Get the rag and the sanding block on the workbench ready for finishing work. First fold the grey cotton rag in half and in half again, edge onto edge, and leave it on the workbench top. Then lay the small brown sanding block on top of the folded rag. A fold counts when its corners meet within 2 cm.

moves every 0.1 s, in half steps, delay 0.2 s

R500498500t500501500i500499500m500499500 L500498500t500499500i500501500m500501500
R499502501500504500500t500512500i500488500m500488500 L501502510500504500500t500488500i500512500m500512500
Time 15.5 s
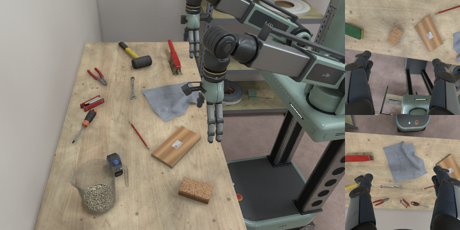C541 R525645529500600500522500403126t500425646i512573647m488573647e547594535 L534639406500600500478500597126t500575645i512426647m488426647e554587417

R494508503500510500500 L502508528500510500500
R489518505500520500500t500511499i500489499m500489499 L503520555500518500500t500489500i500511500m500511500
R481526509500530500500t500507499i500490499m500490499 L504528579500528500500t500492499i500511499m500511499
R477532511499538501500t500506500i500489500m500489500 L503536599500534500500t500494500i500511500m500511500
R476536512499542501500t500506500i500488500m500488500 L505540609500538500500t500494500i500511500m500511500
R476538512499542501500t500506500i500488500m500488500 L506542613499540501500t500494500i500512500m500512500
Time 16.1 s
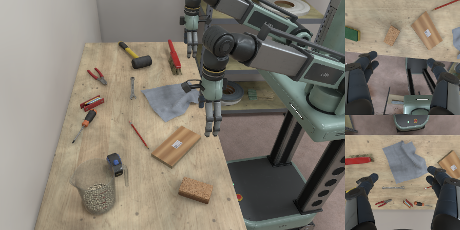C541 R524648530500600500512500401101t500440645i512558646m488558646e546597535 L534642414500600500487500599101t500560646i512442647m488442647e555591426

R476538512499544501500t500507500i500488500m500488500 L507542615499540501500t500493500i500512500m500512500
R476538512500544500500t500508500i500488500m500488500 L507542615501540501500t500492500i500512500m500512500
R473538512500544500500t500509500i500488500m500488500 L506542613501540501500t500492500i500512500m500512500
R473538512500544500500t500509500i500489500m500489500 L506542613501540501500t500491500i500512500m500512500
R473538512499544501500t500509500i500495500m500495500 L504542615500540500500t500491500i500512500m500512500
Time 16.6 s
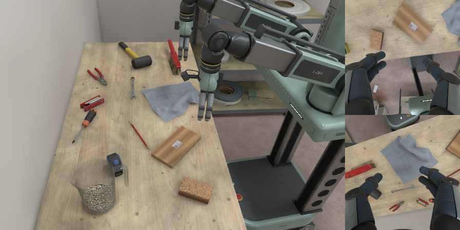C541 R518656532500600500481499402071t500451646i512539647m488539647e542603537 L535651438499600499516501599072t500550646i512461647m488461647e558599445

R476538512500542503500t500509500i500496500m500496500 L504542615500540500500t500491500i500512500m500512500
R476538512499542501500t500511500 L507542615500540500500t500489500i500512500m500512500
R476540512499542501500t500502500i500496500m500496500 L506542613500540500500t500488500i500512500m500512500
R474540511500544500500t500510498i500489498m500489498 L506542613500540500500t500488500i500511500m500511500
R474542511500544500500t500504499i500497499m500497499 L506542613500540500500t500487500i500505500m500505500
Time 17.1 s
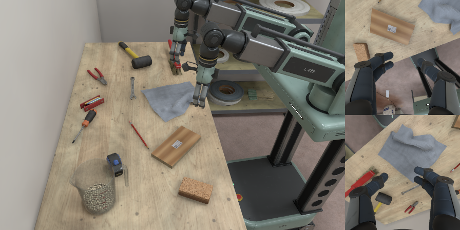C541 R514663534499600499456499410052t500463646i512532647m488532647e538609539 L535659457499600499539501592044t500537646i512476647m488476647e560606463

R474544511500544500500t500513498i500493499m500493499 L506542613500540500500t500487500i500504500m500504500
R476546512499544501500t500500501i500505501m500505501 L506544613501540501500t500493500
R476548512499544501500 L507544612500540500500t500494498i500507498m500507498
R476552512499544501500 L506546610501540501500t500495500i500501500m500501500
R474556511499542501500 L506548608500538500500t500493497i500505498m500505498
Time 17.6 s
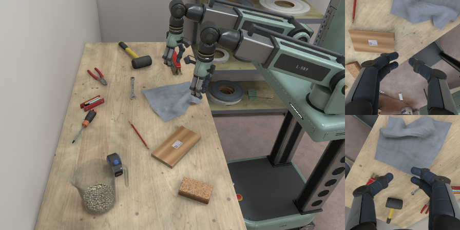C541 R509671536499600499432499427038t500471645i512527646m488527646e533616541 L536667479499600499562502579019t500521646i512484647m488484647e561613480

R474566511500542500500 L506552605500536500500t500497501i500498501m500498501
R474574511500544500500 L506554602500536500500
R477576511500540500500 L506556596500534500500
R480566508500534500500 L505558592500532500500
R486546505499522501500 L505560586501530501500i500499500m500499500
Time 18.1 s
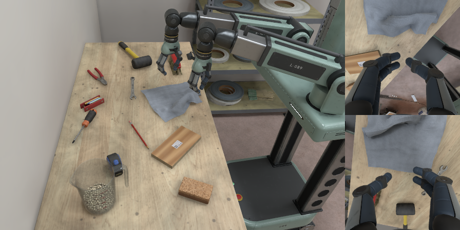C541 R504683538498600499414498449045t500468646i512530647m488530647e529627542 L537677499498600499579502561013t500516645i512486647m488486647e562621497

R491526503 L504560582500530500500
L504554571501526501500
R500504500500502500500 L503544558500520500500
L502530540500514500500
hold
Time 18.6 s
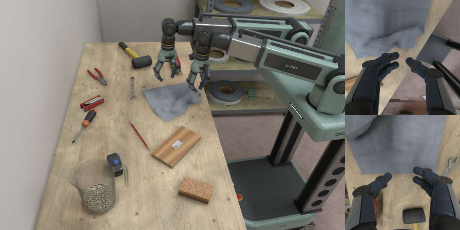C541 R501691539498600499408498460045t500468646i512530647m488530647e527632543 L537688515498600499590502544014t500516646i512485647m488485647e562630509

hold
hold
hold
hold
hold
L501498499
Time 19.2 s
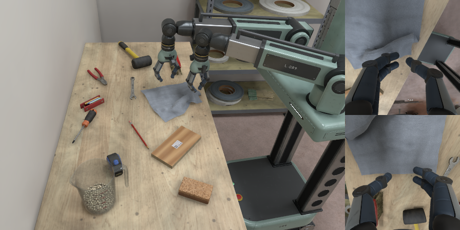C541 R501691539498600499408498460045t500468646i512530647m488530647e527632543 L537691519498600499592502540014t500516646i512485647m488485647e562632511

R501496499 L501496499
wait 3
R500502500 L500504500
R503528497 L501528499
R504558496 L501556499
R504576496 L501574499
R503578497 L500576497
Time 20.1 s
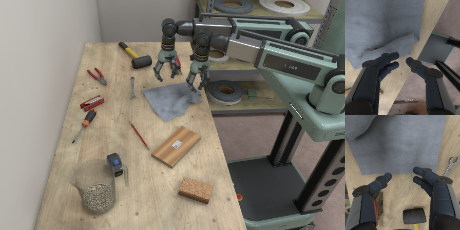C541 R502693539498600499408498460045t500468646i512530647m488530647e528634543 L537693519498600499592502540014t500516646i512485647m488485647e562634511

R501562499 L501562499
R501546499 L501546499
R501528499 L500528500
R501520499 L500518500
L500510500
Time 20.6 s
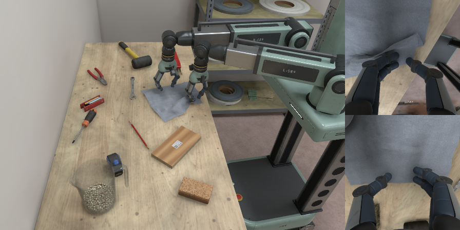C541 R502706539498600499408498460045t500468646i512530647m488530647e528644543 L537706519498600499592502540014t500516646i512485647m488485647e562644511

hold
hold
hold
hold
hold
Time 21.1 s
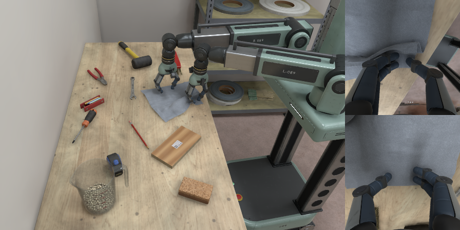C541 R502707539498600499408498460045t500468645i512530647m488530647e528645543 L537708519498600499592502540014t500516646i512485647m488485647e562645511

R500502500 L499502499
R500504500 L500504497
R500506500 L503504494
L507502487
L513502476t500501500
L519502462
L527502450
L532502441t500501500
L535502436
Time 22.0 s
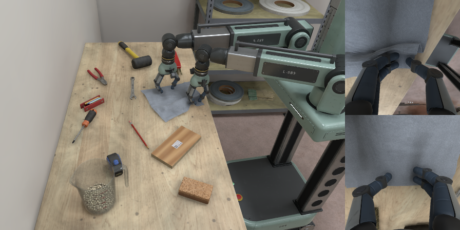C541 R502708539498600499408498460045t500468645i512530647m488531647e528645542 L540708514498600499592502540013t500516645i512485647m488485647e565645507

Rm500501500 L536502433
L534502437t500502500
L531502443500500500500
Rt500499501 L524502455
L518502466
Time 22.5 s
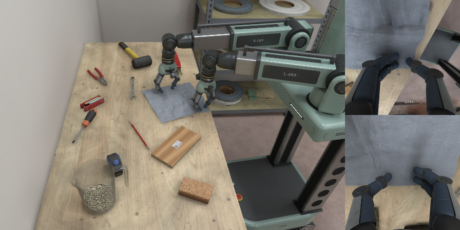C541 R502708539499600499408498460045t500468645i512530647m488531646e528645542 L547708503498600499592502540014t500516645i512485647m488485646e572645497

Lt500501501
hold
hold
Rt500498501
hold
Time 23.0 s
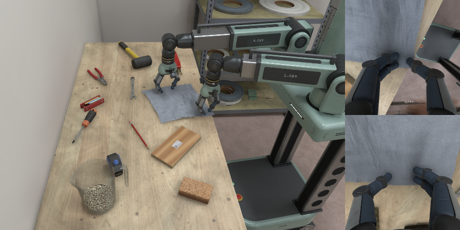C541 R502707539499600499408499460045t500468646i512530647m488531646e528645542 L549708499498600499592502540014t500516645i512485647m488485646e574645494

hold
Rm500501501 L499490499t500515501i500486500m500486500
Rm500500501 L497476500t500522500i500479500m500479500
L489452500t500523499i500480499m500479499
L477434497t500510499i500491500m500491500
Rm500500499 L456434492t500499500i500499500m500499500
Rt500498500 L437448486t500495500i500503500m500503500
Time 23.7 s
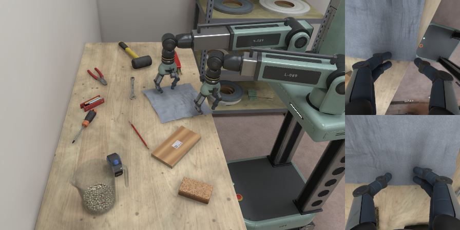C541 R502707539499600499408498460045t500468646i512530647m488531647e528645542 L547701499498600499592502540055t500538645i512466646m488466646e573641494

L423470483t500495500m500503500
Rm500501500 L413488481
L409500479
L409506479
L420508483
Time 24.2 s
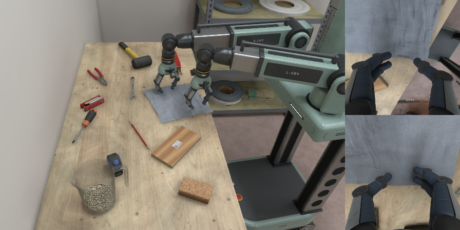C541 R502708539499600499408498460046t500468645i512530647m488531646e528645542 L532696495498600499592502540047t500532645i512469646m488469646e560636492

L435508484
L458504491
hold
Rm500501501
Rt500499501
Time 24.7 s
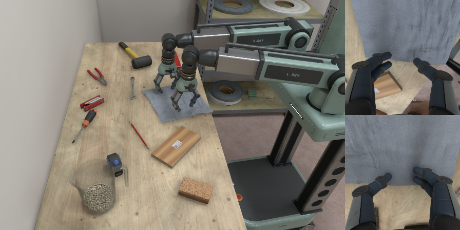C541 R502708539499600499408498460046t500468645i512530647m488531646e528645542 L522698493498600499592502540046t500532645i512469646m488469646e548637490

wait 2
L503506506500498500500
L505516511
L507534513500496500500
L505550509
Rt500498501 L501550504
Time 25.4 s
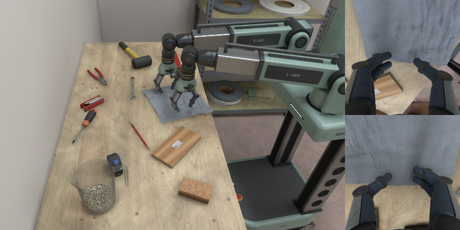C541 R502707539499600499408498460045t500468645i512530647m488531647e528645542 L522699494498600499591502541046t500532645i512469646m488469646e549638491

L499542501
L500530500
L500520500
hold
hold
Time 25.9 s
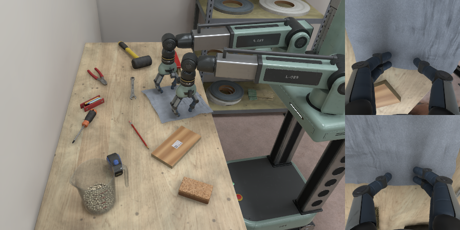C541 R502707539499600499408498460045t500468646i512530647m488531647e528645542 L523707495498600499591502542046t500532645i512469646m488469646e549645492

hold
Rt500504500i500495500m500495500 L500504500t500496500i500504500m500505500
Rt500505500 L500506500
Rm500494500 Li500504500
Rt500505500i500495500m500494500 Lt500496500i500504500m500505500
Rt500505500i500495500m500494500 Lt500496500i500504500m500505500
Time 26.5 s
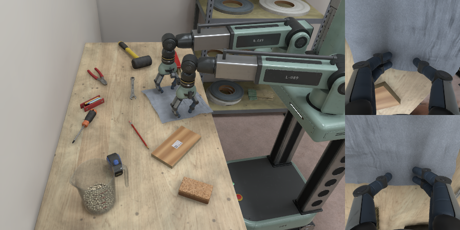C541 R502707539499600499408498460040t500470646i512527647m488528647e528645542 L523708495498600499591502542042t500530645i512472646m488472646e549645492

Rt500505500i500495500m500494500 Li500504500
Rt500505500i500495500m500494500 Lt500496500i500504500m500505500
Rt500505500i500495500m500494500 Lt500495500i500504500
Rt500505500i500495500m500495500 Li500504500m500504500
Rt500505500i500495500m500494500 Lt500501500i500504500m500504500
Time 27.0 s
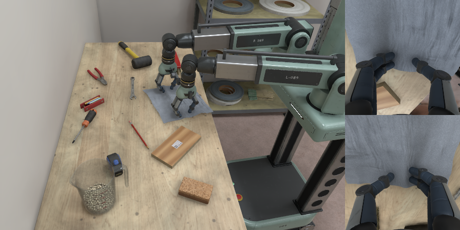C541 R502707539498600499408498460027t500475646i512520647m488519647e528645542 L523708495498600499591502542034t500528645i512478646m488477646e549645492

Rt500505500i500495500m500494500 Lt500501500i500504500m500504500
Rt500505500i500495500 Li500504500m500504500
Rt500500499i500495500m500495500 Li500499500m500504500
Rt500499500i500495500m500495500 L499506499m500504500
Ri500495500m500495500 Lm500504500
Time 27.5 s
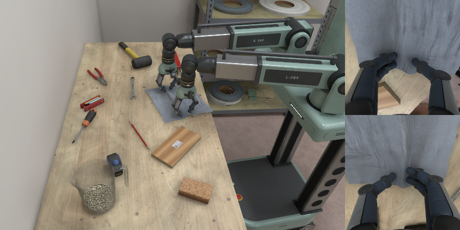C541 R502707539498600499408498460017t500479646i512514647m488513647e528645542 L523708495498600499591502542030t500529645i512482646m488482646e549645492

Ri500495500m500495500 Lt500495499i500504499m500502499
Ri500495500m500495500 Lt500485496i500512497m500508497
Ri500495500m500495500 Lt500476492i500518494m500514494
Ri500495500m500495500 Lt500476491i500518493m500516493
Ri500495500m500495500 Lt500483493i500515494m500514495
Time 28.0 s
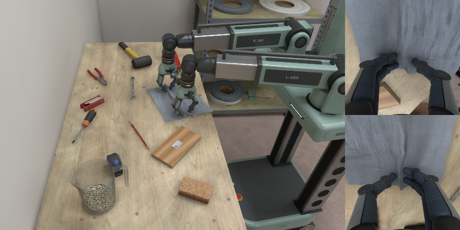C541 R502707539498600499408498460011t500479645i512507647m488506646e528645542 L523708495498600499591502542018t500522643i512487645m488488645e549646492

Ri500499500m500499500 Lt500487495i500512496m500511497
Rt500510497i500493497m500494497 Lm500511497
Rt500520493i500487493m500488493 Li500510497m500512496
Rt500525489i500482490m500483490 Lt500487494i500511496m500513495
Lt500486494
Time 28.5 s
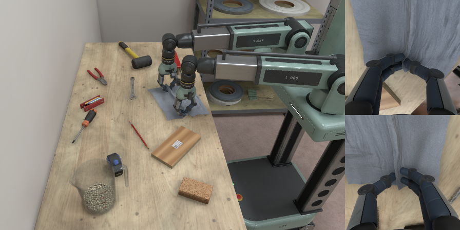C541 R502708539498600499408498460001t500483644i512500646m488501645e528645542 L523709495498600499591502542000t500510641i512497643m488495643e549646492

R500494500500498500500t500522490m500484491 L500490500501500499500i500512495
R500480500501494499500 L500476500502498496500t500485493m500513494
R499456499 L499452499t500484493i500512494m500514494
R496428498500494500500 L496426498500498500500i500512494
R489404494498498504500 L489404494498498504500t500484492
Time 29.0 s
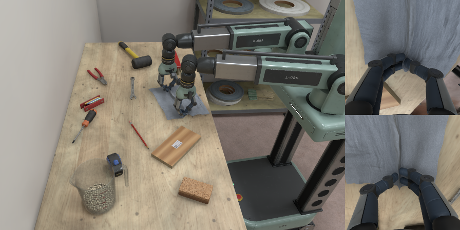C541 R502706539499600499409499458000t500484644i512501646m488501645e528644542 L523706495499600499591501542000t500511642i512498644m488496644e548644491

R483390491497498506500m500483491 L482390493497498508500t500483492i500513494m500515493
R464386482496500510500 L464386482496498510500i500514493m500516492
R438390470494500511500 L438388470494500511500
R422410464496500510500 L423408463496500510500t500483491
R416436461497500508500 L416436461
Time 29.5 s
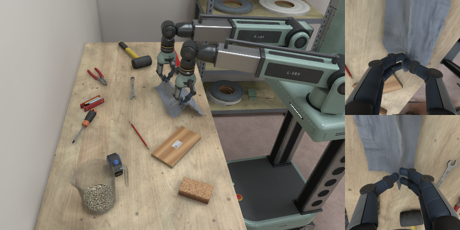C541 R497687536495600497410494457000t500484644i512501646m488500645e525628541 L518687493495600497590506543000t500510643i512498644m488496645e546628491

R417460463 L419460461497500506500
R423474463498500504500 L422476464
R426484466 L426484466
R430492467 L430492467
R445498475 L445498475
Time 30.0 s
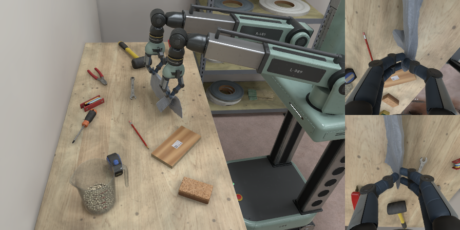C541 R483678530491600496410490457000t500484644i512501646m488500645e512620536 L504678486491600496590510543000t500510642i512498644m488496645e533620486

L466500482
R485500493
L496498496500500503500
hold
hold
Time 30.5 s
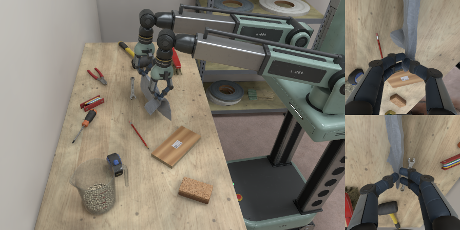C541 R475678526491599496410490457000t500484644i512501646m488500645e505620533 L495678482491600496590510543000t500510642i512498644m488496645e526620483

hold
hold
hold
hold
hold
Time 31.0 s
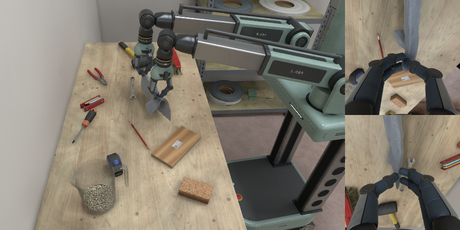C541 R475678526491599496410490457000t500484644i512501646m488500645e505620533 L495678482490599496590511543000t500510642i512498644m488496645e526620483

hold
hold
hold
hold
hold
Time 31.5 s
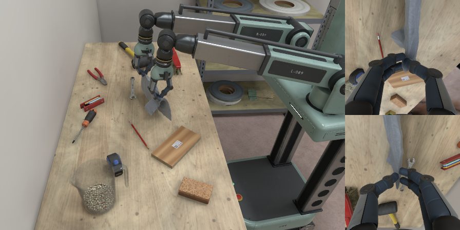C541 R475678526491599496410490457000t500484644i512501646m488500645e505620533 L495678482490599496590511543000t500510642i512498644m488496645e526620483

hold
hold
hold
hold
hold
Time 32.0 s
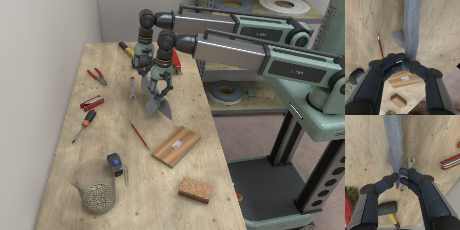C541 R475678526491599496410490457000t500484644i512501646m488500645e505620533 L495678482490599496590511543000t500510642i512498644m488496645e526620483

R513510507498500504500 L514510503497500503500
R526520516496500507500 L530522508497500506500
R550530527496500510500 L553530518496500510500
R569530534494500511500 L571532529494500511500
R585530540495500513500 L588530537494500511500
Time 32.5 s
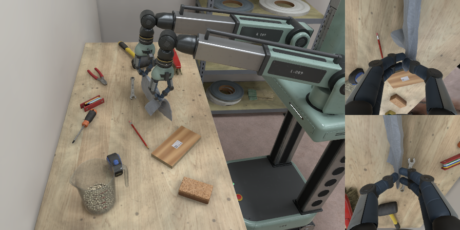C541 R477680527488599494410487458000t500484644i512500646m488500645e509623535 L498680483488599494589513543000t500510642i512498644m488496645e531622485

R595528545495500513500 L597528543494500511500
R598532545494500514500 L598532542494500514500
R595536545493500515500 L595538542493500515500
R590546542491500517500 L590548539493500515500
R584554539493500518500 L585556537491500517500
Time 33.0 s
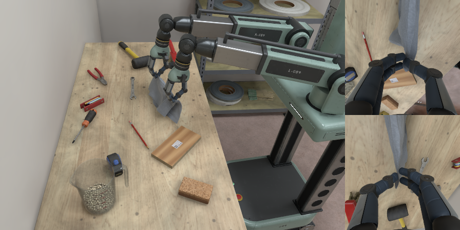C541 R492686535480598491412478458000t500484644i512501646m488501645e532629545 L513686490480598491588522542000t500510642i512498644m488496645e553629493

R577562534493500518500 L577562534493500518500
R570566530494500517500 L570566530493500518500
R557560525494500514500 L559562524494500514500
R546552522496500510500 L548554521496500510500
R534540515 L535540514
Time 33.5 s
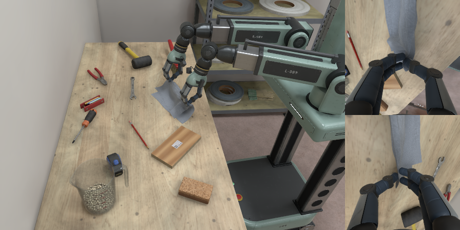C541 R508698542468594485415465460000t500484644i512501646m488501646e553640553 L529698497468594485585535540000t500510643i512498644m488496645e573640500

R525530512 L525528509
L515516505
hold
R501502501
hold
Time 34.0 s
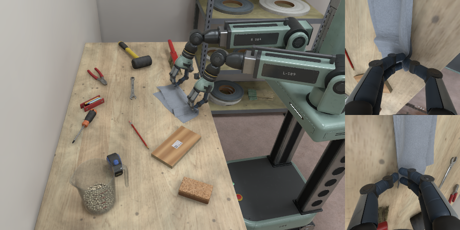C541 R513704544466593484416463460000t500484644i512501646m488501646e559645555 L534704500466593484584538540000t500510643i512498644m488496645e579645502

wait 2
Rt500521490
Rt500513494i500494495m500494495 Lt500491495i500504497m500506496
Rt500498499i500514500m500514500 Lt500507501i500486501m500489501
Rt500487501i500525501m500526501 Lt500519503i500475503m500478502
Rt500484502i500524501 Lt500522503i500472502m500475502
Ri500521501m500521501 L500500500t500516503i500481502
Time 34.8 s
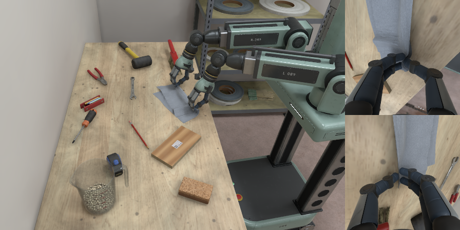C541 R513704545466593484416463460003t500485643i512505645m488505645e559645555 L534704500466593484584537540002t500512642i512493644m488493644e579645502

Rt500494501i500511500m500510500 Lm500491500
Rm500505500
L500498500
R501498499
R503496500 L501496501
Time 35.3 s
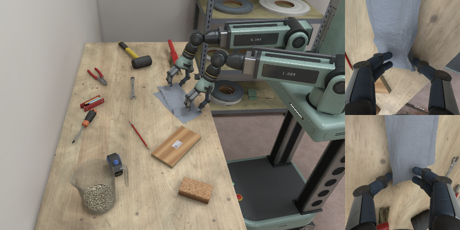C541 R513704545466593484416463460043t500469645i512530646m488529646e559645555 L534704500466593484584537540044t500531646i512470647m488471646e579646502

R504494502 L503492500
R506488503 L504488502
R507478502 L507478502501500499500
R508468503502500496500 L508468503502500496500
R507456502504500490500 L508456503504500490500
R503448500509500483500 L504448502507500485500
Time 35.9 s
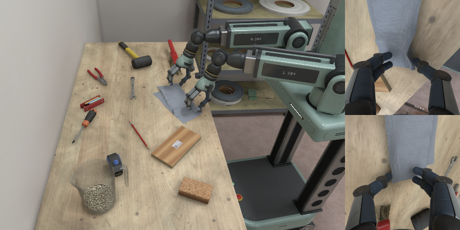C541 R514701545467593484416463460043t500469645i512530646m488529646e560643555 L536701500467593484584536540044t500531646i512470647m488471646e579643502

R490448496510500479500 L489448497510500479500
R476454492512502475500 L475454494510502476500
R468466489511502473500 L463466491511502473500
R461476488512502472500 L458476491512502472500
R459490486512502472500 L456490489512502472500
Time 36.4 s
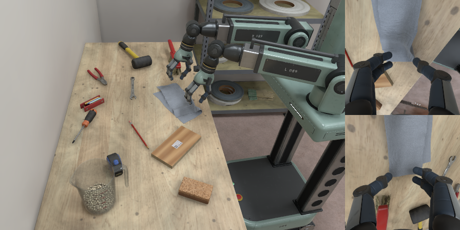C541 R512693545479597490412477459043t500469645i512530646m488529646e550635552 L533693500479597490588524541044t500531646i512470647m488471646e571635499

R459500486513502473500 L456498486513502473500
R464506488510502476500 L462506489512502478500
R471506489507502482500 L469506491509502480500
R482504493505500487500 L480506494
R492502497503500494500
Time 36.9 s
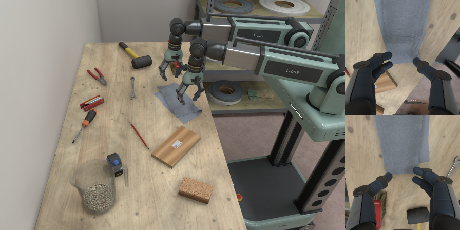C541 R505693542496600498409496459043t500469645i512530646m488529646e533633546 L526693498496600498591504541044t500531646i512470647m488471646e554633495

hold
L500498500
hold
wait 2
R499524499500510500500 L493526507500502500500
R497548500500516500500 L484552512500504500500
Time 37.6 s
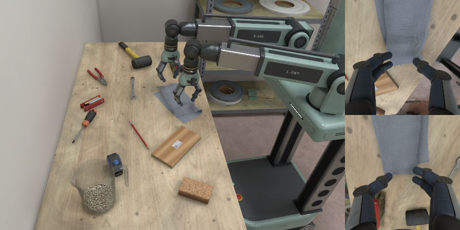C541 R504693542498600499409498459043t500469645i512530646m488529646e531633545 L525693498498600499591502541044t500531646i512470647m488471646e551633494

R497566500500516500500 L484570512500506500500
R497568500 L488570508
R500554500 L496556504
R501542499500502500500 L500542500
R501528499 L501528499
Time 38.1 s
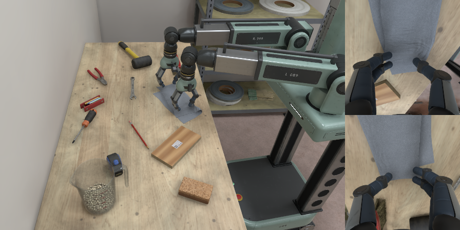C541 R504704542498600499406498466043t500469645i512530646m488529646e530642545 L523704499498600499592502539044t500531646i512470647m488471646e548642496

R501518499 L501520499
R500510500
Lt500499499
Li500501500
hold
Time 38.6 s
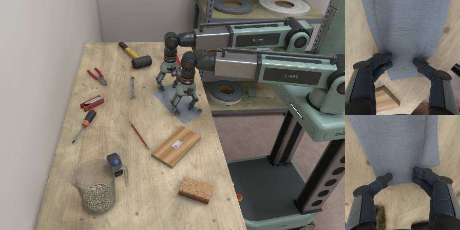C541 R504707542498600499406498466043t500470645i512530646m488529646e530645545 L523708499498600499592502539044t500531645i512470647m488471646e548645495

hold
Rt500504500i500496500m500496500 Lt500496501i500505500m500504501
hold
Rm500496500 Li500505500m500505500
Rt500504500i500496500m500496500 Lt500495500i500505500m500506500
Rt500504500i500496500m500496500 Lt500494500i500505500m500506500
Rt500504500m500496500 Li500505500m500506500
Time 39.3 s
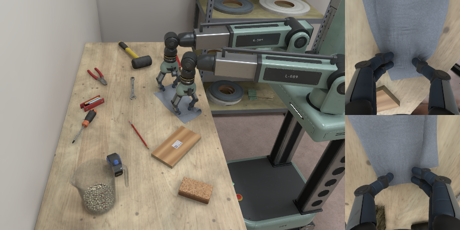C541 R504707542498600499406498466036t500473645i512527646m488525646e530645545 L523707499498600499592502539037t500528646i512475647m488475647e548645495

Rt500504500i500496500m500496500 Lt500495500i500505500m500506500
Rt500504500m500496500 Lt500499500i500505500m500506500
Rt500504500i500496500m500496500 Li500505500m500506500
Rt500499500i500501500m500496500 Li500505500m500506500
Rm500496500 Li500505500m500506500
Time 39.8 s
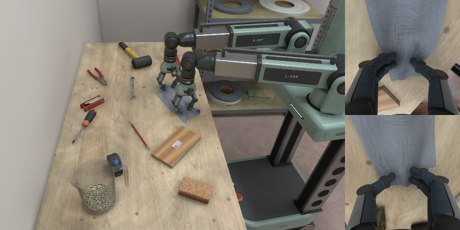C541 R504707542498600499406498466026t500477645i512522646m488519646e530645545 L523707499498600499592502539027t500525646i512481647m488482647e548645495

Rm500496500 Li500505500m500506500
Ri500502501m500496501 Li500505500m500506500
Rt500508498i500495499m500495498 Li500505500m500507500
Rt500517494i500487497m500488495 Li500505500m500507500
Rt500525490i500481494m500482492 Li500505500m500507500
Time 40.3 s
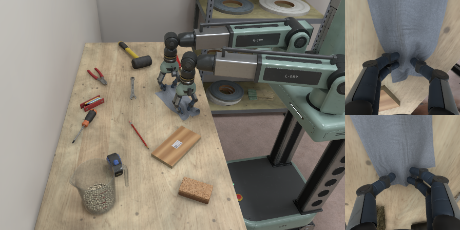C541 R504707542498600499406498466025t500477645i512522646m488516647e530645545 L523707499498600499592502539021t500526646i512487647m488487647e548645495

Rt500521491i500483494m500484493 Li500505500m500507499
Rt500514494i500487496m500488495 Li500505500m500507499
Rt500513495m500488496 Li500505500m500506500
Rt500513494 Li500505500m500506500
Rt500514494i500490497m500487495 Li500506500
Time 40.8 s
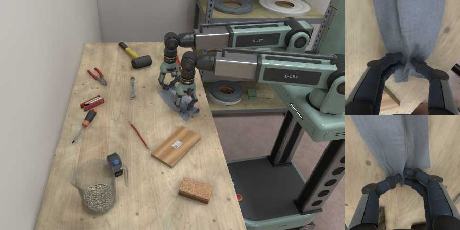C541 R504708542498600499406498466000t500492641i512509643m488507644e530645545 L523707499498600499592502539014t500526646i512494647m488496647e548645495

Rt500515493i500489496m500486494 Lt500495499i500503498m500504498
Ri500488496 Lt500484495i500510495m500511494
Rt500516492i500488495m500485493 Lt500475491i500516491m500517491
Lt500475489i500516491m500517490
Ri500488495 Li500515492
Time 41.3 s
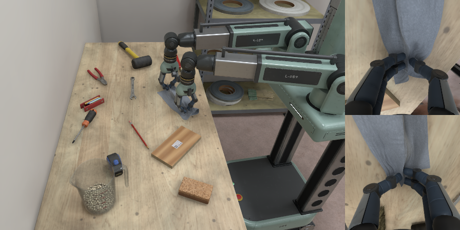C541 R504708542498600499406498466000t500492642i512509644m488506644e530645545 L523708499498600499592502539000t500519644i512501645m488502645e548645495

Lm500516491
hold
Rm500484493
hold
Rt500517491
Ri500487495
hold
Lt500480491
R500498500i500487494 Lt500487495i500504497m500504496
R500496500 L500502500t500502500i500484501m500483501
R500490500 Lt500512502i500470502m500475502
R500486500 Lt500516502i500470502m500468502
R501482499 Lt500516502i500471501m500470501
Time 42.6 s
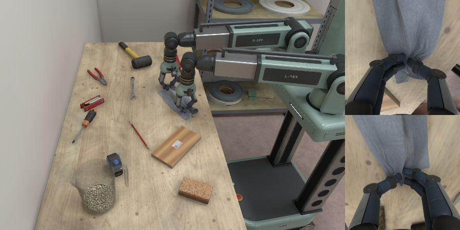C541 R504707542498600499406498466000t500492642i512508644m488505645e530645545 L523708499498600499592502539017t500522644i512486645m488489645e548645496

R501482499t500517491m500485493 Lt500512501i500478500m500475500
R499482499 Lt500509501i500483500m500481499
R499484499 Lt500508501m500487500
R499486499 L501502499t500499500i500501500m500501500
R500490500i500486494 Lt500488498i500514499m500514500
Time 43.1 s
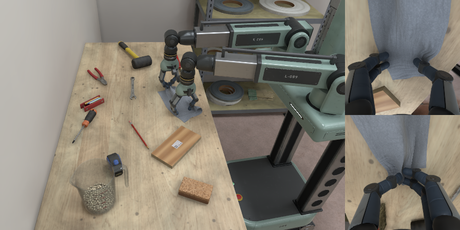C541 R504704542498600499406498466000t500492642i512508644m488504645e530642545 L523708499498600499592502539058t500534645i512459646m488459645e548645496

Lt500478495i500522498m500524498
R500496500t500518491 Lt500500501i500503501m500503501
Rm500485492 Lt500500501i500501501m500501501
Lt500495500i500505500m500505500
Rt500518490m500484492 Lt500488498i500509499m500509499
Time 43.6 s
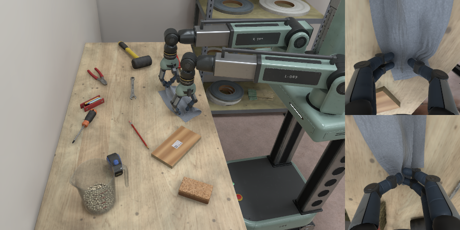C541 R504703542498600499406498466000t500492643i512508645m488505645e530641545 L523708499498600499592502539035t500524644i512472646m488472646e548645495

Lt500493499i500506499m500506499
Ri500485493 Lt500498500i500503500
Lm500501501
Lt500502502i500500501m500500501
Lt500503502i500499501m500499501
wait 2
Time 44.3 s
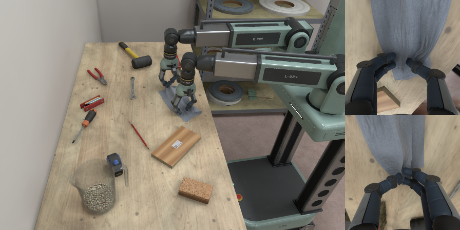C541 R504703542498600499406498466000t500492643i512508645m488505645e530641545 L523708499498600499592502539021t500516644i512479646m488478646e549645496

hold
hold
hold
hold
L500498500t500500501i500501500m500501500
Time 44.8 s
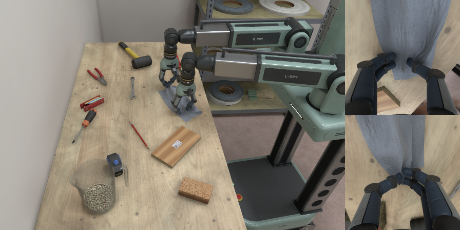C541 R504703542498600499406498466000t500492643i512508645m488505645e530641545 L523708499498600499592502539021t500516644i512478646m488478646e549645496

L500494500t500492497i500507498m500507498
Lt500484493i500514496m500514496
L500492500t500478489i500518494m500518494
Li500515495m500515495
L501494499t500489495i500511496m500511496
Lt500489495
Li500511496m500511496
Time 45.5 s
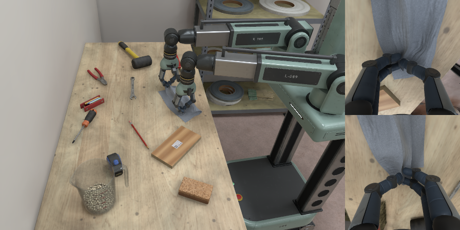C541 R504703542498600499406498466000t500492643i512508645m488505645e530641545 L523707499498600499592502539000t500503639i512490643m488490643e549644496

Lt500488494
Li500512496m500512496
L500498500i500513495
Lt500487493m500513495
L500496500t500486493
L500492500
L500488500i500514494m500513494
L500484500t500486492m500514494
L500480500
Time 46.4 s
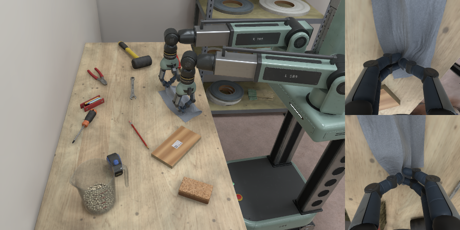C541 R504703542498600499406498466000t500492643i512508645m488505645e530641545 L523706499498600499592502539000t500502641i512490644m488490644e549644496

L501480499t500485492
L501484499
Li500515494
Lm500515493
Lt500485491i500516493
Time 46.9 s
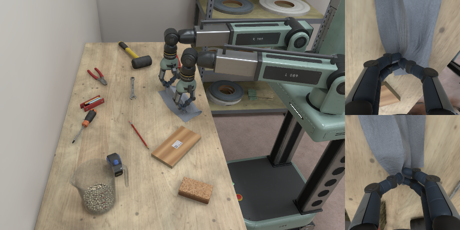C541 R504703542498600499406498466000t500492643i512508645m488505645e530641545 L523703499498600499592502539000t500502641i512490645m488490645e549641496

Lm500516493
hold
R501498499
R499496493 L502498496500496500500t500484491
R495496486 L504496493500492500500
R489494474 L509494483500484500500
R485494464500498500500 L513494479500478500500
R483498459 L516498474500472500500
R483502456 L516502474500472500500
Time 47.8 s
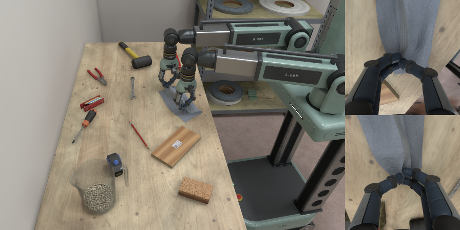C541 R503703540498600499406498466000t500492643i512508645m488505645e529641543 L523703498498600499590502543000t500502642i512490645m488490645e550641494

R485506461500498500500 L513506476500474500500
R488506470 L510506482500480500500
R492504480 L507504487
hold
hold
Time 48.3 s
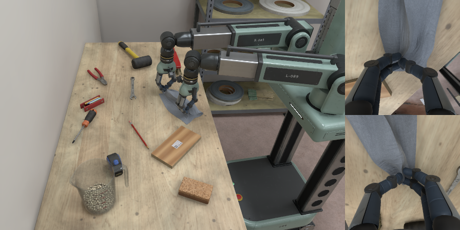C541 R500703533498600499406498465000t500492643i512508645m488505645e526642537 L526704494498600499582502557000t500502642i512490645m488490645e552642491

hold
hold
Ri500496499
Ri500511502
Ri500511501
Ri500511501
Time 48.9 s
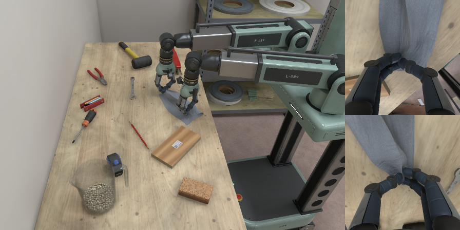C541 R500704532498600499406498465000t500494642i512514646m488505645e526642537 L526704493498600498581502558000t500502642i512490645m488490645e552642491

Ri500511500
Ri500512500
Ri500511500
hold
hold
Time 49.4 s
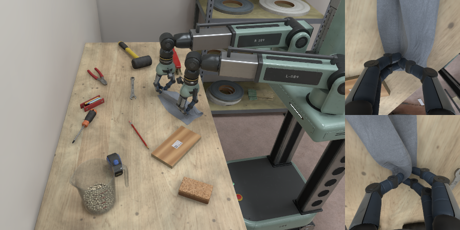C541 R500704532498600499406498465005t500495642i512529647m488505645e526642537 L526704493498600498581502558000t500502642i512490645m488490645e552642491

hold
R506492503 L503492500
R513484507 L506484503
R522470515 L513470505
R532462519 L518462507
R536460523 L522460509
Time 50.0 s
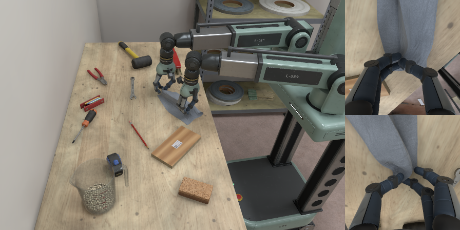C541 R501702533498600499406498465007t500495642i512533647m488505645e527641537 L527702494498600498581502558000t500502642i512490645m488490645e553640491

R539464524 L524464510
R533472521 L520472509
R526480516 L514480506
R517488509 L508488503
hold
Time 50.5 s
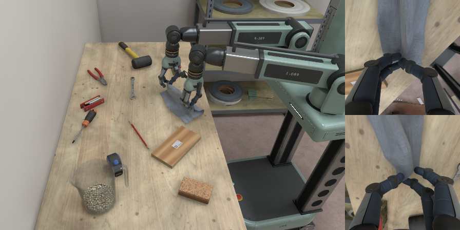C541 R508696537498600499406498465007t500495642i512533647m488505645e534636541 L531696495498600498581502558000t500502642i512490645m488490645e557635492

R504496502
hold
hold
R499504499 L499502499
R494514497 L497506497
R490528496 L496516496
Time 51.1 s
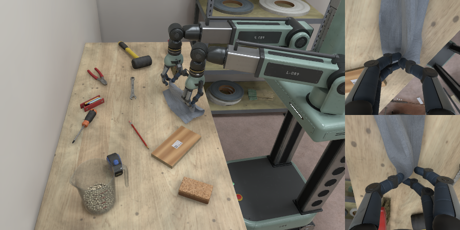C541 R509695537498600499406498465007t500495642i512533647m488505645e535635542 L531696496498600498581502558000t500502642i512490645m488490645e557635492

R486538494 L495522491
R485546493 L493528490
R483548491 L492528488
R486542491 L492524491
R490532493 L494520494
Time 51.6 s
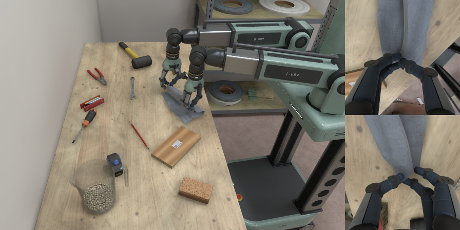C541 R506703536498600499406498465007t500495642i512533647m488505645e532641541 L530700494498600499581502558000t500502642i512490645m488490645e556638491

R494520497
hold
L499500499
hold
hold
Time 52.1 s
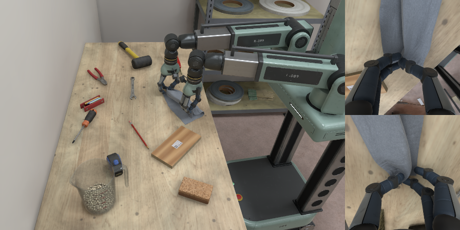C541 R505706535498600499406498465006t500495642i512533647m488505645e531644540 L530702493498600499581502558000t500502642i512490645m488490645e555641491

R500502500t500484504i500484500m500514501
Rt500481505m500516502
Rt500478505i500486500m500518502
Rt500484503m500510501
Rm500501500
Rt500504499i500498499m500496499
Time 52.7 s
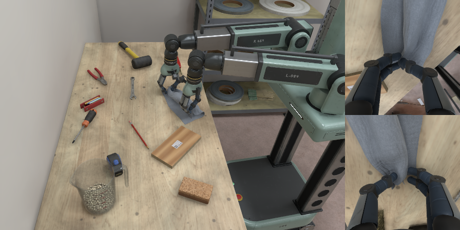C541 R505707536498600499406498465026t500476646i512518647m488521647e531644540 L529702493498600498581502558000t500502642i512490645m488490645e555641491

R500498500t500515496i500495498m500491498
Rt500522493i500489496m500486496
Rt500522491i500487495m500486495
Rt500514494m500489496
Rt500509497i500491497m500492498
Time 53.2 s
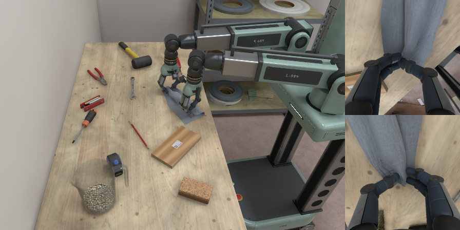C541 R505707536498600499406498465002t500492641i512511644m488510644e531644540 L529702493498600498581502558000t500502642i512490645m488490645e555641491

Rt500507498i500492498m500493498
R501502499t500503500i500496499m500497499
R501504499t500500501i500497500m500499500
R501506499t500499501i500499500
Rt500498502i500499500m500501501
Rt500497502i500499500
R503502500t500496502i500499500m500501501
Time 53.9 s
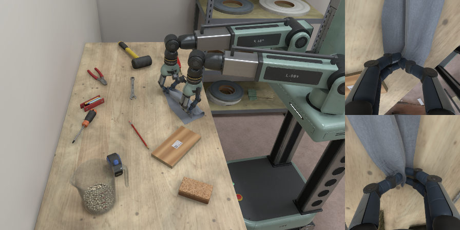C541 R505707535498600499406498465005t500491643i512513647m488512646e531645540 L529702493498600498581502558000t500502642i512490645m488490645e555641491

Rt500496502
hold
Rt500496502i500499500
Rt500492502i500502500m500504500
Rt500482504i500513501m500514501
Rt500471503i500524500m500524501
Rt500471502i500524500m500525500
Rt500474499i500518499
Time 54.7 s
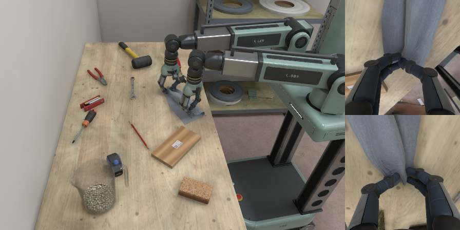C541 R505707535498600499406498465037t500474646i512528647m488527647e531645540 L529702493498600498581502558000t500502642i512490645m488490645e555641491

Rt500481499
Rt500486499
hold
Rt500496500
Rt500500501
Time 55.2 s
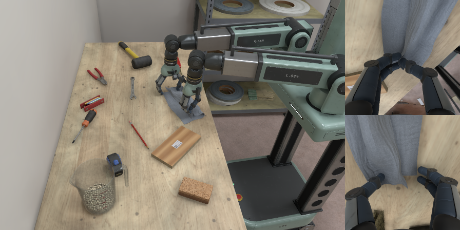C541 R505707535498600499406498465073t500450645i512541647m488541647e531645540 L529702493498600498581502558000t500502642i512490645m488490645e555641491

Rt500502500
Rt500504500
Rt500505500
Rt500506501
Rt500506501
Rt500506501
Rt500505500
Rt500504500
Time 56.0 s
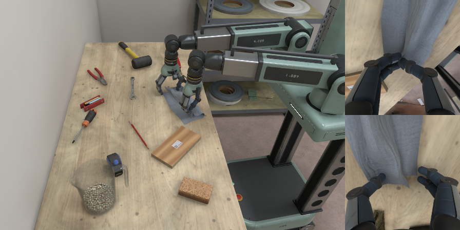C541 R505707536499600499406498465067t500457645i512541647m488541647e531645540 L529702493498600498581502558000t500502642i512490645m488490645e555641491

Rt500504500
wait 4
R499494499t500506500i500495500m500495500
R499486499499498501500t500505500
R506480497500490500500t500505500i500495500m500495500
R513478496500480500500t500505500i500495500m500495500
R520486495501472499500i500495500m500495500
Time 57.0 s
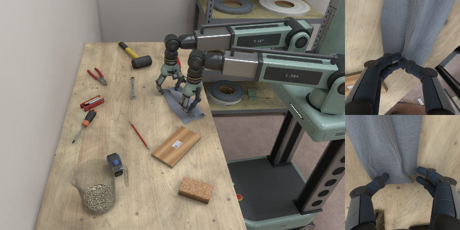C541 R506706535498600499407498463056t500464646i512537647m488536647e531644540 L529702493498600498581502558000t500502642i512490645m488490645e555641491

R524494493501468499500i500498500m500498500
R520506495501472499500t500509498i500493499m500493499
R516514496501480499500t500503500i500498500m500498500
R507516499t500499500
R504516499
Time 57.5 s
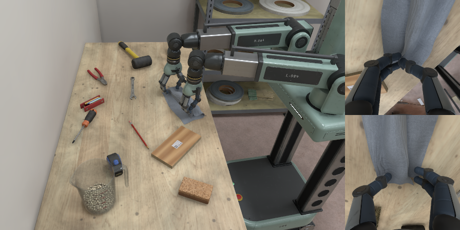C541 R509705535499600500415499448042t500471645i512531646m488530646e534643539 L529702493498600498581502558000t500502642i512490645m488490645e555640491

R501510499500498500500
Rt500499500
hold
R500500500
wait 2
R497500497t500486500i500514500m500512500
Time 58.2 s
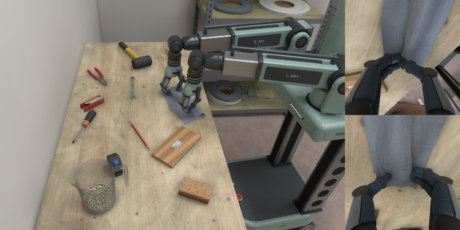C541 R509707534499600500416499446046t500468645i512531646m488531647e534645539 L529702493498600498581502558000t500502642i512490645m488490645e555641491

R493502496t500476499i500524499m500519500
R492502494t500474499i500526499m500518500
R492502494t500479498i500521498m500515499
R492502494t500487498m500510499
R492500494t500493499i500498500m500509499
R492500494t500498500i500492501
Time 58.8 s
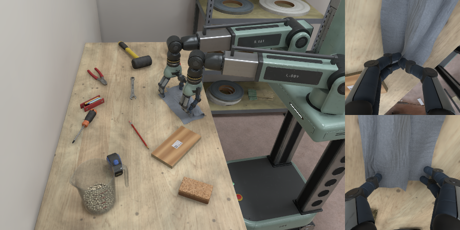C541 R508708534499600500416499446097t500440644i512559645m488550646e533645538 L529702493498600498581502558000t500502642i512490645m488490645e555641491

R492500494t500511502i500494502m500497501
R492498494t500518502i500494502m500491501
R492500494t500523501i500492501m500486500
R492500494t500525499i500487501m500482500
R493502496t500520498i500487500m500485499
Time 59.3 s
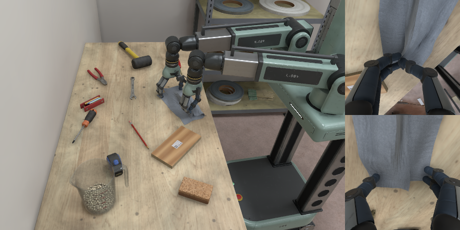C541 R507707533499600500416499446080t500452645i512551647m488547647e532645537 L529702493498600498581502558000t500502642i512490645m488490645e555641491

Rt500510499i500491500m500492500
R499502499t500508499i500488499m500491499
Ri500490499m500493500
Rt500503501i500492500m500495500
Rt500501501i500495500m500497500
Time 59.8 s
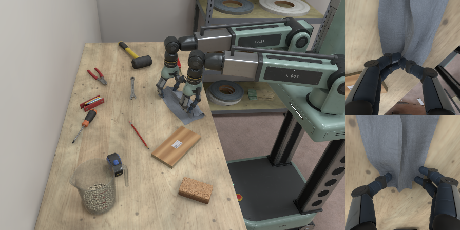C541 R506708532499600500416499446048t500471644i512540647m488532646e531645537 L529702493498600498581502558000t500502642i512490645m488490645e555641491

Rm500498500
hold
hold
Ri500497500m500499500
Rt500501500m500499500
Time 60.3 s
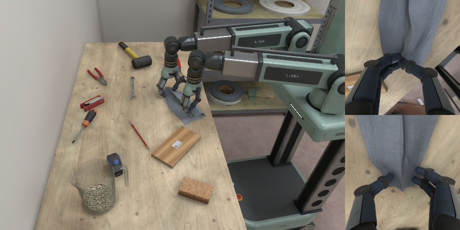C541 R506708532499600500416499446041t500473645i512535646m488527646e531645537 L529702493498600498581502558000t500502642i512490645m488490645e555641491

Rt500500501i500498500
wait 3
Rt500499500m500500501
R500500500t500492501i500504501m500507502
Rt500481501i500512501m500518501
Rt500475500i500517500m500524500
Rt500477499i500517499m500524499
Rt500482498i500514499m500519498
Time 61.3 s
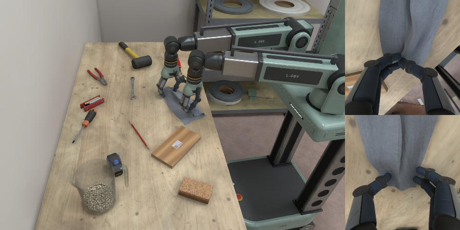C541 R506707532499600500416499446064t500459646i512542647m488539647e531645537 L529702493498600498581502558000t500502642i512490645m488490645e555641491

Rt500488498i500509499m500513498
Rt500492499i500502500m500505499
Ri500498500m500498500
Rt500499500m500495501
Rt500501500i500497500
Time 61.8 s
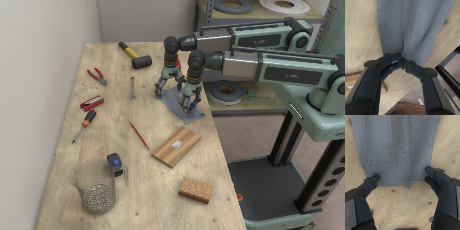C541 R505708532499600500416499446097t500441644i512554646m488556646e530645537 L529702493498600498581502558000t500502642i512490645m488490645e555641491

Rt500504501
Rt500509502i500496501m500496501
Rt500513502i500493501m500493501
Rt500513501i500492501m500492501
hold
Rt500505500i500497500
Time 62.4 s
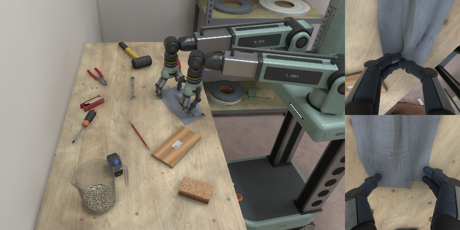C541 R506707532499600500416500446083t500449646i512549647m488549647e531645537 L529702493498600498581502558000t500502642i512490645m488490645e555640491

Rt500502500
hold
Rt500500499
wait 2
Ri500499499m500498499
R501500499500500497500i500499500 L501498499503500503500
R501498499504500493500 L501496499511500509500
R500496497507500487500t500501501i500499500 L503496497522500515500
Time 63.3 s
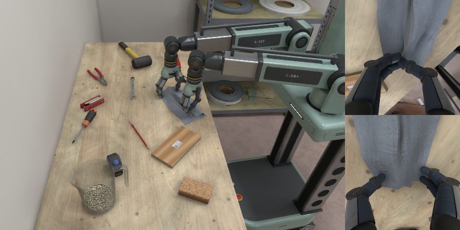C541 R506708532499600500416499446073t500454645i512545646m488545647e531645537 L529702493498600499581502558000t500502642i512490645m488490645e555641491

R497496491507500487500m500499500 L503494497529500519500
R498496486t500494500i500505500m500506500 L503494494532500522500
R496498479t500492500i500509500m500510500
R495500474i500511500m500511500
R495500472i500509500m500509500 L500498500507500504500
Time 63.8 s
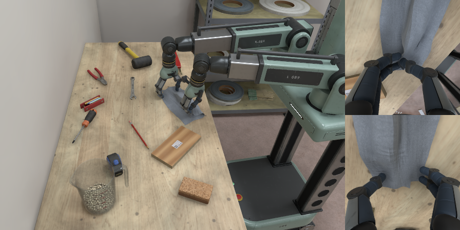C541 R505707531505600503416506446076t500452646i512546646m488546646e527645534 L530702493488598513581502559000t500502642i512490645m488490645e563641483

R494498473i500507500m500506500
R496490479i500504500
R497478491500500500500
R500458511496500507500i500499500m500499500
R504448527493500513500i500497500m500496500
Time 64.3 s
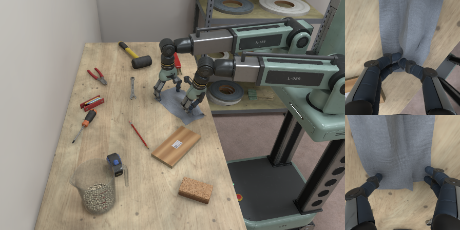C541 R505706526505600503416506446092t500447646i512556647m488557646e526644530 L530701493485597517581502559000t500502642i512490645m488490645e564641481

R505456526i500496500
Rm500496500
R501488507498500504500m500498500
hold
Ri500499500
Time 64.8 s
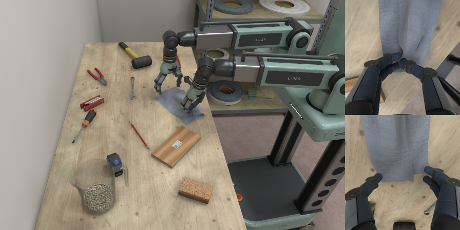C541 R505699530500600500416500446089t500447646i512553646m488553646e530638535 L530701493485597517581502559000t500502642i512490645m488490645e564641481

R500498500
hold
Ri500498500m500498500
R500498500t500511500i500488500m500487500 L499498499
R498498504500502500500i500488500 L494498497500502500500
R498498510500506500500t500510500i500488500m500488500 L489498497500506500500
R497498517500512500500t500506500i500488500m500488500 L480498497500510500500
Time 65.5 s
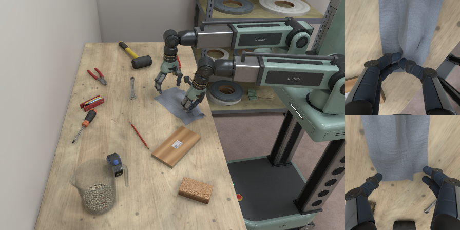C541 R505699530499600500416499446073t500454646i512544646m488544646e530638535 L529701493485597517581502559000t500502642i512490645m488490645e563641481

R495498524500516500500t500504500i500488500m500489500 L472496497500512500500
R492498530499520501500t500504500i500495500m500495500 L465496495500516500500
R491498534499520501500t500510500i500495500m500495500 L462494495500518500500
R489498535499522501500t500504500 L461494493500520500500
R491496534499522501500t500512498i500490498m500490498 L461494493500518500500
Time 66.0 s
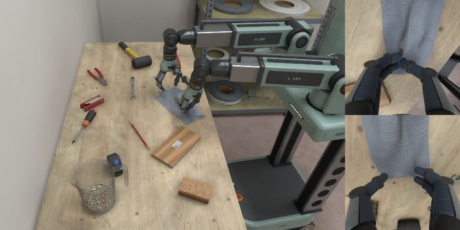C541 R504699534499600499411499455053t500462646i512532647m488532647e529638539 L524701492487597518586502552000t500502642i512490645m488490645e557641480

R492496530500520500500t500503500i500498500m500498500 L463494493500516500500
R494496525501516501500t500512497i500492498m500492498 L470496495500514500500
R495498521501512501500t500500501i500503501m500503501 L479496495499510501500
hold
R498498507500504500500 L493498498500504500500
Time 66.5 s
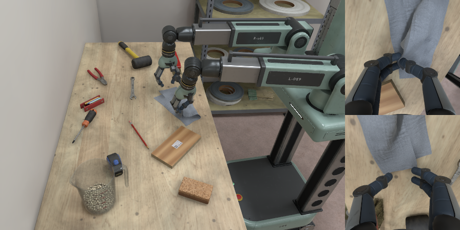C541 R502699540498600499406498466034t500474644i512525645m488525645e528638543 L518700491489597520591502542000t500502642i512490645m488490645e550640479

L497498500500502500500
Rt500499500
hold
hold
R497504497507490493500 L501494499
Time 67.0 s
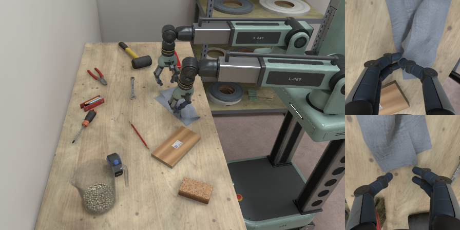C541 R502699541498600499405498468042t500470646i512529647m488529647e528638544 L517700491489597520591502541000t500502642i512490645m488490645e549640479

R494510494517478486500 L503488497
R490516493525468479500 L506480494
R490518493526466478500 L510472493
R493524493520474483500 L512468492
R497528491 L514466492i500517493
R500526494 L513470493
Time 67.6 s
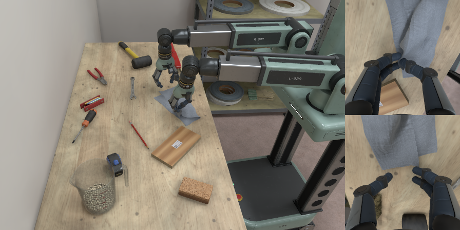C541 R500701540507599511412511454042t500470646i512529647m488529647e520641537 L518698491489597520591502541000t500502642i512490645m488490645e550637478

R502522496 L509476495
R501516499
R500510500 Lt500483490m500516492
R497506497
R496502496 Li500517492
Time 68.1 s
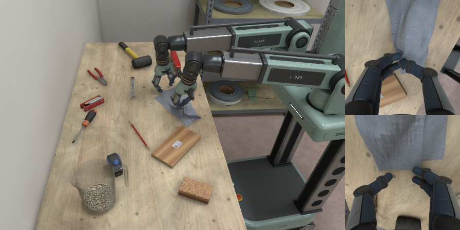C541 R500706539509598515414516451042t500470646i512529647m488529647e520645535 L520693489489597520591502541000t500502642i512490646m488490645e551634477

R490502493
R485500487
R481500483i500503501 L500498500
R478500480i500504501
R478500480
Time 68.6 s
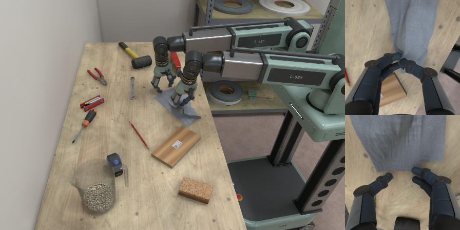C541 R499706538509598515414515451041t500470646i512527646m488529647e518645533 L520693489489597519591502541000t500502642i512490646m488490645e551634477

R479500484i500505501
R485500487
R489500491i500506501
hold
Ri500506502
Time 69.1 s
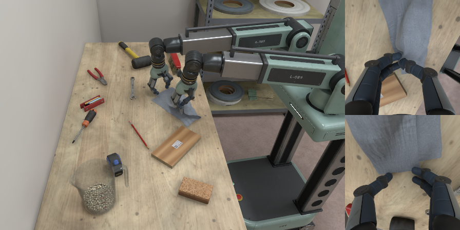C541 R495706535509598515414515451042t500470646i512528646m488529647e514645531 L520693489489597520591502541000t500502642i512490646m488490645e551634477

hold
Ri500506502
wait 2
R497502503500504500500 L499500501
R496502507500510500500i500506501 L496500504
R494502514500518500500 L493502507
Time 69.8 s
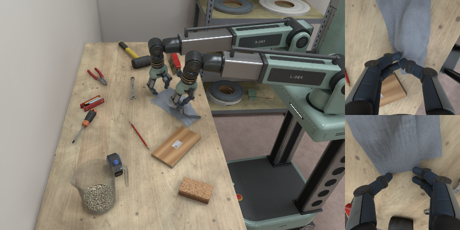C541 R495706535509598515414515451042t500470646i512529647m488529647e514645531 L520693490489597520591502541000t500502642i512490646m488490645e551634477

R492502521501526499500 L488504511
R491502528501534499500 L486506514
R491502531501540499500 L483508517
R495502532501542499500 L483508517
R496502531501540499500 L483508514
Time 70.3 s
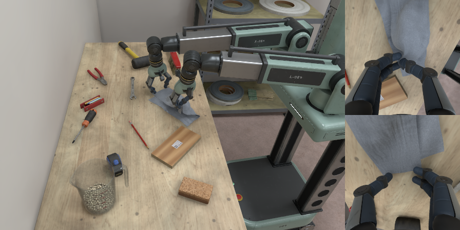C541 R493706538511598513407515465043t500470646i512531647m488529647e511645534 L518694491489597519591502541000t500502642i512490646m488490645e549635479

R498502527501532499500i500503501 L486506511
R498502521500524500500 L490504510
R500502514500516500500i500502501
hold
hold
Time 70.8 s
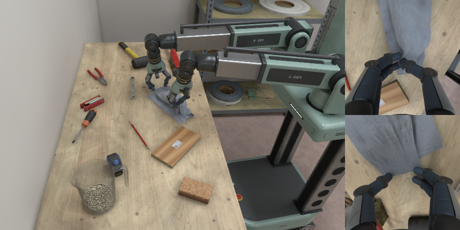C541 R493706542514599511402515484043t500470646i512531647m488529647e509645539 L515695494489597519591502541000t500502642i512490646m488490645e547636481

Ri500502501
Ri500501501
hold
R501502501
R503504503498500507500i500501501 L501504499
R506506503494500517500 L504512499
R506508503491498525500i500501501 L506518497
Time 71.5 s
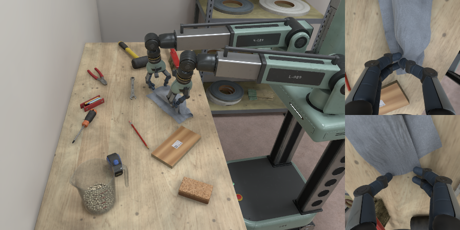C541 R493706542513599510402515486043t500470646i512530647m488529647e510645540 L515695494489597520591502541000t500502642i512490646m488490645e547636481

R507510504491498528500 L506520497
L506514497
Ri500501500
R501504501498500504500
hold
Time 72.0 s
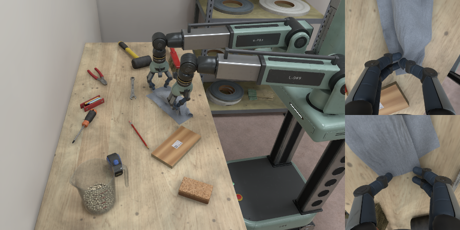C541 R493707543499600505401499485043t500470646i512530647m488529647e519645543 L516699493489597520591502541000t500502642i512490646m488490645e548639480

hold
hold
Ri500491501m500492502
Ri500492502
Ri500492502m500492502
Ri500490501m500489500
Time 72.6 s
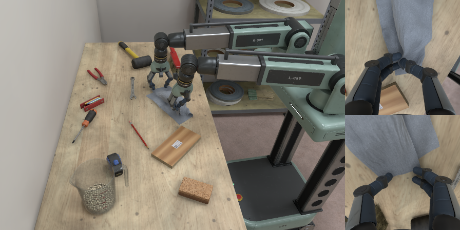C541 R493707543498600505401499485040t500470645i512528647m488527648e519645543 L516699493489597520591502541000t500502642i512490646m488490645e548639480

Ri500489500m500488499
Ri500488499m500488498
R501504501501500499500i500488498
hold
Ri500494499
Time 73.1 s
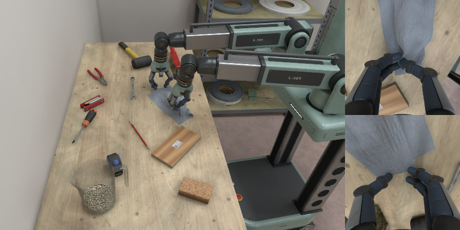C541 R493707543497600504401498485027t500470646i512516648m488511648e519645543 L516699493489597520591502541000t500502642i512490646m488490645e548639480

hold
hold
R503492500t500506500i500512500m500512500
R503482500500498500500t500499500i500526499m500520500
R507470496494490500500t500499500i500529499m500520500
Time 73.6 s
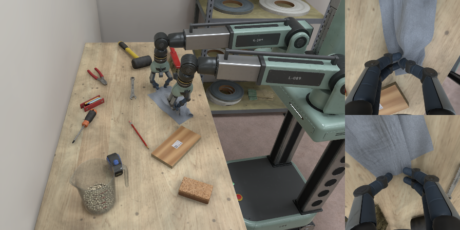C541 R493707543498600505401499485022t500470646i512510646m488510647e519645543 L516699493489597520591502541000t500502642i512490646m488490645e548639480

R510464490487480498500i500516500
R516470488482470498500i500503500
R519480485477464497500
R519490485477462497500
R516496485479464495500i500498500
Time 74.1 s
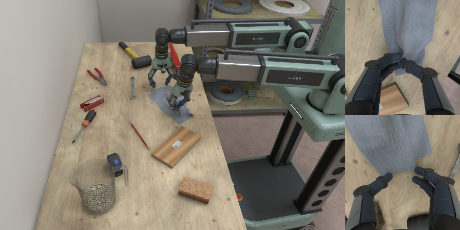C541 R495702541499600497404498472044t500469646i512532646m488530647e521641546 L516699493489597520591502541000t500502642i512490646m488490645e548639480

R512500489486474497500
hold
hold
hold
hold
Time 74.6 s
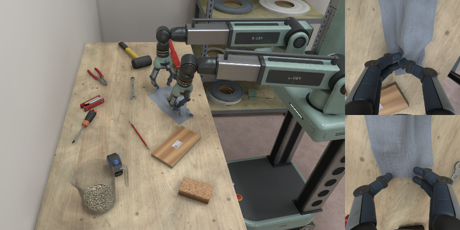C541 R497702539502599488410497457044t500469646i512530646m488530647e521641548 L516699493489597520591502541000t500502642i512490646m488490645e548639480

hold
R501508501497492500500
R503518503494484500500
R504524504494484500500
R503526503
R501522501
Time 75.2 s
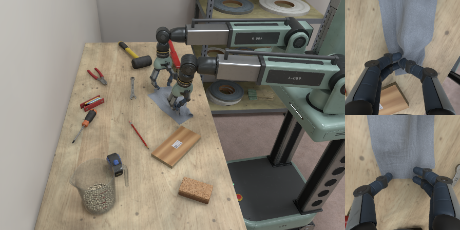C541 R498705540503599486413496451044t500469646i512530646m488530647e521643550 L516699493489597520591502541000t500502642i512490646m488490645e548639480

R500518500
hold
R500506500
hold
Rt500499500
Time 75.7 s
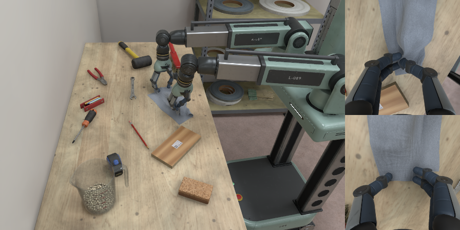C541 R498707540503599485413496450044t500469645i512530646m488530647e521645550 L516699493489597520591502541000t500502642i512490646m488490645e548639480

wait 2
Rt500504500i500496500m500495500
hold
Ri500496500
Rt500504500i500496500m500495500
Rt500504500i500496500m500495500
Ri500496500m500495500
Rt500504500i500496500m500495500
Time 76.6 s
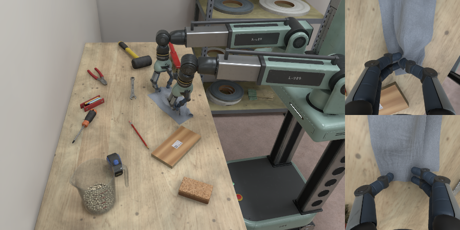C541 R498707540503599485413495450034t500474645i512524646m488525647e521645550 L516699493489597520591502541000t500502642i512490646m488490645e548639480

Rt500504500i500496500m500495500
Ri500496500m500495500
Rt500499500i500496500m500499500
Ri500496500m500501500
Ri500496500
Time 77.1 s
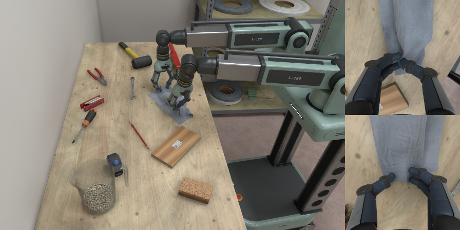C541 R498707540503599485413495450027t500476645i512520646m488521647e521645550 L516699493489597520591502541000t500502642i512490646m488490645e548639480

Ri500501500m500501500
Rt500509498i500494498m500493498
Rt500518494i500487495m500486496
Rt500525490i500481492m500481493
Ri500482493m500484494
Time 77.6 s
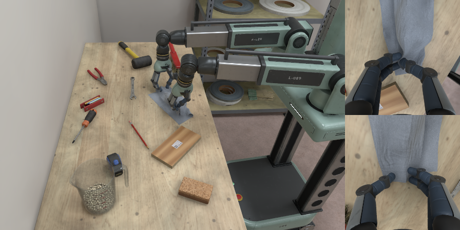C541 R498707540503599485413495450016t500482643i512516645m488514644e521646550 L516699493489597519591502541000t500502642i512490646m488490645e548639480

Rt500518492i500481493m500489496
Rt500514494i500481493
Ri500482493
Rt500512496i500484494m500492498
Rt500512495
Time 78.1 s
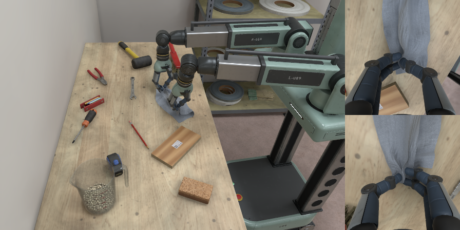C541 R498707540503599485413495450000t500491640i512511644m488506642e521646550 L516699494489597519591502541000t500502642i512490646m488490645e548639480

Ri500484494m500490497
Rt500513494
Ri500484493m500488495
R501500499t500514494
R501496499i500484493
R501488499
R501480499t500515493i500483493m500487495
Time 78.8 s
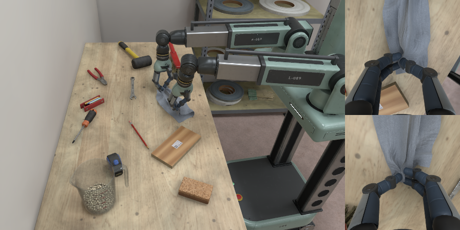C541 R498707540503599485413495450000t500492641i512509645m488507644e521645550 L516699494489597519591502541000t500502642i512490646m488490645e548639480

R501470499
R500464500
R500462500t500516492i500483492m500486494
R500466500
R500472500m500486493
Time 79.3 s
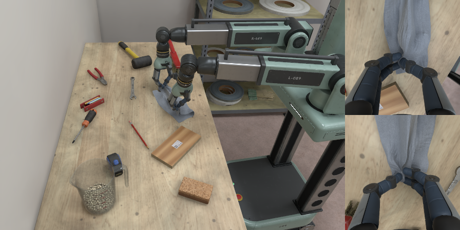C541 R498702540503599485413495450000t500491642i512508646m488507645e521641550 L516699493489597519591502541000t500502642i512490646m488490645e548639480

Rt500517491i500482491
Rm500485493
hold
hold
R501490499503500500500 L503490500496498498500
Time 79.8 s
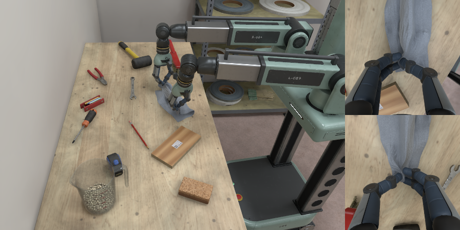C541 R498699540503599485413495450000t500491642i512508646m488507645e521639550 L516699493489597519591502541000t500502642i512490646m488490645e548639480

R501480499506500503500 L508480500493496496500
R504462499510502504500 L517464500486492494500
R504448499513502505500 L523450501480488491500
R507438499515502505500 L528440501476486490500
R506436500517502506500 L528436501475484488500
R504444499515502505500 L525444501478486488500
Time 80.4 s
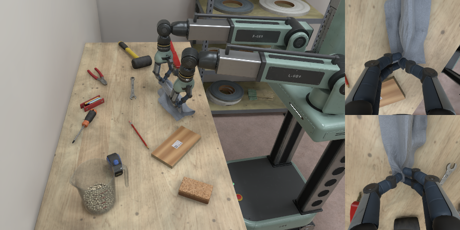C541 R498692540501600491413496451000t500491642i512508646m488507645e523633547 L519693493492599510589502545000t500502642i512490646m488490645e548633485

R504456499513502505500 L520456500482488490500
R503470500 L511472500
hold
R500492500
L501496499
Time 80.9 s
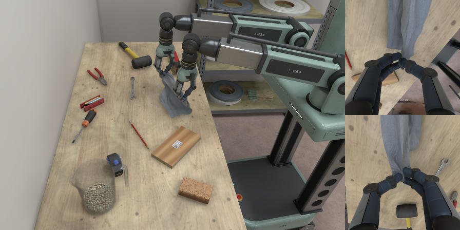C541 R499685540498600499413498452000t500491642i512508646m488507645e525626544 L522685494498600499586502551000t500502642i512490646m488490645e548626491

hold
hold
L501498499
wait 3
R485506493500504500500 L499504499500504500500
R469514485500508500500 L497510497500508500500
R461526479 L496516496
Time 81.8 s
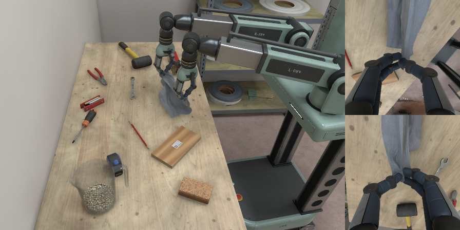C541 R499684540498600499413498452000t500491642i512508646m488507645e524626543 L522684494498600499586502551000t500502642i512490646m488490645e548626491

R465534481 L496522496
R487544493 L502528496
R513550505 L507532499
R538554516 L513536502
R555558525 L517536503
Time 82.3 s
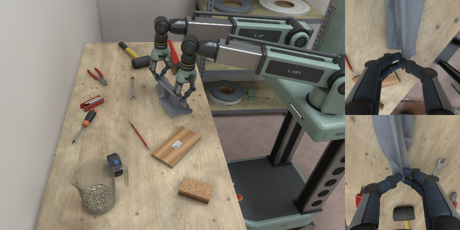C541 R494691537498600499411498455000t500491642i512508645m488507645e520631541 L522689493498600499587502548000t500502642i512490646m488490645e548630490

R557556528 L520536506
R556556527 L521534508
R543548522 L517530509
R534542518 L515524507
R522530512 L511518506
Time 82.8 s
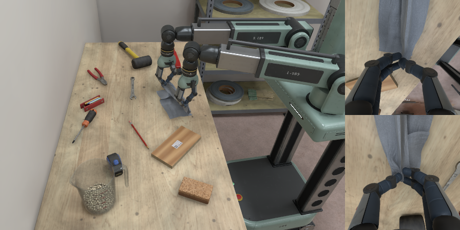C541 R503701541498600499411498455000t500491642i512508645m488507645e530640545 L525695494498600499587502548000t500502642i512490646m488490645e551635491

R514522509 L508512503
R507512504
hold
hold
hold
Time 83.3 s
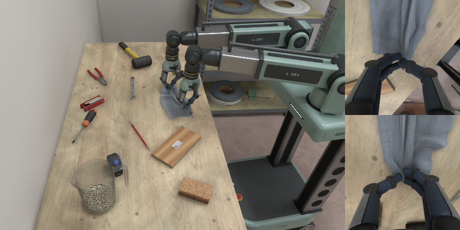C541 R506706543498600499411498455000t500491642i512508645m488507645e532644546 L526698496498600499587502548000t500502642i512490646m488490645e552637492

Rt500516492i500484492m500486493
Rt500507497i500493496m500495497
R500500503t500493501i500507500m500508500
Rt500485503i500515501m500515501
Rt500483504i500516502m500516502
Rt500485503i500513501m500511501
Rt500494501i500505500
Rt500499500i500501500m500501500
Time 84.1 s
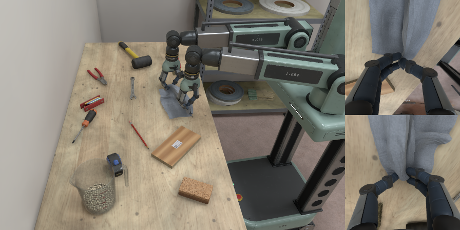C541 R506706543498600499411498455026t500478645i512521647m488521646e532644546 L526698495498600499587502548000t500502642i512490646m488490645e552637492

Rt500502500
R501496499
hold
R500494497
R499492499
R497486497
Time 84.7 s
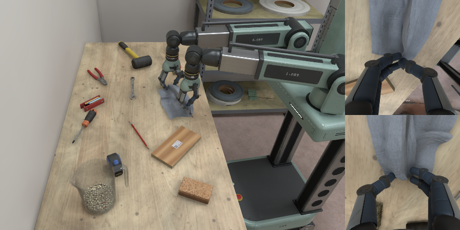C541 R506706543498600499411498455031t500476646i512523647m488523646e532644546 L526698495498600499587502548000t500502642i512490646m488490645e552637492

R496480498
R496472498
R494464497
R493460496
R492460494
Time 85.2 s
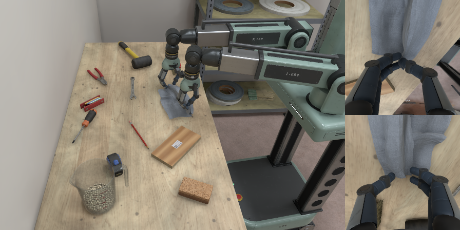C541 R506702543498600499411498455031t500476646i512523647m488523646e532641546 L526698495498600499587502548000t500502642i512490646m488490645e552637492

hold
hold
hold
R500496500
hold
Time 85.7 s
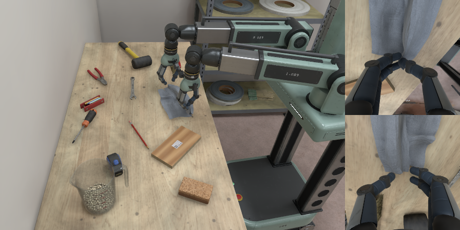C541 R504697542498600499411498455031t500476646i512523647m488523646e531637546 L526698495498600499587502548000t500502642i512490646m488490645e552637492

hold
R492500486504512490500t500506500i500495500m500495500 L500496500501500501500
R485502470508524479500 L501492499506500503500
R478504457511534471500i500495500 L501484499511500506500
R476506451512536469500t500505500i500495500m500495500 L500478497515500507500
R476514451509528478500t500504500i500495500m500495500 L501474499518500510500
R477524456506516486500t500501500i500499500m500498500 L501474499518500510500
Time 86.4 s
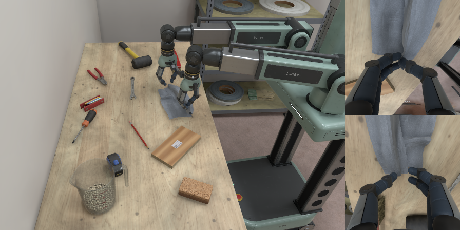C541 R502698537510599503406511468019t500482646i512518647m488518646e521638539 L526697495496600503587502549000t500502642i512490646m488490645e554636490

R485534467t500505498i500496499m500497499 L503478497517500509500
R491538481t500501500i500499500m500500501 L503484497514500506500
R497536491t500504498i500497499m500497499 L501490499510500504500
R500530497t500506498i500495499m500495499
R501522499t500499500i500499500m500499500
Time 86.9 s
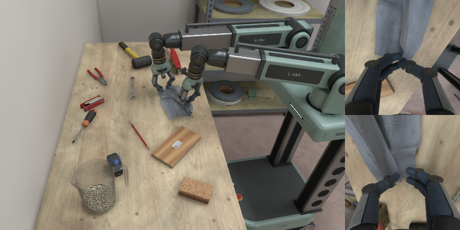C541 R499703532517598505405517475012t500486645i512514646m488515647e514643533 L527693495491599513587502549000t500502642i512490646m488490645e557634485

R500514500i500501501 L500496500
R496508501t500496502
R491502505
R483500508
R476500512
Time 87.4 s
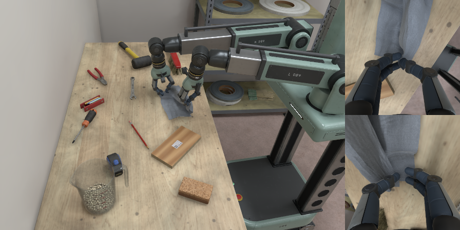C541 R499707531517599505405517475010t500485645i512513646m488513646e514646533 L527693495490598514587502549000t500502642i512490646m488490645e558634484

R470500515
R466500516i500502501
R466500516i500503501m500502501
R466500516
R473500515
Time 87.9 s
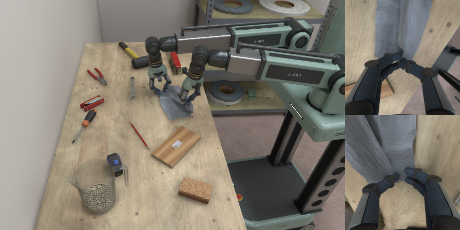C541 R494707534517599505405517475011t500485646i512512646m488513646e508646535 L527693495490598514587502549000t500502642i512490646m488490645e558634484

R480500511
R487500507i500504501
hold
Rm500503501
hold
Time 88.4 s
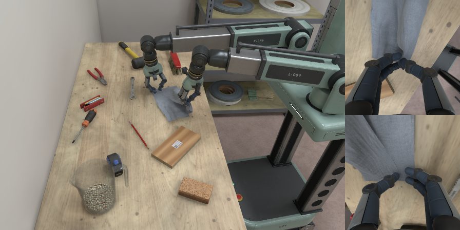C541 R490707536517599505405517475011t500485646i512513646m488513646e504646537 L527693495490598514587502549000t500502642i512490646m488490645e558634484

hold
R501492499498494504500t500495500i500508501m500508501
R506482497497488508500t500492500i500513501m500512501
R517470492495480513500i500514501m500513501
R530464485493474515500i500507500m500506500
R539472480491468520500i500499499m500500499
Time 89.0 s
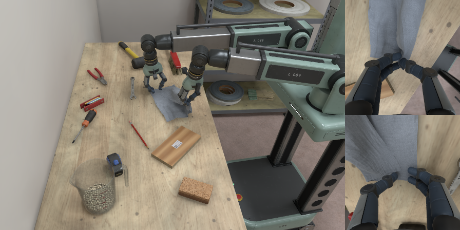C541 R491705535512599504406513468030t500478646i512526647m488525648e507644537 L526693495490598514587502549000t500502642i512490646m488490645e558634484

R541488480492464521500i500496499m500497499
R534508484493468518500
R524522488495476513500
R513528493m500499500
R506526497498494504500i500499500
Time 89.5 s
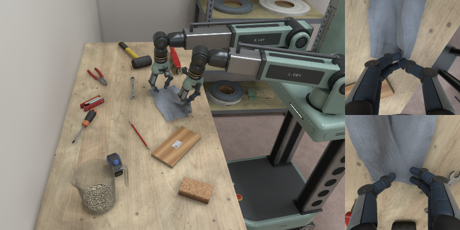C541 R497704532501600500413501451029t500477646i512523646m488523647e521642536 L527693495490598514587502549000t500502642i512490646m488490645e558634484

R501520499
hold
R500506500
hold
hold
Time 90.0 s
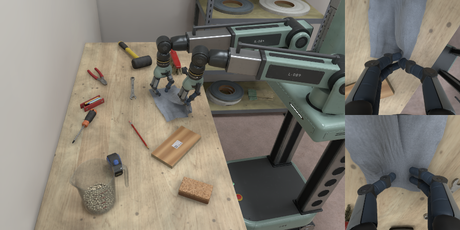C541 R497707532499600500414499449028t500477645i512522646m488522647e522645536 L527693495490598514587502549000t500502642i512490646m488490645e558634484

Rt500502500i500498500m500498500
Rt500509500i500491500m500491500
Rt500511497i500492498m500492498
Rt500520492i500485495m500484495
Rt500525488i500481492m500480492
Rt500519490
Rt500511495i500489496
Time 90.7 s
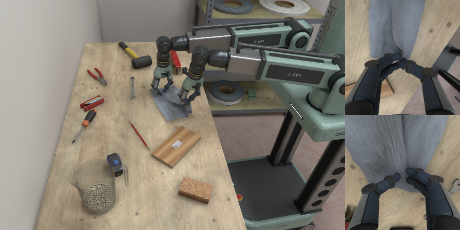C541 R497708532499600500414499449000t500499638i512506642m488505642e522645537 L527693495490598514587502549000t500502642i512490646m488490645e558634484

Rt500506498i500493498m500493498
Rt500503500i500496500m500495499
Rt500502500i500497500m500496499
Rt500500501i500498500m500497499
Rt500498502i500500501m500499500
Rt500496503i500503502m500501501
Rt500494504i500504502m500502502
Rt500495503
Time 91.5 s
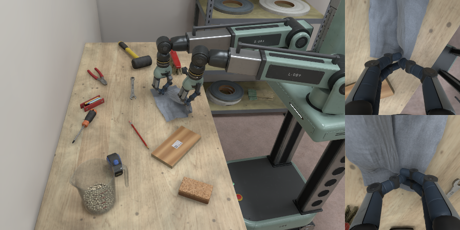C541 R497708532499600500414499449000t500498641i512505644m488505645e522645537 L527693495490598514587502549000t500502642i512490646m488490645e558634484

Rt500495503i500502501
Rt500495503i500502501m500502501
Rt500494503i500503501m500503501
Rt500494503i500503501
Ri500502501
Rt500497502m500503502
Ri500501501
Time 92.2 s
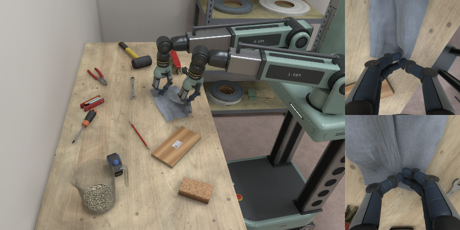C541 R497708532499600500414499449000t500494643i512508646m488506645e522645537 L527693495490598514587502549000t500502642i512490646m488490645e558634484

hold
Rm500503501
R501498499
R501490499499498501500t500491502i500506501m500509502
R503480500499496501500t500482502i500516501m500518502
R503470500t500477501i500521500m500522501
R504466502t500482500m500518500 Lm500517492
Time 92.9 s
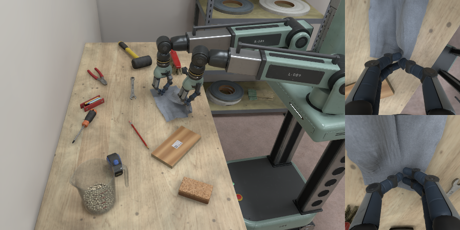C541 R497707532499600500414499448003t500490645i512511647m488510646e523644537 L527693495490598514587502549000t500502642i512490646m488490645e558634484

R507470502
R510478502
R510486502
R510492502
R510498502
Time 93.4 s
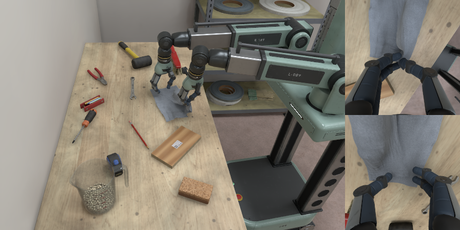C541 R498702532498600499415498447044t500469646i512530647m488530647e524640537 L527693495490598514587502549000t500502642i512490646m488490645e558634484

R508504500
R506508500
R503512500
R503514500
R503514500
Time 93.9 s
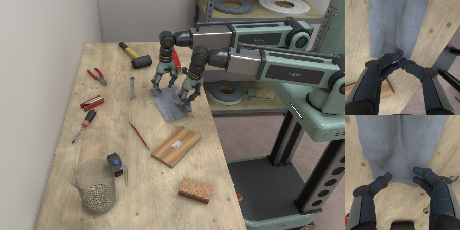C541 R500702532498600499415498447045t500468646i512530647m488530647e525641537 L527693495490598514587502549000t500502642i512490646m488490645e558634484

R503514500
R500512500
R500508500
R500504500
hold
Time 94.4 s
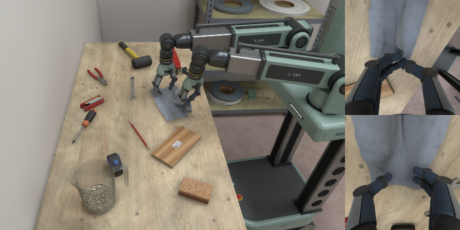C541 R500705532499600499415498447045t500468646i512530647m488530647e526643537 L527693495490598514587502549000t500502642i512490646m488490645e558634484

hold
R500500500
R496504498
R493508498
R493512498
R496512498
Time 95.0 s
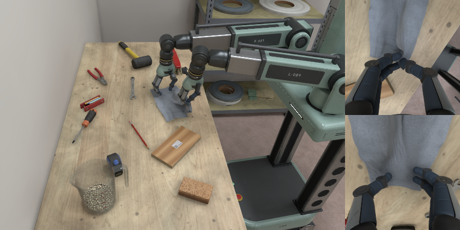C541 R500706532498600499415498447045t500468646i512530647m488530647e525644537 L527693495490598514587502549000t500502642i512490646m488490645e558634484

hold
R500506500
hold
R500506500499500501500
hold
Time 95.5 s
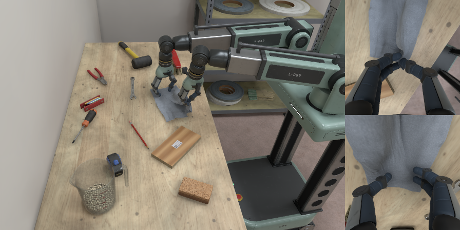C541 R499707532499600499415499447045t500468645i512530647m488531647e524645537 L527693495490598514587502549000t500502642i512490646m488490645e558634484

hold
Rt500506500i500494500m500493500
Rt500512500i500488500m500487500
Ri500488500
Rt500512500i500489500m500494500
Rt500497500i500495500m500494499
Rt500504499i500497499m500495498
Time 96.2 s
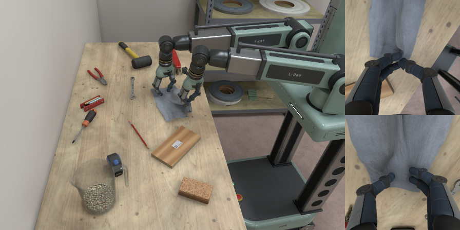C541 R499707532499600499415499447024t500478645i512519647m488520647e525645537 L527693495490598514587502549000t500502642i512490646m488490645e558634484

Rt500513495i500490496m500487496
Rt500523491i500484493m500483493
Rt500522491i500484494m500484494
Rt500513495m500489496
Rt500505499i500496500m500494499
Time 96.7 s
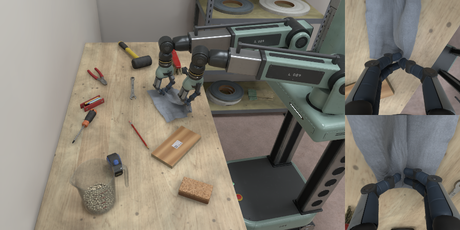C541 R499708532498600499415498447000t500493640i512506642m488507643e525646537 L526693495490598514587502549000t500502642i512490646m488490645e558634484

Rt500501501i500499501m500497500
Rt500499502i500500501m500499501
Rt500497502i500501501m500500501
Rt500497502i500502501
Rt500496502i500502501m500501501
Rt500496502i500502501
Rt500495502i500502501m500502501
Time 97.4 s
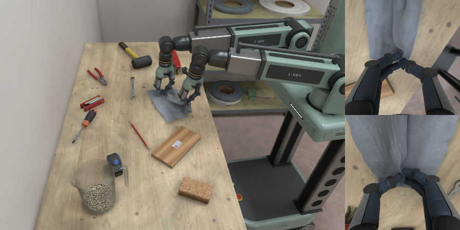C541 R499708532498600499415498447000t500492642i512508645m488507645e525645537 L527693495490598514587502549000t500502642i512490646m488490645e558634484

hold
Rt500496502i500501501
hold
Rt500503500i500496499m500496499 L499500499
R500500500t500511496i500489496m500490496 L497498497499502499500
R500494500t500519490i500483492m500484492 L493498496
R500488500t500518490m500484492 L487498493497502497500
R499476501t500518490i500485493m500484492 L483498491494504497500
R499464501500502500500 L479496490493504496500
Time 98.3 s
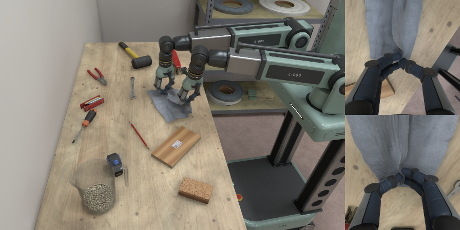C541 R499707532498600499415498447000t500493642i512505645m488506645e525645537 L526693495491599514588502548000t500502642i512490646m488490645e556633484

R494452503500504500500 L478496488493506496500
R490442504501506499500 L476496487494506494500
R486438508501510499500 L476498487494504494500
R483436511503512497500 L479498490494504494500
R483444511500514497500 L483498491
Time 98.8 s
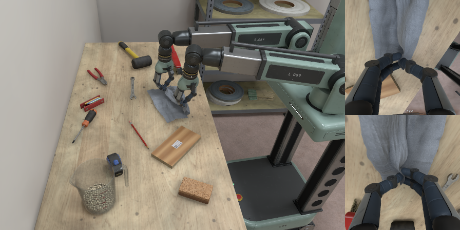C541 R498699533498600499414498450000t500493642i512505645m488505645e523638538 L522692492494599510589501545000t500502642i512490646m488490645e550633484

R483454511500512497500 L489498494
R487468507 L493498496497502500500
R493482504501506499500
hold
R500496500
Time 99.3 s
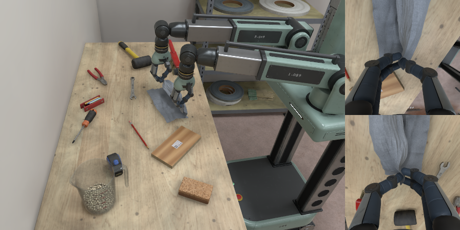C541 R495691535500600500410500456000t500493642i512505645m488505645e520631539 L519692491496600508590500544000t500502642i512490646m488490645e547633484

hold
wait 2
R499500499500500503500 L499498499499500501500
R496502498497500506500 L494498497497500506500
R490504496496500510500 L490500496493500513500
R486508494493500515500 L486502494488500520500
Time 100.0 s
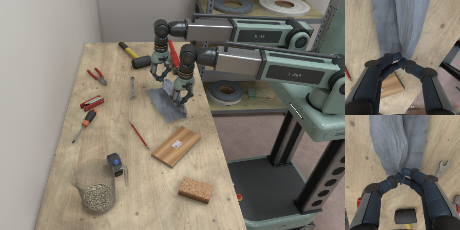C541 R494691535499600500410499457000t500493642i512505645m488505645e520631539 L519692491495600507590501544000t500502642i512490646m488490645e547633485

R479510492490500521500 L482506490482500528500
R476516492488500525500 L476508487479500533500
R473518489488502528500 L472512485475498538500
R471524489487502529500 L471514487475498540500
R471526489488502531500 L469518488475498540500
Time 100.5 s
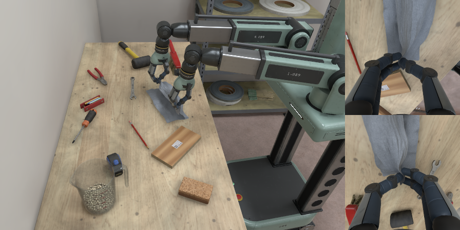C541 R490693533487599493411485457000t500493642i512505645m488505645e523634541 L515694489479598496588521543000t500502642i512490646m488490645e553635488

R471530489487502529500 L471520487475500540500
R473528489488500528500 L473520489477500536500
R478526491488500525500 L478518491479500531500
R483520491491500520500 L482514493484500524500
R489514494494500514500 L487510495490500518500
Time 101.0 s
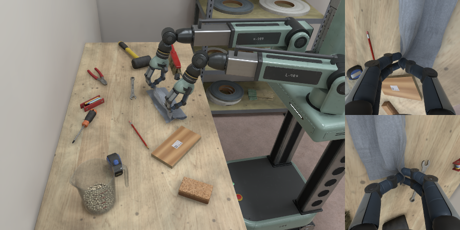C541 R484699531469594485415465460000t500493642i512505645m488505645e528641543 L509697486456588481579548538000t500502642i512490646m488490645e560643493

L493506496
L497502497497500506500
hold
hold
R500498500
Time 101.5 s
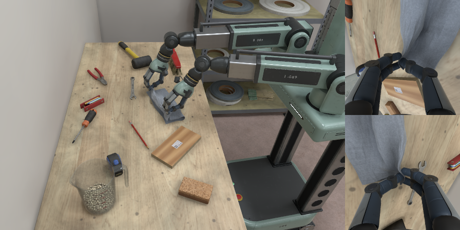C541 R483701530463591483417459461000t500493642i512505645m488505645e530644544 L507699485449583476575556535000t500502642i512490646m488490645e562646495

hold
L501500499
R500498503 L502504496
R503500506 L506508494
R511502509501500499500 L514512498501500499500
R521504510502502496500 L525514503502500496500
R527506513503502492500 L534514509503500492500
R529506513505500487500 L539514512506500486500
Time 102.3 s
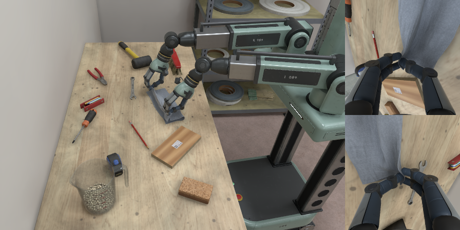C541 R484701531464592483417460461000t500493642i512505645m488505645e531644544 L508700485450583477575556535000t500502642i512490646m488490645e564647494

R527508513507500482500 L536514512509500478500
R522508512510500479500 L535512511513500471500
R517510509512500478500 L527512508515500464500
R511510506510500476500 L521510505516500462500
R506510503510500476500 L513510502515500464500
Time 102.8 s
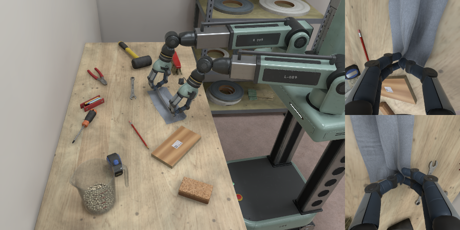C541 R489703533475596488413472460000t500493642i512505645m488505645e530644544 L515704488464592483583540539000t500502642i512490646m488490645e563646494

R503508503510500479500 L506508500515500469500
R500504503 L501506499509500478500
hold
hold
hold
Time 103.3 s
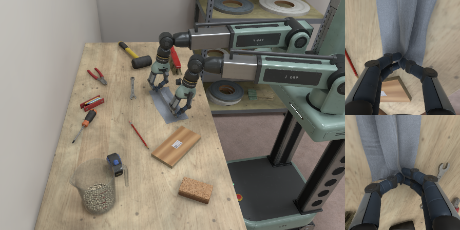C541 R490705534485599493410484459000t500493642i512505645m488505645e524643541 L517705489479597490588523541000t500502642i512490646m488490645e554644491

hold
R500488503500504500500 L501488499500504500500
R501476504500508500500 L503478500500508500500
R507460507 L507462502501508499500
R511448509 L511452503502504496500
R520440512 L520446506502502496500
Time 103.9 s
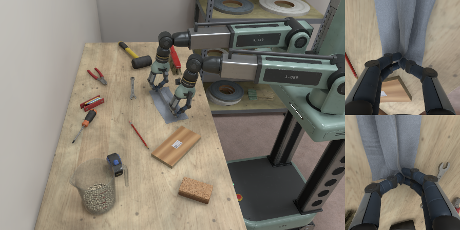C541 R491702534485599493409484461000t500493642i512505645m488505645e524641541 L517703489479597491589523539000t500502642i512490646m488490645e554642491

R528436515 L527446508
R536444518 L532454511499500501500
R543456519500500503500 L538466511497500506500
R546478519498500507500 L539484512494500511500
R542500518496500510500 L536502512494500514500
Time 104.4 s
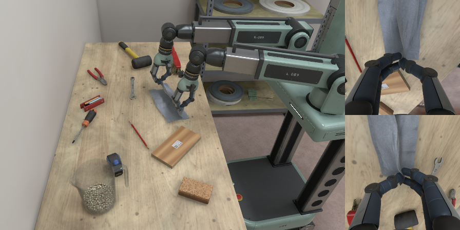C541 R495693536485599494409484462000t500493642i512505645m488505645e530633543 L520695490480598491590522538000t500502642i512490646m488490645e558635492

R534522515496500510500 L527516508493500518500
R521536510494500511500 L517526503493500518500
R508542506496500510500 L506528500494500517500
R499540501497500508500 L500526497494500514500
R496528501 L499520499
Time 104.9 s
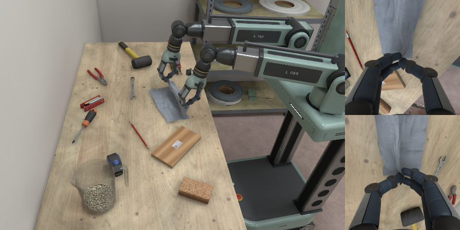C541 R501695538479597490410477462000t500493642i512505645m488505645e539636547 L525696492469594487587533537000t500502642i512490646m488490645e569639495

R496516501
L500504497
R499502501
hold
hold
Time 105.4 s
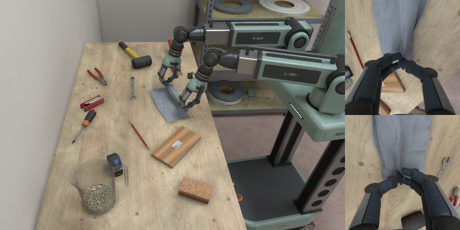C541 R501699538477597490411474462000t500493642i512505645m488505645e540640547 L525699492466593485585537536000t500502642i512490646m488490645e570641496

R503492500 L503492500500500497500
R507484502503500497500 L508484503503500492500
R515472505503500492500 L517474506507500485500
R524464510506500486500 L528466509509500478500
R535460514507500482500 L541462514512500472500
R545458518508500479500 L551462518513500468500
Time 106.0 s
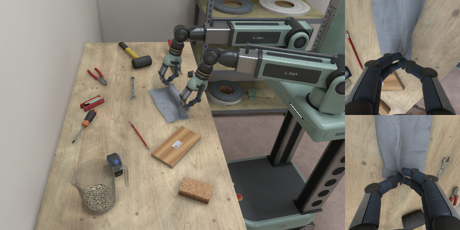C541 R503695539481598492410479462000t500493642i512505645m488505645e540637547 L528696493473596489588529537000t500502642i512490646m488490645e569638495

R553464521509500478500 L556468521514500465500
R555470522510500476500 L557478523512500466500
R550482521510500479500 L553492521511500471500
R543492517507500482500 L546502517510502476500
R532500513506500486500 L536510512507500482500
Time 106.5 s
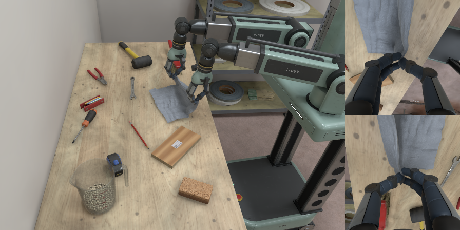C541 R512690543493600497408492461000t500493642i512505645m488505645e541631547 L537691497491600496592510539000t500502642i512490646m488490645e567632495

R522504509504500490500 L525512506505500487500
R513504507
L507504502502500496500
hold
hold
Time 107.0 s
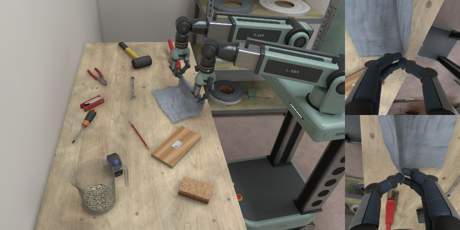C541 R517691545499600500408499461000t500493642i512505645m488505645e542631547 L542693499500600500592500539000t500502642i512490646m488490645e567633494

L501500499
hold
R499498499 L500500497
R492498497 L493498496499498501500
R485496493498498504500 L485498490498498504500
R475496488497496506500 L476496487496498510500
R468498484496498510500 L472496482494498514500
R461502479494498514500 L467498479493498518500
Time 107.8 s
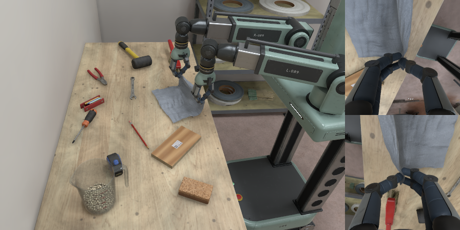C541 R515690544499600500408498460000t500493642i512505645m488505645e541631547 L541693499498600499592502540000t500502642i512490646m488490645e566633494

R457506478493500515500 L464500477491498522500
R455510476493500518500 L462506475490500524500
R455516476493500518500 L464508477488500525500
R459522478493500518500 L468514478488500525500
R462528481493500518500 L474518481490500524500
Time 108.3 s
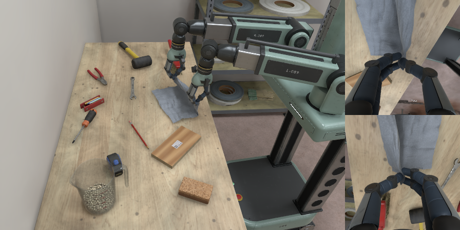C541 R508691540491599496409490460000t500493642i512505645m488505645e539633545 L535693495487599495591514540000t500502642i512490646m488490645e567634494

R469530485493500518500 L479522484490500521500
R478530488494500517500 L485522490493500518500
R486522494 L490516493
hold
hold
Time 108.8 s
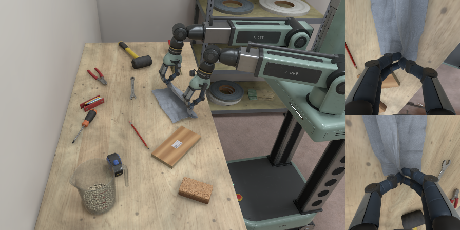C541 R502697536479597491411477461000t500493642i512505645m488505645e540638545 L529697492473596488587530539000t500502642i512490646m488490645e570638494

hold
hold
hold
R500506500499500501500 L503508497494500511500
R500512500498500504500 L503516497490500521500
R499516499 L506522497485500531500
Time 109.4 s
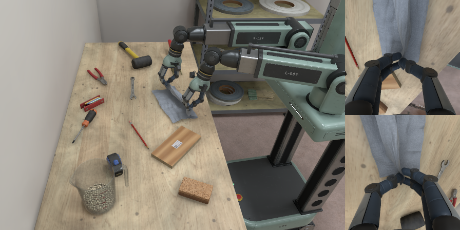C541 R502698536478597490411476461000t500493642i512505645m488505645e540639545 L529697492472595488587531539000t500502642i512490646m488490645e571639494

R497518500 L507524499484500535500
R493518498500500500500 L506524500487500529500
R492518497500500497500 L501524499
R489518497503500494500 L494520497498500504500
R485518495504500490500 L489518494506500489500
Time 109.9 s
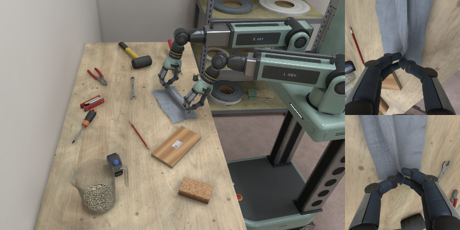C541 R501701536477597490411475461000t500493642i512505645m488505645e540641545 L529702492455587479579550535000t500502642i512490646m488490645e581646498

R483516494506500489500 L482514490510500476500
R483512494506500489500 L478510488515500466500
R483508494504500490500 L473504487516500462500
R485506495503500492500 L475502488516502465500
L480502491513502473500
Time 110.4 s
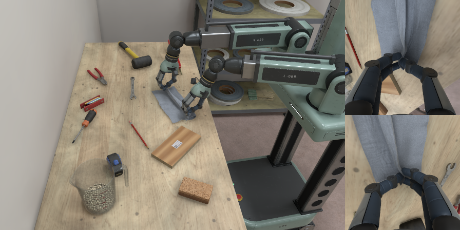C541 R499704535483598492410481461000t500493642i512505645m488505645e534643543 L527705491464592484584539537000t500502642i512490646m488490645e571646495

L489500494
hold
R499500501 L500498497500500497500
L500500497
hold
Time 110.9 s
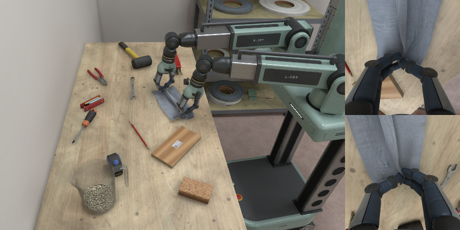C541 R498705534486599493409484461000t500493642i512505645m488505645e531643542 L525705490477597491589524539000t500502642i512490646m488490645e563644491

L501500499
L506498500498500504500
L510496502496500507500
L515496505494500511500
L518494505494500514500
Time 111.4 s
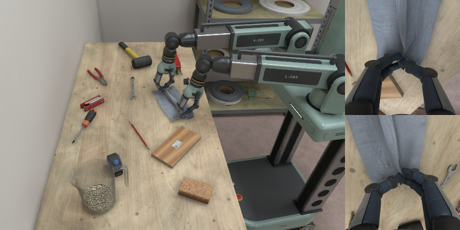C541 R497705534486599493409484461000t500493642i512505645m488505645e531643542 L525705490476597490588526539000t500502642i512490646m488490645e564644492

L514496503495500513500
hold
L504498499
hold
hold
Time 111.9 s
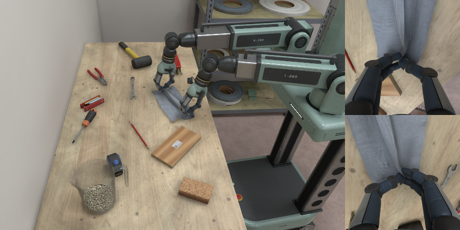C541 R498705534486599493409484460000t500493642i512505645m488505645e531643542 L527704491470595487586533538000t500502642i512490646m488490645e570645494

L507496502499500501500
L513492505497500503500
L520484509
L521474510
L520468512
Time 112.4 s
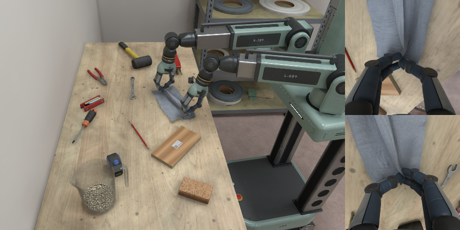C541 R498705534486599493409484460000t500493642i512505645m488505645e531643542 L528703492469594487586534538000t500502642i512490646m488490645e572644494

L514466509499500501500
L507476502497500508500
L499490496494500514500
L495504491491500520500
L492512488490500521500
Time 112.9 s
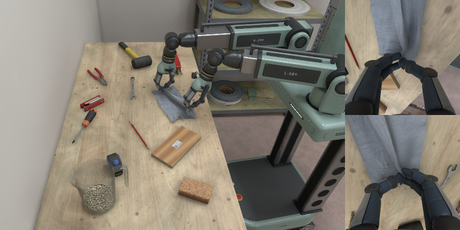C541 R498705534486599493409484460000t500493643i512505645m488505645e531643542 L530699493466593485585537538000t500502642i512490646m488490645e575641496

L495512491493500518500
hold
L500502494
hold
hold
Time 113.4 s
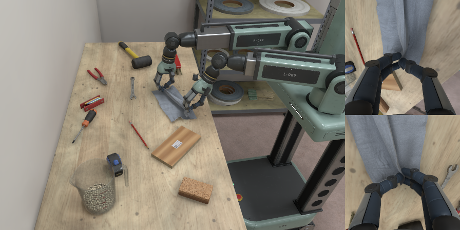C541 R498705534486599493409484460000t500493642i512505645m488505645e531643542 L529700492457588481581547536000t500502642i512490646m488490645e579644497

hold
Ri500486493m500485493 Li500517492m500516493
Rt500508495i500495496m500494496 L499498496t500494495i500508495m500508496
R497498503500500503500t500490501i500512501m500512501 Lt500514502i500492500m500492500
Rt500477503i500522502m500522502 L496498496t500528503i500481500m500480501
R496496501500500506500t500474503i500525502m500525502 L496496496500500497500t500529504i500478501m500477502
R496494498498500507500m500519501 L494494497502500496500t500521502i500483501m500483501
R494490497t500492500m500510500 L492490497t500509500i500492500m500493500
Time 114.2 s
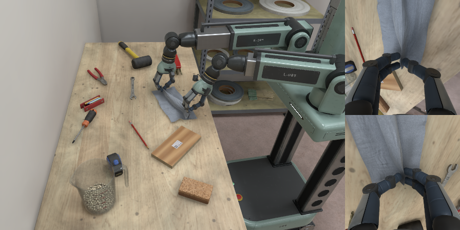C541 R497705534485599493410483461020t500481644i512518646m488517646e531643542 L529700491457588481581547536021t500518644i512480646m488480646e579644496

R493486496497500506500t500498500i500503500m500503500 L490488496503500494500t500503500i500498500m500498500
R493480496m500501500 L490482496504500493500
R492474494 L490476496504500490500
R490466496 L490470496506500486500
R490458496501500499500 L490464496509500480500
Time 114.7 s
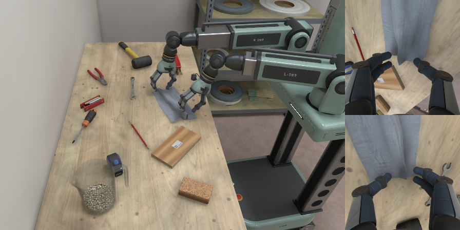C541 R496702534481598492410480461046t500468645i512531646m488531646e532642542 L527698491461590483583543537047t500533645i512469646m488469647e575642495

R490448496503500494500 L489460494510500476500
R493446496503500492500 L490456496511500473500
R494456497503500492500 L493466498509500480500
hold
hold
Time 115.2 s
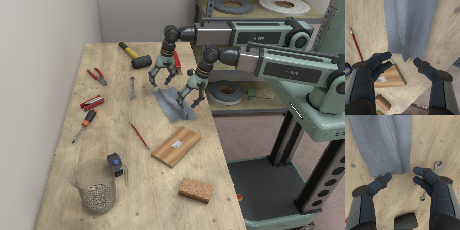C541 R494694533484598493410482461046t500468645i512531646m488531646e529634541 L526692490473595488587530539047t500533645i512469646m488469647e566634492

hold
hold
hold
R506512494503496494500 L497508500507500487500
R510526490506492489500 L493518501515500478500
R513546488509490483500 L490532501522498468500
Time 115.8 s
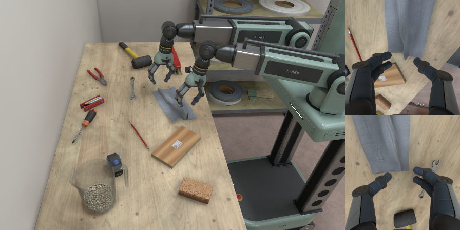C541 R494692533486599494409484460046t500468645i512531646m488531646e527633541 L525690490476597490588526539047t500533645i512469646m488469647e564633492

R512558486507488482500 L490542501523498467500
R512560489507490485500 L493548501520498472500
R509556492 L496550501515500481500
R506546494503496494500 L499544501
R503536497 L500534500503500494500
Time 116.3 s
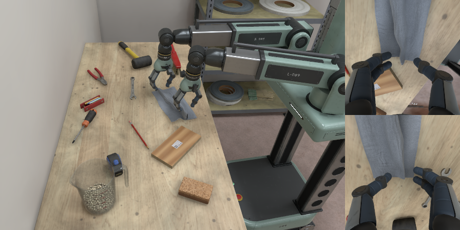C541 R497702531496600498411496454046t500468645i512531646m488531646e524641537 L524698491495600503591503542047t500533645i512469646m488469647e552637486

R501526499 L500524500
R500518500
L500506500
hold
R500504500t500500501
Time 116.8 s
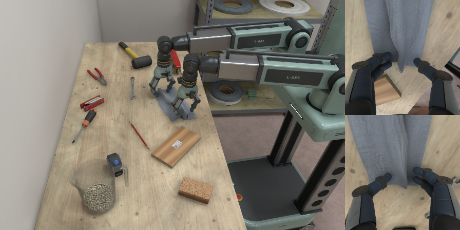C541 R497707531497600499412497453046t500468645i512531646m488531646e523645536 L524703491498600505591500542047t500533645i512469646m488469647e550641486

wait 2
R501504501t500504500i500495500m500495500 Lt500495500i500504500m500505500
R504504502t500505500
Lt500495500i500505500m500505500
R504504502t500504500i500495500m500495500 Lt500495500i500504500m500505500
R504504502t500504500i500495500m500495500 Lt500495500i500504500m500505500
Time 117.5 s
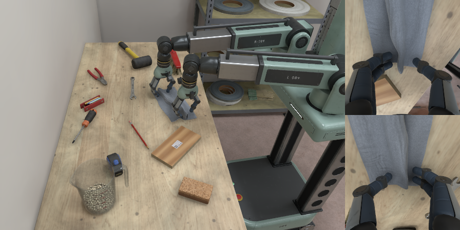C541 R498707531498600499412498453039t500471645i512527646m488527646e523645536 L524703491498600504591500542039t500528645i512472646m488473647e550642486

R506504503t500504500 Lt500495500i500504500m500505500
R506504503t500504500i500495500m500495500 Lt500495500i500504500m500505500
R506504503t500504500i500496500m500496500 Lt500495500i500504500m500505500
R506504503t500504500i500496500m500496500 Lt500495500i500504500m500505500
Rt500504500i500495500m500495500 Lt500495500i500504500m500505500
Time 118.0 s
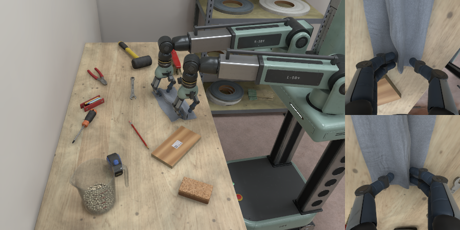C541 R498707532498600499412498453030t500474645i512521646m488521646e524645537 L524703491498600504591500542027t500522645i512477646m488479647e550642486

R504504502t500498500 Lt500495500i500499500m500505500
R504504502i500496500m500495500 Lt500495500m500505500
R506504503t500497501i500495500m500495500 Lt500495500m500505500
R507504504 Lt500495500m500505500
R507504504i500495500m500495500 Lt500495500m500505500
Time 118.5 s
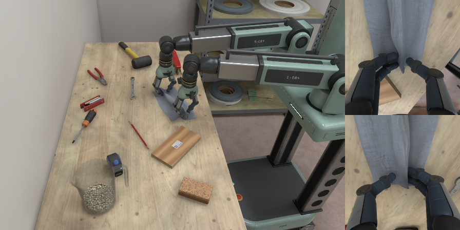C541 R499708532498600499412497453022t500477644i512515646m488515646e525645537 L524704491498600504591500542015t500515645i512479646m488486647e550642486

R507504504i500495500m500495500 Lt500495500m500505500
R506504503i500495500m500495500 Lt500495500m500505500
Ri500495500m500495500 Lt500495500m500505500
Ri500495500m500494500 Lt500495500m500505500
Ri500495500m500494500 Lt500495500m500506499
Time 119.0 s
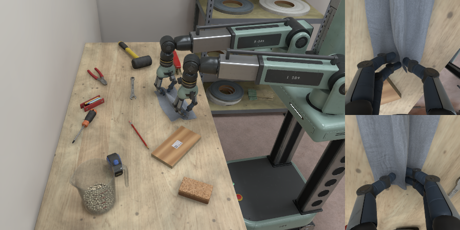C541 R500707532497600499412497453016t500477645i512508647m488511647e526645538 L524703491498600505591500542005t500507646i512478646m488492647e550642486

Ri500495500m500493500 Lm500505499
Ri500495500m500499499 Lt500489494i500508498m500511495
Rt500506499i500496498m500494497 Lt500480488i500516495m500519490
Rt500516495i500489494m500487494 Lt500474483i500521493m500525487
Rt500525490i500484490m500480490 Li500517494
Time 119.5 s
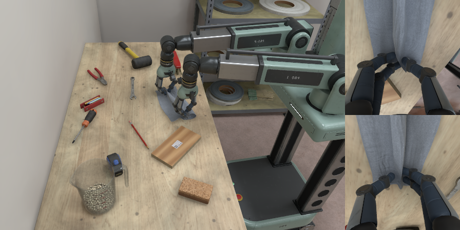C541 R500707532497600499412497453013t500475645i512503647m488507647e527645538 L524703491498600505591500542002t500505646i512480646m488492648e550642486

Rt500524490i500485491m500480490
Ri500487493 Lm500525487
R500502500t500520491
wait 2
R500492500501506499500 L500496500494500497500
R500482500503512494500 L500490500490500496500
R501466501i500486492 L503480500
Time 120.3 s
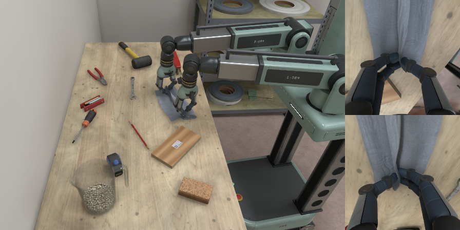C541 R501708533498600499412497453000t500482643i512498644m488501644e527645538 L524703491498600504591500542000t500505646i512485645m488492648e550642486

R507452504 L507472502
R518440507 L515462505
R531434512500502500500 L522454509
R541434517 L532454513
R549438520 L539458515
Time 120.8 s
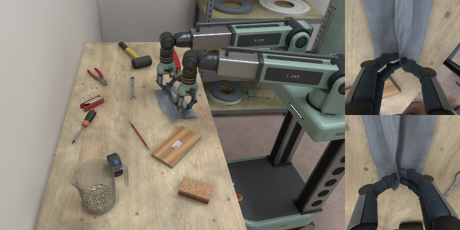C541 R503699533500600500409500458000t500482643i512499644m488500644e527638538 L526698492500600500591500542000t500505646i512485645m488492648e551637488

R552450520 L542468515
R551462518 L538476514
R535476514 L527486511
R521488508
L507496502
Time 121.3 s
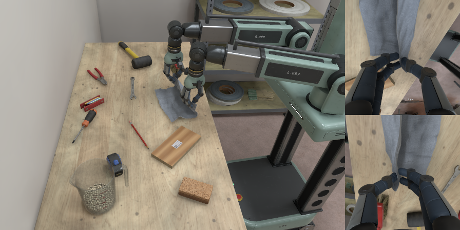C541 R511691537500600500409500458000t500482643i512499644m488500644e536631541 L532693494499600500591500542000t500505646i512486645m488492648e558632491

hold
hold
hold
R500478500500504500500 L499480499503504500500
R500454500500506500500 L494458497506508503500
R494424497500508500500 L487428493
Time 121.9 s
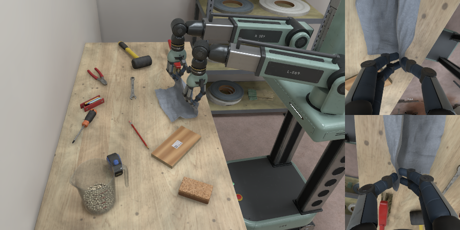C541 R513690537500600500409500458000t500482643i512499644m488500644e537630541 L533692495500600500591500542000t500505646i512486645m488492648e558632491

R486402494 L476408490
R469386488 L461392482
R452380482500500500500 L441386476
R433386473499500501500 L422390467
R415396465498500504500 L405400461500500503500
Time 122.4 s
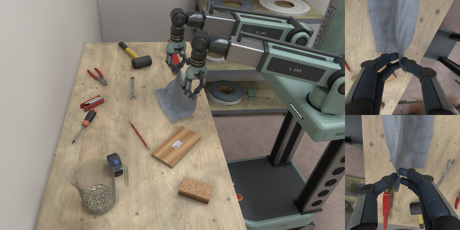C541 R509672536500600500408500461000t500482643i512499644m488500644e533616540 L528675493498600503592500539000t500505646i512486645m488492648e554619488

R398416459497500506500 L389420456498500507500
R385436455497500508500 L381440451496500510500
R381458453494500511500 L379460452495500513500
R385476455495500513500 L385476452495500513500
R402490461495500513500 L401488459496500510500
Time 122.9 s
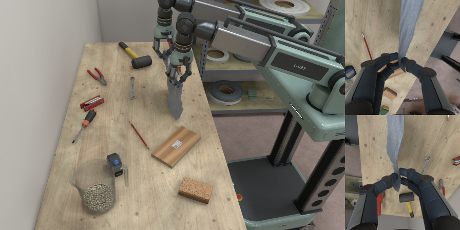C541 R490656528496600498408496462000t500482643i512499644m488500644e516602534 L508660484495600501592504539000t500505646i512486645m488492648e535606482

R420498468 L419496467496500510500
R447502479 L445502478
R471506489498500504500 L471506487
R496516498 L497516497
R514528506 L515528505
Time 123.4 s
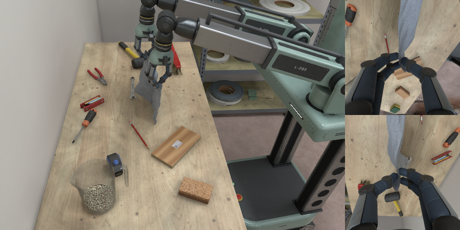C541 R476656522491600496408491462000t500482643i512499644m488500644e505601529 L493659478490599499592510539000t500505646i512486645m488492648e524605478

R532548513 L536546512
R546566519 L552564520
R562584524499500501500 L570578527
R571594529498500504500 L583588532498498504500
R583600532498500504500 L591592535
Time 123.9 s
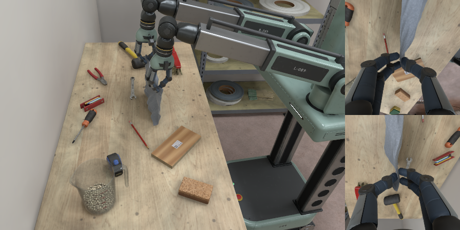C541 R479664524490599496408489462000t500482643i512499644m488500644e511610532 L498667480489599499592511539000t500505646i512486645m488492648e530613480

R588600535497498506500 L597594538498500507500
R593600536497498508500 L601592539497500508500
R595598536496500510500 L602588538496500510500
R594592535496500510500 L600582538496500510500
R591584535494500511500 L595578536494500511500
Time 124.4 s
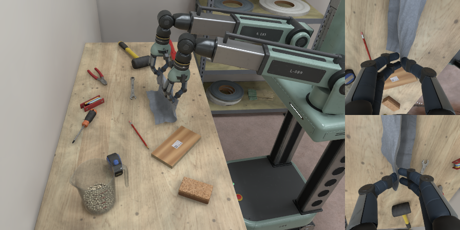C541 R495683530486599494409485461000t500482643i512499644m488500644e530627539 L515685487485599498591515539000t500505646i512486645m488492648e551628487

R583576532494500514500 L587570533495500513500
R573566527495500515500 L576562530495500515500
R560554523495500515500 L562550524495500515500
R546542517494500514500 L548540518494500514500
R532530513494500511500 L534528512494500511500
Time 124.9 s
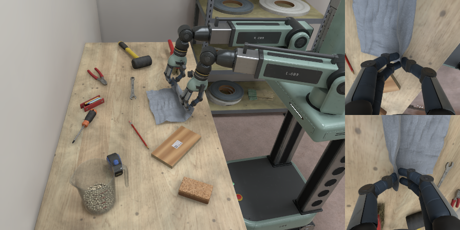C541 R512700537477597490411475463000t500482643i512499644m488500644e551640546 L532700494476597494589525538000t500505646i512486645m488492648e572640493

R521520508497500508500 L521518508497500508500
R511512506 L511510503
hold
hold
hold
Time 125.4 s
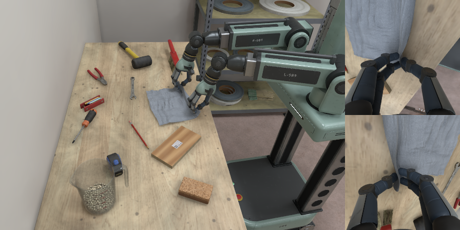C541 R516704539472595488412469463000t500482643i512499644m488500644e558644549 L537704496470595491587531538000t500505646i512486645m488492648e579644495

hold
Ri500486492 Lm500524488
Rt500512495i500496497m500496497 Lt500486491i500506497m500514492
R499498499t500498500i500517501m500516501 Lt500509498i500493500m500493497
Rt500487502i500526502m500528502 Lt500524500i500484502m500483498
Rt500484503i500525502m500527503 Lt500525500i500483502m500478499
Rt500486502i500523501m500522501 L500498500t500523501m500480501
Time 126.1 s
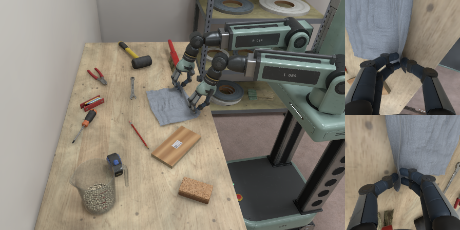C541 R516704539472595488412469463021t500477644i512514646m488516646e558644549 L537704496470595491587531538019t500517645i512477645m488484646e579644495

Rt500494500i500513500m500511500 Lt500510500i500494500
Ri500507500m500505500 Li500498500m500495500
Lm500499500
hold
R503498500 L503498500
R503496500 L503496500
R504492502 L504492502
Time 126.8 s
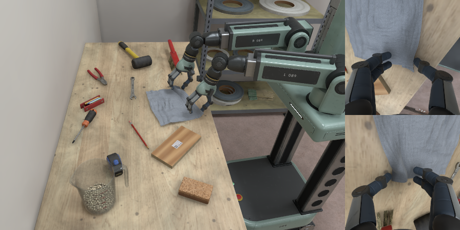C541 R516704539472595488412469463046t500468645i512531646m488531646e558644549 L537704496470595491587531538047t500532645i512469646m488469646e579644495

R507484502 L506484503
R508474503502500496500 L508474503502500496500
R508460503503500489500 L510460502503500489500
R507450502506500483500 L507450502506500483500
R499446499508502479500 L493442496506504478500
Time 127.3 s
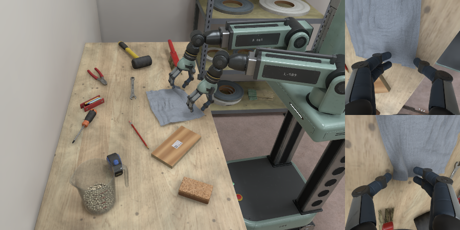C541 R517701539473596489412471463046t500468645i512531646m488531646e558642549 L538701497472596492588529538047t500532645i512469646m488469646e579642495

R492448494508506479500 L478444488506506475500
R480454488509508478500 L459454481505508473500
R472464485509508478500 L447468473505510473500
R465482481509508478500 L440486469505510476500
R461496479508508479500 L439498467503508480500
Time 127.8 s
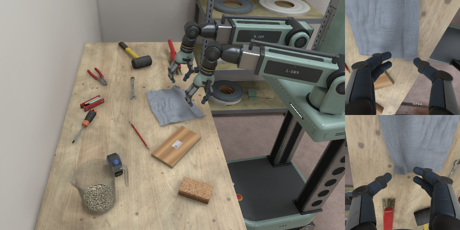C541 R516692539486599495408485465046t500468645i512531646m488531646e549633545 L534692495487599496593514535047t500532645i512469646m488469646e567633492

R462506481506508483500 L445506472503506486500
R471508484505506487500 L457508478503504489500
R482506490503504492500 L472506485
L486502491502502496500
hold
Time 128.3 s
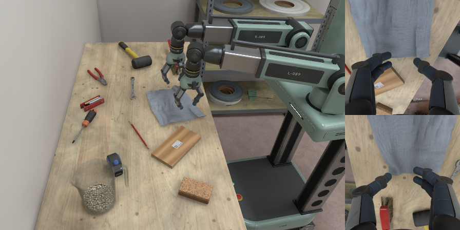C541 R510692535497600499405497468046t500468645i512531646m488531646e536633540 L525693490497600499595503532047t500532645i512469646m488469646e551633487

hold
hold
R466518491495492513500
R440538483491484522500
R438556484491484522500
R459562489494488517500
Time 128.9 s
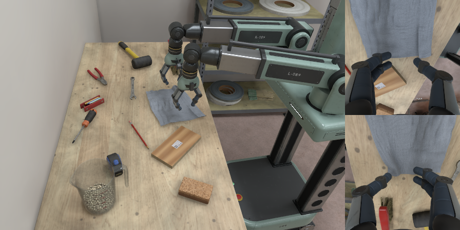C541 R506695534494600498406493466046t500468645i512531646m488531646e534635540 L524693489498600500595502531047t500532645i512469646m488469646e550633487

R485558495
R500546500
R511530506
R521518510
R531508515
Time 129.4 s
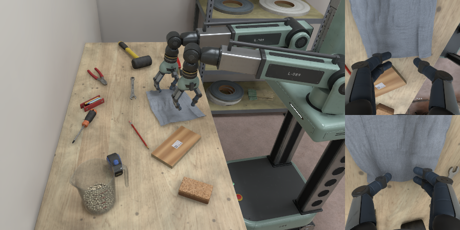C541 R501705533487599494409486462046t500468645i512531646m488531646e534643540 L524693489498600500595502531047t500532645i512469646m488469646e550633487

R539502521
R545498524
R549496525
R550494527
R549490525
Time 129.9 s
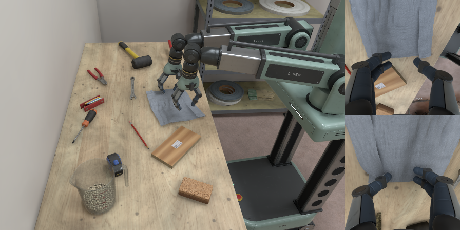C541 R508706537487599494409485461046t500468645i512531646m488531646e541644544 L524693489498600500595502531047t500532645i512469646m488469646e550633487

R543482522
R535474516
R520462509
R499456499502502496500
R472466477506510486500
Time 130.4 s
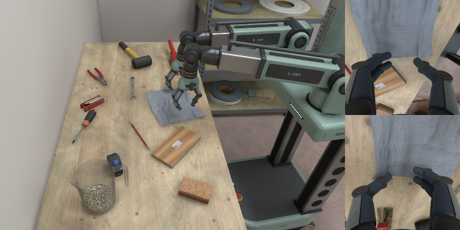C541 R516703541487599494409485461046t500468645i512531646m488531646e549642547 L524693489498600500595502531047t500532645i512469646m488469646e550633487

R451482458509516478500
R454494458509516478500
R468498472
hold
R496498496
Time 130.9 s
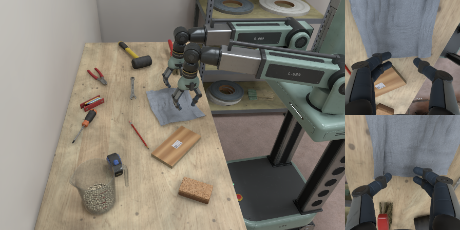C541 R510699536496600499406496467046t500468645i512531646m488531646e536638540 L524693489498600500595502531047t500532645i512469646m488469646e550633487

hold
hold
R493510498500496500500 L497524503500496500500
R486520500500494500500 L494548508500494500500
R486532500500494500500 L494568508500494500500
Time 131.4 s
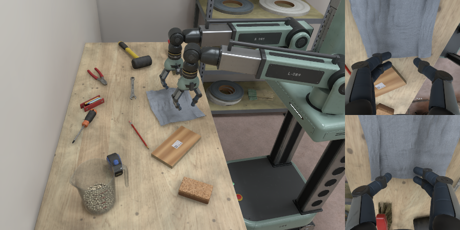C541 R509699535498600500405498469046t500468645i512531646m488531646e535638539 L524693489498600500595502532047t500532645i512469646m488469646e550633487

R489538500 L497574506
R494536500 L499564501
R500530500 L500550500
R500524500 L500532500
R500516500 L500520500
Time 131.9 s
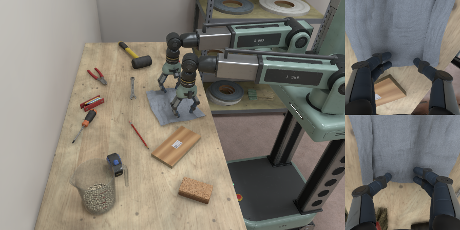C541 R507706535498600500406498466046t500468645i512531646m488531646e533644539 L523706490498600499594502534047t500532645i512469646m488469646e549643488

R500510500 L500512500
hold
Rt500500501 L500506500
hold
Lt500500501
Rm500499500
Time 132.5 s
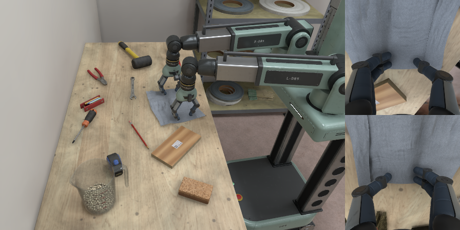C541 R507708535498600500406498466046t500468645i512531646m488531646e533645539 L523708490498600500594502534046t500532645i512469646m488469646e549645488

Rt500505500i500495500m500495500 Lt500496501i500504500m500505500
hold
Rm500495500 Lt500495500i500504500
Rt500505500i500496500m500495500 Lt500495500i500504500m500505500
Rt500505500i500496500m500495500 Lt500495500i500504500m500505500
Ri500496500m500495500 Lt500495500i500504500
Rt500505500i500496500m500495500 Lt500501500i500504500m500505500
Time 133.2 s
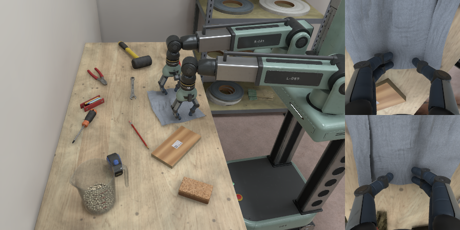C541 R507708535498600500406498466035t500473645i512525646m488525646e533645539 L523708490499600500594501534037t500528645i512474646m488475646e549645488

Rt500505500i500496500m500495500 Li500504500m500505500
Ri500496500 Lt500502500i500504500
Rt500505500i500496500m500496500 Li500504500m500505500
Rt500505500i500496500m500496500 Li500504500m500505500
Ri500496500m500496500 Li500504500
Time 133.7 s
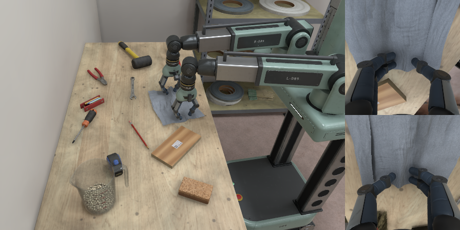C541 R507708535498600500406498466024t500478645i512520646m488520646e533645539 L523708490498600500594502534031t500528645i512480646m488481646e549645488

Rt500505500i500496500m500496500 Li500504500m500505500
Rt500505500i500501500m500496500 Li500498500m500505500
Rm500496500 Lm500505500
Rt500505500m500496500 Lm500505500
Rt500505500m500501500 Lm500506500
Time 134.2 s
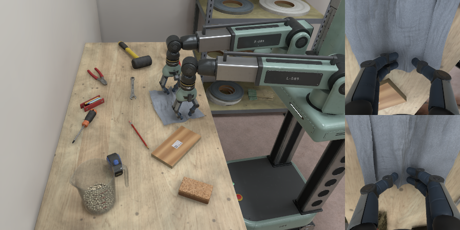C541 R507708535498600500406498466014t500484645i512517646m488514646e533645539 L523708490498600500594502534028t500529645i512482646m488485647e549645488

hold
Rt500505500 Lt500497500i500502500m500504499
Rt500504500 Lt500486496i500510497m500510495
R499504499t500504500 Lt500477492i500517494m500517492
Rt500504500 Lt500475491i500518493m500519491
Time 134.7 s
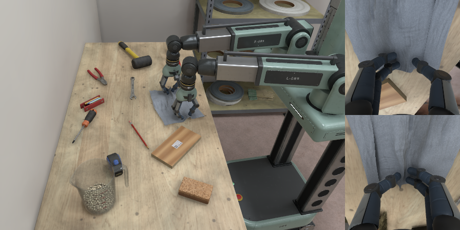C541 R507708535498600500406498466009t500490645i512518646m488514646e533645539 L523708490498600499594502534027t500528645i512481646m488488647e549645488

Rt500504501 Li500514495m500514494
Rt500504501 Lt500487495i500510497m500512495
Rt500504501 Lt500487495i500509497m500513495
Rt500504498i500497500m500497500 Lt500486495i500510497m500514494
Rt500513493i500489497m500489497 Lt500486494i500510496m500515493
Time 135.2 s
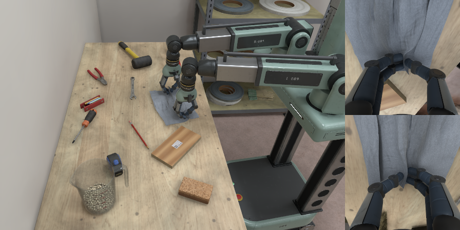C541 R507708535498600500406498466004t500495646i512518646m488515646e533645539 L523708490498600499594502534000t500512641i512495642m488497643e549646488

Rt500520487i500482494m500482493 Lt500485494i500511496
Rt500523485i500481492m500481492 L500502500t500484493i500511495m500516493
R500504500m500481492
Ri500484493 Li500512494m500517492
Lt500483492
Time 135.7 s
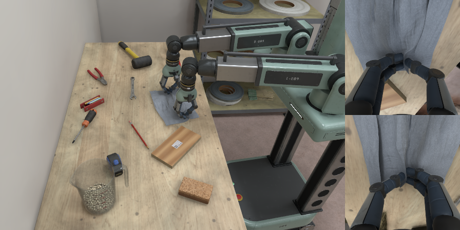C541 R507708535498600500406498466000t500498644i512514645m488513646e533645539 L523708490498600499594502534000t500513642i512495644m488498645e549645488

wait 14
R500488500500500497500 L500488500500498497500
R500472500 L499470499
R496444498 L496442498
R493418498499500501500 L494416497500500503500m500517491
R486396494498500504500 L487396495498500504500
R475386491497500508500 L478386491497500508500i500513494
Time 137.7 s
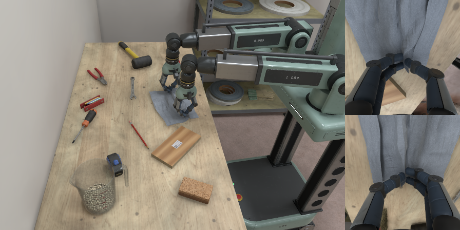C541 R506700535498600499406498466000t500498644i512513645m488513646e532640539 L523700490498600499594502535000t500513642i512495643m488498645e548640488

R452386482496500510500 L452386482496500510500
R428396474497500511500 L428396474497500511500
R416420470497500508500 L416420470496500510500
R414448471498500507500 L413448470498500507500m500518491
R417468471 L417468471
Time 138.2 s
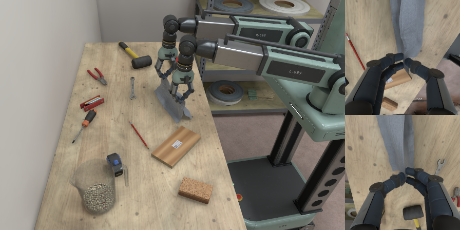C541 R495681531492600497406492466000t500498644i512513645m488513646e526624537 L512681486492600497593508535000t500513642i512495644m488498645e543624486

R421478473498500504500 L420478471498500504500
R427488473 L426488474t500482491
R434494474 L434494474
R452500482 L452500482
L473500489
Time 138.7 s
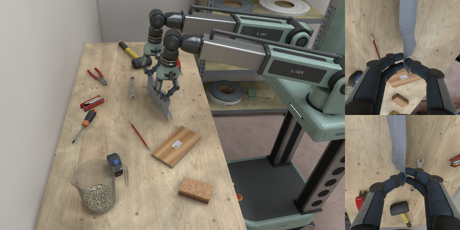C541 R481677525491600497406490466000t500498644i512513645m488513646e512620533 L497678481491599496593510534000t500513643i512495644m488498646e529620482

hold
hold
hold
hold
hold
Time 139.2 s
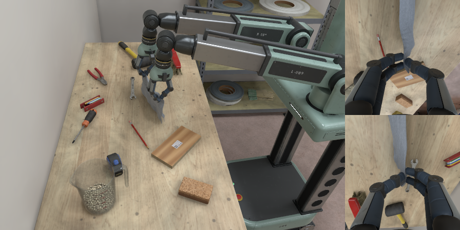C541 R479678525491599496406490466000t500498644i512513645m488513646e509620532 L495678480490599496593510534000t500513643i512495644m488498646e526620481

hold
hold
hold
hold
hold
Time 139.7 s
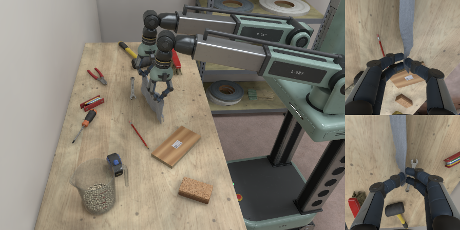C541 R479678525490599496406490466000t500498644i512513645m488513646e509620532 L495678480490599496593510534000t500513643i512495644m488498646e526620481

hold
hold
hold
hold
hold
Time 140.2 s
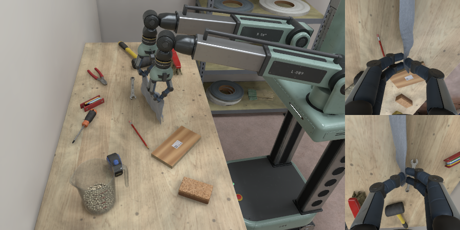C541 R479678525490599496406490466000t500498644i512513645m488513646e509620532 L495678480490599496593510534000t500513643i512495644m488498646e526620481

hold
hold
hold
hold
hold
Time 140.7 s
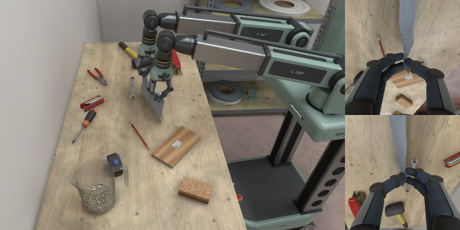C541 R479678525490599496406490466000t500498644i512513645m488513646e509620532 L495678480490599496593510534000t500513643i512495644m488498646e526620481

hold
hold
hold
hold
hold
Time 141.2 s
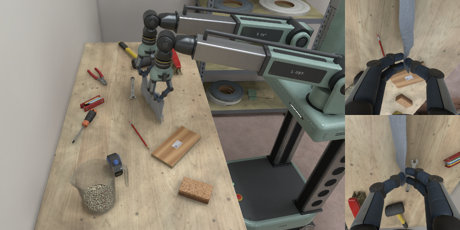C541 R479678525490599496406490466000t500498644i512513645m488513646e509620532 L495678480490599496593510534000t500513643i512495644m488498646e526620481

hold
R504508502498500504500 L504510502498500504500
R511520503497500508500 L511520503497500508500
R535530511497500511500 L535530511497500511500
R562532521495500513500 L562532521497500511500
R586530529495500513500 L586530529495500513500
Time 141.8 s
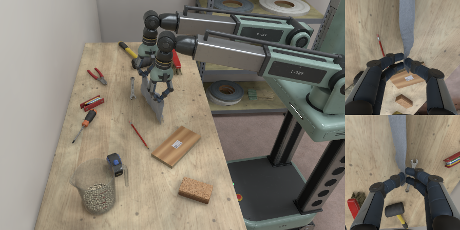C541 R480680525487599495407487466000t500498644i512513645m488513646e512623533 L496680480487599495593513534000t500513643i512495644m488498646e529622482

R598528533495500513500 L598528533495500513500
R601530533494500514500 L601530533494500514500
R600536535495500515500 L598538533495500515500
R594546532494500517500 L594548532494500517500
R588556532494500517500 L587556530494500517500
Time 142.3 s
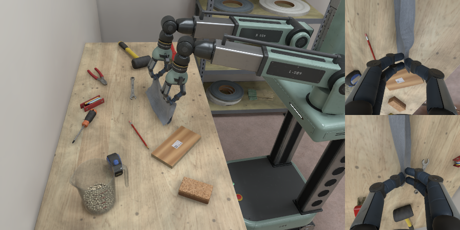C541 R497686531478597492409477467000t500498644i512513645m488513646e535629540 L513687486479597492591523534000t500513643i512495644m488498646e551629488

R580562526494500517500 L580562529494500517500
R572566523494500517500 L572566526494500517500
R560560520 L560562520495502515500
R549552517497500506500 L551552515497500511500
R535540514499500499500 L536540512498500507500
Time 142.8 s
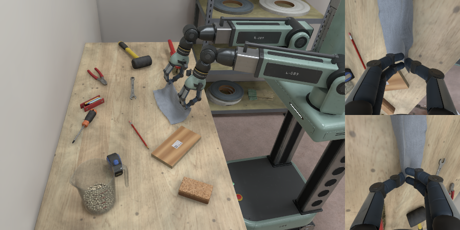C541 R510697536469594488411467468000t500498644i512513645m488513646e556640547 L527697492469594488588533533000t500513643i512495644m488498646e572640494

R524530508 L525528509
R513518505502500496500 L515518505
R507508502
hold
hold
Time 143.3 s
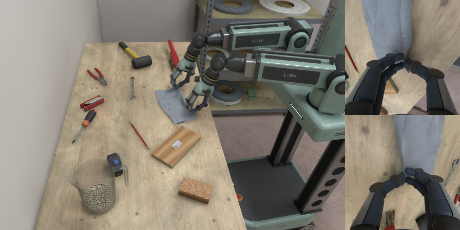C541 R516704538469594488411466468000t500498644i512513645m488513646e560645549 L533704494465593487587537532000t500513643i512495644m488498646e578645496

hold
Rt500521486i500486494m500482492 Lt500482492m500517491
Rt500508494i500495498m500492497 Lt500495498i500498500m500501498
Rt500480501i500514502m500513501 Lt500523504i500472505m500470503
Rt500464502i500526502m500525501 Lt500537504i500454504m500454502
Rt500464502i500528502m500528501 Lt500538503i500457503m500449501
Rt500472500m500522500 Lt500529499i500470499
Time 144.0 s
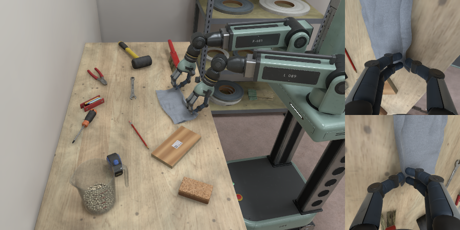C541 R516704538469594488411467468020t500484645i512522646m488521647e560645548 L533704494465593487587537532034t500528646i512476648m488479649e578645496

Rm500511500 Lt500521498i500484497
R500500500 Lt500520498i500492498
Rt500498500m500501500 Lt500519498
Lt500519498i500498500
Lt500519497
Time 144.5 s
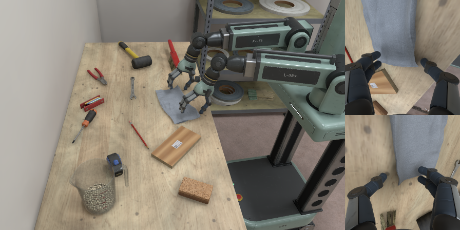C541 R517704538469594488411467468068t500457645i512541647m488542647e560645548 L533703494465593487587537532089t500550646i512445647m488445647e578645495

Lt500518497
Lt500518497
R500496500 L503506500t500517497
R503494500499500499500 L504504502
R504486502500500497500 L508496503
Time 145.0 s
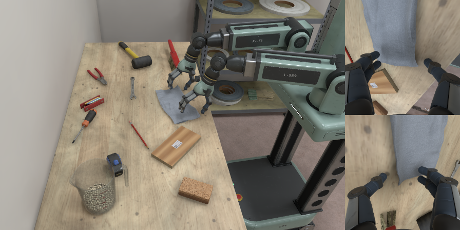C541 R517704538469594488411467468068t500457646i512541647m488542647e560645549 L533703494466593487587536532096t500557645i512444647m488444647e578644495

R508474503500500494500 L511486503
R513458505502500493500 L515466505500500500500t500509499
R515444505503498492500 L517444506502500496500t500499501
R515442505507486490500 L520416506505500487500t500489503
R514446503512470492500 L518396502508500479500t500487503
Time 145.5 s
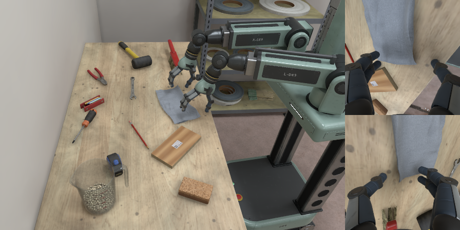C541 R519698539473596489410471467068t500457646i512541647m488542647e560640549 L535698494467594488588535533109t500570643i512444647m488444647e579641496

R511452503514458492500 L520390478510494476500
R508454500516452493500 L521398450512486478500
R506460494516450493500 L522420416512478480500t500498500
R503468486516450493500 L521442392512472486500
R499476479513448493500 L520460373512468489500
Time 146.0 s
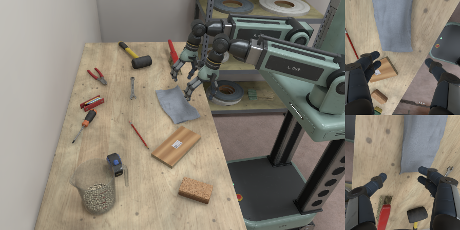C541 R521689540480598491422479442068t500457646i512541647m488542647e558632548 L539680487480598493589521541097t500558646i512444647m488444647e576625490

R496484473513448493500 L520472365509466492500
R494490467511448495500 L519482358507464493500
R492494463511448495500 L516486355507464493500
R488496459509448495500 L511492352507462493500
R488500456509448495500 L503498350506462492500
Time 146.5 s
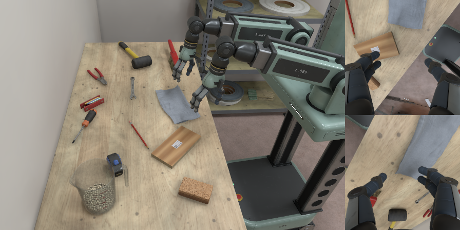C541 R520687535486599494443487419068t500457646i512541647m488542647e554629543 L543675464486599495580514559097t500558646i512444647m488444647e576620469

R487502454509448495500 L494506351506462492500
R487504452509446495500 L486512353504464493500
R487506452507446493500 L478520355504466493500
R486508450506446494500 L474524359503468494500
R484508449506448494500 L468528365503468494500
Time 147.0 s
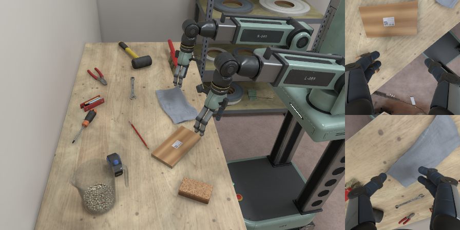C541 R518687525492600496477494403068t500457646i512541647m488542647e548629535 L542677433493600498562506578097t500558646i512444647m488444647e570620445

R484508449506448494500 L466530369503468494500
R484508449504448493500 L465530373503470494500
R486508447503446494500 L468530376503470494500
R486508447503446494500 L467528379502472496500
R486508450503448494500 L470526385500474494500
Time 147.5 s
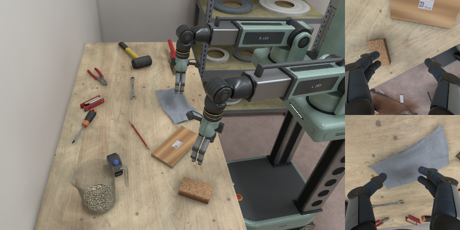C541 R516689516497600497508497400068t500457646i512541647m488542647e541630526 L537682411497600499546502589097t500558646i512444647m488444647e561624423

R487508457502456496500 L473522402500478494500
R489506466502464496500 L479518423502482496500
R495504477 L487512452500488497500
R497500489
hold
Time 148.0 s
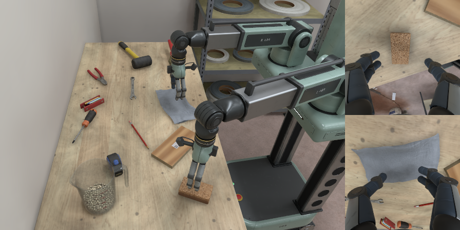C541 R513691508500600498536498407068t500457646i512541647m488542647e537631518 L532687393500600500533500594097t500558646i512444647m488444647e553628406

R500498500500498500500
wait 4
L500496503
R500500503
hold
hold
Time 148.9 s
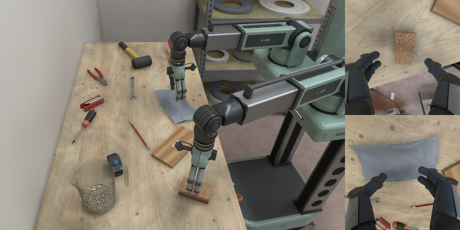C541 R513691508501600498538498408068t500457646i512541647m488542647e536631518 L532687392500600500532500595097t500558646i512444647m488444647e553628406

L499498501
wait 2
R499530499500496500500 L500508506
R494560497500494500500 L501520510
R494580497 L501530510
R496576498 L501534507
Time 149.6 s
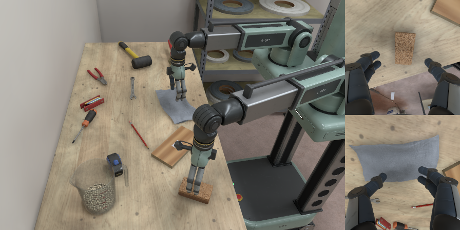C541 R513693508501600498539498408068t500457646i512541647m488542647e536634518 L532687392500600500532500595097t500558646i512444647m488444647e552629406

R500560500 L501532504
R500546500 L501530501
R500534500 L501522501
R500528500 L500516500
R501518501 L500510500
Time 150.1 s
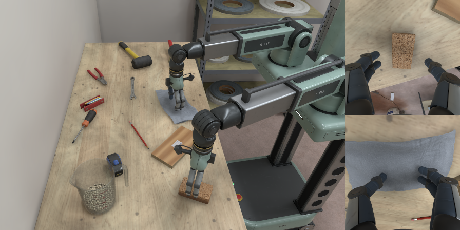C541 R512706507501600498540498409068t500457646i512541647m488542647e535644517 L532694393500600500532500595097t500558646i512444647m488444647e553634407

hold
hold
Rm500501500
Ri500501500
hold
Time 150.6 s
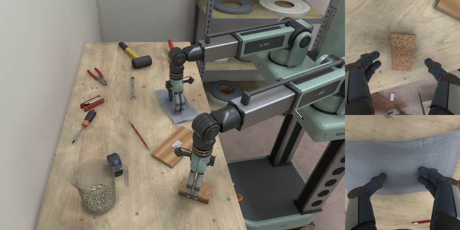C541 R512708507500600498540498409068t500457645i512542647m488542646e536645518 L532696393500600500532500595097t500558646i512444647m488444647e553635407

Rt500505500i500495500m500495500 L499502501
L499516501
R501510501 L499532501
Rt500505500i500495500m500495500 L499544501
Rt500505500i500495500m500495500 L499546501
L500540500
Rt500505500i500495500m500495500 L500530500
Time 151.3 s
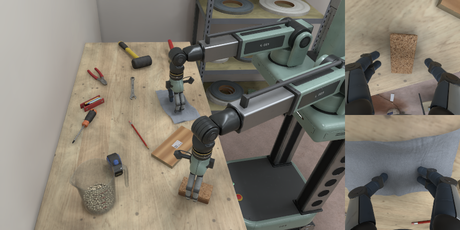C541 R513708507500600498540498409062t500460645i512539646m488539646e536645518 L532700393500600500532500595097t500558646i512444647m488444647e552640407

Rt500505500i500495500
Rt500505500
Rt500501500i500499500m500500501 L499502501
Rt500510499i500492500m500492500
Rt500520496i500484498m500484498 L499500501
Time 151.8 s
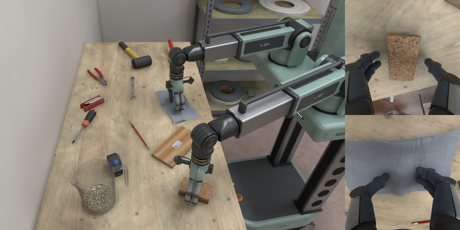C541 R513708507500600498540498409056t500463645i512536646m488536646e536645518 L532705393500600500532500595097t500558646i512444647m488444647e553643407

Rt500527492i500478496m500478496
R499508501t500524492i500479495m500479495
Rt500518494i500482496m500482496
R499504501500500500500t500512497i500486497m500487498
Rt500510498i500488498m500488498
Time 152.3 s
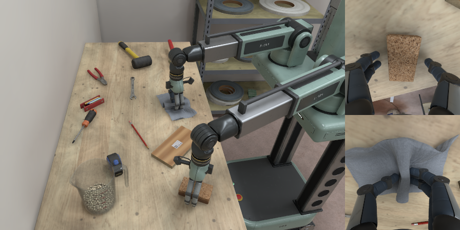C541 R513709507501600498540498409008t500490638i512515642m488516642e535646518 L532705393500600500532500595097t500558646i512444647m488444647e553643407

Rt500510497i500489497m500487497
R500502503t500510497i500489497m500489497
Rt500511496i500488496m500488496
Rm500488496
Rt500512495i500487496m500487496
Ri500487495
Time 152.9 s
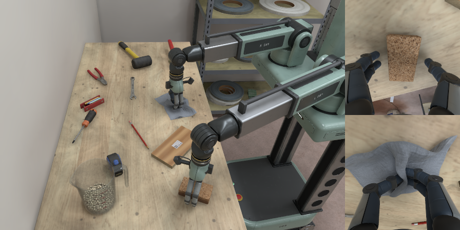C541 R512708507500600498541498409000t500494640i512510644m488511644e535646518 L532705393500600500532500595097t500558646i512444647m488444647e553643407

R501502501m500486495 Lt500496500i500505500m500504500
R501488501t500513494i500486495
R501468501i500486494 Lt500496500
R501442499499500499500t500514493m500486494 Lt500497500i500505500m500504500
R502420496494500497500t500515493i500485494m500486494 Li500505500m500504500
R503406494489500494500 Lt500498500i500505500m500504500
R506396489485500493500t500515492m500485494 Lt500497500i500505500m500504500
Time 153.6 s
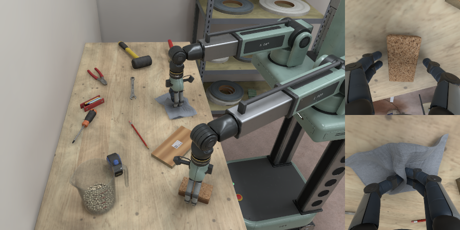C541 R513702507501600497541497409000t500494641i512510645m488510644e536640518 L532705393500600500532500595086t500553646i512450647m488449647e553643407

R509394480482500493500t500516492i500484493 Lt500496500i500505500m500504500
R515396466482500493500m500484493 Lt500496500i500505500m500504500
R521408452482500493500 Lt500496500i500505500m500505500
R525424440482500493500i500483492 Lt500497500i500505500m500505500
R525448440485500493500t500517491 Lt500497500i500505500m500505500
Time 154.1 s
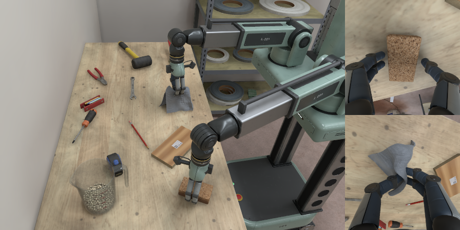C541 R514684504505599488540487409000t500494642i512510645m488510645e535625519 L532705393500600500532500595076t500549645i512457647m488454647e553643407

R522470448486500494500 Lt500502500i500505500m500505500
R515486466490500496500 Li500505500m500505500
Rm500483492 Li500505500m500505500
R504496493 Li500505500m500505500
Li500505500m500505500
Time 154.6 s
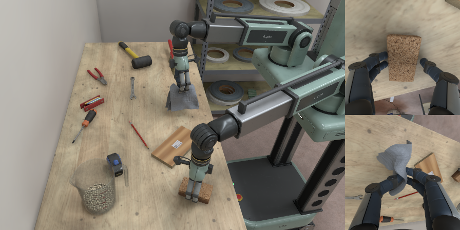C541 R519676494509597479539477411000t500494642i512510646m488510645e536621516 L532705393500600500532500595069t500548646i512463647m488461647e553643407

Li500505500m500505500
Li500505500m500505500
Li500505500m500505500
Li500505500m500505500
Li500505500m500506500
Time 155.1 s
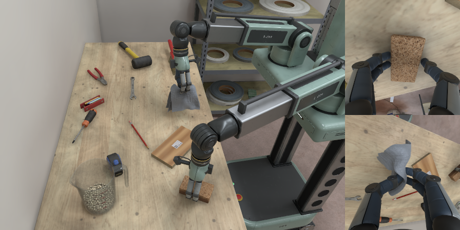C541 R519676493510597478539476411000t500494642i512510646m488510645e536620516 L532705393500600500532500595063t500549646i512470647m488469647e553643407

Li500505500m500506500
Li500505500m500506500
Li500505500m500506500
Lt500497500i500501499m500502499
Lt500485499i500508497m500508497
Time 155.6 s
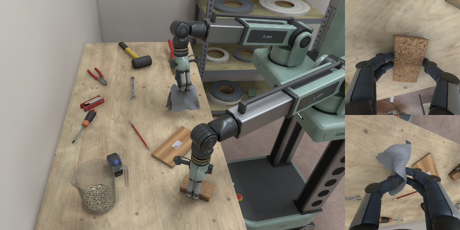C541 R519676493510597478539476411000t500494642i512510646m488510645e536620516 L532705393500600500532500595058t500550645i512476647m488475647e553643407

Lt500474497i500514495m500515495
Lt500469495i500519493m500520493
hold
R498508504499500499500 L500488500t500470495i500521493m500522493
R497520511496500498500 L500474500
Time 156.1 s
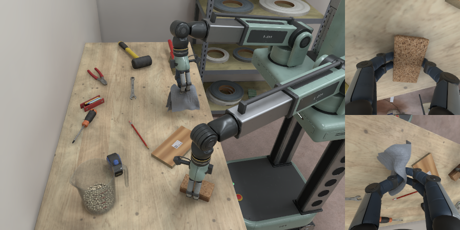C541 R519676493510597478539476411000t500494642i512510646m488510645e536620516 L532705393500600500532500595054t500547645i512477646m488475647e553643407

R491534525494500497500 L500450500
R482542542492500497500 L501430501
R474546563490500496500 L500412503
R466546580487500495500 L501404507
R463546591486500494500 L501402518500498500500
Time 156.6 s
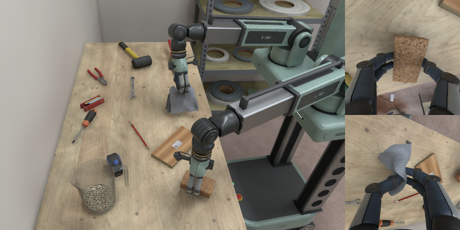C541 R517682498511596475539472412000t500494642i512510646m488510645e533626522 L532697393500600500532500595054t500547645i512477646m488475647e553636407

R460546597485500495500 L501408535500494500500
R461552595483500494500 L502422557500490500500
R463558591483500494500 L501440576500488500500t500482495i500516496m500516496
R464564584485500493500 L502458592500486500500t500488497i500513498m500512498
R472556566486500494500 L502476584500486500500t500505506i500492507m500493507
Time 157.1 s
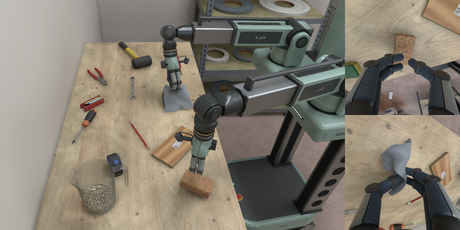C541 R509691515515592465538462416000t500494642i512510646m488510645e525636540 L532680400500600500528500596003t500517640i512497640m488497640e553622413

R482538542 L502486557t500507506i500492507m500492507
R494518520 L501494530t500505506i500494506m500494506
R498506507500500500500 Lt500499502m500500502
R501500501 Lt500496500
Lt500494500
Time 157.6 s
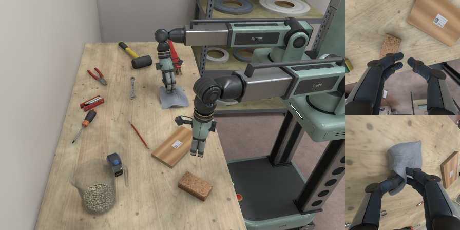C541 R506699523518590459537456418000t500494642i512510646m488510645e520643550 L532677411500600499522501597007t500519646i512495647m488495647e554620422

Lt500497500i500492500m500492500
R504490496 L500502494500504500500t500511500i500481500m500481500
R507478490504500502500 L502506487500508500500t500524500i500468500m500468500
R515462478508500503500 L501514477500516500500t500530500i500462500m500463500
R523448467514500506500 L501522469500524500500t500533500i500468501m500469501
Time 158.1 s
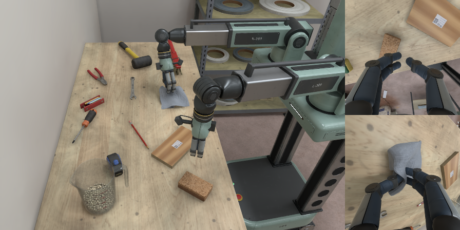C541 R506697522518590461537457418000t500494642i512510646m488510645e520642549 L531678410500600500525500597037t500529646i512475647m488475647e554620422

R534438454518500507500 L499526462500530500500i500475499m500475499
R542434446520500509500 L500528459500532500500
R548436443521500510500 L500530456500532500500
R549444445522500509500 L500530456500532500500
R542458454520500509500 L501526460500528500500
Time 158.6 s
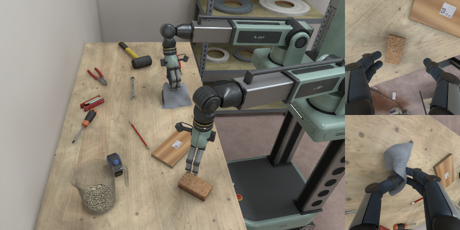C541 R512687515513595470539467414000t500494642i512510646m488510645e529631538 L531683404500600500541500591094t500556646i512446647m488446647e553624416

R533470465518500507500 L501522469500524500500
R522482479 L500514480500516500500
hold
hold
hold
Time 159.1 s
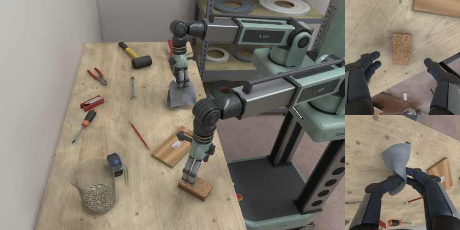C541 R518682509508598481540479411000t500494642i512510646m488510645e537625528 L532687398500600500554500584095t500557646i512445646m488445646e553628411

hold
R500498500
hold
hold
hold
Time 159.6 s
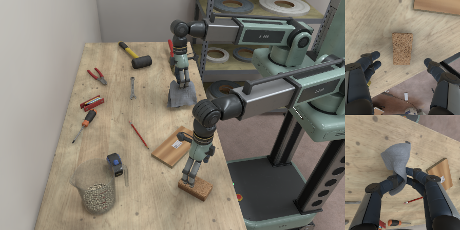C541 R518682508509598481540479411000t500494642i512510646m488510645e537625527 L532687398500600500554500584095t500557646i512445646m488445646e553628411

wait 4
R501498499501500501500 L500500500
R504496496505500511500 L501510499500498500500
R510492490512502524500 L500520497500496500500
R514488486518502536500 L500528497
R519486482519504543500 L500532497
R519488479520506547500 L500532500
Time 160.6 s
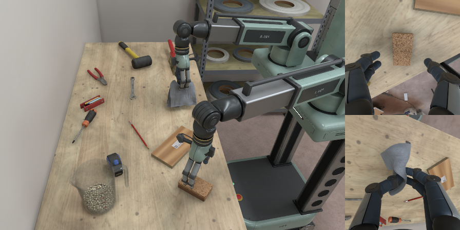C541 R519681507499599485541487410000t500494642i512510646m488510645e543624524 L531690397500600500553500585095t500557646i512445646m488445646e553630410

R520490481519506546500 L500530500
R517492483517506541500 L501524501
R513494488515506533500 L501516501
R509496492511504523500 L500510500
hold
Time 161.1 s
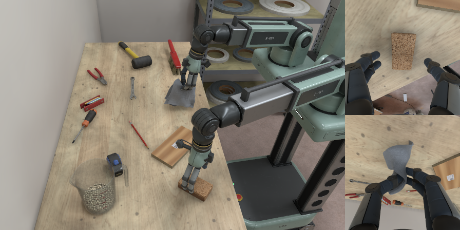C541 R522679504470595499538511408000t500494642i512510646m488510645e561625517 L532695397500600500553500585095t500557646i512445646m488445646e553635410

hold
hold
hold
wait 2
R500500503492498488500 L500516503
R500498503485494476500 L500532503
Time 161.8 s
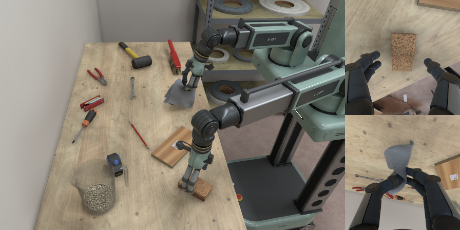C541 R522679504466594500537514408000t500494642i512510646m488510645e565626516 L531696397500600500553500585095t500557646i512445646m488445646e553635410

R500498503480492464500 L500546503
R500498503477492458500 L500546500
R501498501474492456500 L500540500
R503498503473494454500 L500530500
R503498503474496453500
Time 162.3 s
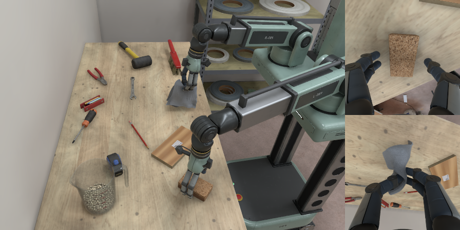C541 R523680504486598488541495409000t500494642i512510646m488510645e554624521 L531703397500600500553500585095t500557646i512445646m488445646e553641410

R503498503474498453500
R501498504474500453500
R501500504474500453500
R498504507476502454500
R493510507477504456500
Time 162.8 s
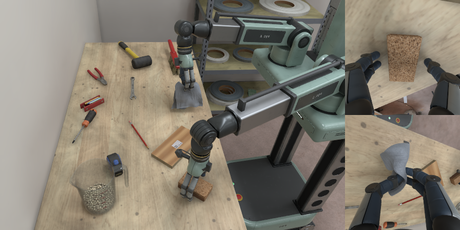C541 R524680504517594472537468413000t500494642i512510646m488510645e538625528 L531706397500600500553500585095t500557646i512445646m488445646e553643410

R480520511481504460500
R466528513485504467500
R447534517489504477500
R434538521
R423538524493502496500i500483492
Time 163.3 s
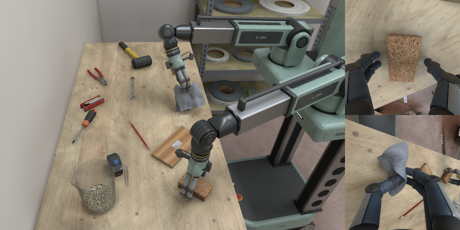C541 R520683505539583461524450417000t500494642i512510645m488510645e521633534 L531706397500600500553500585095t500557646i512445646m488445646e553643410

R420538526496502501500
R426536529496500507500
R434534530496500510500
R450530529496500510500
R463522525497500508500
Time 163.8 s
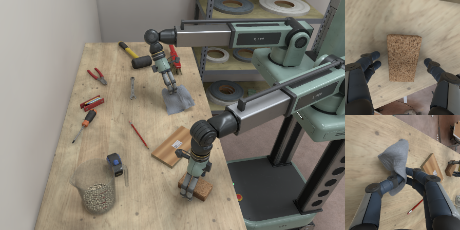C541 R506691510539582458524447419000t500494642i512510645m488510645e507640539 L531706397500600500553500585095t500557646i512445646m488445646e553643410

R478514518
R490506510
R496502504500500503500
hold
hold
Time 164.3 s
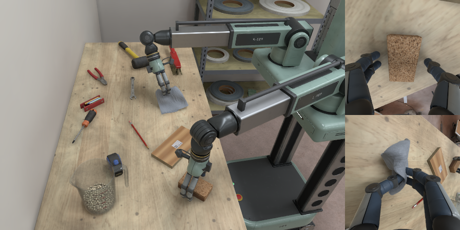C541 R501694513536582456526446420000t500494642i512510645m488510645e504643542 L531706397500600500553500585095t500557646i512445646m488445646e553643410

hold
R497496508493502493500 Lt500493499i500506500m500506500
R493494515485504484500
R487494527476508478500
R485492534471508475500 Lt500498500i500506500m500506500
R485492534471508475500 Li500506500m500506500
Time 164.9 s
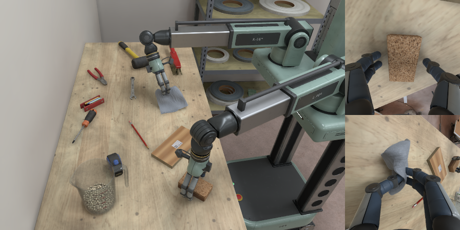C541 R500693514539578451521441422000t500494642i512510645m488510645e501645546 L531706397500600500553500585084t500550645i512450646m488450646e553643410

R488492531474508478500 Lt500504500m500506500
R492496521481506485500 Lt500504500i500505500m500506500
Ri500483492 Li500505500m500505500
Li500505500m500505500
Li500505500m500505500
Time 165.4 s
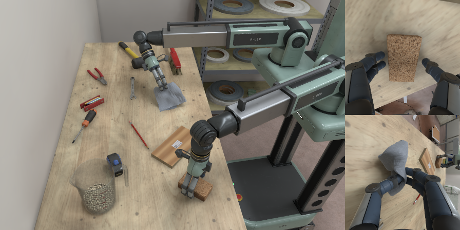C541 R498692519546564439510428431000t500494642i512510645m488509645e495651557 L531706397500600500553500585080t500553645i512456646m488457646e553643410

Li500505500m500505500
Li500505500m500505500
Li500505500m500505500
Li500505500m500505500
Li500505500m500505500
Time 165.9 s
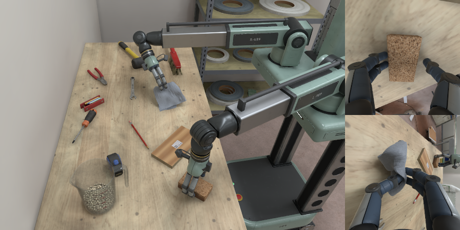C541 R498692519546563438509427432000t500494642i512510645m488509645e495651557 L531706397500600500553500585074t500554645i512463646m488463646e553643410

Li500505500m500505500
Li500505500m500505500
Li500505500m500505500
Li500505500m500505500
Li500505500m500505500
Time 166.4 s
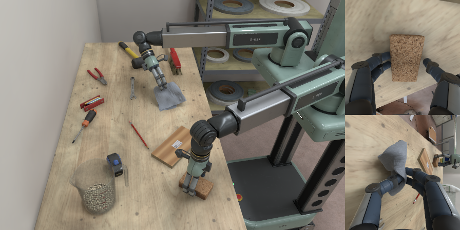C541 R498692519546563438509427432000t500494642i512510645m488509645e495651557 L531706397500600500553500585068t500554645i512469646m488470646e553643410

Li500505500m500505500
Li500505500m500505500
Li500505500m500505500
Li500505500m500505500
Li500505500m500505500
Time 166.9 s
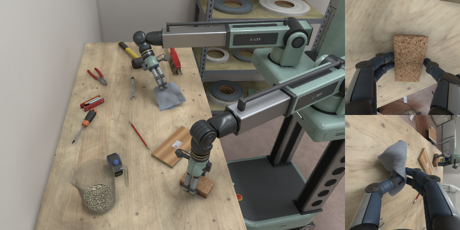C541 R498692519546563438509427432000t500494642i512510645m488509645e495651557 L531706397500600500553500585060t500554645i512477646m488477646e553643410

Li500505500m500505500
R498502507503500503500 L501488501t500492500i500501499m500501499
R494508517506498506500 L501476501t500480500i500508497m500508497
R489516532511496514500 L500454500t500469497i500514494m500514494
R485524548514494523500 L500436500t500468496i500521492m500520492
R483530560516494532500 L500422503m500521492
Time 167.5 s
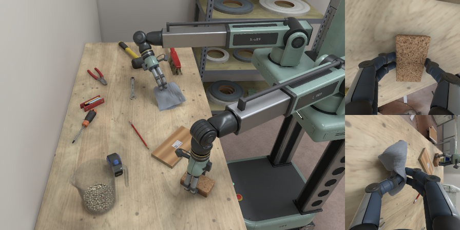C541 R497694521545566440511429431000t500494642i512510645m488509645e495651558 L531703397500600500553500585055t500551645i512479647m488479647e553641410

R484532568519494534500 L501418507i500523491m500523491
R486532572520496536500 L501420521500502500500
R487530573522496534500 L499428537500504500500t500470496
R487526570520498533500 L496442556500508500500
R487522565521498530500 L496458571500508500500
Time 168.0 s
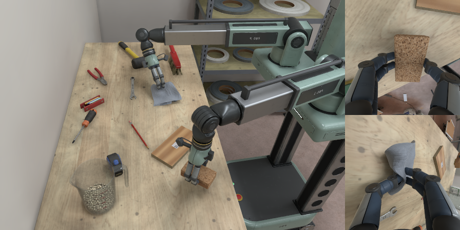C541 R493700533531580449528441424000t500494642i512510645m488509645e500649564 L531689400500600500553500585054t500550645i512479646m488479646e553629412

R489516555516500523500 L496472571500510500500
R490512545514500514500 L496482562
R492508530 L498490544501506501500
hold
hold
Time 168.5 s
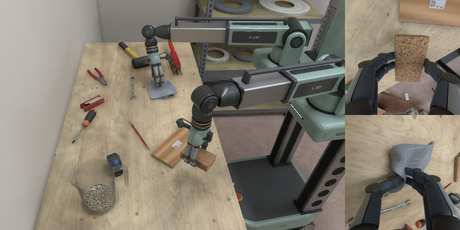C541 R491704544519589458536454419000t500494642i512510645m488509645e504648568 L530683412500600500558500582054t500550645i512479646m488479646e553625423

hold
hold
hold
Rt500515491i500485493m500485493 L500494517500502500500
R500498503t500500498i500498498m500499498 L498490538500504500500
R498498504t500480503i500517501m500517501 L494486572500508500500
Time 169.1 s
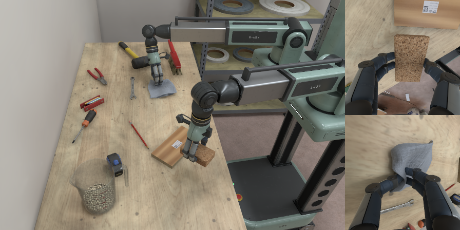C541 R490704545519589459536455418000t500494642i512510645m488509645e504648568 L530683413499600500558500581054t500550645i512479646m488479646e553625424

R498496507t500470503i500523501m500524501 L493482597500512500500
R498494507t500468503i500526502m500528502 L493480614500514500500
R497492508t500482501i500516501m500517501 L493478620501514501500
R497492508t500494500i500508500m500507500 L492476621501514501500
R496492510t500499500 L491476624501516501500
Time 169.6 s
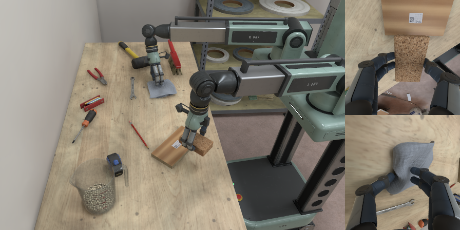C541 R490704546519589459536455418049t500465645i512532647m488533647e504648569 L529680428499600500563501578054t500550645i512479646m488479646e552622438

R495490513 L491476624501516501500
R494488514 L490478626501516501500
R494484517501500501500 L489480624501514501500
R494476517503500503500 L486484624501514501500
R493464518508500503500 L482488623501514501500
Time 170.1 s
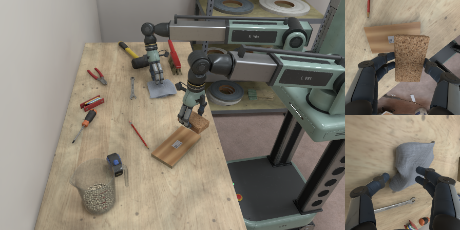C541 R489702548518589459536455418056t500463645i512536647m488536647e503646571 L526676452498600500571501571054t500550645i512479646m488479646e552619458

R491450520514500506500 L476494623501516501500
R491434522524500510500 L469502621500516500500
R492424521534500515500 L465510617500516500500
R493424518535500516500 L465512600501512501500
R494436514531500512500 L471510580501510501500
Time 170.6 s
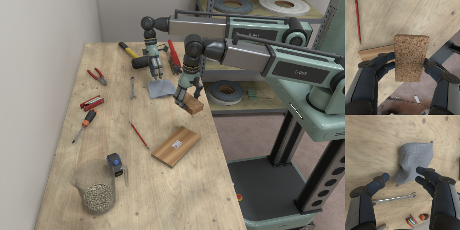C541 R487694552515593466537463415056t500463645i512536647m488536647e504636570 L522675475498600500577501563054t500550645i512479646m488479646e547619477

R496456510521500508500 L482506551
hold
hold
L500500503
hold
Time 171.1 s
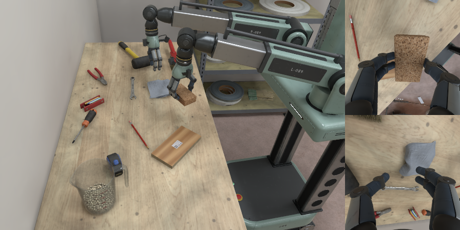C541 R486685555508598482539480410056t500463645i512536647m488536647e506627565 L517677488497600501581502559054t500550645i512479646m488479646e543620485

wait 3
L500498497
R501498499 L502498496
hold
hold
R501498499
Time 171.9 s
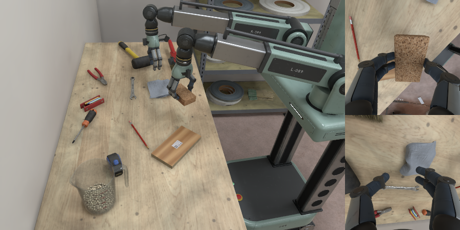C541 R486685555508598482539480410056t500463645i512536647m488536647e506627565 L517677487497600501581501559054t500550645i512479646m488479646e543620485

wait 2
R500496492501504507500 L508498479
R499492482501508513500 L512496455
R497488467504516521500 L523494420
R494484453506522530500 L529492392499500499500
R492482436509526536500 L537492374
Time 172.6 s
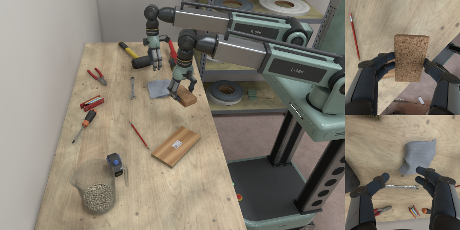C541 R485684552501598483536483408056t500463645i512536647m488536647e509626563 L519677480497600501581501559054t500550645i512479646m488479646e545620480

R489482425509528541500 L537492365
R488484415509530541500 L540490362
R487486411509532544500 L539490361499500499500
R485488406509532544500 L539490361
R485492403509532544500 L539490361
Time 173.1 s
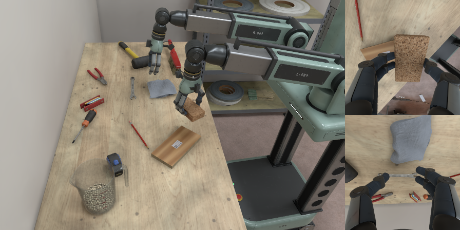C541 R483682539476596490522496403056t500463645i512536647m488536647e523626547 L526676458498600501581501559054t500550645i512479646m488479646e551619460

R484496402507532543500 L539492361499500499500
R484500402507532543500 L540492362
R482504403509530544500 L540492362499500496500
R484508405509530544500 L538490367
R485512406509530544500 L532492383
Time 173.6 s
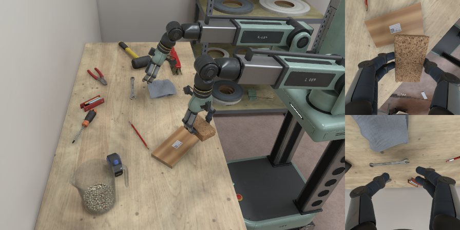C541 R479681521449586504501505400056t500463645i512536647m488536647e534631526 L533674431499600501581501559054t500550645i512479646m488479646e557618439

R485514409509532544500 L526492406
R485516412509532544500 L517496440
R485518415509532544500
R485522420509530544500 L503498489
R486524425506530544500
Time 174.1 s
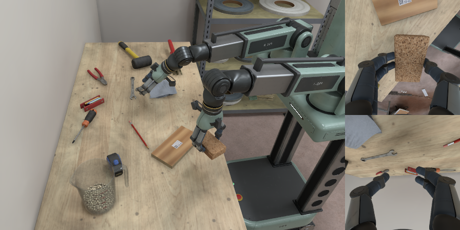C541 R476684505430568522478508403056t500463645i512536647m488536647e541642504 L538674414500600500581500559054t500550645i512479646m488479646e560617425

R487528435507530543500
R489532442507530543500
R491536453506526538500
R494538462506522533500
R495538474505518526500
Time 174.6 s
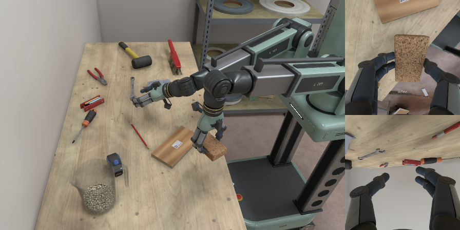C541 R473690492419543541456503410056t500463645i512536647m488536647e542658483 L538674414500600500581500559054t500550645i512479646m488479646e560617425

R499536484504512518500
R499528493
R500518500
hold
R501504501
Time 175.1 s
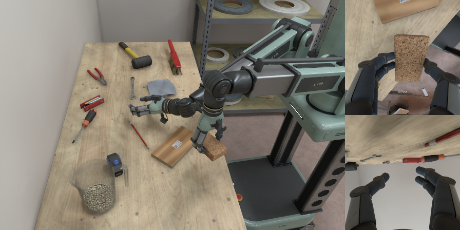C541 R473695489419534547450500413056t500463645i512536647m488536647e541669476 L538674414500600500581500559054t500550645i512479646m488479646e560617425

hold
hold
R500498500
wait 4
R500498503 L500498503
hold
hold
R508498512500512500500
R518498522500522500500
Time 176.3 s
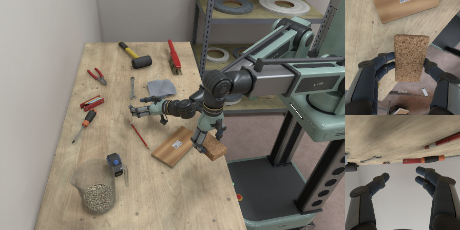C541 R473696489419534547450500413056t500463645i512536647m488536647e541669476 L538674414500600500581500559054t500550645i512479646m488479646e560617425

R530498532500536500500
R540498539500544500500
R546498542500550500500
R550498541500552500500
R549498537500548500500
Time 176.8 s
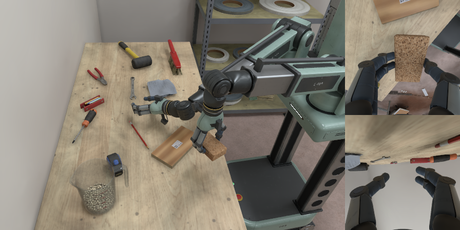C541 R478696495430534563433500426056t500463645i512536647m488536647e540669473 L538674414500600500581500559054t500550645i512479646m488479646e560617425

R543498531500542500500
R529498522500530500500
hold
hold
R503498503
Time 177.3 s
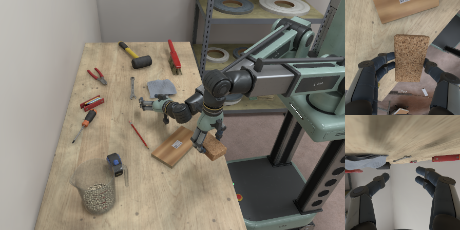C541 R486696501447534578417500444056t500463645i512536647m488536647e536669469 L538674414500600500581500559054t500550645i512479646m488479646e560617425

hold
hold
R501486504497494494500
R501474510495488489500
R500466520491480479500
R499466528488474470500
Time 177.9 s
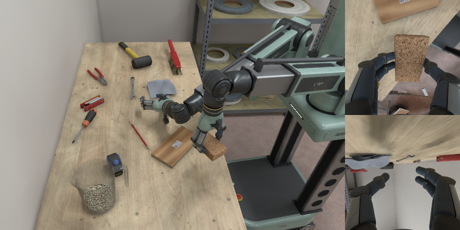C541 R486695501449535578417501445056t500463645i512536647m488536647e537667470 L538674414500600500581500559054t500550645i512479646m488479646e560617425

R499468540485468464500
R499472548484466463500 L500496503
R497474558483466461500 L497498511
R496478562483466461500 L494498525
R496480568483466461500 L489500544
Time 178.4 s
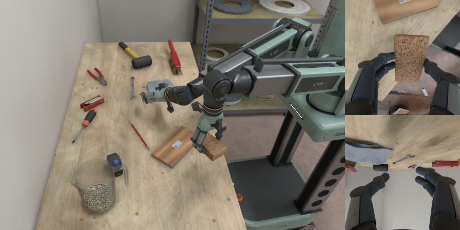C541 R486690508445554563431512429056t500463645i512536647m488536647e540653485 L538674414500600500581500559054t500550645i512479646m488479646e560617425

R495482573483464461500 L484500559500502500500
R495484576484464463500 L483502569
R495488579484464463500 L481502573
R494490580485466461500 L480502575
R494492580484466460500 L480502575500502500500
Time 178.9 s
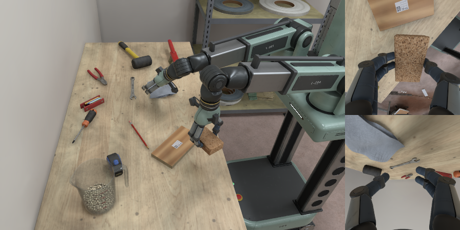C541 R485687522449574544454519414056t500463645i512536647m488536647e538641506 L535674424500600500581500558054t500550645i512479646m488479646e558617434

R494494580484466460500 L480502575
R492498579483464461500 L480502575
R493500576483464461500 L480502575501502501500
R493504571483464461500 L480502575
R493506565483466461500 L480502575501502501500
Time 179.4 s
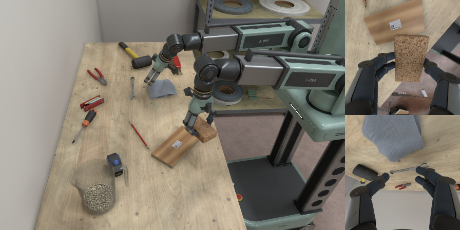C541 R483687536463589525480518404056t500463645i512536647m488536647e530634528 L531675438500600500582500558054t500550645i512479646m488479646e555618445

R493510559483466461500 L481502576
R493514551483466461500 L481502576500502500500
R495518544484464460500 L480502575
R495524532484464460500 L480502575500502500500
R495530524484466463500 L481500573
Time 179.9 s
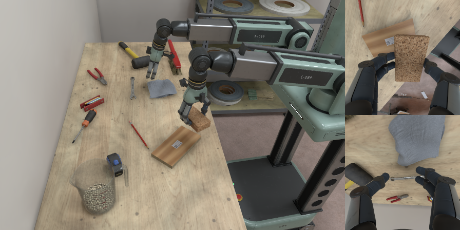C541 R482689546481598510503510401056t500463645i512536647m488536647e518631544 L527676451500600500582500557054t500550645i512479646m488479646e551619457

R495536515488476473500 L481500573500502500500
R498540513493486484500 L481502573
R498540510 L480502575
R500540508 L480502575503502500500
R500536508 L480502575
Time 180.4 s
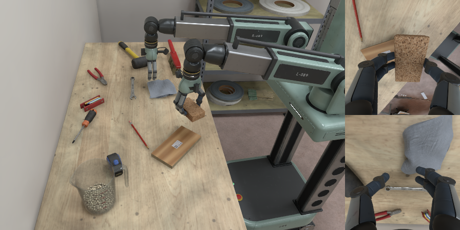C541 R482697550500600500522500402056t500463645i512536647m488536647e507636551 L523676467500600499583500556054t500550645i512479646m488479646e548619468

R498530510 L480502575
R498526510 L481502573500502500500
R497520511 L481502573
R498514510 L484502562
R498510510 L488500551500502500500
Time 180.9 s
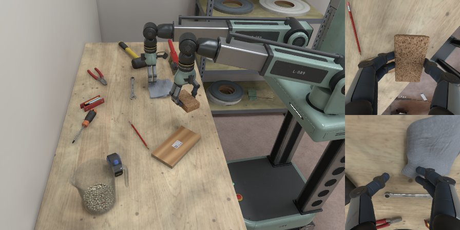C541 R482703552500600500522500402056t500463645i512536647m488536647e507641553 L519677481500600500584500555054t500550645i512479646m488479646e543620480

L492500532
hold
hold
hold
hold
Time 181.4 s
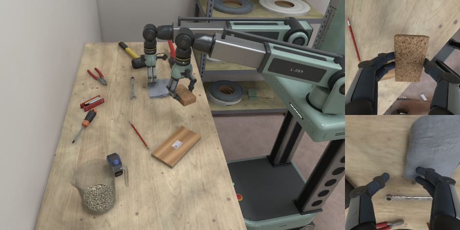C541 R481704553500600500522500402056t500463645i512536647m488536647e506642554 L517677487500600500584500554054t500550645i512479646m488479646e542620485

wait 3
R501498499 L501498499
Ri500499500
hold
hold
R500480500 L494500514500502500500
R501460504 L486502535500506500500
R501430516 L476506565501510501500
R506408530 L467508587501512501500
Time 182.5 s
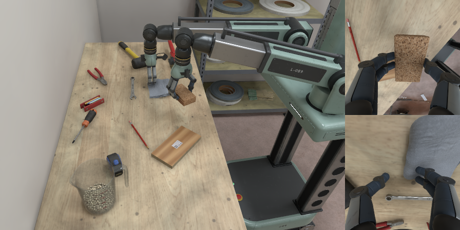C541 R481702553500600500522500402056t500463645i512536647m488536647e506641554 L516678489500600500585500553054t500550645i512479646m488479646e541620487

R513404554i500501500 L461510601500514503500
R522410578 L458510609500516503500
R529424597 L456512611500516503500
R533434610 L456512614501516501500
R537438617 L455514612501516501500
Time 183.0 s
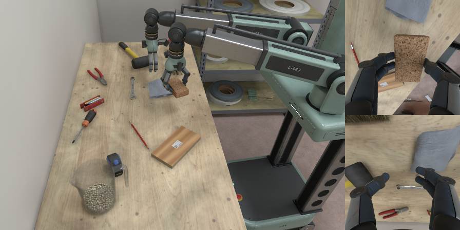C541 R484685566500600500522500402056t500463645i512536647m488536647e509627563 L508680509499600500590501544054t500550645i512479646m488479646e534622502

R538440621 L456514611501516501500
R538440624 L458518609501516501500
R540442623 L461526604501514501500
R534448608 L468544583501512501500
R529458588 L477562560501508501500
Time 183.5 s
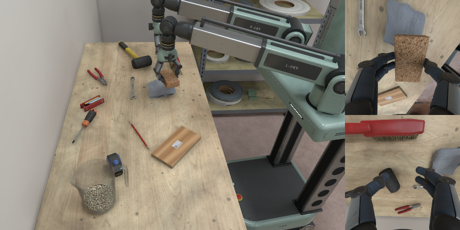C541 R490675587500600500522500402056t500463645i512536647m488536647e515618582 L500683528498600500593501536054t500550645i512479646m488479646e525624520

R518470557 L488562534
L495552515
L498534504
hold
hold
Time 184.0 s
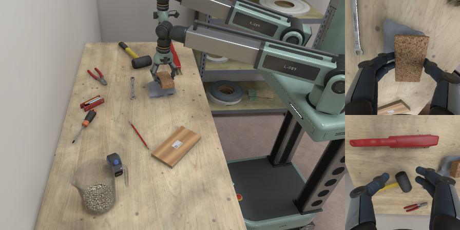C541 R494670599500600500522500402056t500463645i512536647m488536647e517613592 L497694536498600501595502533054t500550645i512479646m488479646e522633527

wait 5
R500498497
hold
hold
L501498499499526501500
L501498499499554501500
L501498499499592501500
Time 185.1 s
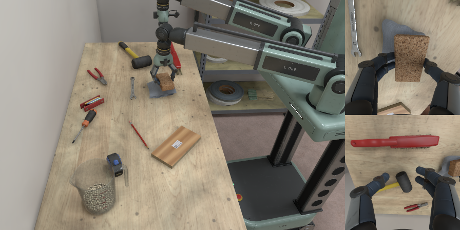C541 R493670599500600500522500402056t500463645i512536647m488536647e517613592 L497695536498600501595502531054t500550645i512479646m488479646e522634527

L500498500499620501500
L500498500496638501500
L501498499496646501500
L501498499496648501500
L501498499496640501500
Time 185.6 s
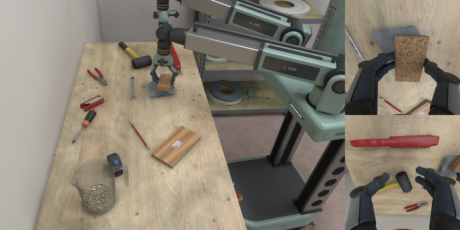C541 R493670599500600500522500402056t500463645i512536647m488536647e517613592 L497695536498600501595503468054t500550645i512479646m488479646e522634527

L501500507497616503500
L501506516498588504500
L501516518500558503500
L501524518500536503500
L501530510
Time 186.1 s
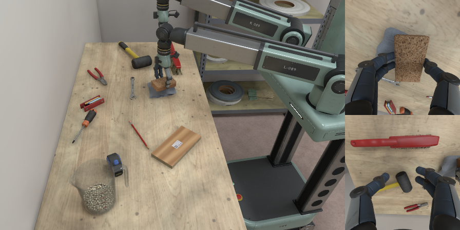C541 R494670599500600500522500402056t500463645i512536647m488536647e517613592 L497696538496600501540502408054t500550645i512479646m488479646e522635528

L501530507
L501528501501504501500
L501524499
L501516499
L500512497
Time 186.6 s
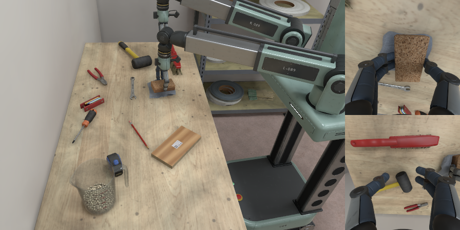C541 R494670599500600500522500402056t500463645i512536647m488536647e517613592 L497701539496600502532503405054t500550645i512479646m488479646e523640529

R500498497
hold
hold
hold
hold
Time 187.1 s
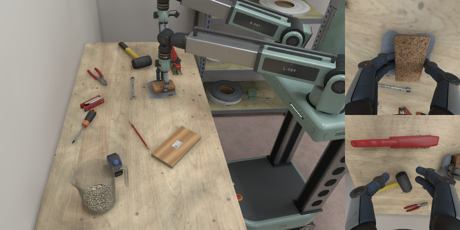C541 R494670598500600500522500402056t500463645i512536647m488536647e517613592 L497702539496600501532503405054t500550645i512479646m488480646e523640529

hold
L501500499
Lt500481499i500513496m500514496
L501498499t500497500i500502499m500502499
L501496499t500502500i500498500m500498500
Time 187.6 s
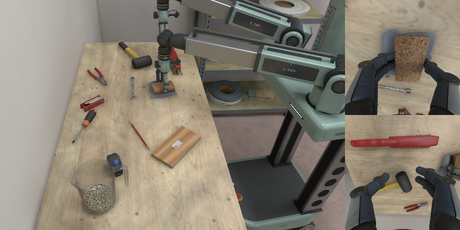C541 R494670598500600500522500402056t500463645i512536647m488536647e517613592 L497703539496600502532503405054t500550645i512479646m488479647e523641529

L501494499t500504500i500497500m500496500
L501486499t500507500i500489500m500489500
L500470500t500518499i500470500m500466499
L502444496t500517501i500464500m500464500
L506414492t500508501i500472500m500472500
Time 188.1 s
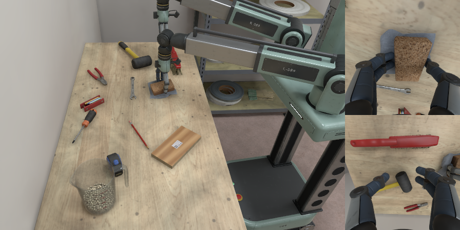C541 R494670598500600500522500402056t500463645i512536647m488536647e517613592 L497702539496600502532503405074t500559645i512468647m488468647e523640529

L516396479499500499500m500487499
L529390461t500494500
L542396443499500496500t500493500
L554406426499500496500
L560414418499500496500
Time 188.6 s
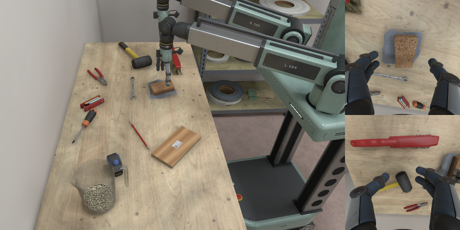C541 R494670598500600500522500402056t500463645i512536647m488536647e517613592 L501682534496600501532502405105t500563646i512441647m488440647e526625525

L564422411497500494500
L563430415
L556440425
L542454443499500496500
L526472464
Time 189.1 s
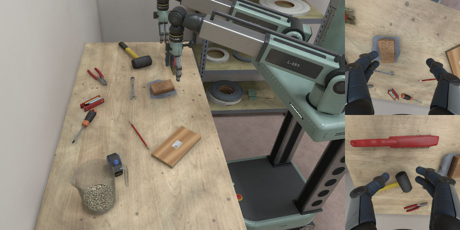C541 R494670598500600500522500402056t500463645i512536647m488536647e517613592 L513669518499600500532501405104t500561646i512440647m488440647e536613512

hold
hold
hold
hold
L497500500501492501500
L493502498501484501500
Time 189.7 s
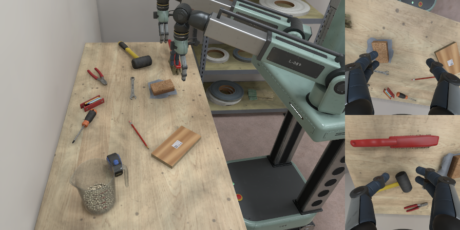C541 R494670598500600500522500402056t500463645i512536647m488536647e517613592 L515666515500600500532500405104t500561646i512440647m488440647e539610509

L486506500504470502500
L477510499506460503500
L469514502508452503500
L460516502508450503500
L453520503508448503500
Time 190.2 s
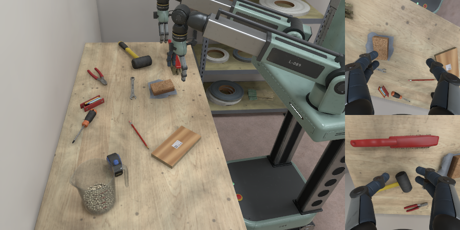C541 R494670598500600500522500402056t500463645i512536647m488536647e517613592 L512668516499600502549503413104t500561646i512440647m488440647e537612508

L450522503508448503500
L446526504508448503500
L443528504507450504500
L440532504508450506500
L440534504508450506500
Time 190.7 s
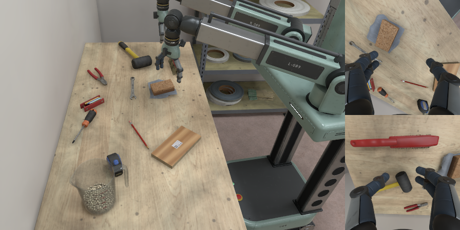C541 R494670598500600500522500402056t500463645i512536647m488536647e517613592 L501673517495600507577508437104t500561646i512440647m488440647e529615506

L442538506510448504500
L445540506508448503500
L449544504508448503500
L453546503508448503500
L459550503508448506500
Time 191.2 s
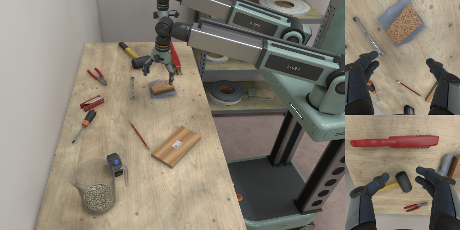C541 R494670598500600500522500402056t500463645i512536647m488536647e517613592 L491680518490599509592513464104t500561646i512440647m488440647e522622506

L465550503508448506500
L473554501507448504500
L482556501508450503500
L492560500508450503500
L497562500508452503500
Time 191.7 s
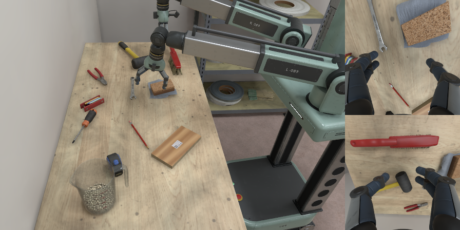C541 R494670598500600500522500402056t500463645i512536647m488536647e517613592 L484690518484598510599516498104t500561646i512440647m488440647e518631507

L500562500506464503500
L500560503
L500550503
L500540503
L500526500
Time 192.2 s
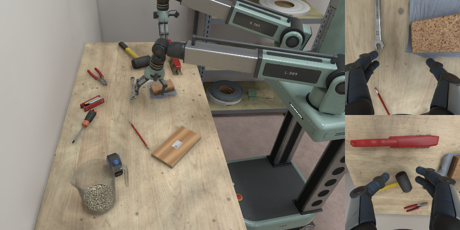C541 R494670598500600500522500402056t500463645i512536647m488536647e517613592 L483702519480598509596517520104t500561646i512440647m488440647e520641507

L501518499
L504510499
L507504502
L510504502
L510504502
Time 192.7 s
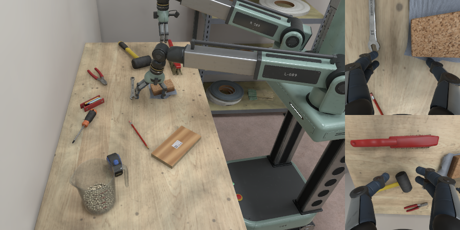C541 R494670598500600500522500402056t500463645i512536647m488536647e517613592 L484705519481598510596517521103t500560646i512440647m488440647e520644507

L510504502t500502499
hold
Lt500503499
hold
Lt500504500
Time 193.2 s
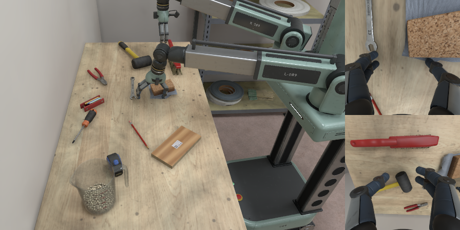C541 R494670598500600500522500402056t500463645i512536647m488536647e517613592 L485705519481598510596517521102t500559645i512440647m488440647e521644508

hold
L501500499
L501490499t500503500
L502476496
L503448489
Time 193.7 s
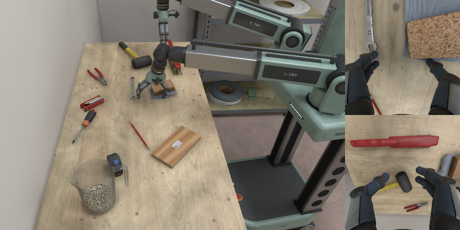C541 R494670598500600500522500402056t500463645i512536647m488536647e517613592 L485705519481598510596517520105t500562645i512440647m488440647e521644508

L507420482t500499500
L518408469499500499500t500498500
L531406460497500494500
L545416449496500490500
L557424440495500489500
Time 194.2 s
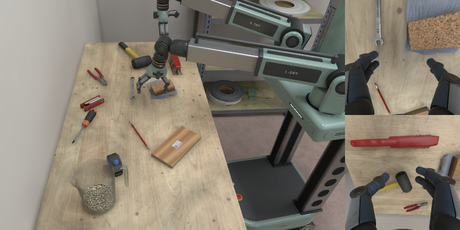C541 R494670598500600500522500402056t500463645i512536647m488536647e517613592 L488691515482598509597516520104t500562645i512440647m488440647e523634505

L564432436493500487500
L568438432492500486500
L571442432492500486500
L569446434493500484500
L561454442493500487500
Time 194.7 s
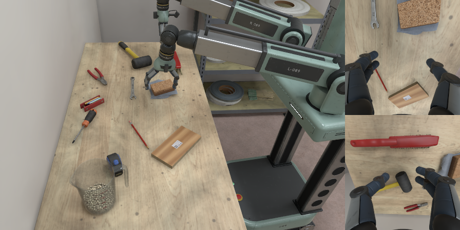C541 R494670598500600500522500402056t500463645i512536647m488536647e517613592 L499680504489599505598510520104t500562645i512440647m488440647e530622497

L549462453495500489500
L532474470
hold
hold
hold
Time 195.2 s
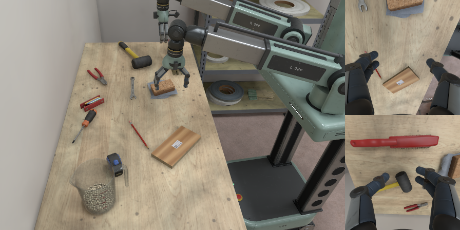C541 R494670598500600500522500402056t500463645i512536647m488536647e517613592 L508673496496600502598504520104t500562645i512440647m488440647e535616491

hold
hold
hold
hold
hold
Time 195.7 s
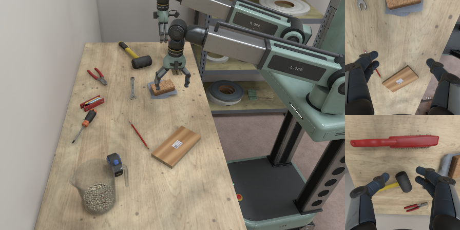C541 R494670598500600500522500402056t500463645i512536647m488536647e517613592 L508673496496600502598504520104t500562645i512440647m488440647e535616491

hold
hold
hold
hold
hold
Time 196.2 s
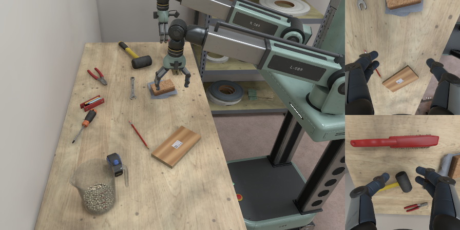C541 R494670598500600500522500402056t500463645i512536647m488536647e517613592 L508673496496600502598504520104t500562645i512440647m488440647e535616491

done
